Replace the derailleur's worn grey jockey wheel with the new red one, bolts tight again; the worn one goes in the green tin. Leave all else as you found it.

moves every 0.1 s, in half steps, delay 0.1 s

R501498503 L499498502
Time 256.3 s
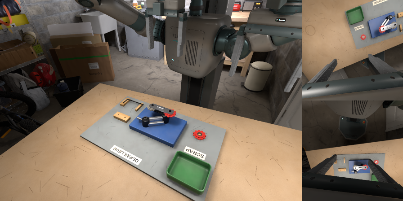C537 R511551403500600500575500434128e437499442 L573555348500600500425500566128e656497359

B495501506
B483504521
R502498505 B468507539
B458509551
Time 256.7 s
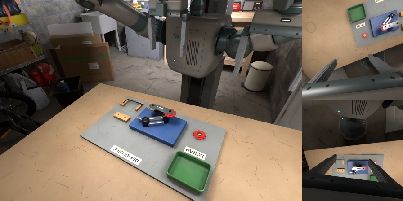C537 R516551403501600501577500437128e440499440 L579555350501600501423500563128e661497362

B458509551
B467508540
B484504520
hold
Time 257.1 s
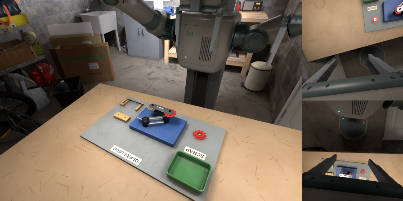C537 R542550410499600500585501447128e460499434 L612555366499600500415499553128e689497387

L485500494
hold
hold
hold
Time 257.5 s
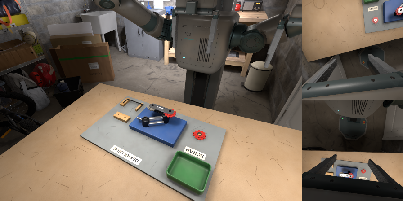C537 R538551407501600501585500447128e460499434 L608555363501600501415500553128e689496388

hold
hold
hold
hold
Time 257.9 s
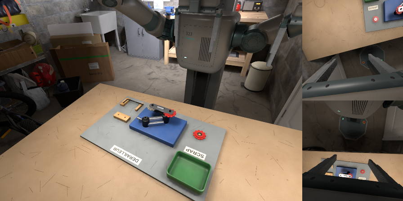C537 R540551408500600500585500447128e461499434 L610555364500600500415500553128e690497388

hold
hold
R494502498500518500460 L514496519510490491500
R484508491500538500460 L528492537524478484500
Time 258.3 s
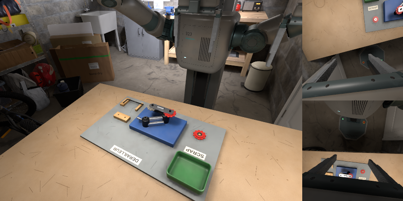C537 R540551408500600500585500447128e460499434 L610555364500600500415500553128e690497388

R471514481500566500460 L549480566544458473500
R465520475500586500472 L557468587559440466500
R460522471500602500500e483478532 L554456594571422471500
R461524469500608500500e486476533 L539450588575408481500
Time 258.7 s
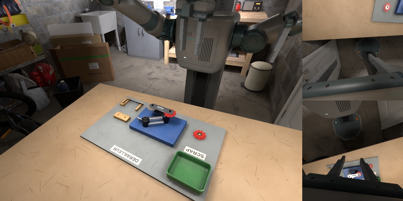C537 R535553404500600501558500419060e458498437 L617552375511595527405503530128e688493389

R459524468497610501500e489474532 L517446574574400494500e549538527
R460524466497608501500e490480528 L495444559568396502500e566552540
R461522469497606501500e493480523 L470438546554398510500e569544559
R460522471500602500500e496482520 L452432538540402514500e565520590
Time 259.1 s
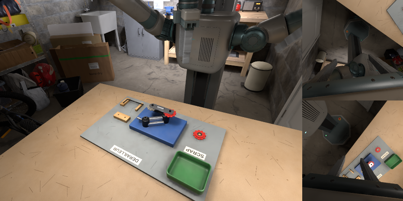C537 R529558398500600500498500400060e456494442 L620543386485575564404505473128e695498394

R461522473500598500500 L447436528520414519500e560508611
R461520473500594500500 L453444519503424523500e556508625
R463520474497594501500 L461454501495436537500e561538610
R465520470497598501500 L468456472494450556500e566580575
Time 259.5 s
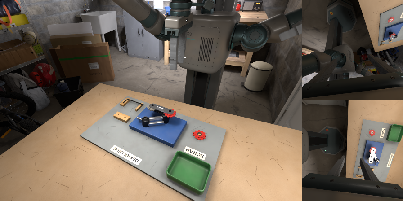C537 R522562393501600501443501418060e456491446 L612533391446564555429500430128e706501411

R463522469499602502500 L467458445498468577500e562624513
R462524467500604500500 L452460424506494589500e540656425
R460524466500602500500 L432466418512516592500e506668355
R461524469499598502500 L418474427514530582500
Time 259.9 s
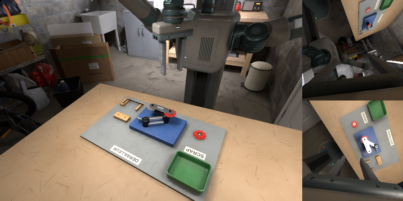C537 R516566388500600501407500464060e457487448 L605526382416532544448473419128e716518418

R462522471499594502500 L411478444513534568500
R464520477499592502500 L411480463512536555500
R466518477497590501500 L412478478511534546500e393648334
R466518477498590499500 L403478488510534539500e375624348
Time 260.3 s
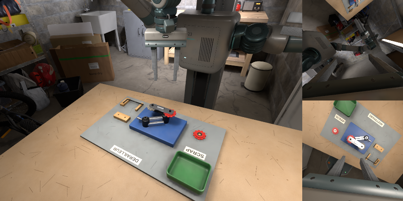C537 R510570382500600501402500519060e459485448 L591523371422495562446458427128e708546386

R466520473498594499500 L385476496509534532500e352602356
R462522471500600500500 L368474506507536525500e326586361
R462524471499604502500 L350474516505534515500e309560371
R462528471499608502500 L342478517500526500500
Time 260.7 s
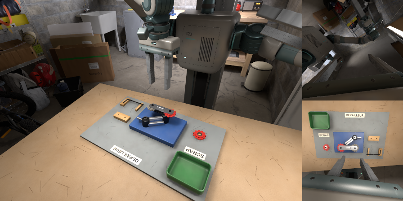C537 R504574377500600501427500568060e462483448 L571519370439478576440451437128e684566361

R469530476499608502500 L340492505492508482500
R475534483499606502500e517504479 L351514477486488460500
R485538489497600501500e498518478 L385550428481464440500
R492538494498588499500e491522479 L421582387477444425500
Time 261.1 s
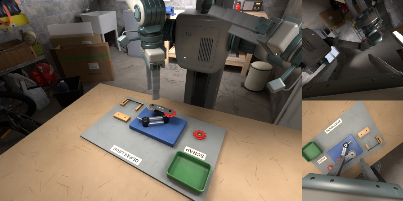C537 R499579372500600500481500598060e467481446 L545519369441488580431456443128e656567345

R496532498498568499500e494520484 L455616369467436413500
R497520501500546500500e496516488 L479638379457440404500
R499510502500524500500e496514490 L497652408444454399500
Re495510491 L515656433435468395500
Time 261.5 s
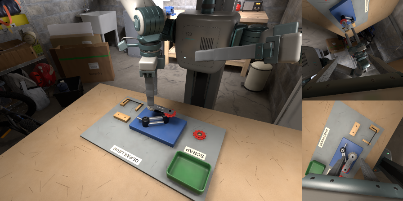C537 R498585372500600500520500598060e466484444 L536538349425536556435477427128e657551344

L545652445428480392500
L573642448427488394500e438400498
L602622452433496401500e445418501
L610600459444502412500e454438502
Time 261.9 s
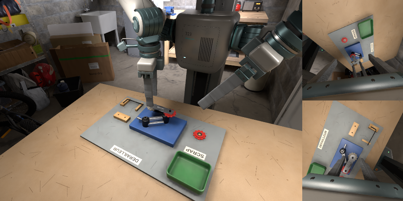C537 R497585372500600500522500597060e465484444 L543564340460589523433489427128e649534343

L599570470459504431500e463462500
R501498503 L572544482472504452500
L541520491485502472500
L518508499
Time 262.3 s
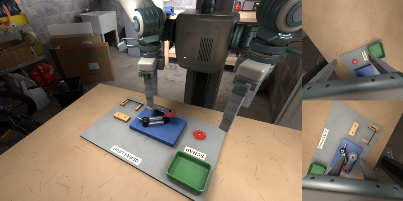C537 R498585372500600500522500598060e465484443 L558576335497600501429499430128e644525344

hold
hold
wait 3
R498496506 L500496506
hold
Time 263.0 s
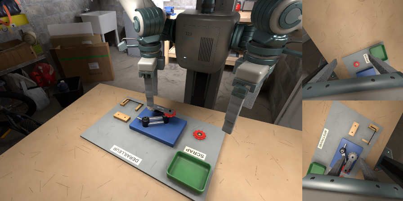C537 R498585372500600500522500598060e465484443 L559577334500600500429500430128e642524344

R500496506 L500496506
hold
L498498504
hold
hold
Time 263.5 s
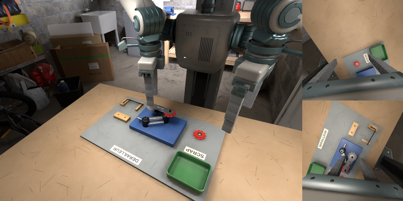C537 R498585372500600500522500598060e465484444 L559576335500600500429500430128e642524344

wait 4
R498498504500500500460
hold
hold
hold
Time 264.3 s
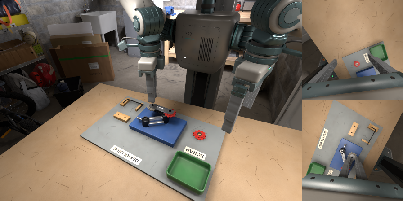C537 R498585372500600500522500598020e465484444 L559576335500600500429500430128e642524344

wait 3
R499506502
R499516502
R499524502
R499526502500500500494
R499524502
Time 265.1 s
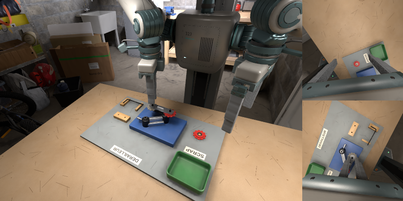C537 R498587372500600500522500598020e465485443 L559576335500600500429500430128e642524344

R499522502
R498514504
R498508504
hold
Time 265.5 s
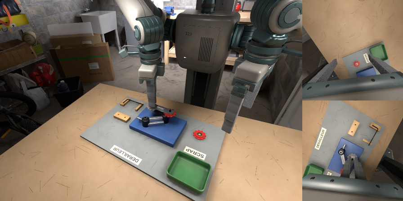C537 R498591372500600500522500598014e465486442 L559576335500600500429500430128e642524344

hold
hold
R501498503500454500486 L501498503500540500500
R501498503500410500500 L499498502500578500500
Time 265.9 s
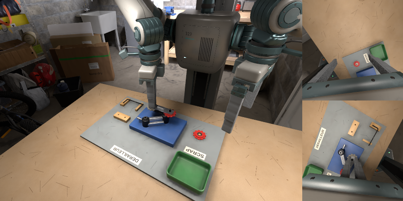C537 R498591372500600500522500598014e465487441 L559576335500600500428500430128e642524344

R499498502500374500500 L498498504500610500500e493514495
R500498504500364500500 L498498504500618500500
R500498504498360499500 L500496504498620499500
R500498504498360499500 L501498503500622500500
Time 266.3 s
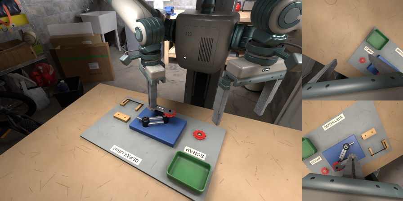C537 R498591372499600500454499589007e459493441 L559576335500600500401500484128e642526343

R500498504501360498500e462552493 L499498502500622500500
R500498504501360498500 L498498504500614500500
R500498504501362498500 L500498504498580499500e493506497
R500498504500362500500 L500496504498542499500
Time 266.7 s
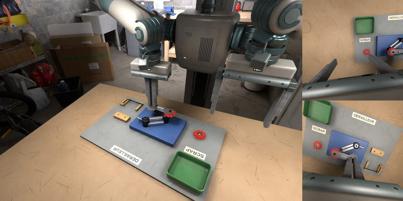C537 R498591372500600500404500527007e452501440 L559576335500600500414500551128e641530342

R500498504500362500500
R500498504500360500500e480544492 L498498504500502500500
R500498504501360498500 L498498504
R500498504501360498500
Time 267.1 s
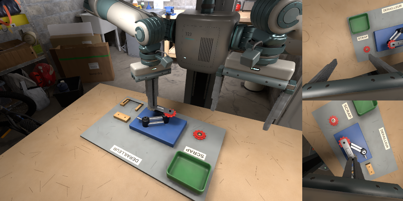C537 R498591372499600499414499448007e447508439 L559576335500600500420500560128e641530342

R500498504502362501500e485542489
R500500504500362500500
R500500504500362500500e489536491
R500500504500362500500 L501498503
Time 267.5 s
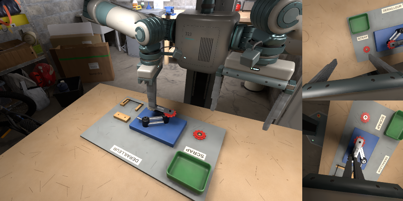C537 R498591372500600499479499402007e445515438 L559576335500600500420500560128e641530342

R500500504502362501500
R500500504502360501500
R500500504502360501500e496534490
R500500504502360501500
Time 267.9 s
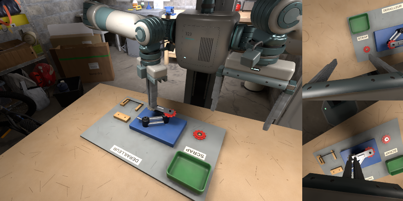C537 R498591372499600499556500417007e443521437 L559576335500600500420500560128e641530342

R500500504500362500500
R500500504502362501500e497528492
R500500504503362499500
R500500504502376501500
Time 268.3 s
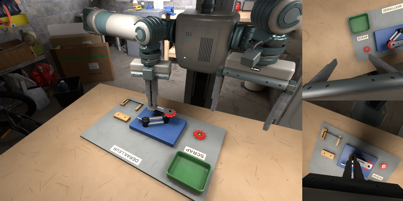C537 R498591372500600499599500484007e442525436 L559576335500600500420500560128e641530342

R500500504500452500500
R500500504500540500510
R500500504500608500508e503482503
R500500504500634500500
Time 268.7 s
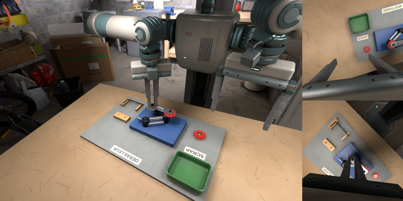C537 R498591372500600500600500505017e441528435 L559576335500600500420500560128e641530342

R499498502500640500500
R499498502500640500500e507472505
R499498502498642499500
R501496503498642499500
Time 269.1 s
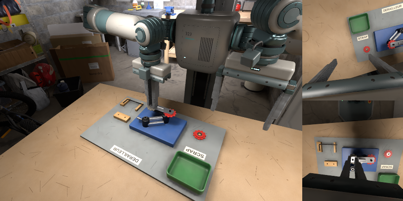C537 R498592372499600500572501431015e442523436 L559576335500600500420500560128e641530342

R500496504498642499500e508470506
R498498504500640500500
R499498502500640500500
R499498502500640500500e514468504
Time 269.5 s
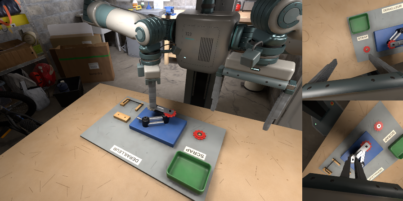C537 R498592372499600500498500400015e444518437 L559576335500600500420500560128e641530342

R499498502498642499500
R498498504498642499500
R500498504498640499500e516466504
R498498504500640500500
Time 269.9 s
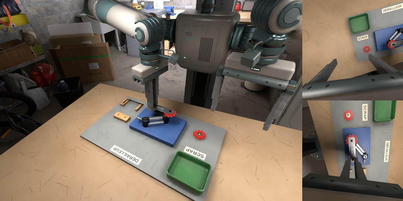C537 R498592372500600500425500434015e446512438 L559576335500600500420500560128e641530342

R499498502500640500500
R499498502500642500500e524460504
R501498503498642499500
R498496504499642502500
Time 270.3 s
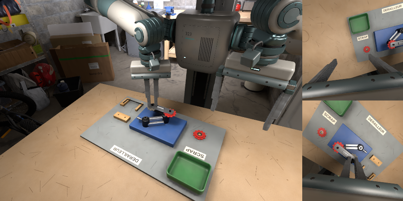C537 R498592372500600500401500510015e449505439 L559576335500600500420500560128e641530342

R500496504499640502500
R499498502500640500500e538456503
R501498503498640499500
R499498502498640499500
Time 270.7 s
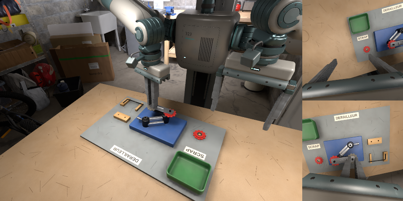C537 R498592372500600500440500580015e454497440 L559576335500600500420500560128e641530342

R500498504500640500500
R498498504500642500500
R499498502500642500500
R499498502500634500500
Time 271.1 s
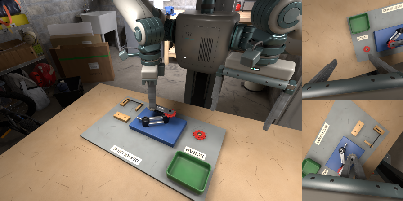C537 R498592372500600500519500598015e462489441 L559576335500600500420500560128e641530342

R499498502500594500500
R498498504500550500500
hold
hold
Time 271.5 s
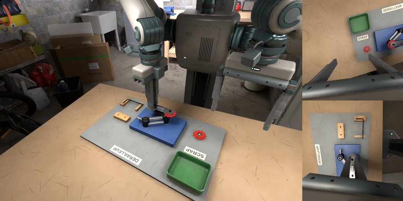C537 R498592372500600500565500576015e469483442 L560576335500600500420500560128e641530342

hold
R501498503500454500486
R501498503500408500500
R500498504500372500500
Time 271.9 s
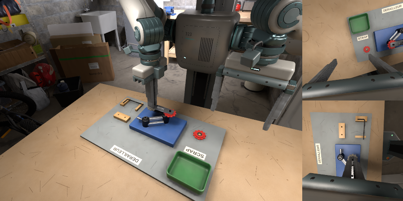C537 R498591372500600500556500583007e469483442 L559576335500600500420500560128e641530342

R500498504500362500500
R500498504500360500500e449552492
R500498504501360498500
R502498505501360498500
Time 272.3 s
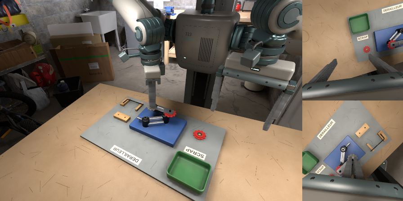C537 R497591372499600500480500598007e460491441 L559576335500600500420500560128e641530342

R502498505501360498500
R502498505501360498500e463552491
R502498505501360498500
R501498507501360498500
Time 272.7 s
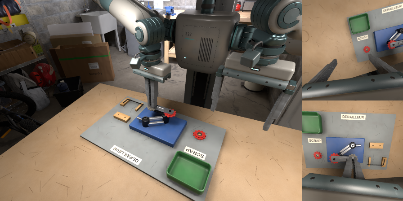C537 R498591372499600500415500553007e453499440 L559576335500600500420500560128e641530342

R500498506500358500500
R500498506502358501500e476548490
R500498506502360501500
R500498506502360501500
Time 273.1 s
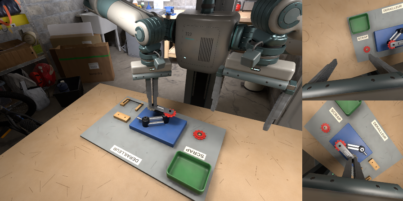C537 R498591372499600499404499474007e448507439 L559576335500600500420500560128e641530342

R500498506503360499500e484542491
R500498506503360499500
R500498506503360499500
R498498506502360501500
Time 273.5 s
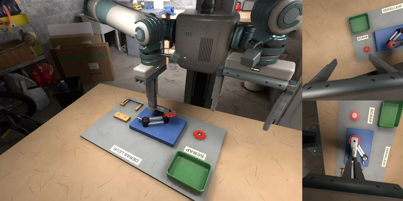C537 R498591372500600500453499412007e445513438 L559577335500600500420500560128e641530342

R498496506500360500500e489538491
R498496506500360500500
R498496504500360500500
R498498504502360501500e496532490
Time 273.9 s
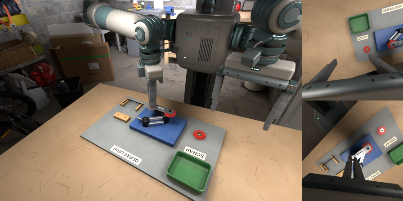C537 R498591372500600499532499405007e443519437 L559576335500600500420500560128e641530342

R498498504502360501500
R498498504502360501500
R498498504500360500500
R498498504500360500500e496528494
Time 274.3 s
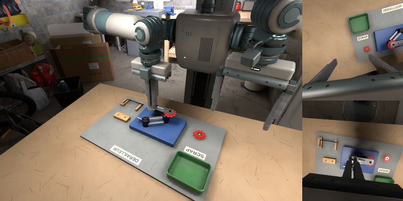C537 R498591372500600500591500459007e442524436 L559576335500600500420500560128e641530342

R498498504500376500500
R500498504500452500500
R500498504500540500510
R500498504500606500507e506480502
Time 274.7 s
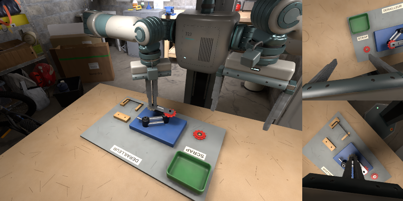C537 R498591372500600500599500514007e441528435 L559576335500600500420500560128e641530342

R498498504500634500500
R499498502500640500500
R499498502500642500500
R501498503500640500500e507472503
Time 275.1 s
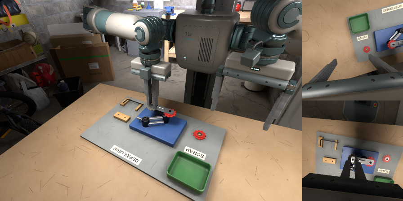C537 R498591372500600500582500442014e442524436 L559576335500600500420500560128e641530342

R501498503500640500500
R501496503500640500500
R501498503498642499500e511470505
R498498504498642499500
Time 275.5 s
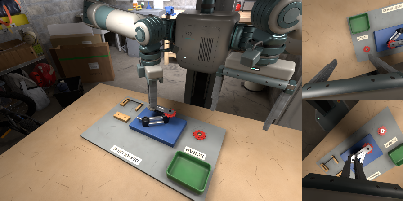C537 R498591372500600501513501401014e443519437 L559576335500600500420500560128e641530342

R498498504498642499500
R498496504500640500500e514466504
R499498502500640500500
R499498502500640500500
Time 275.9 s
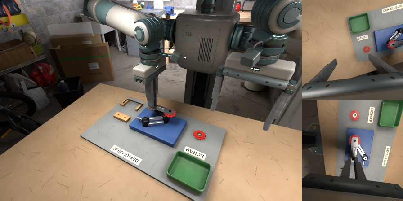C537 R498591372500600500436500423014e445514438 L559576335500600500420500560128e641530342

R499498502500642500500e520464504
R498498504500642500500
R499498502500642500500
R500498504499640502500
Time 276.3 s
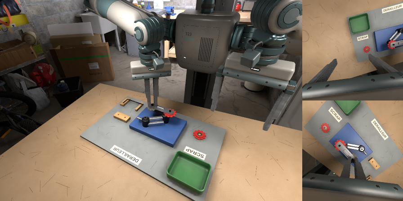C537 R498591372500600500400500496014e448507439 L559577335500600500420500560128e641530342

R501498503499640502500e529458503
R499498502499640502500
R499498502498640499500
R498498504498642499500e540454503
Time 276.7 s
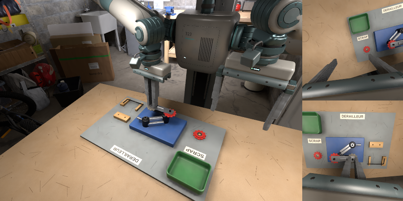C537 R498591372500600500429499570014e453499440 L559576335500600500420500560128e641530342

R498496504498642499500
R500498504500642500500
R501496503500640500500
R499498502500640500500
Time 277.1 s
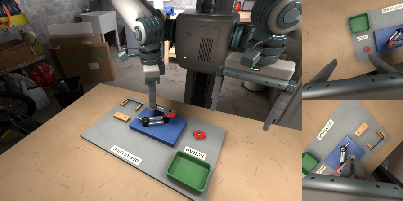C537 R498591372500600500504500600014e460491442 L559576335500600500420500560128e641530342

R497498501500632500500
R498498504500594500500
R498498504500550500500
hold
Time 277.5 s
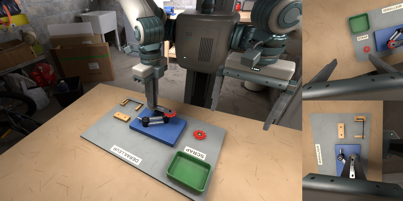C537 R498591372500600500567500574014e468484442 L559576335500600500420500560128e641530342

hold
hold
R501498503500454500487
R501498503500408500500
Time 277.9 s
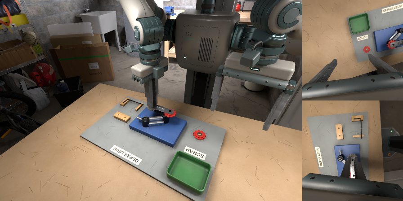C537 R498591372500600500569500572013e469483442 L559576335500600500420500560128e641530342

R501498503500372500500
R500498504500360500500
R500498504500358500500
R500498504501358498500e451552493
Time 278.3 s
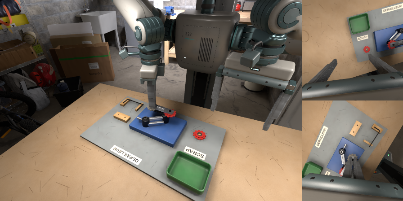C537 R498591372499600500505500600007e462489441 L559576335500600500420500560128e641530342

R500498504501360498500
R500498504501360498500
R500498504501360498500
R500498504501360498500
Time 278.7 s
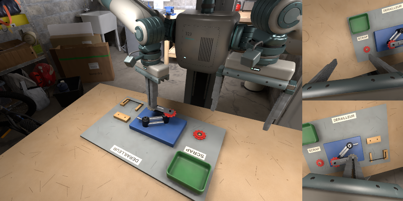C537 R498591372499600500430500571007e454497441 L559576335500600500420500560128e641530342

R500498504501360498500e472550490
R500498504500358500500
R500498504500358500500
R500498506500358500500
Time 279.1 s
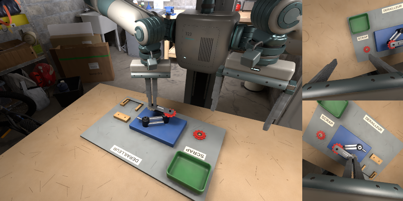C537 R498591372500600500400500497007e449505440 L559576335500600500420500560128e641530342

R500498506500360500500
R500498506502360501500e484542491
R500498506502360501500
R500498506502360501500
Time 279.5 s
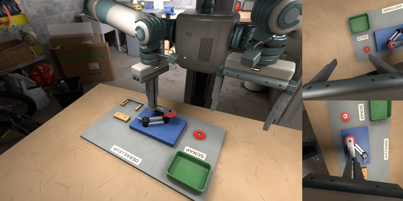C537 R498591372500600499435499424007e445512439 L559576335500600500420500560128e641530342

R498498506502360501500e489538491
R498498504503360499500
R498500504502358501500
R498500504502358501500e493534491
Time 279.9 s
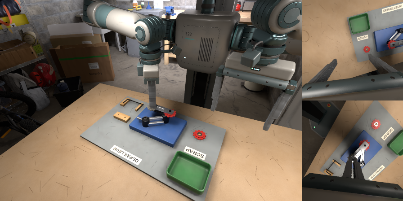C537 R498591372500600500511500401007e443518437 L559576335500600500420500560128e641530342

R498500504500358500500
R498500504500360500500
R498500504500360500500
R498500504500360500500e496528494
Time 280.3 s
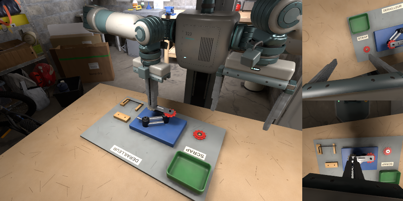C537 R498591372500600500581500441007e442524436 L559576335500600500420500560128e641530342

R498500504500358500500
R498500504500374500500
R498500504500450500500
R498500504500540500510
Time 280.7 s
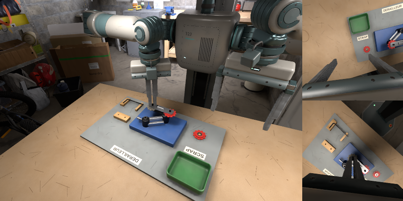C537 R498591372500600500599500515007e441528436 L559576335500600500420500560128e641530342

R498500504500608500508e506480500
R498500504500636500500
R501498503500642500500
R501498503500642500500e511472500
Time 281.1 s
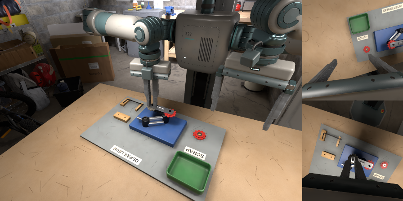C537 R497591372500600500592500460015e441526436 L559576335500600500420500560128e641530342

R501496503500640500500
R499498502500640500500
R501496503500640500500e509472504
R499498502498642499500
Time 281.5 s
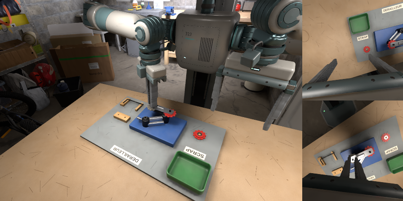C537 R498591372500600500533500406015e443521437 L559576335500600500420500560128e641530342

R501498503498642499500
R500498504498640499500e511468505
R498498504500640500500
R498498504500640500500
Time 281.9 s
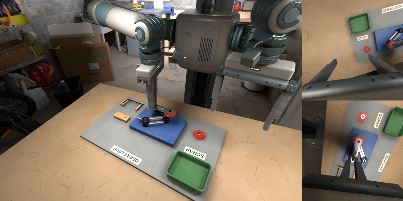C537 R498591372500600500453500412015e444516438 L559576335500600500420500560128e641530342

R499498502500642500500e517464505
R499498502498642499500
R499496502498642499500
R500498504500640500500
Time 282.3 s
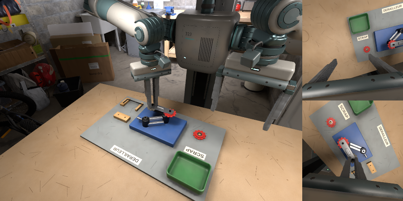C537 R498591372500600500403500475015e447509439 L559577335500600500420500560128e641530342

R500498504500640500500e527460503
R499498502500640500500
R499498502500642500500
R499498502500642500500
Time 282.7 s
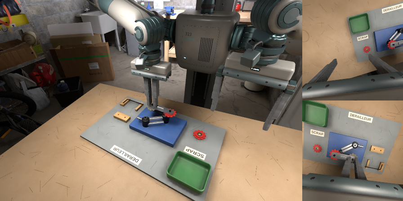C537 R498591372500600500416500554015e451502440 L559576335500600500420500560128e641530342

R498498504500640500500e539454501
R498498504499640502500
R498498504499640502500
R501498503499640502500
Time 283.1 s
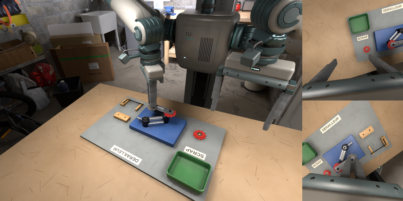C537 R498591372500600500483500599015e457494441 L559576335500600500420500560128e641530342

R499498502500640500500
R499496502498634499500
R499498502498596499500
hold
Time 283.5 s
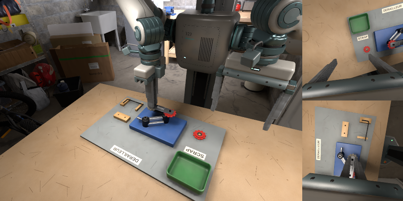C537 R498591372500600500559500581015e466486442 L559576335500600500420500560128e641530342

R498498504500516500500
R498498504
hold
R499498502500492500486
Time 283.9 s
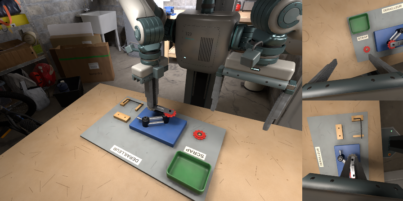C537 R498591372500600500570500572015e468483442 L559576335500600500420500560128e641530342

R501498503500454500500
R501498503500410500500
R500498504500374500500
R500498504500360500500
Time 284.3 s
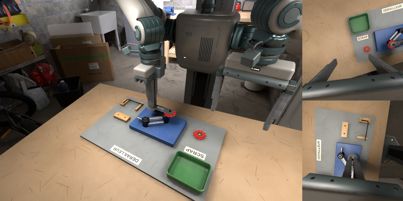C537 R498591372499600500545500589007e466485442 L559576335500600500420500560128e641530342

R500500504500358500500
R500500504501358498500
R500500504501358498500e458554491
R500500504501358498500
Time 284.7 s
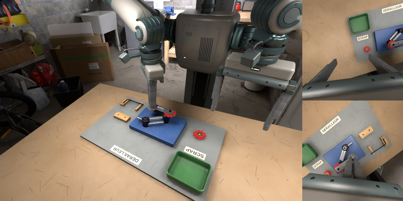C537 R498591372499600500465500594007e457494441 L559576335500600500420500560128e641530342

R500500504500358500500
R500500504500358500500
R500500504500358500500
R500500504503358499500
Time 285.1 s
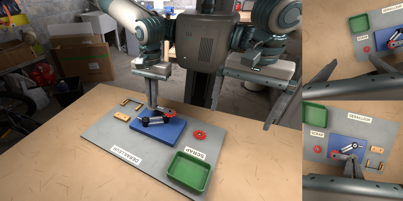C537 R498591372499600499407500537007e451502440 L559576335500600500420500560128e641530342

R500500504503358499500e479546489
R500500504502358501500
R500500504500358500500
R500500506500358500500
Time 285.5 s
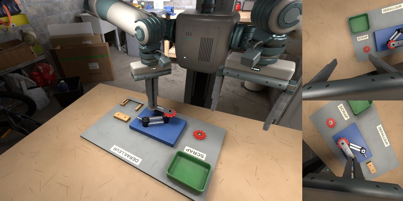C537 R498591372499600500410499456007e447509439 L559576335500600500420500560128e641530342

R500500506501360498500e484544491
R500500506501360498500
R498500504502360501500
R498500504502358501500e491538490
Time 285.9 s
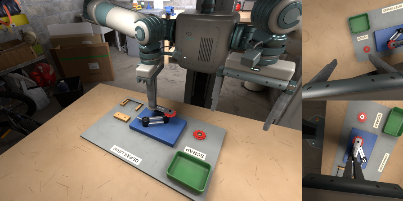C537 R498591372500600499471499404007e444516438 L559577335500600500420500560128e641530342

R498500504502358501500
R498500504500358500500
R498500504500358500500e494530493
R498500504500358500500
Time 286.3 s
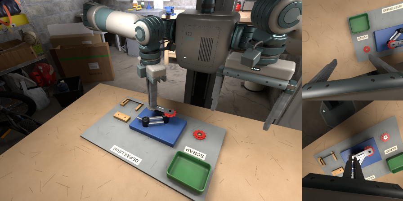C537 R498591372500600500551500414007e442522437 L559576335500600500420500560128e641530342

R498500504500358500500
R498500504500360500500
R498500504500360500500
R498500504500374500500e499524493
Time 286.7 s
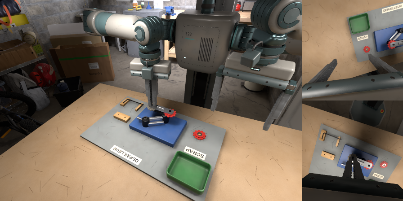C537 R498591372500600500598500480007e441526436 L559576335500600500420500560128e641530342

R498500504500450500500
R498500504500538500510
R500500504500608500508
R501498503500634500500e509476499
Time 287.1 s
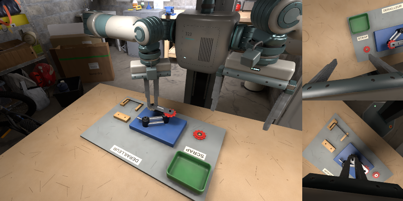C537 R498591372500600500600500501015e441529436 L559576335500600500420500560128e641530342

R501498503500640500500
R501498503500642500500
R499498502500642500500e507472503
R499498502500642500500
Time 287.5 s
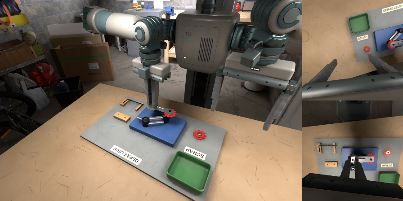C537 R498591372500600500569500428015e442524436 L559576335500600500420500560128e641530342

R499498502500640500500
R500498504500640500500
R499498502498640499500e511470505
R498498504498642499500
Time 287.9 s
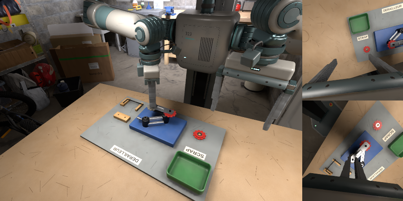C537 R498591372500600500494500400015e443519437 L559576335500600500420500560128e641530342

R499498502498642499500
R500496504500642500500
R499498502500640500500e518464503
R499498502500640500500
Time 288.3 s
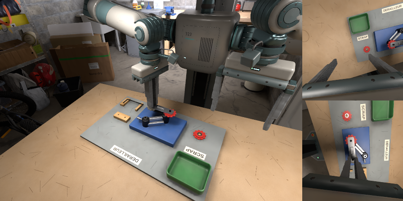C537 R498591372500600500422500437015e445514438 L559576335500600500420500560128e641530342

R499498502500640500500
R500498504500642500500
R500498504500642500500e524460504
R498498504500642500500
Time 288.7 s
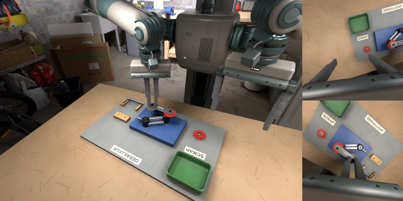C537 R498591372500600500401500514015e448507439 L559576335500600500420500560128e641530342

R499498502499640502500
R499498502499640502500
R501498503499640502500
R500498504498640499500e538454503
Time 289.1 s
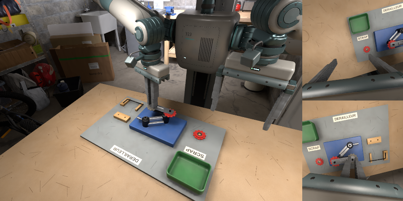C537 R498591372500600500443500582015e453499440 L559576335500600500420500560128e641530342

R498496504498640499500
R498496504498642499500
R499498502500642500500
R499498502500634500500
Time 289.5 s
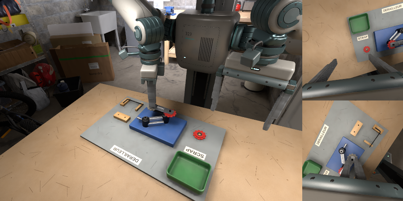C537 R498591372500600500522500597015e460491442 L559576335500600500420500560128e641530342

R499498502500594500500
R499498502500550500500
R498498504
hold
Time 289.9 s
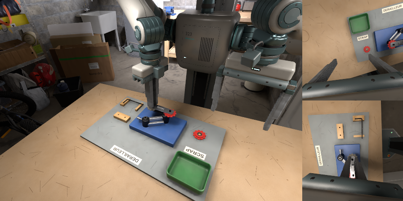C537 R498591372500600500568500573015e467485442 L560576335500600500420500560128e641530342

hold
R501498503500454500486
R501498503500408500500
R501498503500370500500
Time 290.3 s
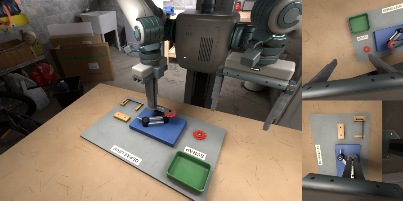C537 R498591372500600500559500580007e466485442 L559576335500600500420500560128e641530342

R501498503500360500500
R500498504500358500500
R500498504501358498500e456554492
R500498504501358498500
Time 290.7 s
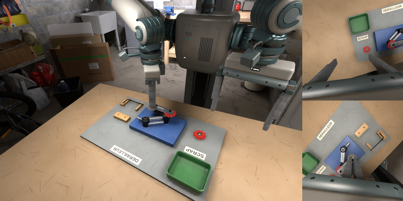C537 R497591372499600500483500599007e458493441 L559576335500600500420500560128e641530342

R502498505501358498500
R502498505501358498500
R502498505501358498500e469550491
R500498504501358498500
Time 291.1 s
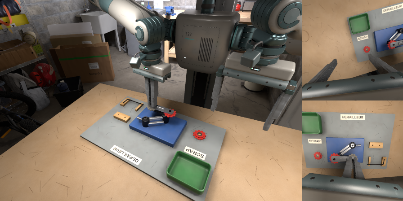C537 R498591372499600500416499554007e452501440 L559576335500600500420500560128e641530342

R500498504501360498500
R500498506501360498500
R500498506500360500500e482544490
R500498506500358500500
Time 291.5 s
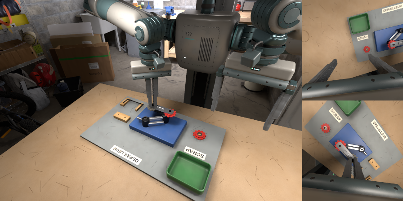C537 R498591372500600500403500474007e447509439 L559576335500600500420500560128e641530342

R500498506502358501500
R500498506502358501500
R498498506502358501500e489538489
R498498504502358501500
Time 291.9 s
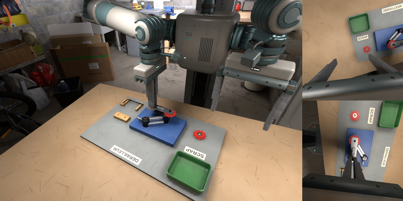C537 R498591372500600499454499411007e444515438 L559576335500600500420500560128e641530342

R498498504502360501500
R498498504502360501500
R498498504500360500500e495532491
R498498504500358500500
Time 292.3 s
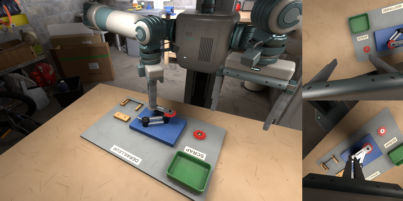C537 R498591372499600500534500406007e443521437 L559576335500600500420500560128e641530342

R498498504500358500500
R498498504500358500500
R498498504500358500500e497528492
R498498504500358500500
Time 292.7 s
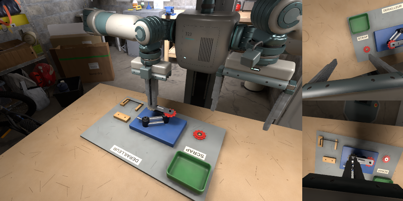C537 R498591372500600500592500462007e441526436 L559576335500600500420500560128e641530342

R498498504500374500500
R498498504500450500500
R498498504500540500510
R500498504500608500507e506480500
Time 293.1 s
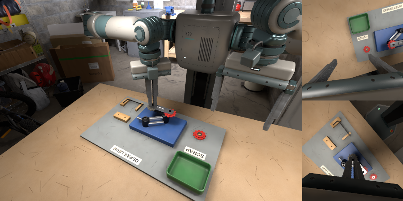C537 R498591372500600500598500518007e441530435 L559576335500600500420500560128e641530342

R501498503500634500500
R501496503500640500500
R499498502500640500500e507474503
R499498502500642500500
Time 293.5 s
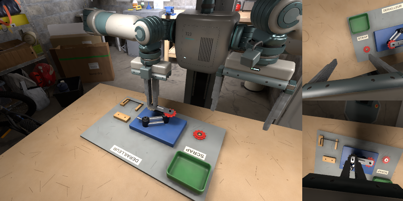C537 R498591372500600500584500445014e441526436 L559576335500600500420500560128e641530342

R499498502500642500500
R501498503500642500500e509470504
R501498503498640499500
R498498504500640500500
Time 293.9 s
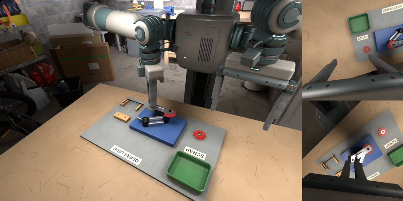C537 R498591372500600500516500401014e443521437 L559576335500600500420500560128e641530342

R498498504500640500500
R499498502500642500500e511470505
R501498503498642499500
R501498503498642499500
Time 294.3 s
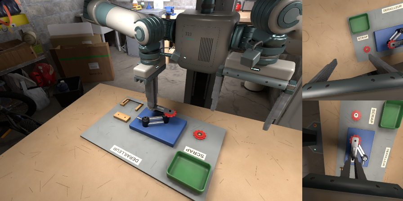C537 R498591372500600500439500421014e444516438 L559576335500600500420500560128e641530342

R498496504500640500500e517464505
R498498504500640500500
R499498502500640500500
R501498503499640502500
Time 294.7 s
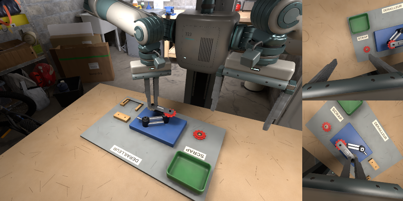C537 R498591372500600500400500492014e447509439 L559576335500600500420500560128e641530342

R500498504500642500500e527458503
R498496504500642500500
R498498504500642500500
R498498504500640500500
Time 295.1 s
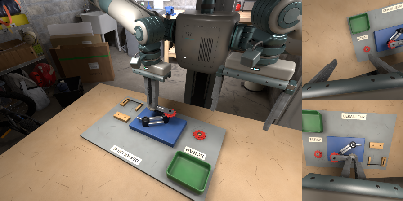C537 R498591372500600500427500568014e451502440 L559576335500600500420500560128e641530342

R499498502499640502500
R499498502499640502500
R499498502499640502500e548452500
R499498502500640500500
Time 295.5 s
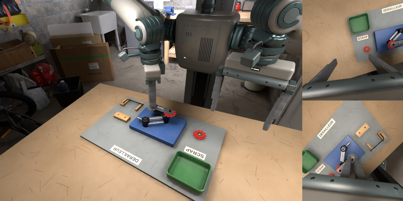C537 R498591372500600500500500600014e457494441 L559576335500600500420500560128e641530342

R498496504498634499500
R499498502498596499500
hold
R498498504500516500500
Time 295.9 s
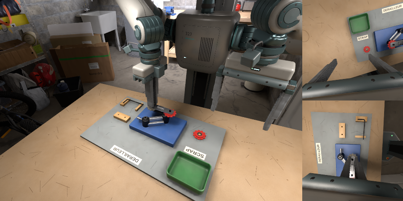C537 R498591372500600500564500577014e465486442 L559576335500600500420500560128e641530342

hold
hold
R501498503500454500486
R501498503500408500500
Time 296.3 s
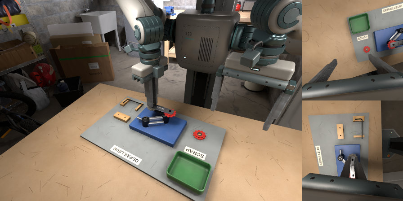C537 R498591372500600500567500575014e466485442 L559576335500600500420500560128e641530342

R501500503500370500500
R501500503500360500500
R501500503501358498500
R500500504501358498500
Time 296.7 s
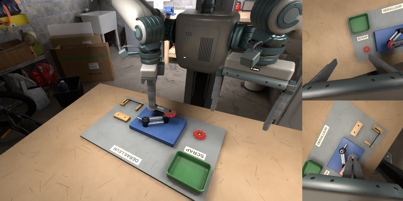C537 R497591372499600500502500600007e459491441 L559576335500600500420500560128e641530342

R502498505501358498500e463552491
R502498505500358500500
R502498505500358500500
R502498505501358498500
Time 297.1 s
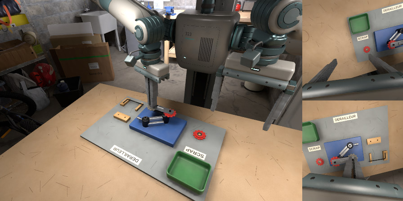C537 R498591372499600500428500569007e452499440 L559577335500600500420500560128e641530342

R502498505503356499500
R500498506503358499500e478546491
R500498506500358500500
R500498506500358500500
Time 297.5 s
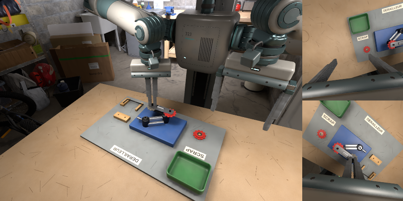C537 R498590372500600500400500493007e448507439 L559576335500600500420500560128e641530342

R500498506500358500500
R500498506502358501500
R500498506502358501500e489540489
R498498506502358501500
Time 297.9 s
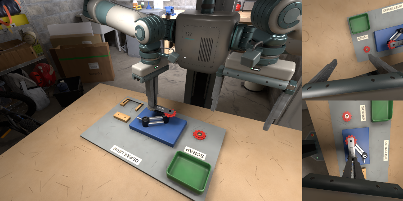C537 R498590372500600499437499422007e444514438 L559576335500600500420500560128e641530342

R498498506502358501500
R498498506502358501500e494536489
R498498504502358501500
R498498504502358501500
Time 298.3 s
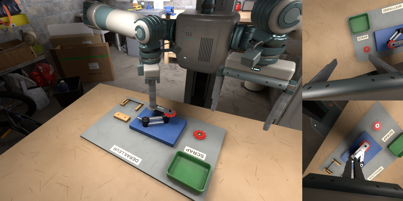C537 R498590372500600500516500401007e443520437 L559576335500600500420500560128e641530342

R498498504500358500500e495530491
R498498504500358500500
R498498504500358500500
R498498504500360500500
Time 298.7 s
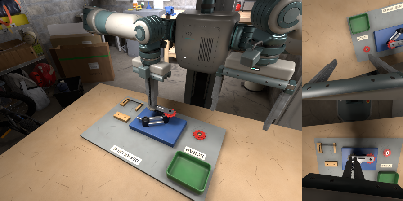C537 R498590372500600500584500445007e442525436 L559576335500600500420500560128e641530342

R498498504500360500500e499526493
R499498502500366500500
R499496502500404500500
R499492502500448500500
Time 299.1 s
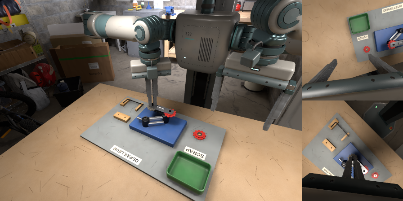C537 R498590372500600500598500522007e441529435 L559576335500600500420500560128e641530342

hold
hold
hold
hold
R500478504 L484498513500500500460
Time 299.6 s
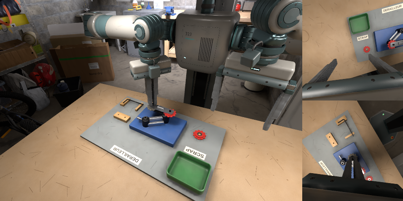C537 R498590372500600500594500535007e441530435 L559576335500600500420500560128e641530342

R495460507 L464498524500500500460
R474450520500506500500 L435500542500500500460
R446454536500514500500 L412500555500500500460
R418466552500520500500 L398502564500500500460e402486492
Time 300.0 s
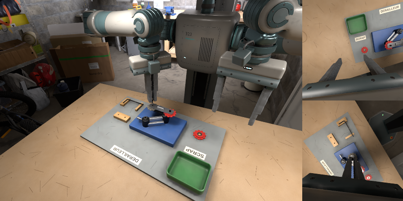C537 R497585372500600500594500535008e441528436 L555577338500600500420500560081e637529341

R398476564500524500500 L392502568500500500474e393482497
R389482569500526500500e432498595 L391502570
R388484573500528500500e438496598 L391502570
R388484573500528500500 L392502568499498502500
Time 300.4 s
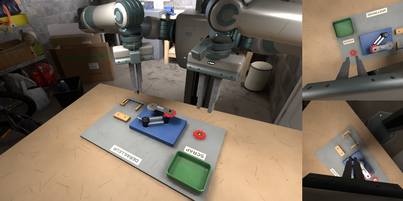C537 R481580382500600500597500522007e431526449 L537577348500600500420500560024e620526340

R390486571502526501500 L396506567
R397486566502524501500 L412520556
R409486558502522501500 L431536545
R432488543500518500500 L459542526
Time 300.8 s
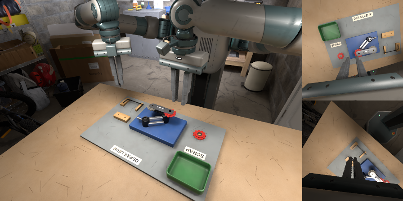C537 R462578393500600500600500507007e421527466 L519578359500600500419500559024e601524342

R455492529499512502500 L482538512
R478494517 L497522503
R492496508
hold
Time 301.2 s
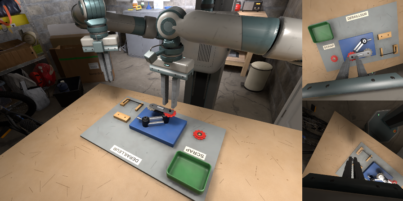C537 R452577399500600500600500498007e418528475 L513585362500600500419500559024e595528343

hold
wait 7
R504498500 L504498500
R505498498 L505498498
hold
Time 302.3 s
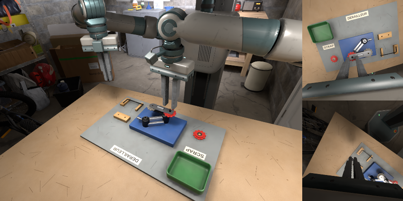C537 R452577400500600500600500498007e417528475 L514585362500600500419500559024e596528342

hold
hold
hold
L504512502500500500494
L504526502500500500490
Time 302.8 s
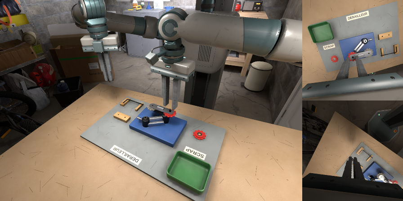C537 R452577399500600500600500498007e418528475 L514585362500600500419500559024e596528342

L504534502
L504530502
L504518502
hold
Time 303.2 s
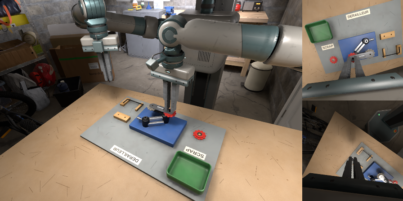C537 R452577399500600500600500498007e418528475 L514590362500600500419500559014e596531342

hold
hold
L502500501500454500486e497490503
L502500501500408500500
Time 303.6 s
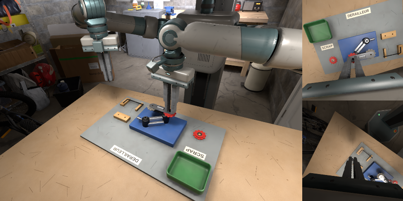C537 R452577399500600500600500498007e418528475 L514591362500600500419500559014e596532341

L502498501500370500500
L504498500500360500500
L503498499500358500500e500476506
L503498499500358500500
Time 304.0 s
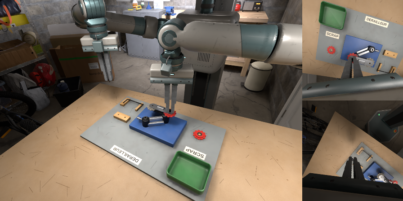C537 R452577399500600500600500498007e418528475 L514591362500600500400500502006e597528342

L503498499500358500500
L503500499500364500500
L503500499500404500500e500480506
L503500499498448499516
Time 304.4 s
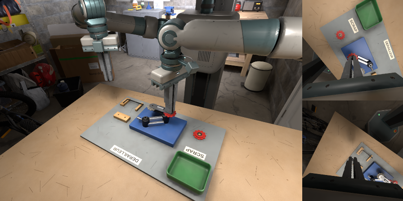C537 R452577399500600500600500498007e418528475 L514591362500600500430500428006e597524343

hold
hold
hold
hold
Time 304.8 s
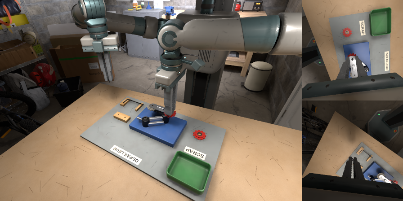C537 R452577399500600500600500498007e418528475 L514592362500600500449500414022e597522344

hold
L492498508
L481498514
L469498522
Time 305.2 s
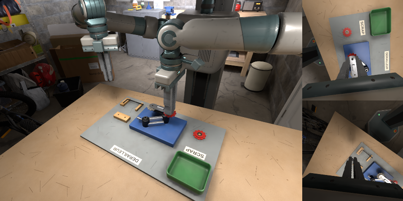C537 R452577399500600500600500498007e418528475 L513592362500600500448500414022e597522344

L466496525
L469496524
L475498518
L486498512
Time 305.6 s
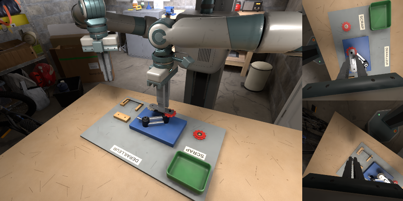C537 R452577399500600500600500498007e418528475 L507591366501600500448500414022e590522346

hold
hold
L502498501501500503478
hold
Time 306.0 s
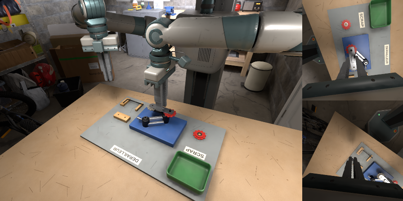C537 R452577399500600500600500498007e418528475 L506591367500600500448500414020e588522346

hold
L502500501500500500500
hold
hold
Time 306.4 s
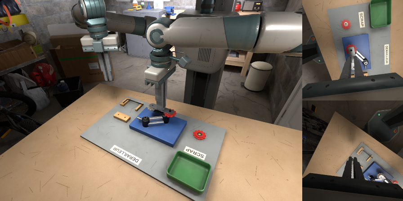C537 R452577399500600500600500498007e418528475 L506591367500600500448500414011e589522346

L505500504500514500500
L508498508500528500500
L512498512500546500500
L516498513500556500500
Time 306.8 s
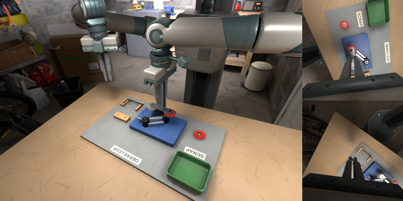C537 R452577399500600500600500498007e418528475 L506591368500600500440500420011e588522346

L520498515500562500500
L520498515502564501500
L521498513502566501500
L521500511500564500500e509514493
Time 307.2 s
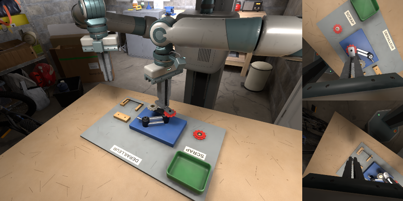C537 R452577399500600500600500498007e418528475 L509591370500600500416500446011e590524345

L518500508500558500500e509508495
L517500507500548500500
L511500505500530500500
L507500503500514500513
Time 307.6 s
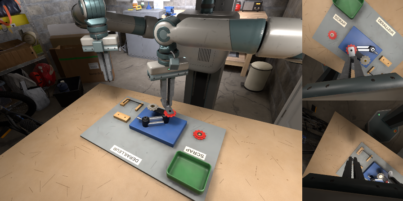C537 R452577399500600500600500498007e418528475 L512591371500600500403500476011e592525344

hold
hold
hold
hold
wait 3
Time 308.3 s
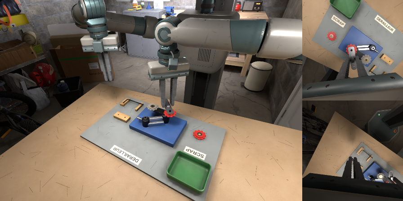C537 R452577399500600500600500498007e418528475 L512592371500600500402500480024e593526344

L500484500500498500500
L497472501500494500530
L487472501500476500500
L475482503500456500500
L464494504500436500500
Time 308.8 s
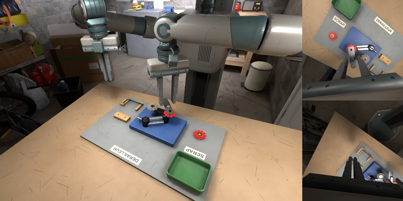C537 R452577399500600500600500498007e418528475 L511588371500600500403500475052e592524344

L457498504500426500500
L455500503500422500500
L455500503499424502500
L464502503499434502500e467488517
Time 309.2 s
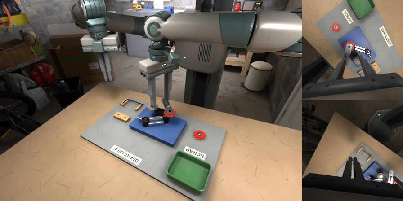C537 R452577399500600500600500498007e418528475 L504588372501600500420501440054e586522347

L472506504499446502500
L482514501499464502500
L490524502
L496530500500494500500
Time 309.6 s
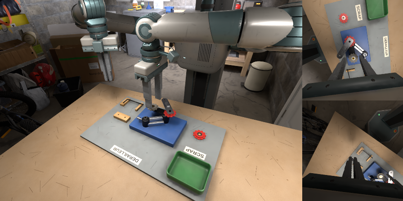C537 R452577399500600500600500498007e418528475 L499589372500600500446500416054e581520349

L500530500
L502520501
L504510502499500502484
hold
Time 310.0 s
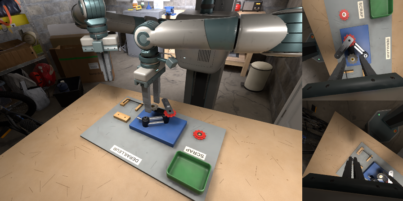C537 R452577399500600500600500498007e418528475 L498594372500600500448500415054e579523349

hold
L502498501500500500500
L502498501500500500493
hold
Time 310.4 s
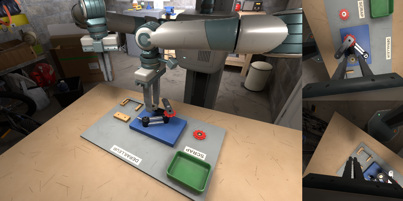C537 R452577399500600500600500498007e418528475 L498595372500600500448500415044e580523349

hold
L504484502
L504468500
L506456492500496500500
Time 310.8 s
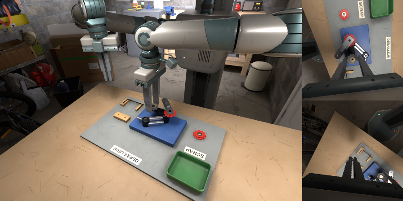C537 R452577399500600500600500498007e418528475 L498594372500600500448500415044e580523349

L510458480500488500504
L522472453500472500500
L535486426500456500500
L546496400500444500500
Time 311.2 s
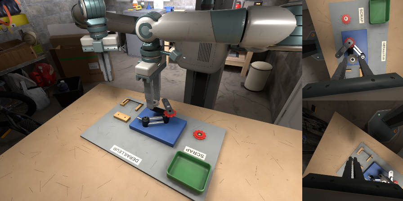C537 R452577399500600500600500498007e418528475 L500588367500600500456500410044e582519349

L551502387500438500500
L553506383500434500500e555506482
L553510383500434500500
L552518385498432499500
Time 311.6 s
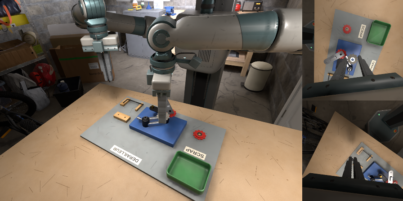C537 R452577399500600500600500498007e418528475 L508588349500600501491501400044e592520346

L551528387498434499500
L551536387498432499500
L548538390498434499500
L545536397498438499500
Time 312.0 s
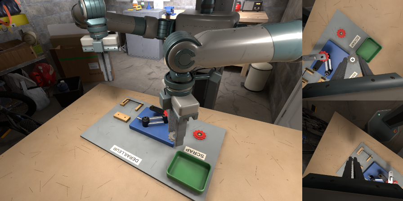C537 R452577399500600500600500498007e418528475 L516593329500600501531501405044e600523343

L539532412498448499500
L530524432497460501500
L523516455497472501500
L512508477
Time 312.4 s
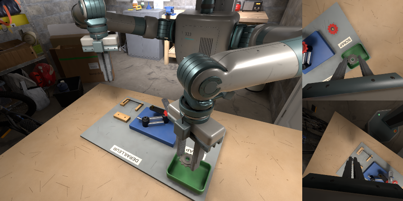C537 R452577399500600500600500498007e418528475 L522599314500600501558500418044e603527341

hold
R501498503
L501498503500500500500
hold
hold
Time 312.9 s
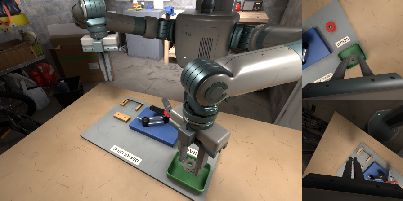C537 R452577399500600500600500498007e418528475 L523599312500600500561500421044e604528341

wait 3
L503518503
L502536505
L502550505
L501546503
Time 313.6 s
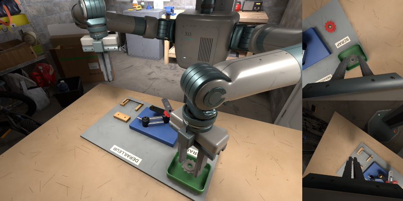C537 R452577399500600500600500498007e418528475 L523603313500600500561500421044e604529341

L502536501e493518497
L502526501e492510499
L502512501
L501504503500498500510
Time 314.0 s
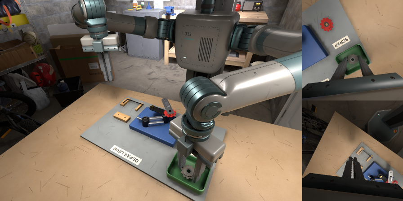C537 R452577399500600500600500498007e418528475 L523610313500600500561500421044e604532340

L501498503500498500506
hold
hold
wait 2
L502478501
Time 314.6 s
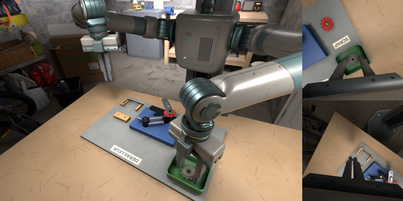C537 R452577399500600500600500498007e418528475 L523610313500600500562500421050e604532340

L503458503500502500500
L505438509500508500500
L511438520500518500510
L522454542500538500500
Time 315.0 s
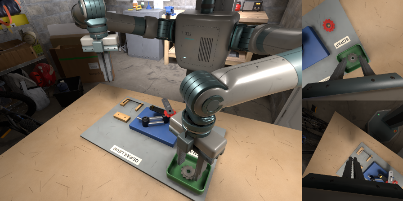C537 R452577399500600500600500498007e418528475 L523605313500600500561500421050e604530340

L532476563500560500500
L540494581500576500500
L542500587500582500500
L543500589502582501500
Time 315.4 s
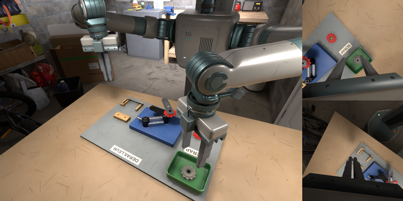C537 R452577399500600500600500498007e418528475 L528599322500600500535500406060e611527340

L543500589502582501500
L542500587502582501500e541502500
L542502587501582498500e532500500
L537506578501574498500e526504500
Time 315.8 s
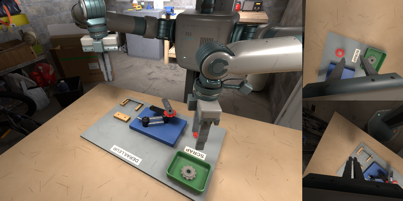C537 R452577399500600500600500498007e418528475 L534599337499600499487499401060e620527340

L531514567501564498500e520512498
L521522543503542499500e512516496
L512528524
L507522509
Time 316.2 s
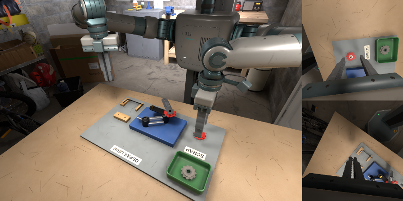C537 R452577399500600500600500498007e418528475 L540602348500600499450499413060e624528340

hold
hold
hold
hold
hold
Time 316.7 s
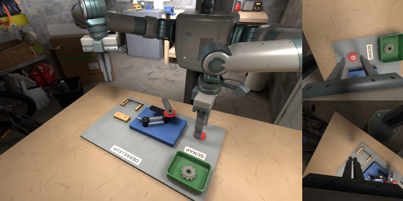C537 R452577399500600500600500498007e418528475 L540605349500600500448500415060e625529340

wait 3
L499512502499500502494
L499526502
L501536503
L501534503500500500500
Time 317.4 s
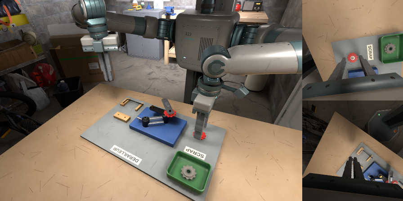C537 R452577399500600500600500498007e418528475 L540607349500600500448500415054e625530340

L502522501
hold
hold
hold
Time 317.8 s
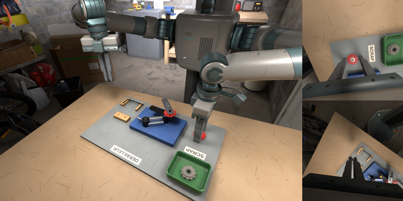C537 R452577399500600500600500498007e418528475 L540611349500600500448500415054e624533339

L501498503500500500484
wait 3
L502498501500500500493
hold
hold
L501476503
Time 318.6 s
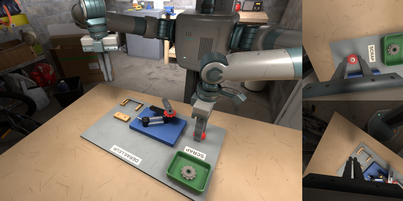C537 R452577399500600500600500498007e418528475 L540611349500600500448500415044e624533339

L501450503
L501412503
L496390505e496444514
L472388516e468438515
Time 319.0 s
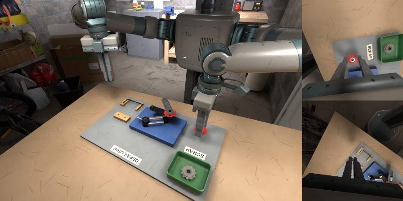C537 R452577399500600500600500498007e418528475 L540602349500600500448500415044e625530340

L442406535e436442514
L409440551e400460512
L390472563e379474515
L381492568
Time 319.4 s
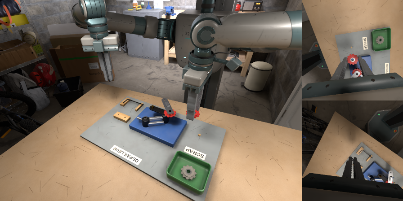C537 R453577399500600500600500498007e418528475 L530588355500600500448500415044e617520342

L379498567
L384500567
L390502563
L411506552
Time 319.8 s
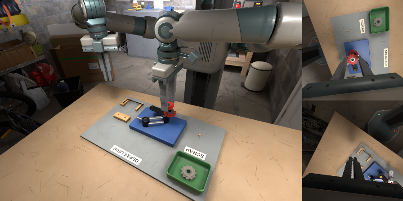C537 R452577399500600500600500498007e418528475 L510587366501600500448501415044e595518346

L432510539
L462518523
L483522510e476510505
L497518503
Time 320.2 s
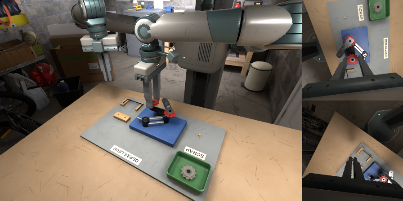C537 R452577399500600500600500498007e418528475 L498590372500600500448500415044e581519350

hold
hold
hold
hold
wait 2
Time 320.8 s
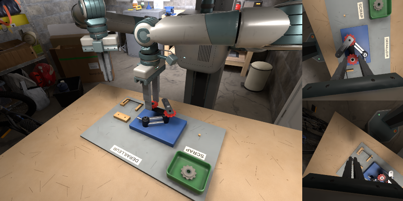C537 R452577399500600500600500498007e418528475 L498592372500600500448500415044e580519350

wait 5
L504498500
L504500500
L504502500
L502506501
L502508501
L502508501
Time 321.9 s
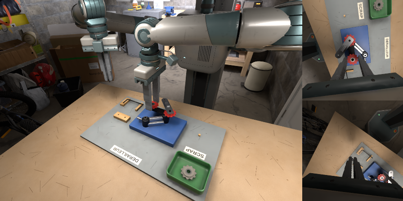C537 R452577399500600500600500498007e418528475 L498592372500600500448500415044e580519350

L504508502
L504508502
L504506502
L502504501
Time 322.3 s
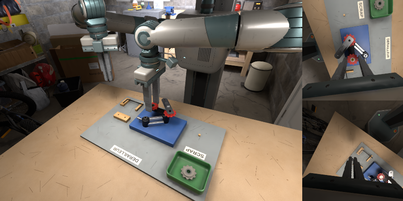C537 R452577399500600500600500498007e418528475 L498594372500600500448500415044e580520350

hold
hold
hold
L504498500500500500510
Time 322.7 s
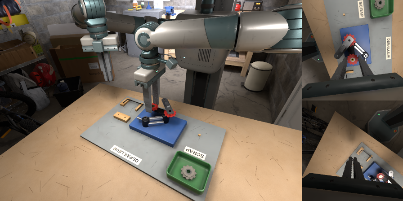C537 R452577399500600500600500498007e418528475 L498595372500600500448500415044e580521349

hold
hold
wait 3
L502482501
L504466502500502500500
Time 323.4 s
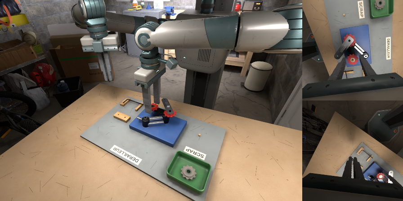C537 R452577399500600500600500498007e418528475 L498595372500600500448500415054e580521349

L508456501500510500500
L517462501500524500500
L529476499499544502500
L539488499500560500500
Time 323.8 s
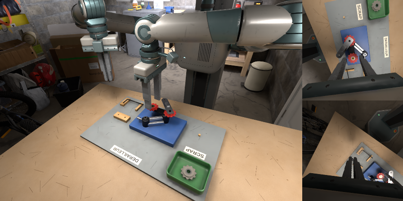C537 R452577399500600500600500498007e418528475 L499589372500600500444500417054e581518350

L546496499500572500500
L548498498500574500500
L548498500500574500500e537514483
L543500501500566500500
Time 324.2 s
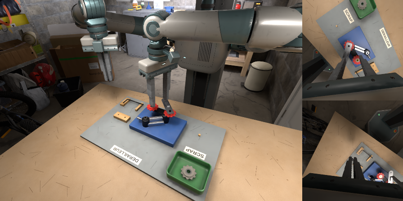C537 R452577399500600500600500498007e418528475 L505588372500600500417500445054e587520347

L534504501500554500500
L526510500500538500470
L515518500500522500500
L509522499
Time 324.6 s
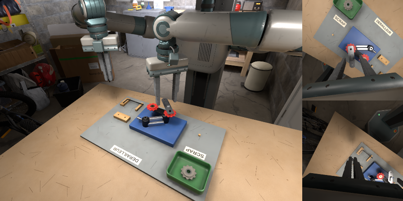C537 R452577399500600500600500498007e418528475 L511588371499600500403499476053e592522345

L504518502
hold
hold
hold
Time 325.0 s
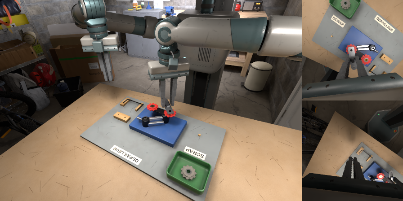C537 R452577399500600500600500498007e418528475 L512592371500600500402500480024e593524344

hold
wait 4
L502498501500500500476
hold
hold
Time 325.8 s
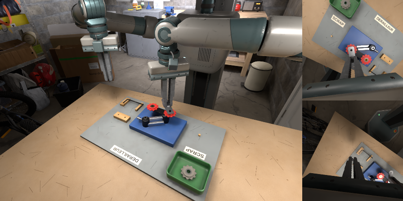C537 R452577399500600500600500498007e418528475 L512592371500600500402500480011e593524344

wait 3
L502498501502496501500
L498496499506488502500
L494496498507476503500
L491496496506460502500
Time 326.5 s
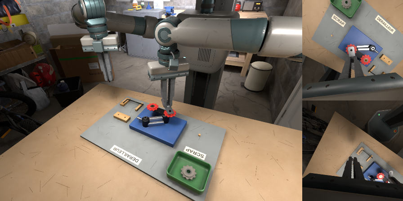C537 R452577399500600500600500498007e418528475 L512592371499600502403500476011e593525344

L487496495502446501500
L484498491500436500500
L485498489500432500500e488486508
L484498487500430500500e491486507
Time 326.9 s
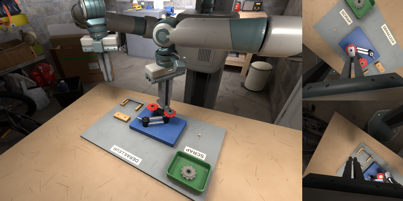C537 R452577399500600500600500498007e418528475 L509591370498600503415500447011e592524344

L486498486500434500500e491486507
L490498487499442502500e494492504
L494498489498456499500e491492505
L496498494496472498500
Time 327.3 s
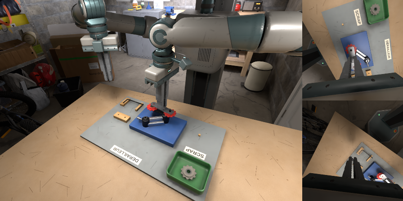C537 R452577399500600500600500498007e418528475 L506591368497600502440500420011e591521345

L499500497497484497500
hold
hold
hold
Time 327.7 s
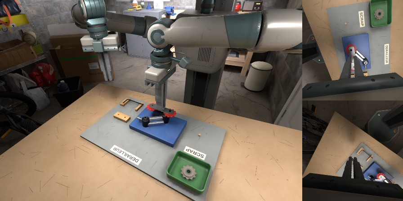C537 R452577399500600500600500498007e418528475 L506592367498600501449500414011e589520346

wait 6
L504498502500500500511
hold
hold
hold
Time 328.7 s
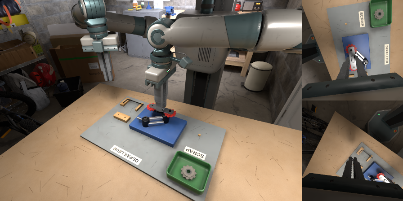C537 R452577399500600500600500498007e418528475 L506592367499600501448500414022e589520346

hold
L502498501
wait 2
L513498495
L524498488
L536498480499500497500
L540498477
L536498480
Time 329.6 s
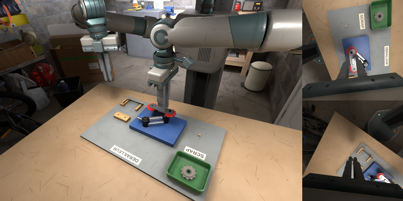C537 R452577399500600500600500498007e418528475 L509591365499600500448500414022e592520345

L528498484498496499492
L518498492500474500500
L510498496500454500500
L504498500500456500500
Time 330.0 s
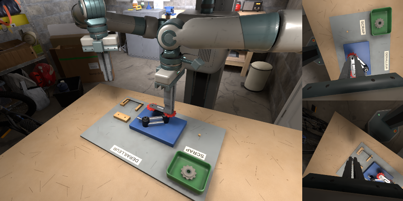C537 R452577399500600500600500498007e418528475 L514591362500600500452500413014e597520344

hold
L501500503
hold
hold
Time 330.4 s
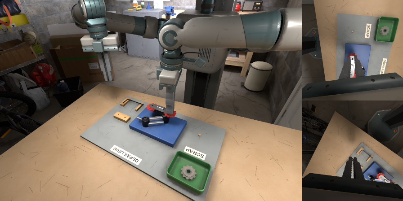C537 R452577399500600500600500498007e418528475 L514591362500600500469500405014e597519345

hold
hold
L502498501500544500486e496508498
L502498501500590500500
L502498501500626500500
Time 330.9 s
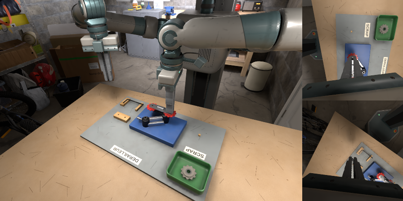C537 R452577399500600500600500498007e418528475 L514592362500600500458500409007e597520345

L502498501500636500500e495530491
L502498501500638500500
L502498501500638500500
L502498501500638500500
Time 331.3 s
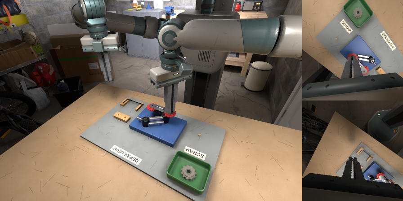C537 R452577399500600500600500498007e418528475 L514592362500600500406500465006e597524343

L502498501500636500500e496526494
L502498501500636500500
L502498501500638500500
L502498501500638500500
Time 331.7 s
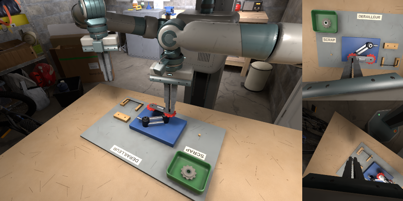C537 R452577399500600500600500498007e418528475 L514592362500600500410500543006e596528342

L502498501500638500500e495522496
L504498502500638500500
L504498502500632500500
L504498502500594500500
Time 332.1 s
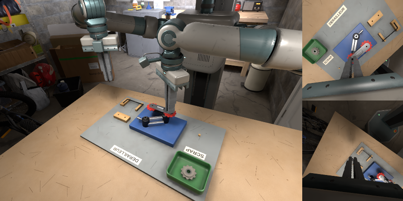C537 R452577399500600500600500498007e418528475 L514591362500600500469500595007e596532341

L502500501500550500510
hold
hold
L502498501
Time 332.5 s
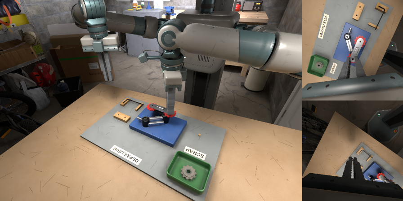C537 R452577399500600500600500498007e418528475 L514592362500600500500500600017e595534341

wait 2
R522500490500496500500 L504478500
R542502476500492500500e516492461 L510460498499498502500
R572504456500484500500 L533450483499482502500
R595504444500480500500 L562458465500462500500e561474495
R610506433500476500500 L591468449500444500500
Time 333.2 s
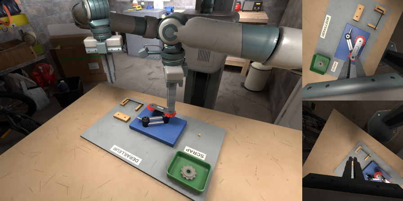C537 R458577396500600500600500502007e420527470 L515587361500600500498500600017e597532341

R618508430500474500500 L605474440500434500500
R619508428500472500500e563494394 L611476436500430500500
R618508430498474499500 L612476434500428500507
R613508432498474499500 L612478434500428500500
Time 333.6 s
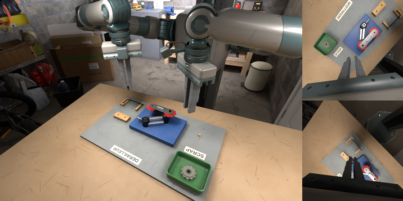C537 R476579384500600500599500517007e429525453 L531582352500600500463500593017e614529340

R606512438498476499500 L611478436500428500500e609496508
R585524451498478499500 L603480441500434500500
R560534464498480499500 L591482449501442498500
R532540481498484499500 L567484463501456498500
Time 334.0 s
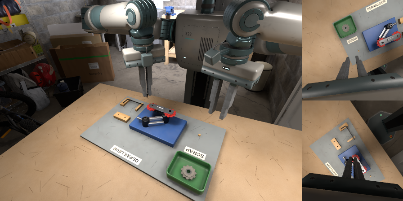C537 R495581373500600500595500531007e440525437 L550579340499600500428499570024e633528341

R514538493500488500500 L545488475501470498500
R502526501 L524492488498484499500
L510496498498492499500
hold
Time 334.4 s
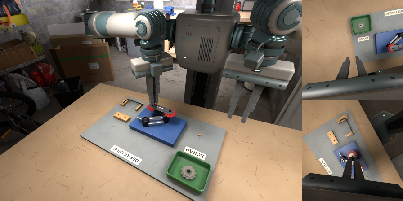C537 R499588370500600500592500539007e443529433 L559577335500600500415499553024e642528343

hold
hold
L499498502
hold
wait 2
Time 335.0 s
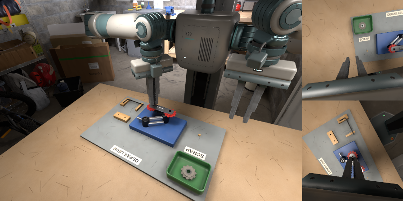C537 R499588370500600500592500539007e443529433 L560577334500600500414500551024e642528343

hold
hold
hold
L498498504
R498498506 L496498505
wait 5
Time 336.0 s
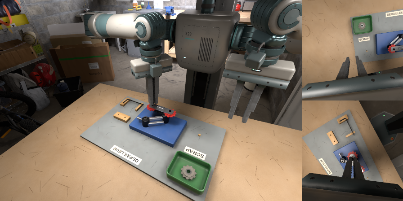C537 R499588371500600500592500539007e442529434 L559577335500600500414500551024e642528343

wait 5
R498500506
R497500507
R494502510
R494500510
R496502509
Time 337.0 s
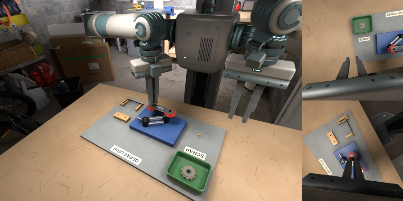C537 R498588371500600500592500539007e442530434 L559577335500600500414500551024e642528343

R498502506
R500506504
R499506502
R501506503
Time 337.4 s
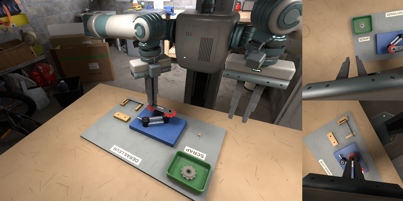C537 R498589372500600500592500539007e441530435 L559577335500600500414500551024e642528343

R499504502
R500504504
R498504504
hold
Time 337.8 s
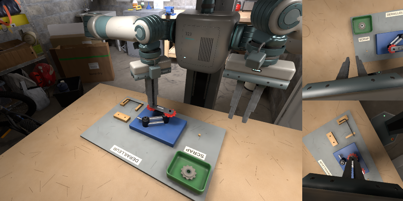C537 R498590372500600500592500539007e441531435 L559577335500600500414500551024e642528343

hold
R498502504500544500500e502492501
R498502504500590500500
R498502504500626500500
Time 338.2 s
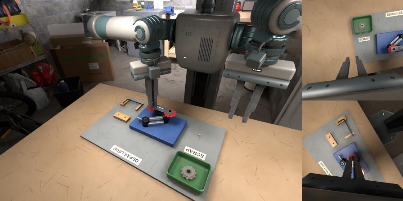C537 R498590372500600500596500528007e441531435 L559577335500600500414500551024e642528343

R498502504500636500500
R498502504500638500500e506478502
R498502504500640500500
R498502504500640500500
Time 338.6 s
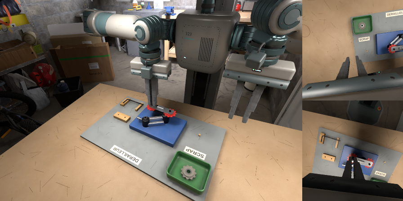C537 R498590372500600500588500453007e441527436 L559577335500600500414500551024e642528343

R498502504500640500500
R498502504500640500500e507472505
R498502504500640500500
R498502504500640500500
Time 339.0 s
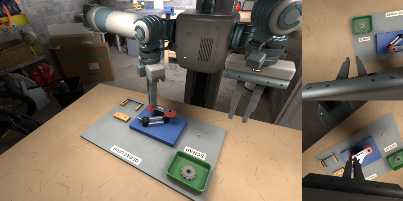C537 R498590372500600500526500403007e442523437 L559577335500600500414500551024e642528343

R498502504502638501500
R498502506502638501500e512470503
R498502506500640500500
R498502506500640500500
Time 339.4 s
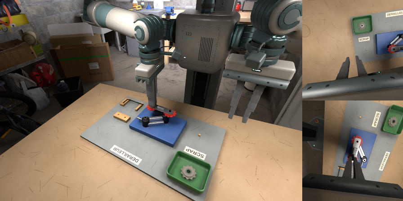C537 R498590372500600500448500414007e444517437 L559577335500600500414500551024e642528343

R498502506500640500500e516466502
R498502506502638501500
R498502504502640501500
R498502504502640501500
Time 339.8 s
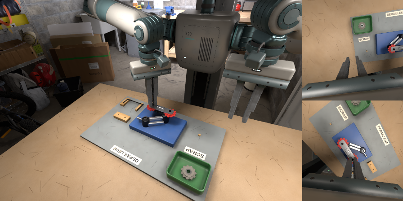C537 R498590372500600500402500478007e446511439 L559577335500600500414500551024e642528343

R498502504500640500500e524462504
R498502504500640500500
R498502504499638502500
R498502504502640501500
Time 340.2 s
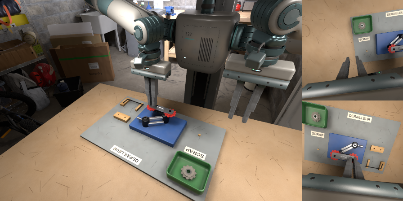C537 R498591372501600500417501556007e449504440 L559577335500600500414500551024e642528343

R498502504502638501500
R498502504500640500500e539454501
R498502504499638502500
R498502504499640502500
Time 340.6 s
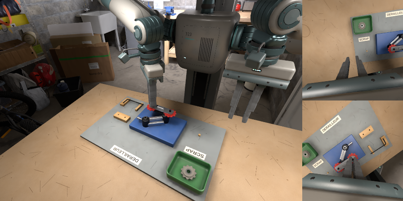C537 R498591372501600500484500599007e454497441 L559577335500600500414500551024e642528343

R498502504502624501500
R498502504502548501500
R498502504502460501510
R498502504500392500508
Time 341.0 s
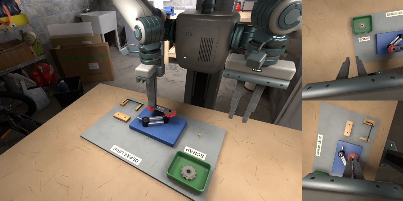C537 R498591372500600500538500592007e461490442 L559577335500600500414500551024e642528343

R498502504500366500500
R498498504498360499500
R501498503500358500500
R501498503500358500500e469548491
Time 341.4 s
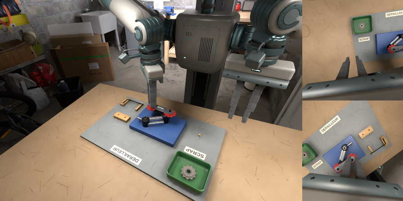C537 R498591372500600500465500594015e454497441 L559577335500600500414500551024e642528343

R499498502500358500500
R499498502500360500500
R498498504500360500500
R498498504500360500500e480544490
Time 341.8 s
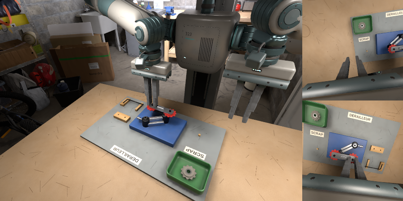C537 R498591372500600500407500537015e449505440 L559577335500600500414500551024e642528343

R498500504501360498500
R499500502501358498500
R499500502500360500500e484542491
R499498502500358500500
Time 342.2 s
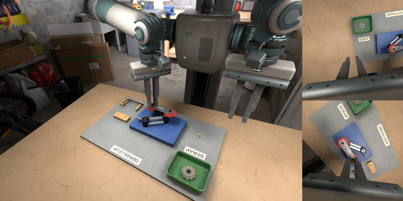C537 R498591372500600500410500457015e446512438 L559577335500600500414500551024e642528343

R501498503500360500500
R500498504500358500500e490536492
R500500504500360500500
R498498504500360500500
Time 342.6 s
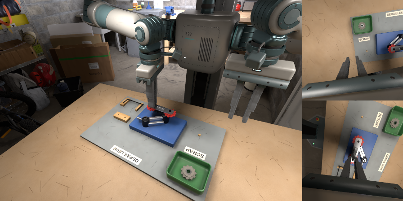C537 R498591372500600500471500404015e443518437 L559577335500600500414500551024e642528343

R499498502500360500500e493534491
R499498502500358500500
R499500502500358500500
R501500503500358500500e497530492
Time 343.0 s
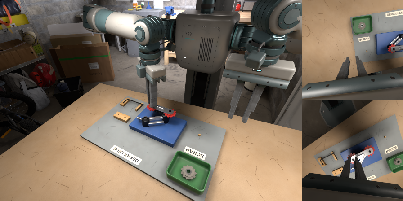C537 R498591372500600500550500414015e442523436 L559577335500600500414500551024e642528343

R499500502500360500500
R499498502500360500500
R500498504500360500500
R498498504500358500500e499524493
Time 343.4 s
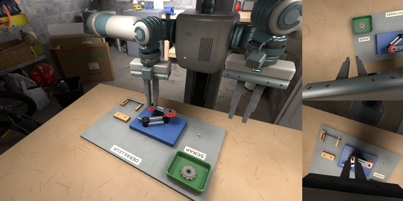C537 R498591372500600500598500478015e441528436 L559577335500600500414500551024e642528343

R498498504500366500500
R498498504500404500500
hold
R501498503
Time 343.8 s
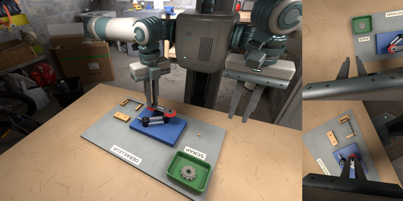C537 R498591372500600500589500546015e441532435 L559577335500600500414500551024e642528343

hold
hold
hold
R499498502499546502486
R499498502500592500500
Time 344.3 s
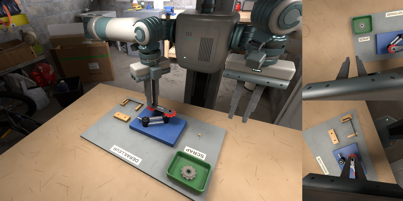C537 R498591372500600500587500549015e441532435 L559577335500600500414500551024e642528343

R499498502500628500500e506478500
R499498502500638500500
R499498502500640500500
R499498502500642500500
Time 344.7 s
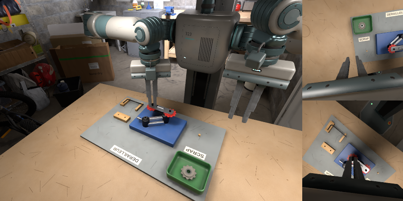C537 R498591372500600500600500491007e441529435 L559577335500600500414500551024e642528343

R498498504500642500500e505474504
R498498504500642500500
R498498504499640502500
R497498503499640502500
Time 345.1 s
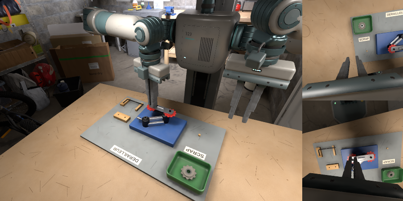C537 R498591372500600500560500420007e442525436 L559577335500600500414500551024e642528343

R497498503499640502500e509470504
R497498503500642500500
R498498504500642500500
R498498506500642500500e513466505
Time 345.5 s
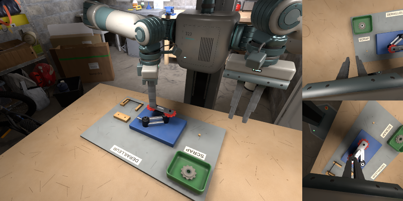C537 R498591372500600500482500402007e443520437 L559577335500600500414500551024e642528343

R498498506500640500500
R498498506500640500500
R498498506502640501500
R498496506502642501500e521462502
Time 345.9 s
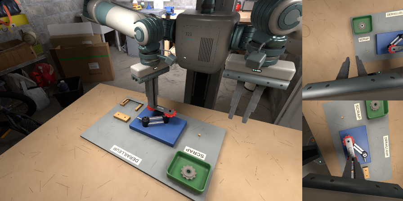C537 R498591372501600499416500446007e445514438 L559577335500600500414500551024e642528343

R498496506502642501500
R498496506502642501500
R500496506502640501500
R500496506502640501500e530456501
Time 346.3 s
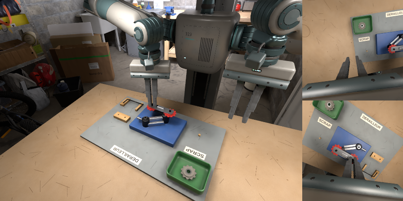C537 R498591372501600500403501526007e448507439 L559577335500600500414500551024e642528343

R500496506501640503500
R500496506501642503500
R500496504500642500500
R500496504500642500500
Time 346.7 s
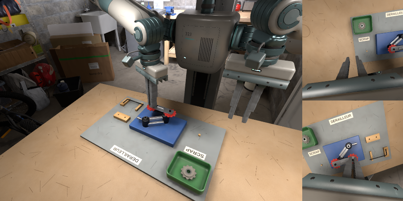C537 R498591372500600500453500589007e453499440 L559577335500600500414500551024e642528343

R500496504500640500500
R500496504502626501500
R500496504500550500500
R500496504500460500510
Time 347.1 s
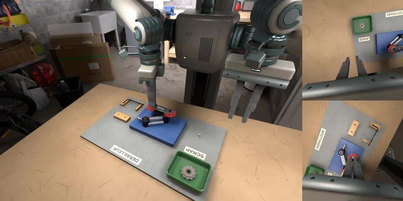C537 R498591372500600500532500595007e459492441 L559577335500600500414500551024e642528343

R500496504500392500507
R498498504500364500500e463548489
R497500501500360500500
R499500502500360500500
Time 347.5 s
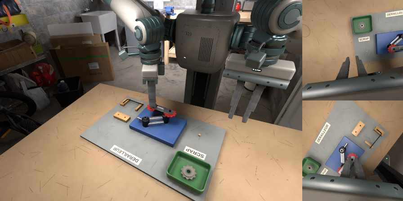C537 R498591372500600500495500600014e455496441 L559577335500600500414500551024e642528343

R499500502500360500500
R498498504500360500500
R498498504500358500500
R498498504500358500500e480544492
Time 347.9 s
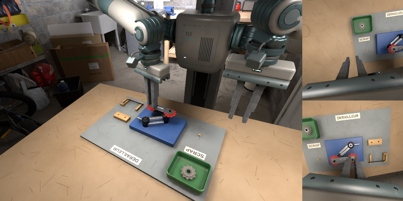C537 R498591372500600500423500564014e450504440 L559577335500600500414500551024e642528343

R501498503500358500500
R501498503500360500500
R501498503500360500500
R498500504501360498500e484540491
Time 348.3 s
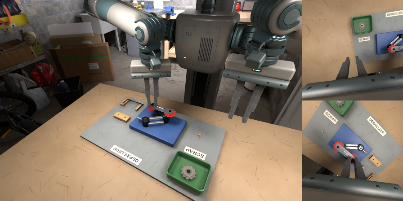C537 R498591372499600500401499486014e446511439 L559577335500600500414500551024e642528343

R498500504501358498500
R499498502500360500500
R499498502500360500500
R501498503500360500500e492534492
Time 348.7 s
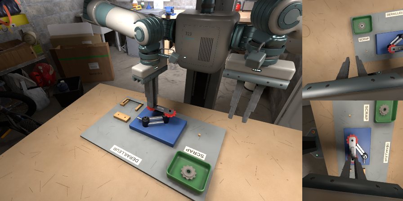C537 R498591372500600500443500418014e444517438 L559577335500600500414500551024e642528343

R499500502500358500500
R498498504500358500500
R499498502500358500500
R500498504500360500500e498530490
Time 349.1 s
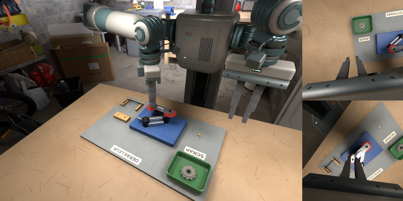C537 R498591372500600500522500402014e442522437 L559577335500600500414500551024e642528343

R501498503500360500500
R500498504500360500500
R499498502500358500500e499526491
R498500504500358500500
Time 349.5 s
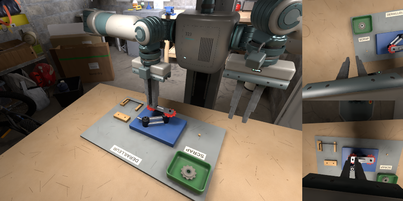C537 R498591372500600500586500449014e441527436 L559577335500600500414500551024e642528343

R499500502500358500500
R501498503500366500500
R499498502500406500500
R499498502500450500500
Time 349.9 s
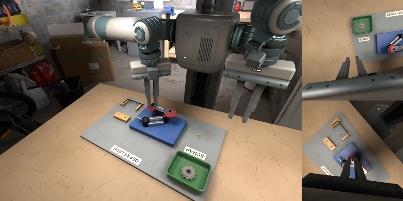C537 R498591372500600500596500529014e441532435 L559577335500600500414500551024e642528343

hold
hold
hold
R500498504500546500486e502490501
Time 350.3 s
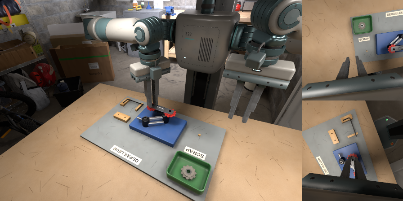C537 R498591372500600500587500549014e441533434 L559577335500600500414500551024e642528343

R500498504500592500500
R498498504499628502500
R498498504499638502500e506476502
R498498504500640500500
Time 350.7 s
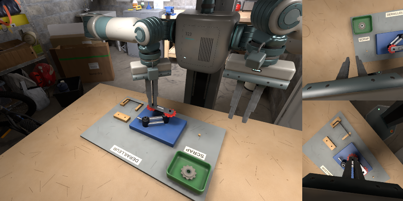C537 R498591372500600500599500511007e441531435 L559577335500600500414500551024e642528343

R498498504500642500500
R498498504500642500500
R498498504500642500500e507472503
R498498504500642500500
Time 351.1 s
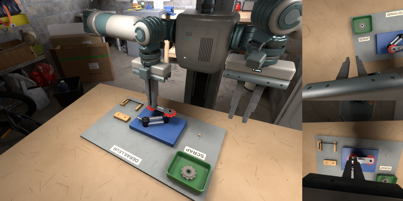C537 R498591372500600500575500434007e441527436 L559577335500600500414500551024e642528343

R498498504500642500500
R498498504500642500500
R498498504500640500500e509470504
R498496504499640502500
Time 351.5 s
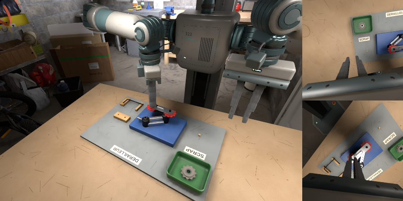C537 R498591372500600500502500400007e442522437 L559577335500600500414500551024e642528343

R498496504499640502500
R498496504499642502500
R498496506500642500500e514468504
R498496506500642500500
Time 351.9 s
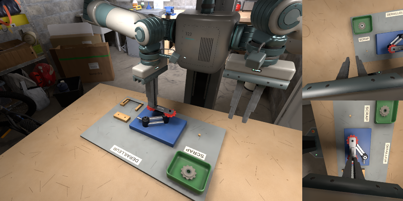C537 R498591372500600500428500430007e444516438 L559577335500600500414500551024e642528343

R498496506500640500500
R498496506500640500500e521462502
R498496506502640501500
R498496506502642501500
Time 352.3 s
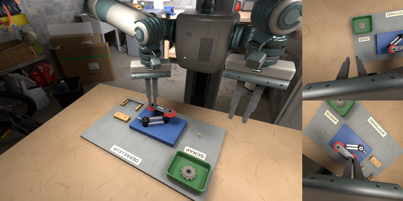C537 R498591372500600499400500506007e446510439 L559577335500600500414500551024e642528343

R500496506502642501500
R500496504500642500500e532456502
R500496504500640500500
R500496504500640500500
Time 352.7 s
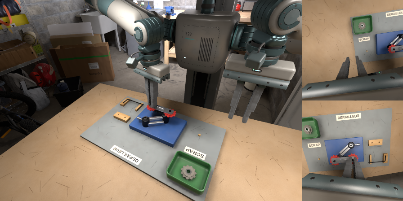C537 R498591372500600500437500578007e450503440 L559577335500600500414500551024e642528343

R500496504502640501500
R500496504502642501500
R500496504502626501500
R498496504499550502500
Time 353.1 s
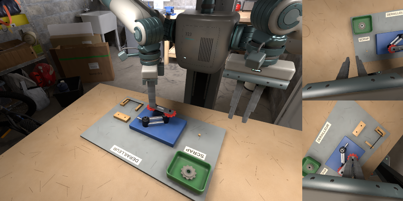C537 R498591372500600500514500599007e456495441 L559577335500600500414500551024e642528343

R498496504500460500510
R498496504500392500507e471538492
R500496504500366500500
R500496504500360500500
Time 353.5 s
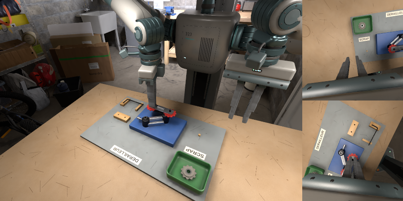C537 R498591372500600500516500599007e456495441 L559577335500600500414500551024e642528343

R500496504500358500500
R500496504500358500500
R499500502500360500500
R499500502500360500500e476546490 L499498502
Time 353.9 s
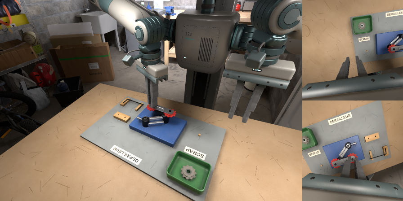C537 R498591372500600500438500578014e451502440 L559577335500600500414500551024e642528343

R499500502501360498500
R499498502500358500500
R498498504500358500500
R498498504500360500500e486540492
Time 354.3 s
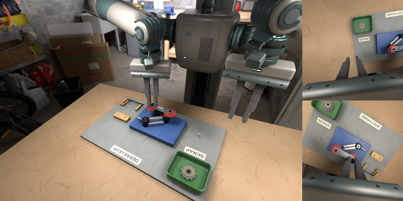C537 R498591372500600500400500508014e446510439 L559577335500600500414500551024e642528343

R498500504500360500500
R501498503500360500500
R501498503500358500500e490534492
R501498503500358500500
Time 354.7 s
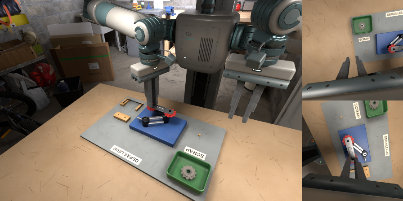C537 R497591372500600500427500432014e444516438 L559577335500600500414500551024e642528343

R499498502500360500500
R499500502500360500500
R498500504500360500500
R499498502500358500500e494530493
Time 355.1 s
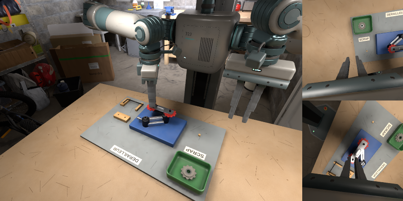C537 R498591372500600500500500400014e442522437 L559577335500600500414500551024e642528343

R500498504500358500500
R499498502500358500500
R500500504500360500500
R499498502500360500500e499524493
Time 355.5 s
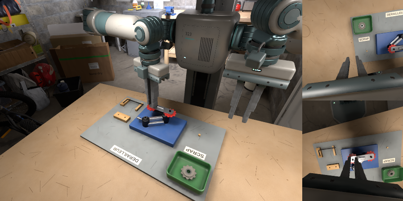C537 R498591372500600500574500433014e441527436 L559577335500600500414500551024e642528343

R498498504500360500500
R499498502499358502500
R501498503499366502500
R501500503500404500500
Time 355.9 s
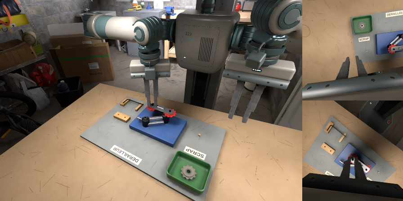C537 R497591372500600500600500509014e441531435 L559577335500600500414500551024e642528343

R499498502500450500500
hold
hold
hold
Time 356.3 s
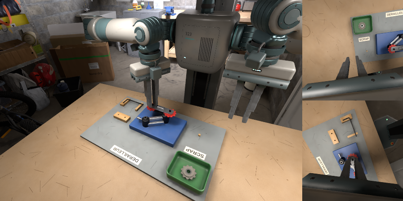C537 R498591372500600500587500549014e441533434 L559577335500600500414500551024e642528343

R500498504500546500486
R501498503500592500500e504482502
R501498503500628500500
R499498502500638500500
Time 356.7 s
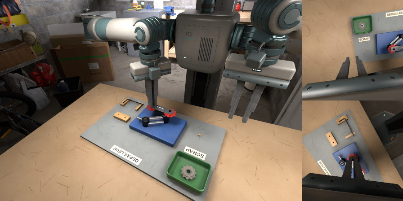C537 R498591372500600500595500530007e441532435 L559577335500600500414500551024e642528343

R499498502500640500500
R498498504500642500500e505476504
R498498504500642500500
R498498504499642502500
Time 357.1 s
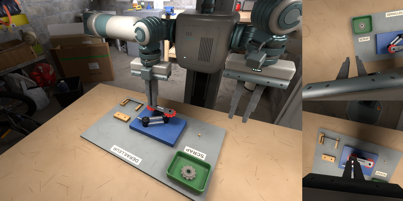C537 R498591372500600500587500451007e441528435 L559577335500600500414500551024e642528343

R498498504499640502500
R498498504499640502500e507472503
R498498504500640500500
R498498504500642500500
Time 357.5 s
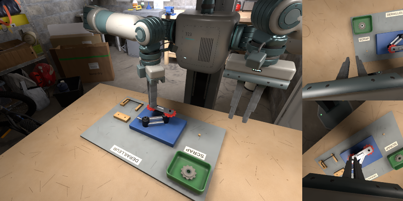C537 R498591372500600500523500403007e442523436 L559577335500600500414500551024e642528343

R498498504500642500500
R498498504500640500500e511468505
R498498504500640500500
R498498506499640502500
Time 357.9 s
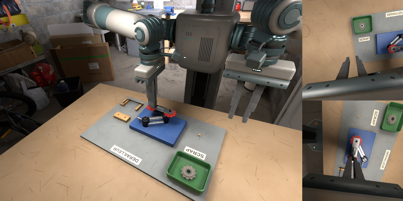C537 R498591372500600500444500417007e443518437 L559577335500600500414500551024e642528343

R498498506499642502500
R498496506502640501500e518462503
R498496506500640500500
R498496506500640500500
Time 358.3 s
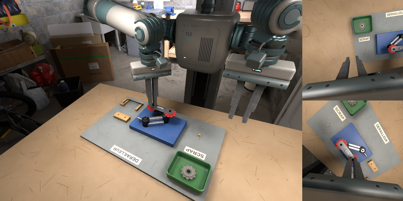C537 R498591372500600500401500485007e445512439 L559577335500600500414500551024e642528343

R500496506500642500500
R500496506502642501500
R500496506502642501500e530458500
R500496504502640501500
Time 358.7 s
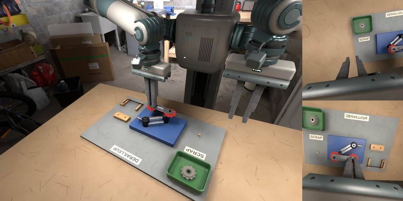C537 R498591372500600499422501563007e448505440 L559577335500600500414500551024e642528343

R500496504502640501500
R500496504500640500500
R500496504500640500500e542454502
R500496504500626500500
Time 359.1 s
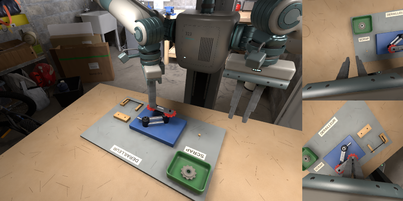C537 R498591372500600500493500600007e454498441 L559577335500600500414500551024e642528343

R500496504500550500500
R500496504500462500510
R500496504500392500507
R498498504500364500500
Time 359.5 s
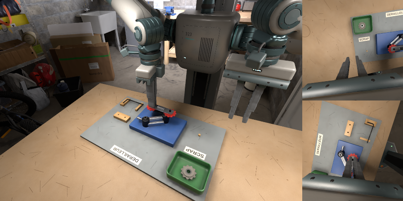C537 R498591372500600500533500594016e458493441 L559577335500600500414500551024e642528343

R499500502500358500500
R499500502500358500500
R499498502500360500500e474546489
R499498502500360500500
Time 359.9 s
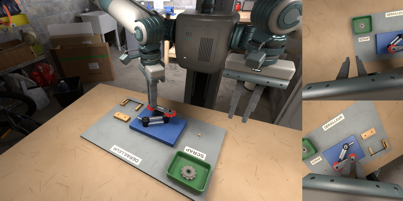C537 R498591372500600500455500589014e451502440 L559577335500600500414500551024e642528343

R499498502500360500500
R498498504500358500500
R498498504500358500500
R498498504500360500500e483540493
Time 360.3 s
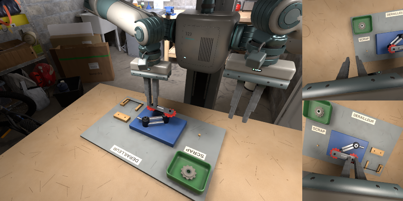C537 R498591372500600500404500527014e447509439 L559577335500600500414500551024e642528343

R501500503500360500500
R499498502500360500500
R501500503501358498500e488538493
R499498502500358500500
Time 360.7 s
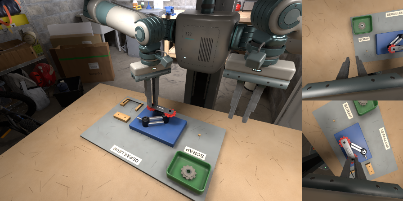C537 R498591372500600500415500448014e444515438 L559577335500600500414500551024e642528343

R498500504500360500500
R500498504500360500500
R500498504500360500500e492534492
R501498503500358500500
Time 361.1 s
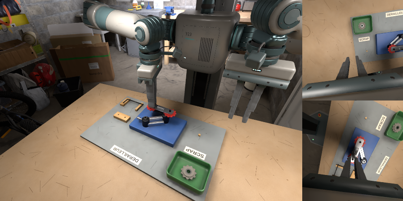C537 R498591372500600500480500402014e443521437 L559577335500600500414500551024e642528343

R499498502500358500500
R499498502500358500500e497528492
R499500502500360500500
R499498502500360500500
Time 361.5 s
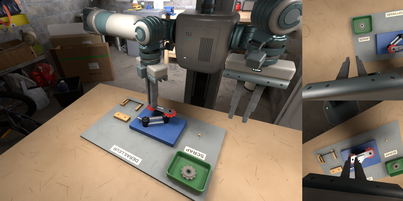C537 R498591372500600500559500419014e441526436 L559577335500600500414500551024e642528343

R500498504500360500500
R498498504500360500500e499524493
R498498504500358500500
R499500502500366500500
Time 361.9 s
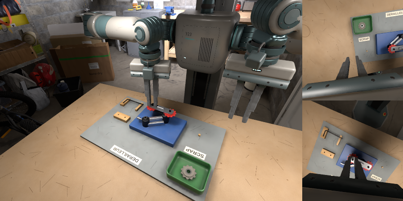C537 R498591372500600500599500489014e441530435 L559577335500600500414500551024e642528343

R501500503500404500500
hold
hold
hold
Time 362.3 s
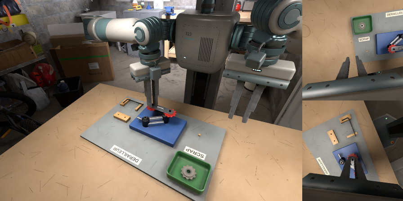C537 R498591372500600500588500548014e441533434 L559577335500600500414500551024e642528343

hold
R499498502500546500486
R499498502500592500500
R499498502500628500500e503478503
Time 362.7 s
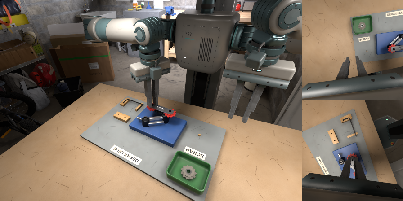C537 R498591372500600500589500545013e441533434 L559577335500600500414500551024e642528343

R498498504499638502500
R498498504499640502500
R498498504500640500500
R498498504500640500500e506478502
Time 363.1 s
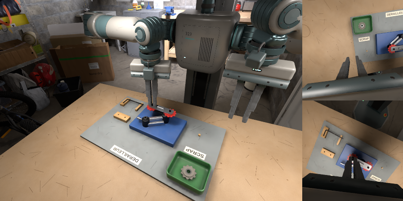C537 R498591372500600500595500470007e441529435 L559577335500600500414500551024e642528343

R498498504500642500500
R498498504500642500500
R498498504500642500500e507472505
R498498504500640500500
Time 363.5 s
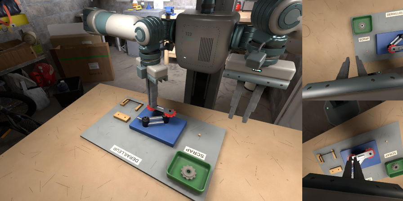C537 R498591372500600500543500410007e442525436 L559577335500600500414500551024e642528343

R498498504499640502500
R498498504499640502500
R498498504500640500500e512470503
R498498504500642500500
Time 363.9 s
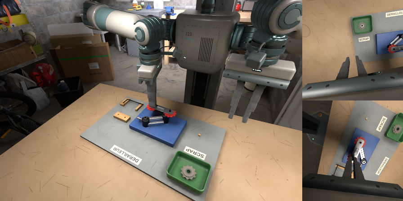C537 R498591372500600500463500407007e443520437 L559577335500600500414500551024e642528343

R498498506500642500500
R498498506502642501500
R498498506502640501500e516464502
R498500506502640501500
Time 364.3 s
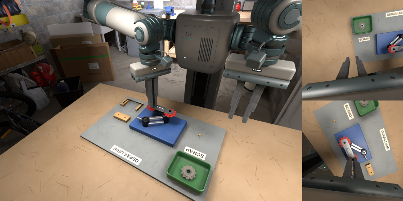C537 R498591372500600500406500465007e444515438 L559577335500600500414500551024e642528343

R498500506500640500500
R498500506500640500500
R500500506502640501500e525460502
R500500506502642501500
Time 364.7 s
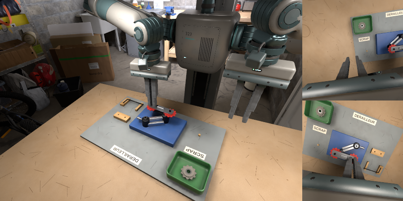C537 R498591372501600499410501545007e447508439 L559577335500600500414500551024e642528343

R500500504502642501500
R500500504502642501500
R500500504502640501500
R500500504502640501500
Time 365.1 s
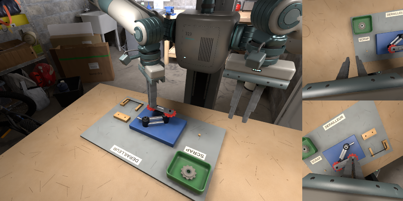C537 R498591372500600500473500596007e452500440 L559577335500600500414500551024e642528343

R500500504500626500500e541458500
R500500504500550500500
R500500504500460500510
R500500504500392500507
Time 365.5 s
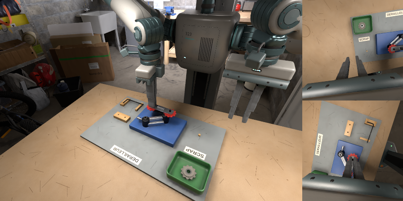C537 R498591372500600500541500591007e457493441 L559577335500600500414500551024e642528343

R497500503500364500500
R497498501500360500500
R499496502500358500500
R501498503500360500500
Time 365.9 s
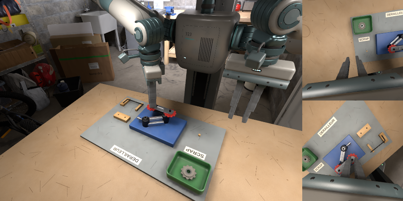C537 R497592372500600500474500597014e452501440 L559577335500600500414500551024e642528343

R501498503500358500500e478544491
R499498502500360500500
R499498502498358499500
R498498504500360500500
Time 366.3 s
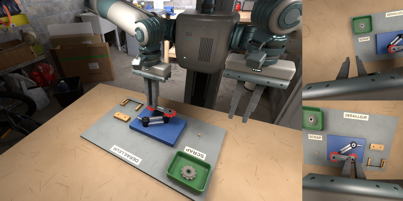C537 R498591372500600500411499546014e448508439 L559577335500600500414500551024e642528343

R498500504500358500500e483540493
R499498502500360500500
R501498503501360498500
R501498503500360500500
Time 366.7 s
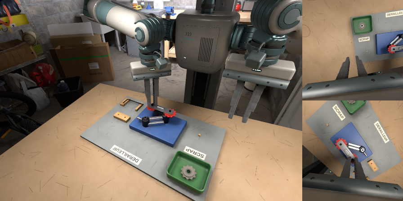C537 R498591372499600500406500466014e445514438 L559577335500600500414500551024e642528343

R498498504500358500500e490536492
R498500504500358500500
R499500502500358500500
R501500503500360500500
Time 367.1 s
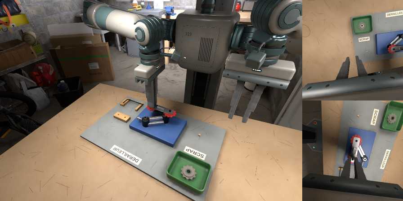C537 R498591372500600500462500408014e443520437 L559577335500600500414500551024e642528343

R499498502500360500500e494530493
R500498504500360500500
R498498504500360500500
R501498503500358500500
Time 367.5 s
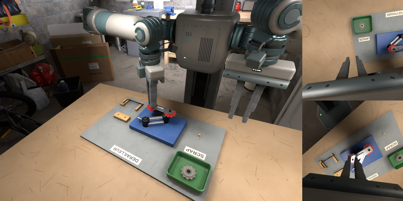C537 R498591372500600500542500409014e441525436 L559577335500600500414500551024e642528343

R499498502500358500500e499524493
R499498502500358500500
R499498502500360500500
R500498504500360500500
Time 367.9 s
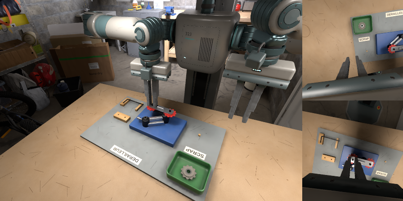C537 R498591372500600500595500469014e441530435 L559577335500600500414500551024e642528343

R498500504500368500500
R499498502500404500500
hold
R501498503
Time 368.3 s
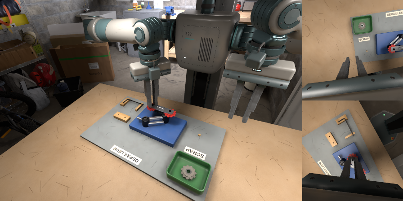C537 R497591372500600500590500543014e440534434 L559577335500600500414500551024e642528343

hold
hold
hold
R498498504499542502487e502490501
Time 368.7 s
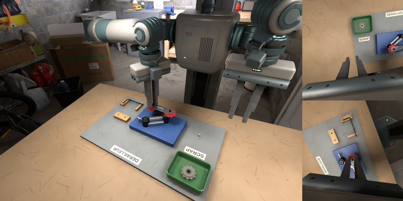C537 R498591372500600500587500550014e441534434 L559577335500600500414500551024e642528343

R499498502499586502500
R499498502500620500500
R499498502500630500500e503478503
R499498502498632499500
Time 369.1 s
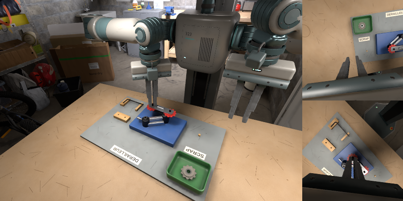C537 R498592372500600500600500504007e441532434 L559577335500600500414500551024e642528343

R498498504499632502500
R498498504500632500500
R498498504500632500500
R498498504500634500500e505476504
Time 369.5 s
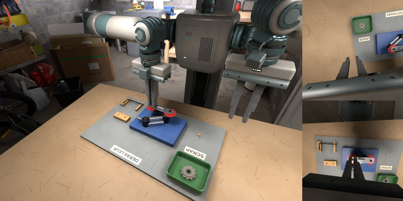C537 R498592372500600500575500433007e441528435 L559577335500600500414500551024e642528343

R498498504499634502500
R498498504500632500500
R498498504500632500500
R498498504500632500500e509472504
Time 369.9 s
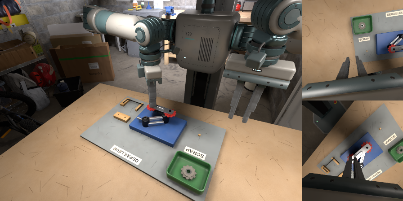C537 R498592372500600500506500400007e442524436 L559577335500600500414500551024e642528343

R498498504500632500500
R498498504499632502500
R498498504499632502500
R498498506500632500500e512468503
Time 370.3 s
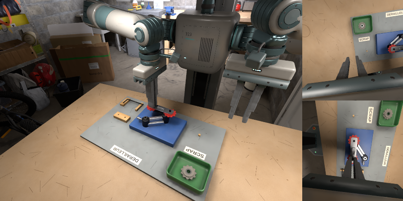C537 R498592372500600500435500424007e443519437 L559577335500600500414500551024e642528343

R498498506500632500500
R498498506500634500500
R498498506502634501500
R498498506502632501500
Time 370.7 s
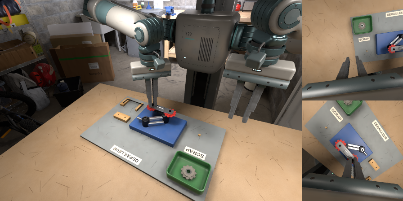C537 R498592372500600499400500492007e445513438 L559577335500600500414500551024e642528343

R498498504502632501500e521464502
R500498504500632500500
R500496504500632500500
R500496504500632500500
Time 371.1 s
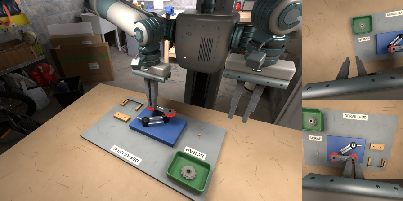C537 R498592372500600500423500564007e448507439 L559577335500600500414500551024e642528343

R500496504502626501500
R498496504502590501500
R498496504500548500510
hold
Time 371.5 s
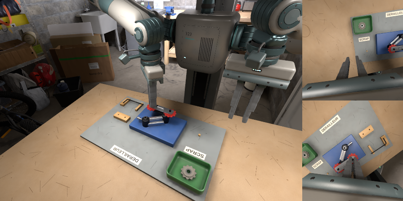C537 R498592372500600500478500598011e451501440 L559577335500600500414500551024e642528343

R498498504
hold
hold
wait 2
R498478504e508488501
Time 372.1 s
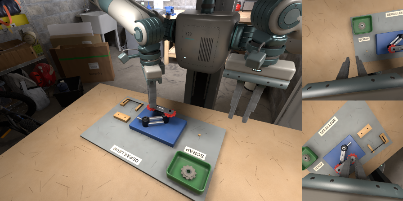C537 R498591372500600500482500598017e451501440 L559577335500600500414500551024e642528343

R497460507500496500500e507482509
R489454517499472502500
R480466528500444500500
R469482537500418500500
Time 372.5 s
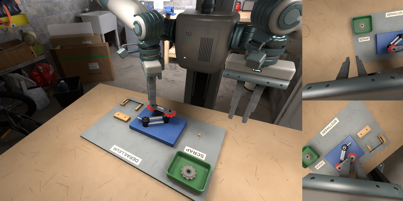C537 R497587373500600500478500598017e452498442 L559577335500600500414500551024e642528343

R462494545500404500500
R460500549500396500500
R462500549500394500500
R462498549502394501500
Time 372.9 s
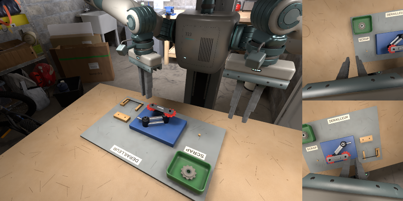C537 R492585379500600500432500574017e443502448 L559577335500600500414500551024e642528343

R462500549502394501519e454532537
R460500549500394500500e455532540
R460500549500394500500e456530543
R460500549500394500500
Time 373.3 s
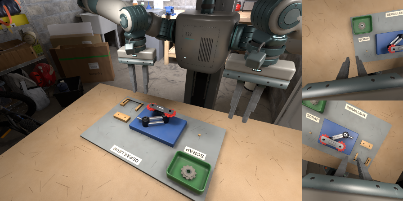C537 R485585387500600500402500520036e435508455 L559577335500600500414500551024e642528343

R462500549502394501500
R462502549502394501500
R462502549502394501500
R465508544500396500500e466536540
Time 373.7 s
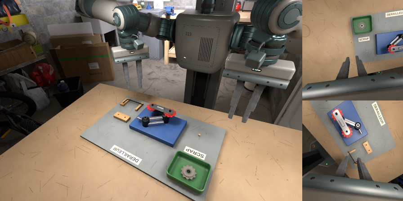C537 R478585395500600500409500459036e428513463 L559577335500600500414500551024e642528343

R469520539500404500500e470536535
R477546529500434500500
R485570520
R494572510502488501500
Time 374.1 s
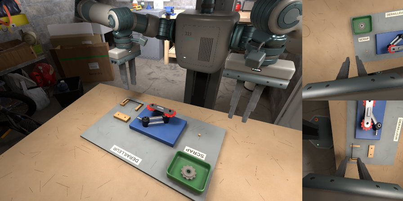C537 R473588401500600499444499417036e422519470 L559577335500600500414500551024e642528343

R498556506
R501530503500500500500
hold
hold
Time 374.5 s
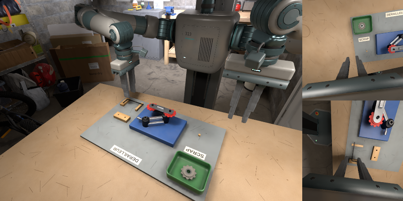C537 R472599402499600500449500414036e420526469 L559577335500600500414500551024e642528343

hold
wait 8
R502498501
hold
hold
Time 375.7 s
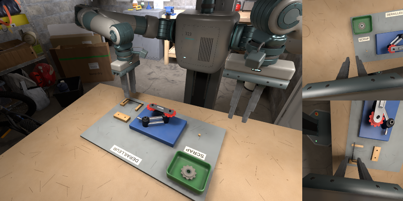C537 R472599402500600500448500414036e420526469 L559577335500600500414500551024e642528343

hold
R501516503500500500484
R501532503
R503544503
R501542503
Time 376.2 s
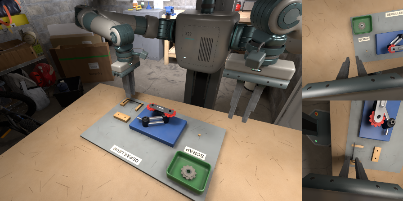C537 R472602402500600500448500414020e420527469 L559577335500600500414500551024e642528343

R501536503
R501528503
R501518503e499508497
Re501500498
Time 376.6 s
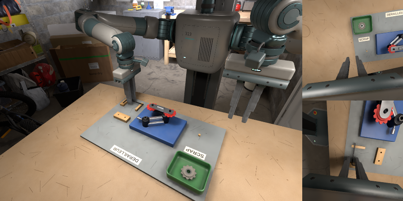C537 R472608402500600500448500414020e419531468 L559577335500600500414500551024e642528343

hold
hold
hold
R502498501500500500480
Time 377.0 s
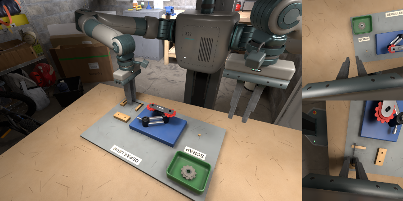C537 R472610402500600500448500414020e419531468 L559577335500600500414500551024e642528343

hold
hold
R499498502
hold
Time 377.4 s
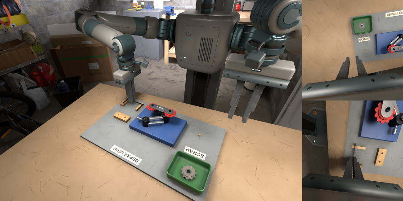C537 R473609402500600500448500414004e420531468 L559577335500600500414500551024e642528343

hold
hold
R501480503498502499500 L482496516504500506500
R502458501498510495500 L460492533509500515500
R504428500494534484500 L429488557516500524500e481506494
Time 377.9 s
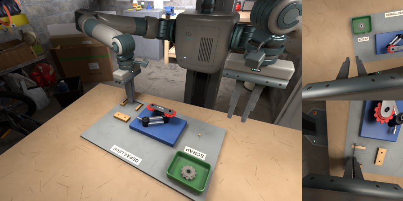C537 R472608402500600500448500415004e419531468 L558577336498600501414498551024e642528343

R508410497490558472500 L407484574519500532500e477510493
R510396496487576462500 L390480587523500538500e473514491
R515394495490582457500 L384478593524500540500e470522490
R525400491494584452500 L384476593525500543500e468528489
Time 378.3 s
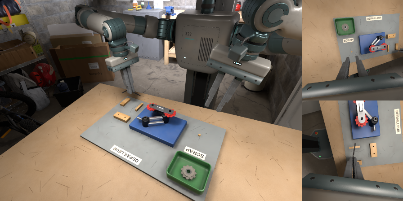C537 R474593402514599492423506436004e417527476 L542574348480597512417477550024e638529342

R539414484499584450500 L384476593525502543500e466534488
R561434473504582448500 L384474593527500544500e466536488
R579452466508580445500 L384476591527500544500
R594468461513576443500 L393476586524500540500
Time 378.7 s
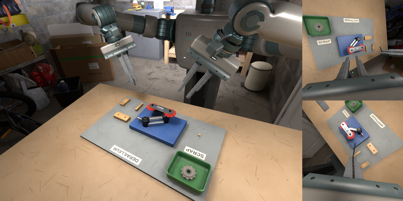C537 R481580398535591479407531479004e415525486 L522570363458587525425451545024e633534340

R602476458516574440500e498512488 L406478576521500537500
R599482459517566442500e501510481 L428480559516500528500
R591484464518556447500e502508479 L450486542513500521500
R570488473513542458500 L473490523
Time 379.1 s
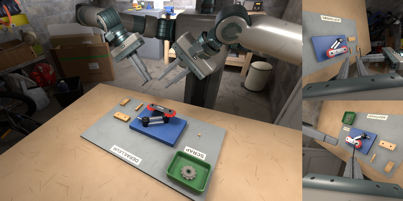C537 R497576391553579468423560521004e415526484 L507567375442574535437432538024e627540338

R549490481510528470500
R527494492
R512496496503506493500
hold
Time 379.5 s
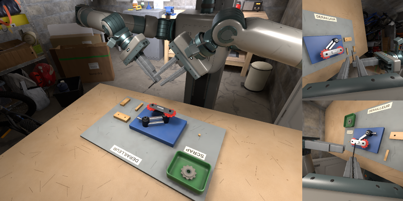C537 R505574388560571464439570536004e416527482 L504567377440571537439430536024e625542338

hold
R501500503
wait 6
L504500502
hold
hold
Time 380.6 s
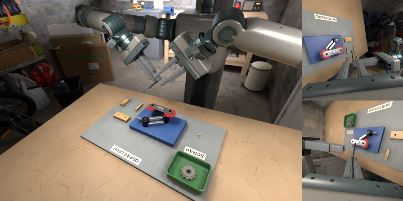C537 R505575388561571464439571536004e416527482 L504567377440571537439429536024e625542338

L502498501
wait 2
L492510510499500502500
L482522516
L474534522
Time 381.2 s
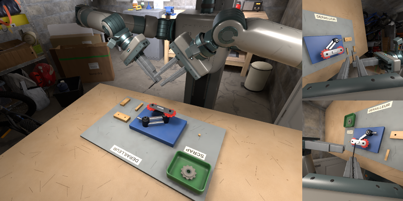C537 R505574388561571464439571536004e416527482 L504567377440571537439429537024e626542338

L472534521
L475528518
L481522514
L489514511
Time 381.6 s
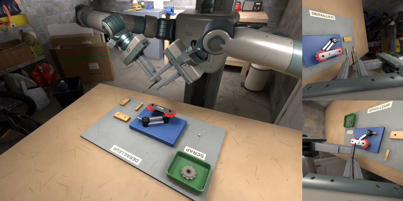C537 R505575388561571464439571536004e416527482 L500573380439571537440429537024e621545337

hold
hold
hold
L502498501500500500476
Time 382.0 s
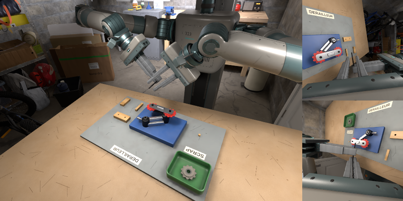C537 R505574388561571464439571536004e416527482 L498575381439571537440429537024e620546337

hold
hold
hold
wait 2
R501498503500500500520
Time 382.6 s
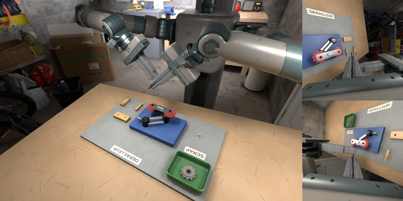C537 R505575388560571463439571536004e416527482 L498575381439571537440429536003e620546337

hold
hold
hold
hold
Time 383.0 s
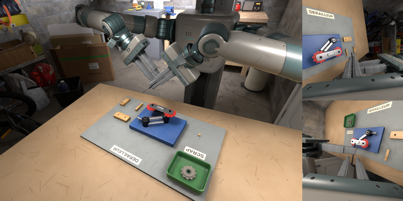C537 R505574388560571463439571536024e415527482 L498575381439571537440429537003e620546337

hold
R492486508
R480472516
R458454528
R437446541
R418448551
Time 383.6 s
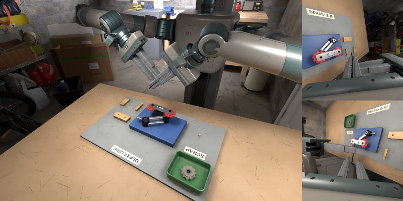C537 R502571390560571463439571536024e415527486 L498575381439571537440429537003e620546337

R409458558 L501498503501498498500
R403466562 L506500500506488490500
R403472562e492520583 L511500500515474480500e497470503
R412474556e496516572 L520502500527454466500e498454504
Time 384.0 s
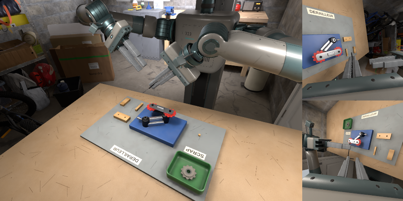C537 R487563399560571463439571536024e412530500 L498575381440571536438430535003e619545337

R425478549e498512558 L527502498536436454500e494440508
R446482536 L531504498539424447500
R464488524 L532504496540418445500
R481492514 L532504496537414446500
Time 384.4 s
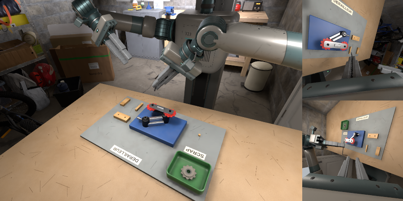C537 R473560407561570463440571536024e411532512 L502576380446578532417444499003e619536338

R493496506 L533504494537410448500e484430517
L535504495532408448500
L534502497529406451500
L534502497525404454500
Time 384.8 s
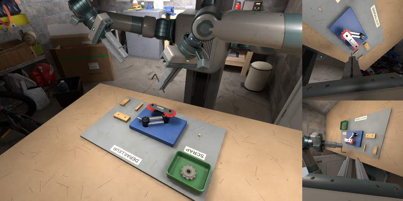C537 R470559409561571463439571536024e411533514 L507577380458587525419476446003e617524341

L534502497523402455500
L535502495519402458500e480432528
L535502495517400459500
L534502497512398462500
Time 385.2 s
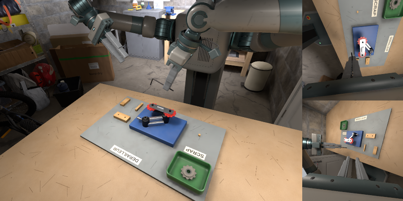C537 R470559409560571463439571536024e411533514 L512577379470594517459504409003e614513345

L534502497508396464500
L534502497506396466500e471432540
L532502496502396468500
L530502495499396471500
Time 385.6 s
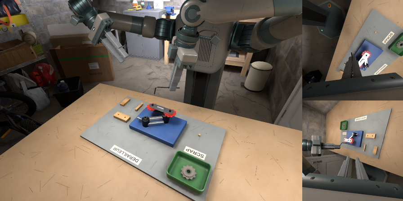C537 R470559409560571463439571536024e411533514 L517578378483598509520513403003e611501351

L530504495494400474500
L526506495494416478500
L523512497494434484500
L516520498495460491500
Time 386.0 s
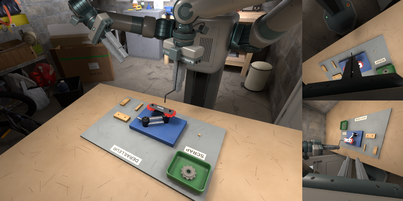C537 R470559409560571463439571536024e411533514 L522579377496600502571504430003e605491358

L511526500e485494505
L508522501e489502500
hold
hold
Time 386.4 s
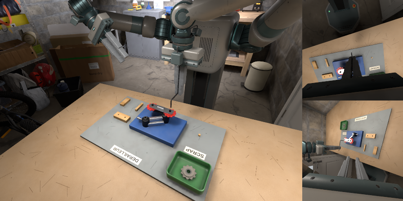C537 R470559409560571463439571536024e411532514 L524583377500600499583499444003e603489360

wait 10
R504498500 L503498499
hold
hold
L504498500
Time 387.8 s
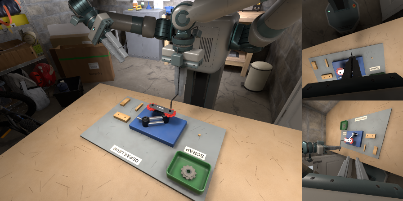C537 R470559409560571463439571536024e411533514 L524583377500600499582499443003e603489360

hold
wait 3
L501498498500498500500
L498500495
L497500492502498501500
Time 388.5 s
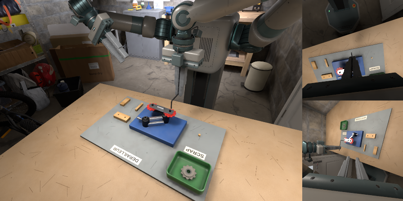C537 R470559409560571463439571536024e411533513 L524583377500600499583499444003e603489360

L497502492
L498502495
L501504498
L502504501
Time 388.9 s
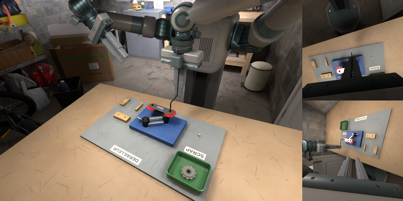C537 R470559409560571463439571536024e411533513 L523584375500600500583500444003e603490359

L502504501
L501502503500494500500
L498502504500492500500
L504502502500498500500
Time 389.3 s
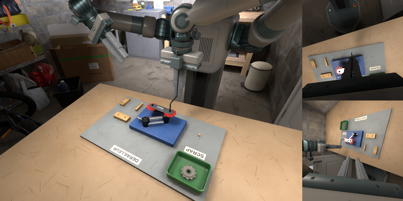C537 R470559409560571463439571536024e411533514 L523585375500600500584500445003e602490359

L507500499500508500500
L507500499
L504500500500502500500
hold
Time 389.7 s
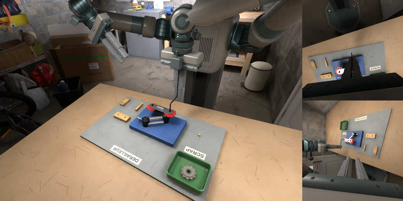C537 R470559409560571463439571536024e411533514 L523585375500600500582500443003e602490359

hold
hold
hold
L510498496500516500500
L517498490500530500500
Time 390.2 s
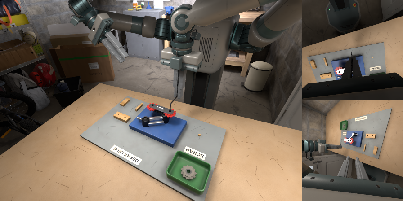C537 R470559409560571463439571536024e411533514 L523585375500600500583500444003e602490359

L521498485500542500500
L522498483500546500500
L520498482500546500500
L518498482500546500500e518520484
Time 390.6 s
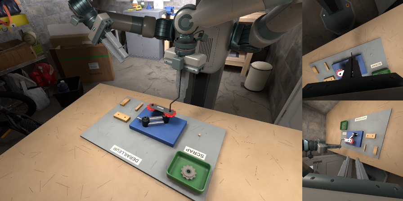C537 R470559409560571463439571536024e411533513 L525585373500600500570500429003e606493356

L517500479498546499500
L517500479498546499500
L516498476498546499500
L514498476500546500500
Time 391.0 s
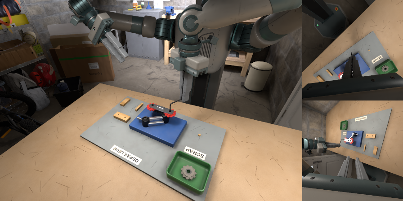C537 R470559409560571463439571536024e411532514 L528585370500600500548500412003e609497354

L513498475500548500500
L511500474500546500500
L508498475498546499500
L506498474498546499500e506520490
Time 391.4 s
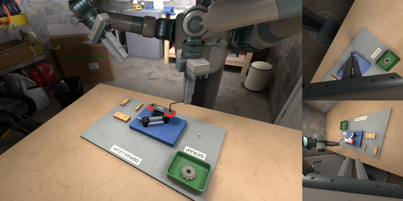C537 R470559409560571463439571536024e411532514 L529585366500600500523500403003e612501351

L504498474498548499500e504518491
L504500474498548499500e502518490
L503500473499548502500e500520489
L501500472499548502500
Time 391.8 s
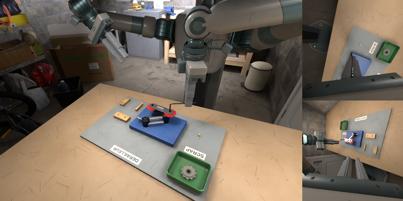C537 R470559409560571463439571536024e411533514 L530585362500600500496500400003e613504349

L498500473500548500500
L496498472498548499500
L494498474498548499500
L494498474497546501500
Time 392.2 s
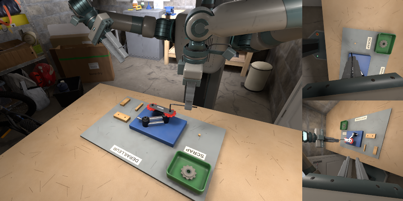C537 R470559409560571463439571536024e411532514 L529585358500600501469501405003e614508347

L494500478497540501500
L494500482497532501500
L498498488497520501500
hold
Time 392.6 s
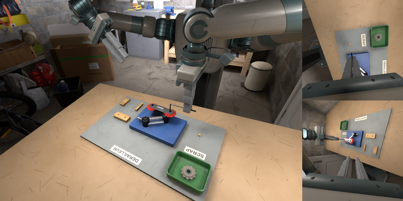C537 R470559409560571463439571536024e411532514 L528585354500600501448501414003e612510346

hold
R504498500
hold
L502498496500506500500
L498498490500518500500
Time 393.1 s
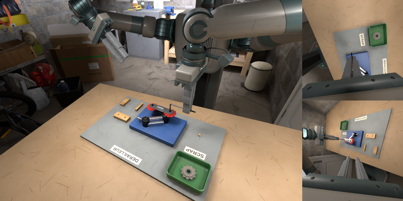C537 R470559409560571463439571536024e411532513 L527585354500600501445500416003e612511346

L492498484499534502500
L487500479497544501500
L483498478497550501500e480514496
L481498479497550501500e477512497
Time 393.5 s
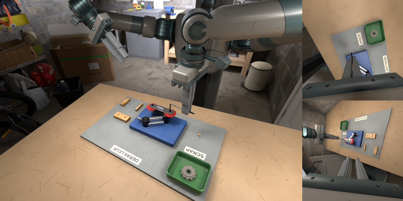C537 R470559409560571463439571536024e411532513 L526585352500600501434501425003e611513345

L480500481499552502500e477512497
L477500482499552502500
L476500484499552502500
L474498485497552501500
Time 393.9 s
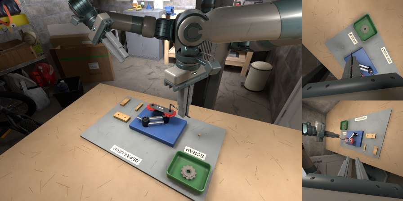C537 R471559409560571463439571536024e411532513 L523585349500600501416501446004e608514345

L475500487497550501500
L476498490497544501500
L482498492497534503500
L487498495498522504500
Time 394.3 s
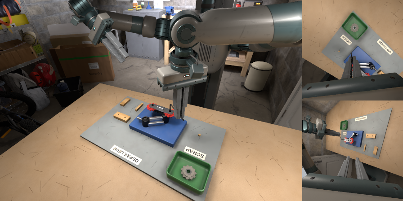C537 R471559409560571463439571536024e411532513 L519585347501600501404501471004e604517344

hold
hold
hold
L488498497499516502500
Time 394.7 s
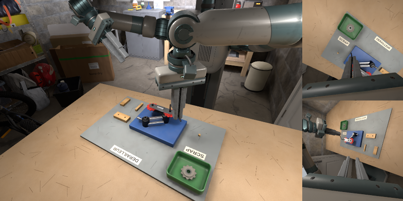C537 R471559409560571463439571536024e411532513 L518585347500600501402501479004e603517344

L482498497497528501500
L476498496497540501500
L473498497498542504500
L472498499498542504500
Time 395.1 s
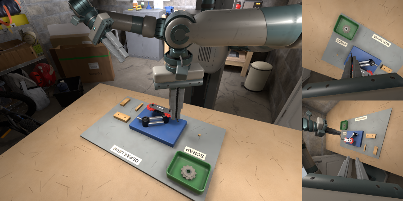C537 R471559409560571463439571536024e411532513 L516585346501600501400501493004e601518344

L471498501498542504500
L472498504498544504500e472504504
L472498506498542504500
L474498506498536504500
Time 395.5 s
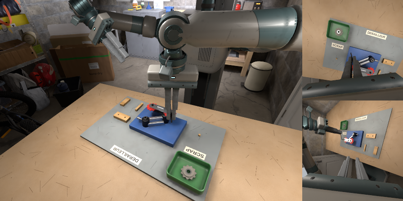C537 R471559408560571463439571536024e411532513 L513585346501600501401501516005e597520344

L478498506498530504500
L482498506
hold
hold
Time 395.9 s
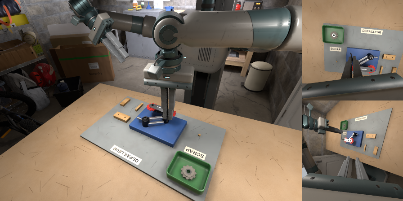C537 R471559408560571463439571536024e411532513 L511585347501600501405501530005e595520345

hold
L497498501498490504500
L504498500498476504500
L513498499499466502500
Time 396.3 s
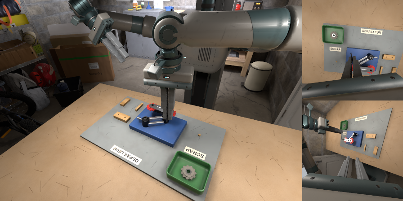C537 R471559408560571463439571536024e411532513 L510585347501600500404501527004e595520345

L518498499499462502500
L520498500499466502500
L517498501500472500500
L513492501502482501500
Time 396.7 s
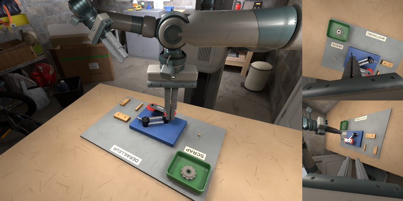C537 R470559409560571463439571536024e411532514 L513585346500600500400500507003e598519344

L506488500
L504488502
hold
L504496502
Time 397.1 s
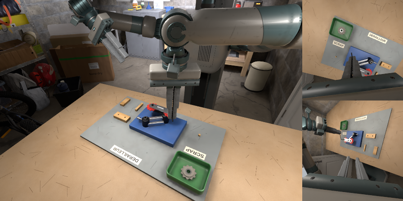C537 R470559409560571463439571536024e411532514 L514584346500600501400500501003e599518344

hold
hold
L502490505500490500500
L499486513498476499500
L495484528498448499500e488474512
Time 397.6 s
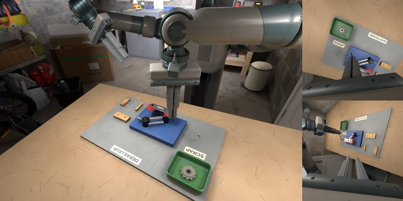C537 R470559409560571463439571536024e411532514 L514583346500600501400500499003e599518345

L491490542500422500500e485470515
L489496552500404500500e482466518
L489498554500396500500e482468518
L490498556500394500500e479466519
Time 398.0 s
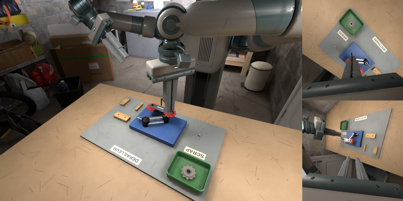C537 R470559409560571463439571536024e411533514 L512582353500600500410500456003e597513347

L488496556500394500500e480464522
L490496556499394502500e477462525
L489496554499394502500e478460528
L490498556500394500500e475460529
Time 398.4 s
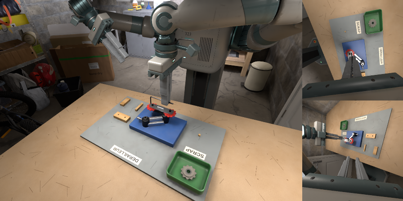C537 R470559409560571463439571536024e411532513 L509581362500600500453500412003e594506351

L488498556502392501500e474458532
L488498556502392501500
L488498556499392502500
L490496556499394502500
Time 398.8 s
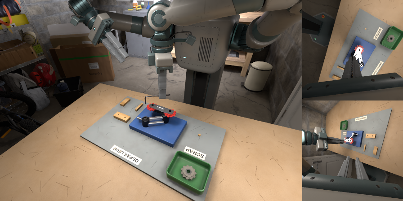C537 R470559409561571463439571536024e411533513 L507581372500600500514500401003e590499356

L490496556499394502500
L490496556500394500500e468450552
L489498554500394500500e466448555
L489498552500400500500e467450558
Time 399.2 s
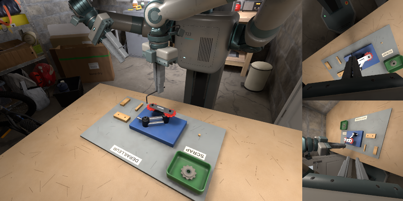C537 R470559409560571463439571536024e411533513 L504581381500600499569500428003e585490364

L490500546499410502500
L495506533499434502500
L499512519502460501500
L502512510502482501500
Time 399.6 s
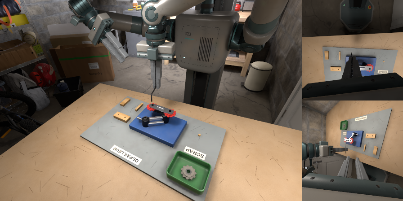C537 R470559409561571463439571536024e411532513 L503582388500600499595500469003e581482373

hold
hold
hold
hold
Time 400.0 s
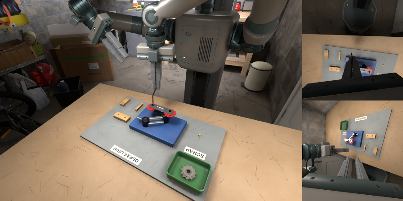C537 R470559408560571463439571536024e411532513 L503583389500600500596500474003e580482374

hold
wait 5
L502498496500498500500
L500498494501496498500
L498500490
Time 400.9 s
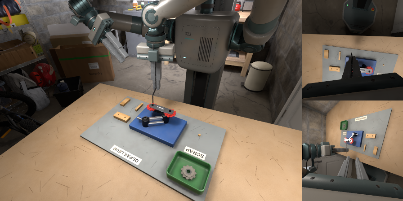C537 R470559409560571463439571536024e411532513 L502583389500600500597500474003e580482374

L498502490
hold
L502504496
hold
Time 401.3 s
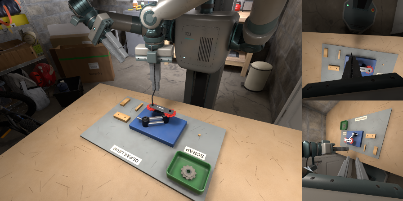C537 R470559409560571463439571536024e411532513 L502584387501600500597499475003e579483374

L504504502
L499502502500496500500
L499502502500492500500
L502502501500498500500
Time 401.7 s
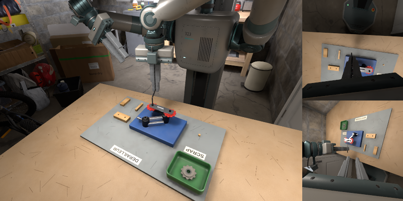C537 R470559409560571463439571536024e411532513 L502584387501600500597499476003e579483373

L507502499499508502500
hold
L504498500500504500500
L502498501500498500500
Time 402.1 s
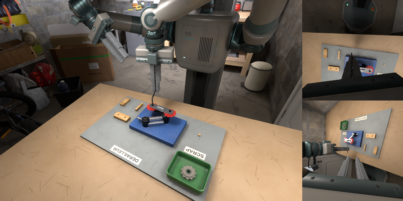C537 R470559409560571463439571536024e411532513 L502585387500600500596500474003e579483373

hold
hold
hold
L510498498500514500500
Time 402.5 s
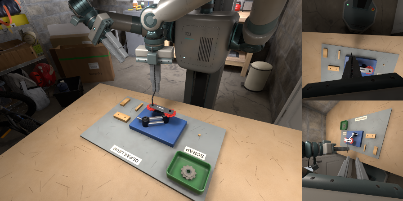C537 R470559409560571463439571536024e411532513 L502585387501600500597499475003e579483373

L518498494500530500500
L525498491500542500500
L526498489500546500500
L525498487500546500500
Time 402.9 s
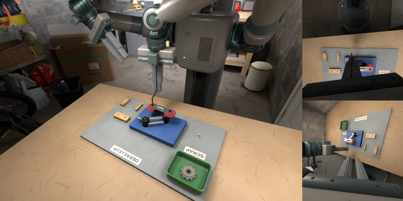C537 R470559409560571463439571536024e411532513 L504585386500600500591500459003e581485371

L525498487500546500500
L524498484500546500500
L522498483500548500500
L520498482500548500500
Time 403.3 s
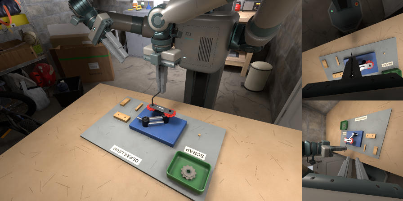C537 R470559409560571463439571536024e411532513 L508585384500600500577500436003e585488366

L519498480500546500500e517518479
L519498480498546499500
L517498479498546499500
L516500478498546499500
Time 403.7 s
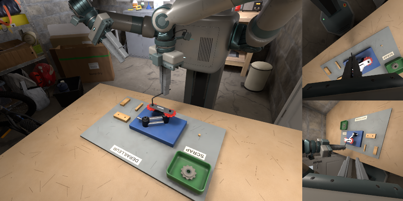C537 R470559409560571463439571536024e411532513 L511585381500600500557500418003e589491362

L514498476500548500500
L513498475500548500500
L511498474500548500500
L508498475498546499500
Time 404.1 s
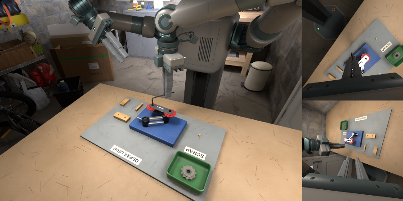C537 R470559409560571463439571536024e411532513 L513585377500600501533500405003e592495358

L506498474498546499500
L506498474498548499500
L504500474499548502500
L503498473499548502500
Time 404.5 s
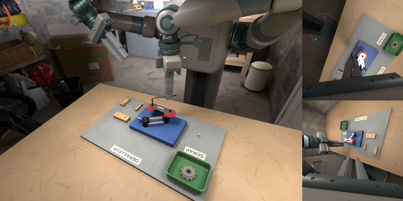C537 R470559409560571463439571536024e411532513 L514585373501600500506500400003e594499355

L500498474500546500500e501520487
L499498476498540499500
L499498482498532499500
L500498489497520501500
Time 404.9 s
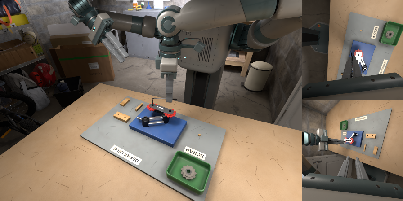C537 R470559409560571463439571536024e411532513 L513585369501600500482501402003e595502353

L500498494
hold
hold
L499498491498518499500
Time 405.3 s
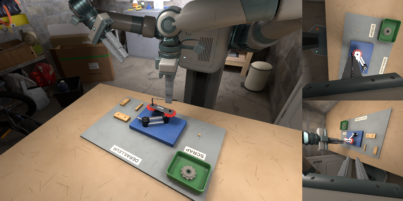C537 R470559409560571463439571536024e411532513 L513585368500600500476500403003e596503352

L496498483498532499500
L493498475500544500500
L491498475500548500500
L488498476497548501500
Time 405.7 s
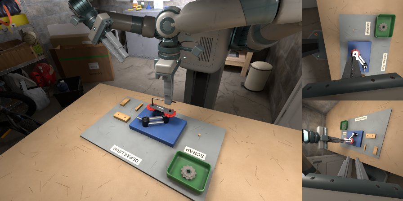C537 R470559409560571463439571536024e411532513 L512585366500600500460501408003e595505351

L488498478497548501500
L486498477497548501500
L483498478498548499500
L482498480497548501500e481514499
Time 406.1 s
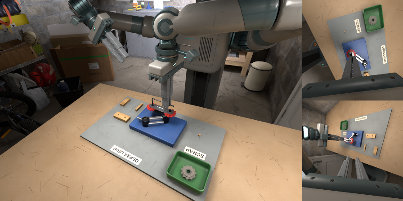C537 R470559409560571463439571536024e411532513 L510585362500600500437500422003e594509349

L480498481497548501500
L479498483497548501500
L478498484497550501500
L476498486497550501500
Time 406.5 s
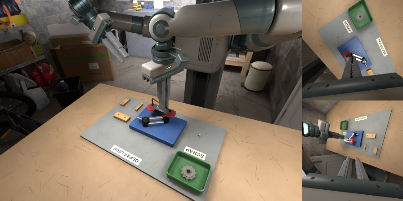C537 R471559409560571463439571536024e411532513 L507585359501600500419501441003e592511349

L475498487499550502500
L474498489499550502500
L473496491499550502500
L473496493499550502500
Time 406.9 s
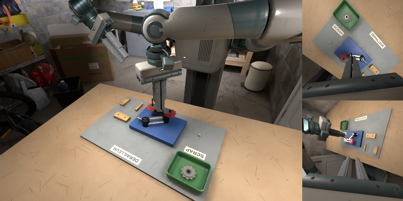C537 R471559409560571463439571536024e411532513 L504585357501600500406501466004e588514349

L470496494498548504500
L469496496498548504500
L468496498498548504500e474508506
L472496499498542504500
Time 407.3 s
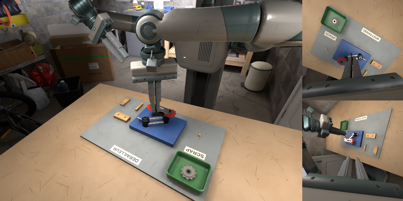C537 R471559409560571463439571536024e411532513 L500585356501600500400501491004e585517349

L478496502498534504500
L484498502498522504500
hold
L490498502
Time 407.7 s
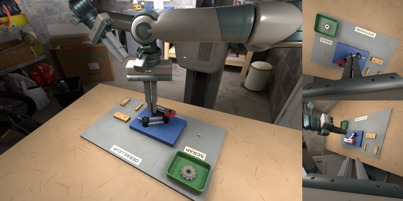C537 R471559409560571463439571536024e411532513 L498585356501600500400501508004e582518350

hold
hold
L499498502500492504500
L506498502498480504500
L512498503499470502500
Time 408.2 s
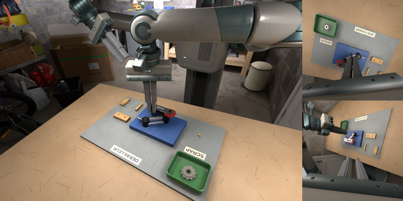C537 R471559409560571463439571536024e411532513 L497585356501600500400501508004e582518350

L516498502500466500500
L518498503500468500500
L516496504502474501500
L511490505
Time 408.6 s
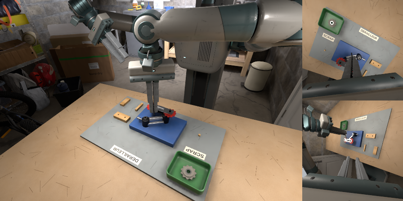C537 R470559409560571463439571536024e411532514 L499585356500600499401500490003e584516349

L507486503
L503488503500498500500
hold
hold
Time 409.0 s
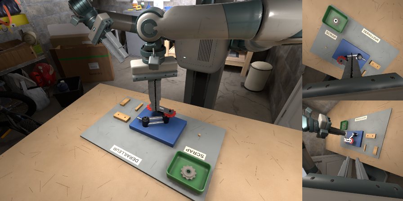C537 R470559409560571463439571536024e411532514 L500583356500600500401500484003e585515349

hold
L502480501503508508500
R504498500 L500466506509518519500
R518502492 L496458526517536537500
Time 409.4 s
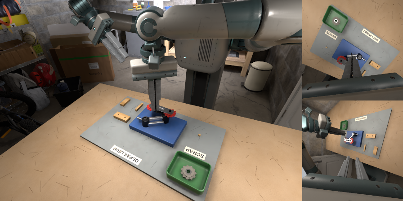C537 R470559409560571463439571536024e411532514 L500583356500600500401500484003e586515349

R536506482 L496464552523552555500e597550458
R561512467 L496474576523562570500e618576451
R580518453 L497480590520566578500e621600453
R594522446 L498484592515560578500e609610461
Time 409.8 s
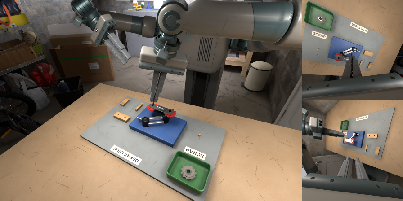C537 R475560406560571463439571536024e411532510 L499577363475596513404473508003e600521343

R597524445 L499486586511552574500e594608472
R591522449 L498488566506538559500e570592482
R579518457 L500492548504528543500e543570490
R559514468 L501494529501516524500
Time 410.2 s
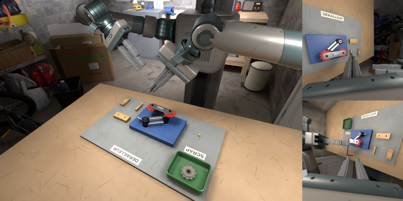C537 R490564397560571464439570537024e413528497 L498575377445577532430436533003e617538338

R541510480
R522504490
hold
hold
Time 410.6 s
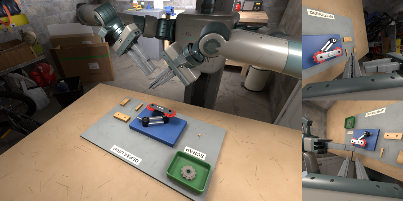C537 R498567392560571464439570537024e414526489 L498574381439571536440429537003e621543337

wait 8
L501498503
hold
hold
R513512495 L501498503
R524524488
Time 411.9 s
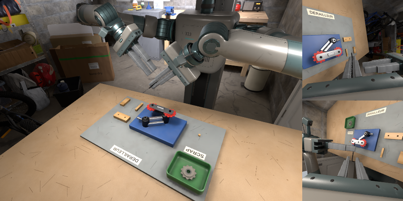C537 R499566392560571463439571536024e414526489 L498574381439571536440429537003e620543337

R533534483
R533532483
R528528484
R524524488
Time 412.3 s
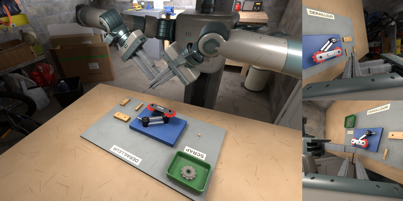C537 R503572389560571464439571536024e415527485 L498574381439571536440429537003e620543337

hold
hold
hold
R502498501
R502498501500500500476
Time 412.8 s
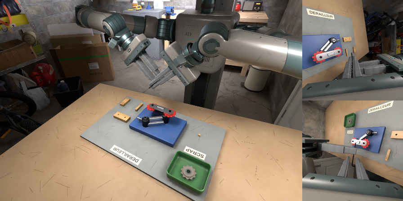C537 R506574388560571463439571536024e416528481 L498574381439571536440429537003e620543337

hold
hold
hold
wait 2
L501500503500500500521
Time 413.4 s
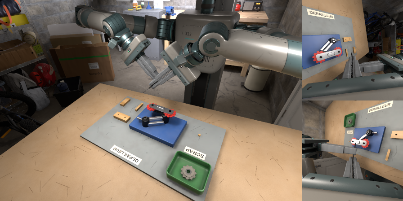C537 R506574387560571464439571537004e416528481 L498574381439571536440429537003e620542337

hold
hold
L502498501
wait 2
L512486496
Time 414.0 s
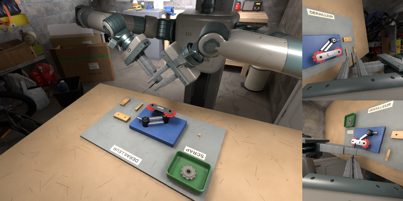C537 R506574387561571464439571536004e416528481 L498575381439571536440429537024e620543337

L524470488
L542446476
R501500503499498502500 L555426471500500500540
R493504506495490511500e500494500 L561410467500500500540
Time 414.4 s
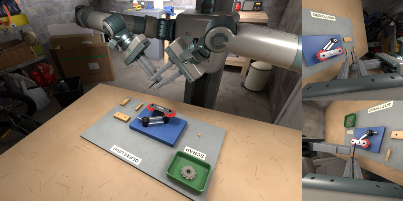C537 R506574387561571464439571536004e416528481 L502569378439571536440429537024e623541338

R480510511490478524500e503488497 L559402466500500500540
R462516519483460541500 L552406469500500500524
R448524526480444554500 L545418475
R438526530481432561500 L533438483
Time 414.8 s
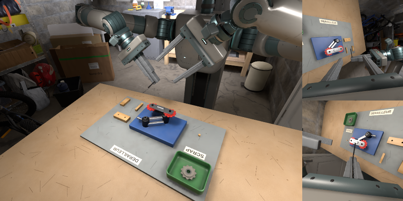C537 R502577389555577467425562522004e416526481 L512554372439571536440429537080e632536339

R435528531483426562500 L524458490
R432526533487422562500 L513476495
R432526533491418559500e513482475
R432526533496416557500e514482471 L502496501
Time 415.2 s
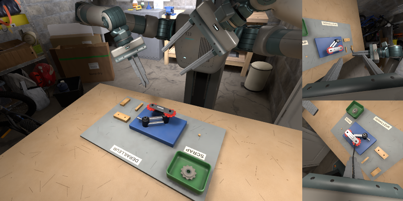C537 R490581394536591478407532479004e417524479 L516547370439571536440429537080e634533340

R434526533502414553500e515482469
R438528530507412551500e518484462
R442532530511414546500
R448548526513426538500
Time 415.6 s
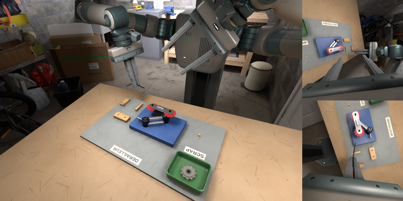C537 R479586399514599492424505435004e420521475 L516547370439571536440429537080e634533340

R456568523510444528500
R470586516506468516500
R485594509
R496580505
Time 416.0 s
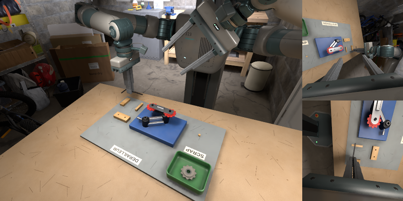C537 R472598403500600500447500415004e420524470 L516547370439571536440429537080e634533340

R501558503
R501532503
Re502502496
hold
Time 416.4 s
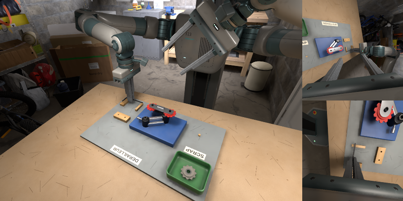C537 R472608403499600500448500415004e419530469 L516547370439571536440429537080e634533340

hold
hold
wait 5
R502502501
R502504501
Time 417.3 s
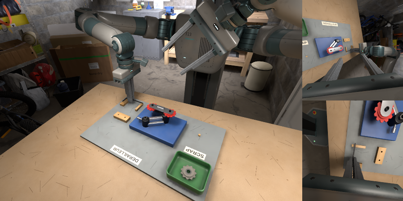C537 R472608403499600500448499415004e419530469 L516547370439571536440429537080e634533340

R502506501
R499504502
R499504502
hold
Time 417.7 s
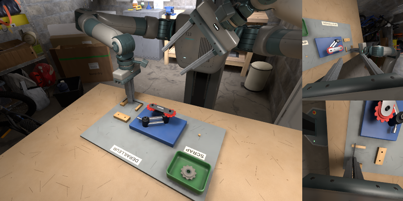C537 R472609403499600500448499415004e419530468 L516547370439571536440429537080e634533340

R501502503
R501502503
hold
hold
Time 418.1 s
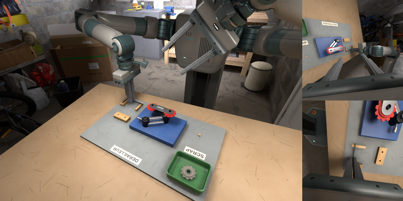C537 R472610403499600500448499415004e419531468 L516547370439571536440429537080e634533340

hold
R502498501500498500512
hold
hold
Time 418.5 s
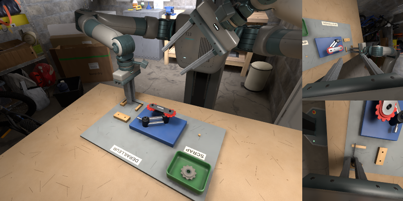C537 R472610403499600500448499414016e419531468 L516547370439571536440429537080e634533340

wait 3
R501478503
R502454505500500500540
R503416508500500500540
R505390513500500500540
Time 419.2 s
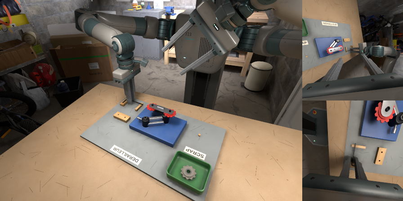C537 R472607403500600500448500414030e419529469 L516547370439571536440429537080e634533340

R509372515500500500524e514432519
R510368517
R510374517
R511388515
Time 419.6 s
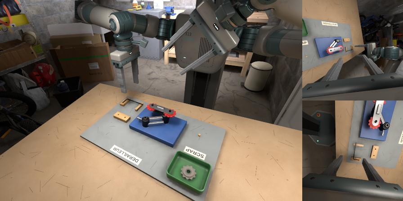C537 R473588405500600499448499414080e421519472 L516546370439571536440429537080e634533340

R508414512
R505440509
R501468507
hold
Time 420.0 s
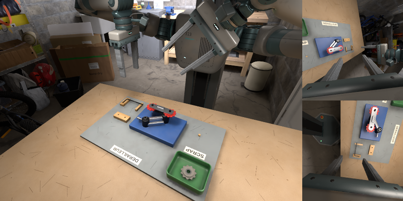C537 R474572407500600500448499414080e423512475 L516547370439571536440429537080e634533340

R501494503
hold
hold
hold
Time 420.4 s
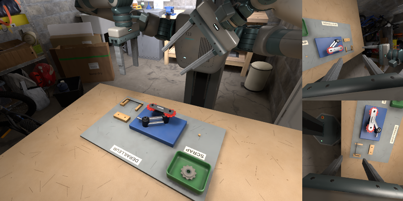C537 R474570407500600500448500414080e424511475 L516547370439571536440429537080e634533340

hold
hold
hold
hold
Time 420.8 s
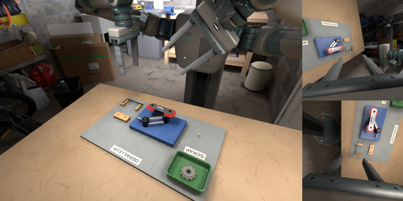C537 R474570407500600500448500414080e424511475 L516547370439571536440429537080e634533340

hold
hold
hold
hold
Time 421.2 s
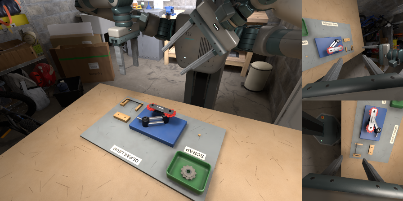C537 R474570407500600500448500414080e424511475 L516547370439571536440429537080e634533340

done
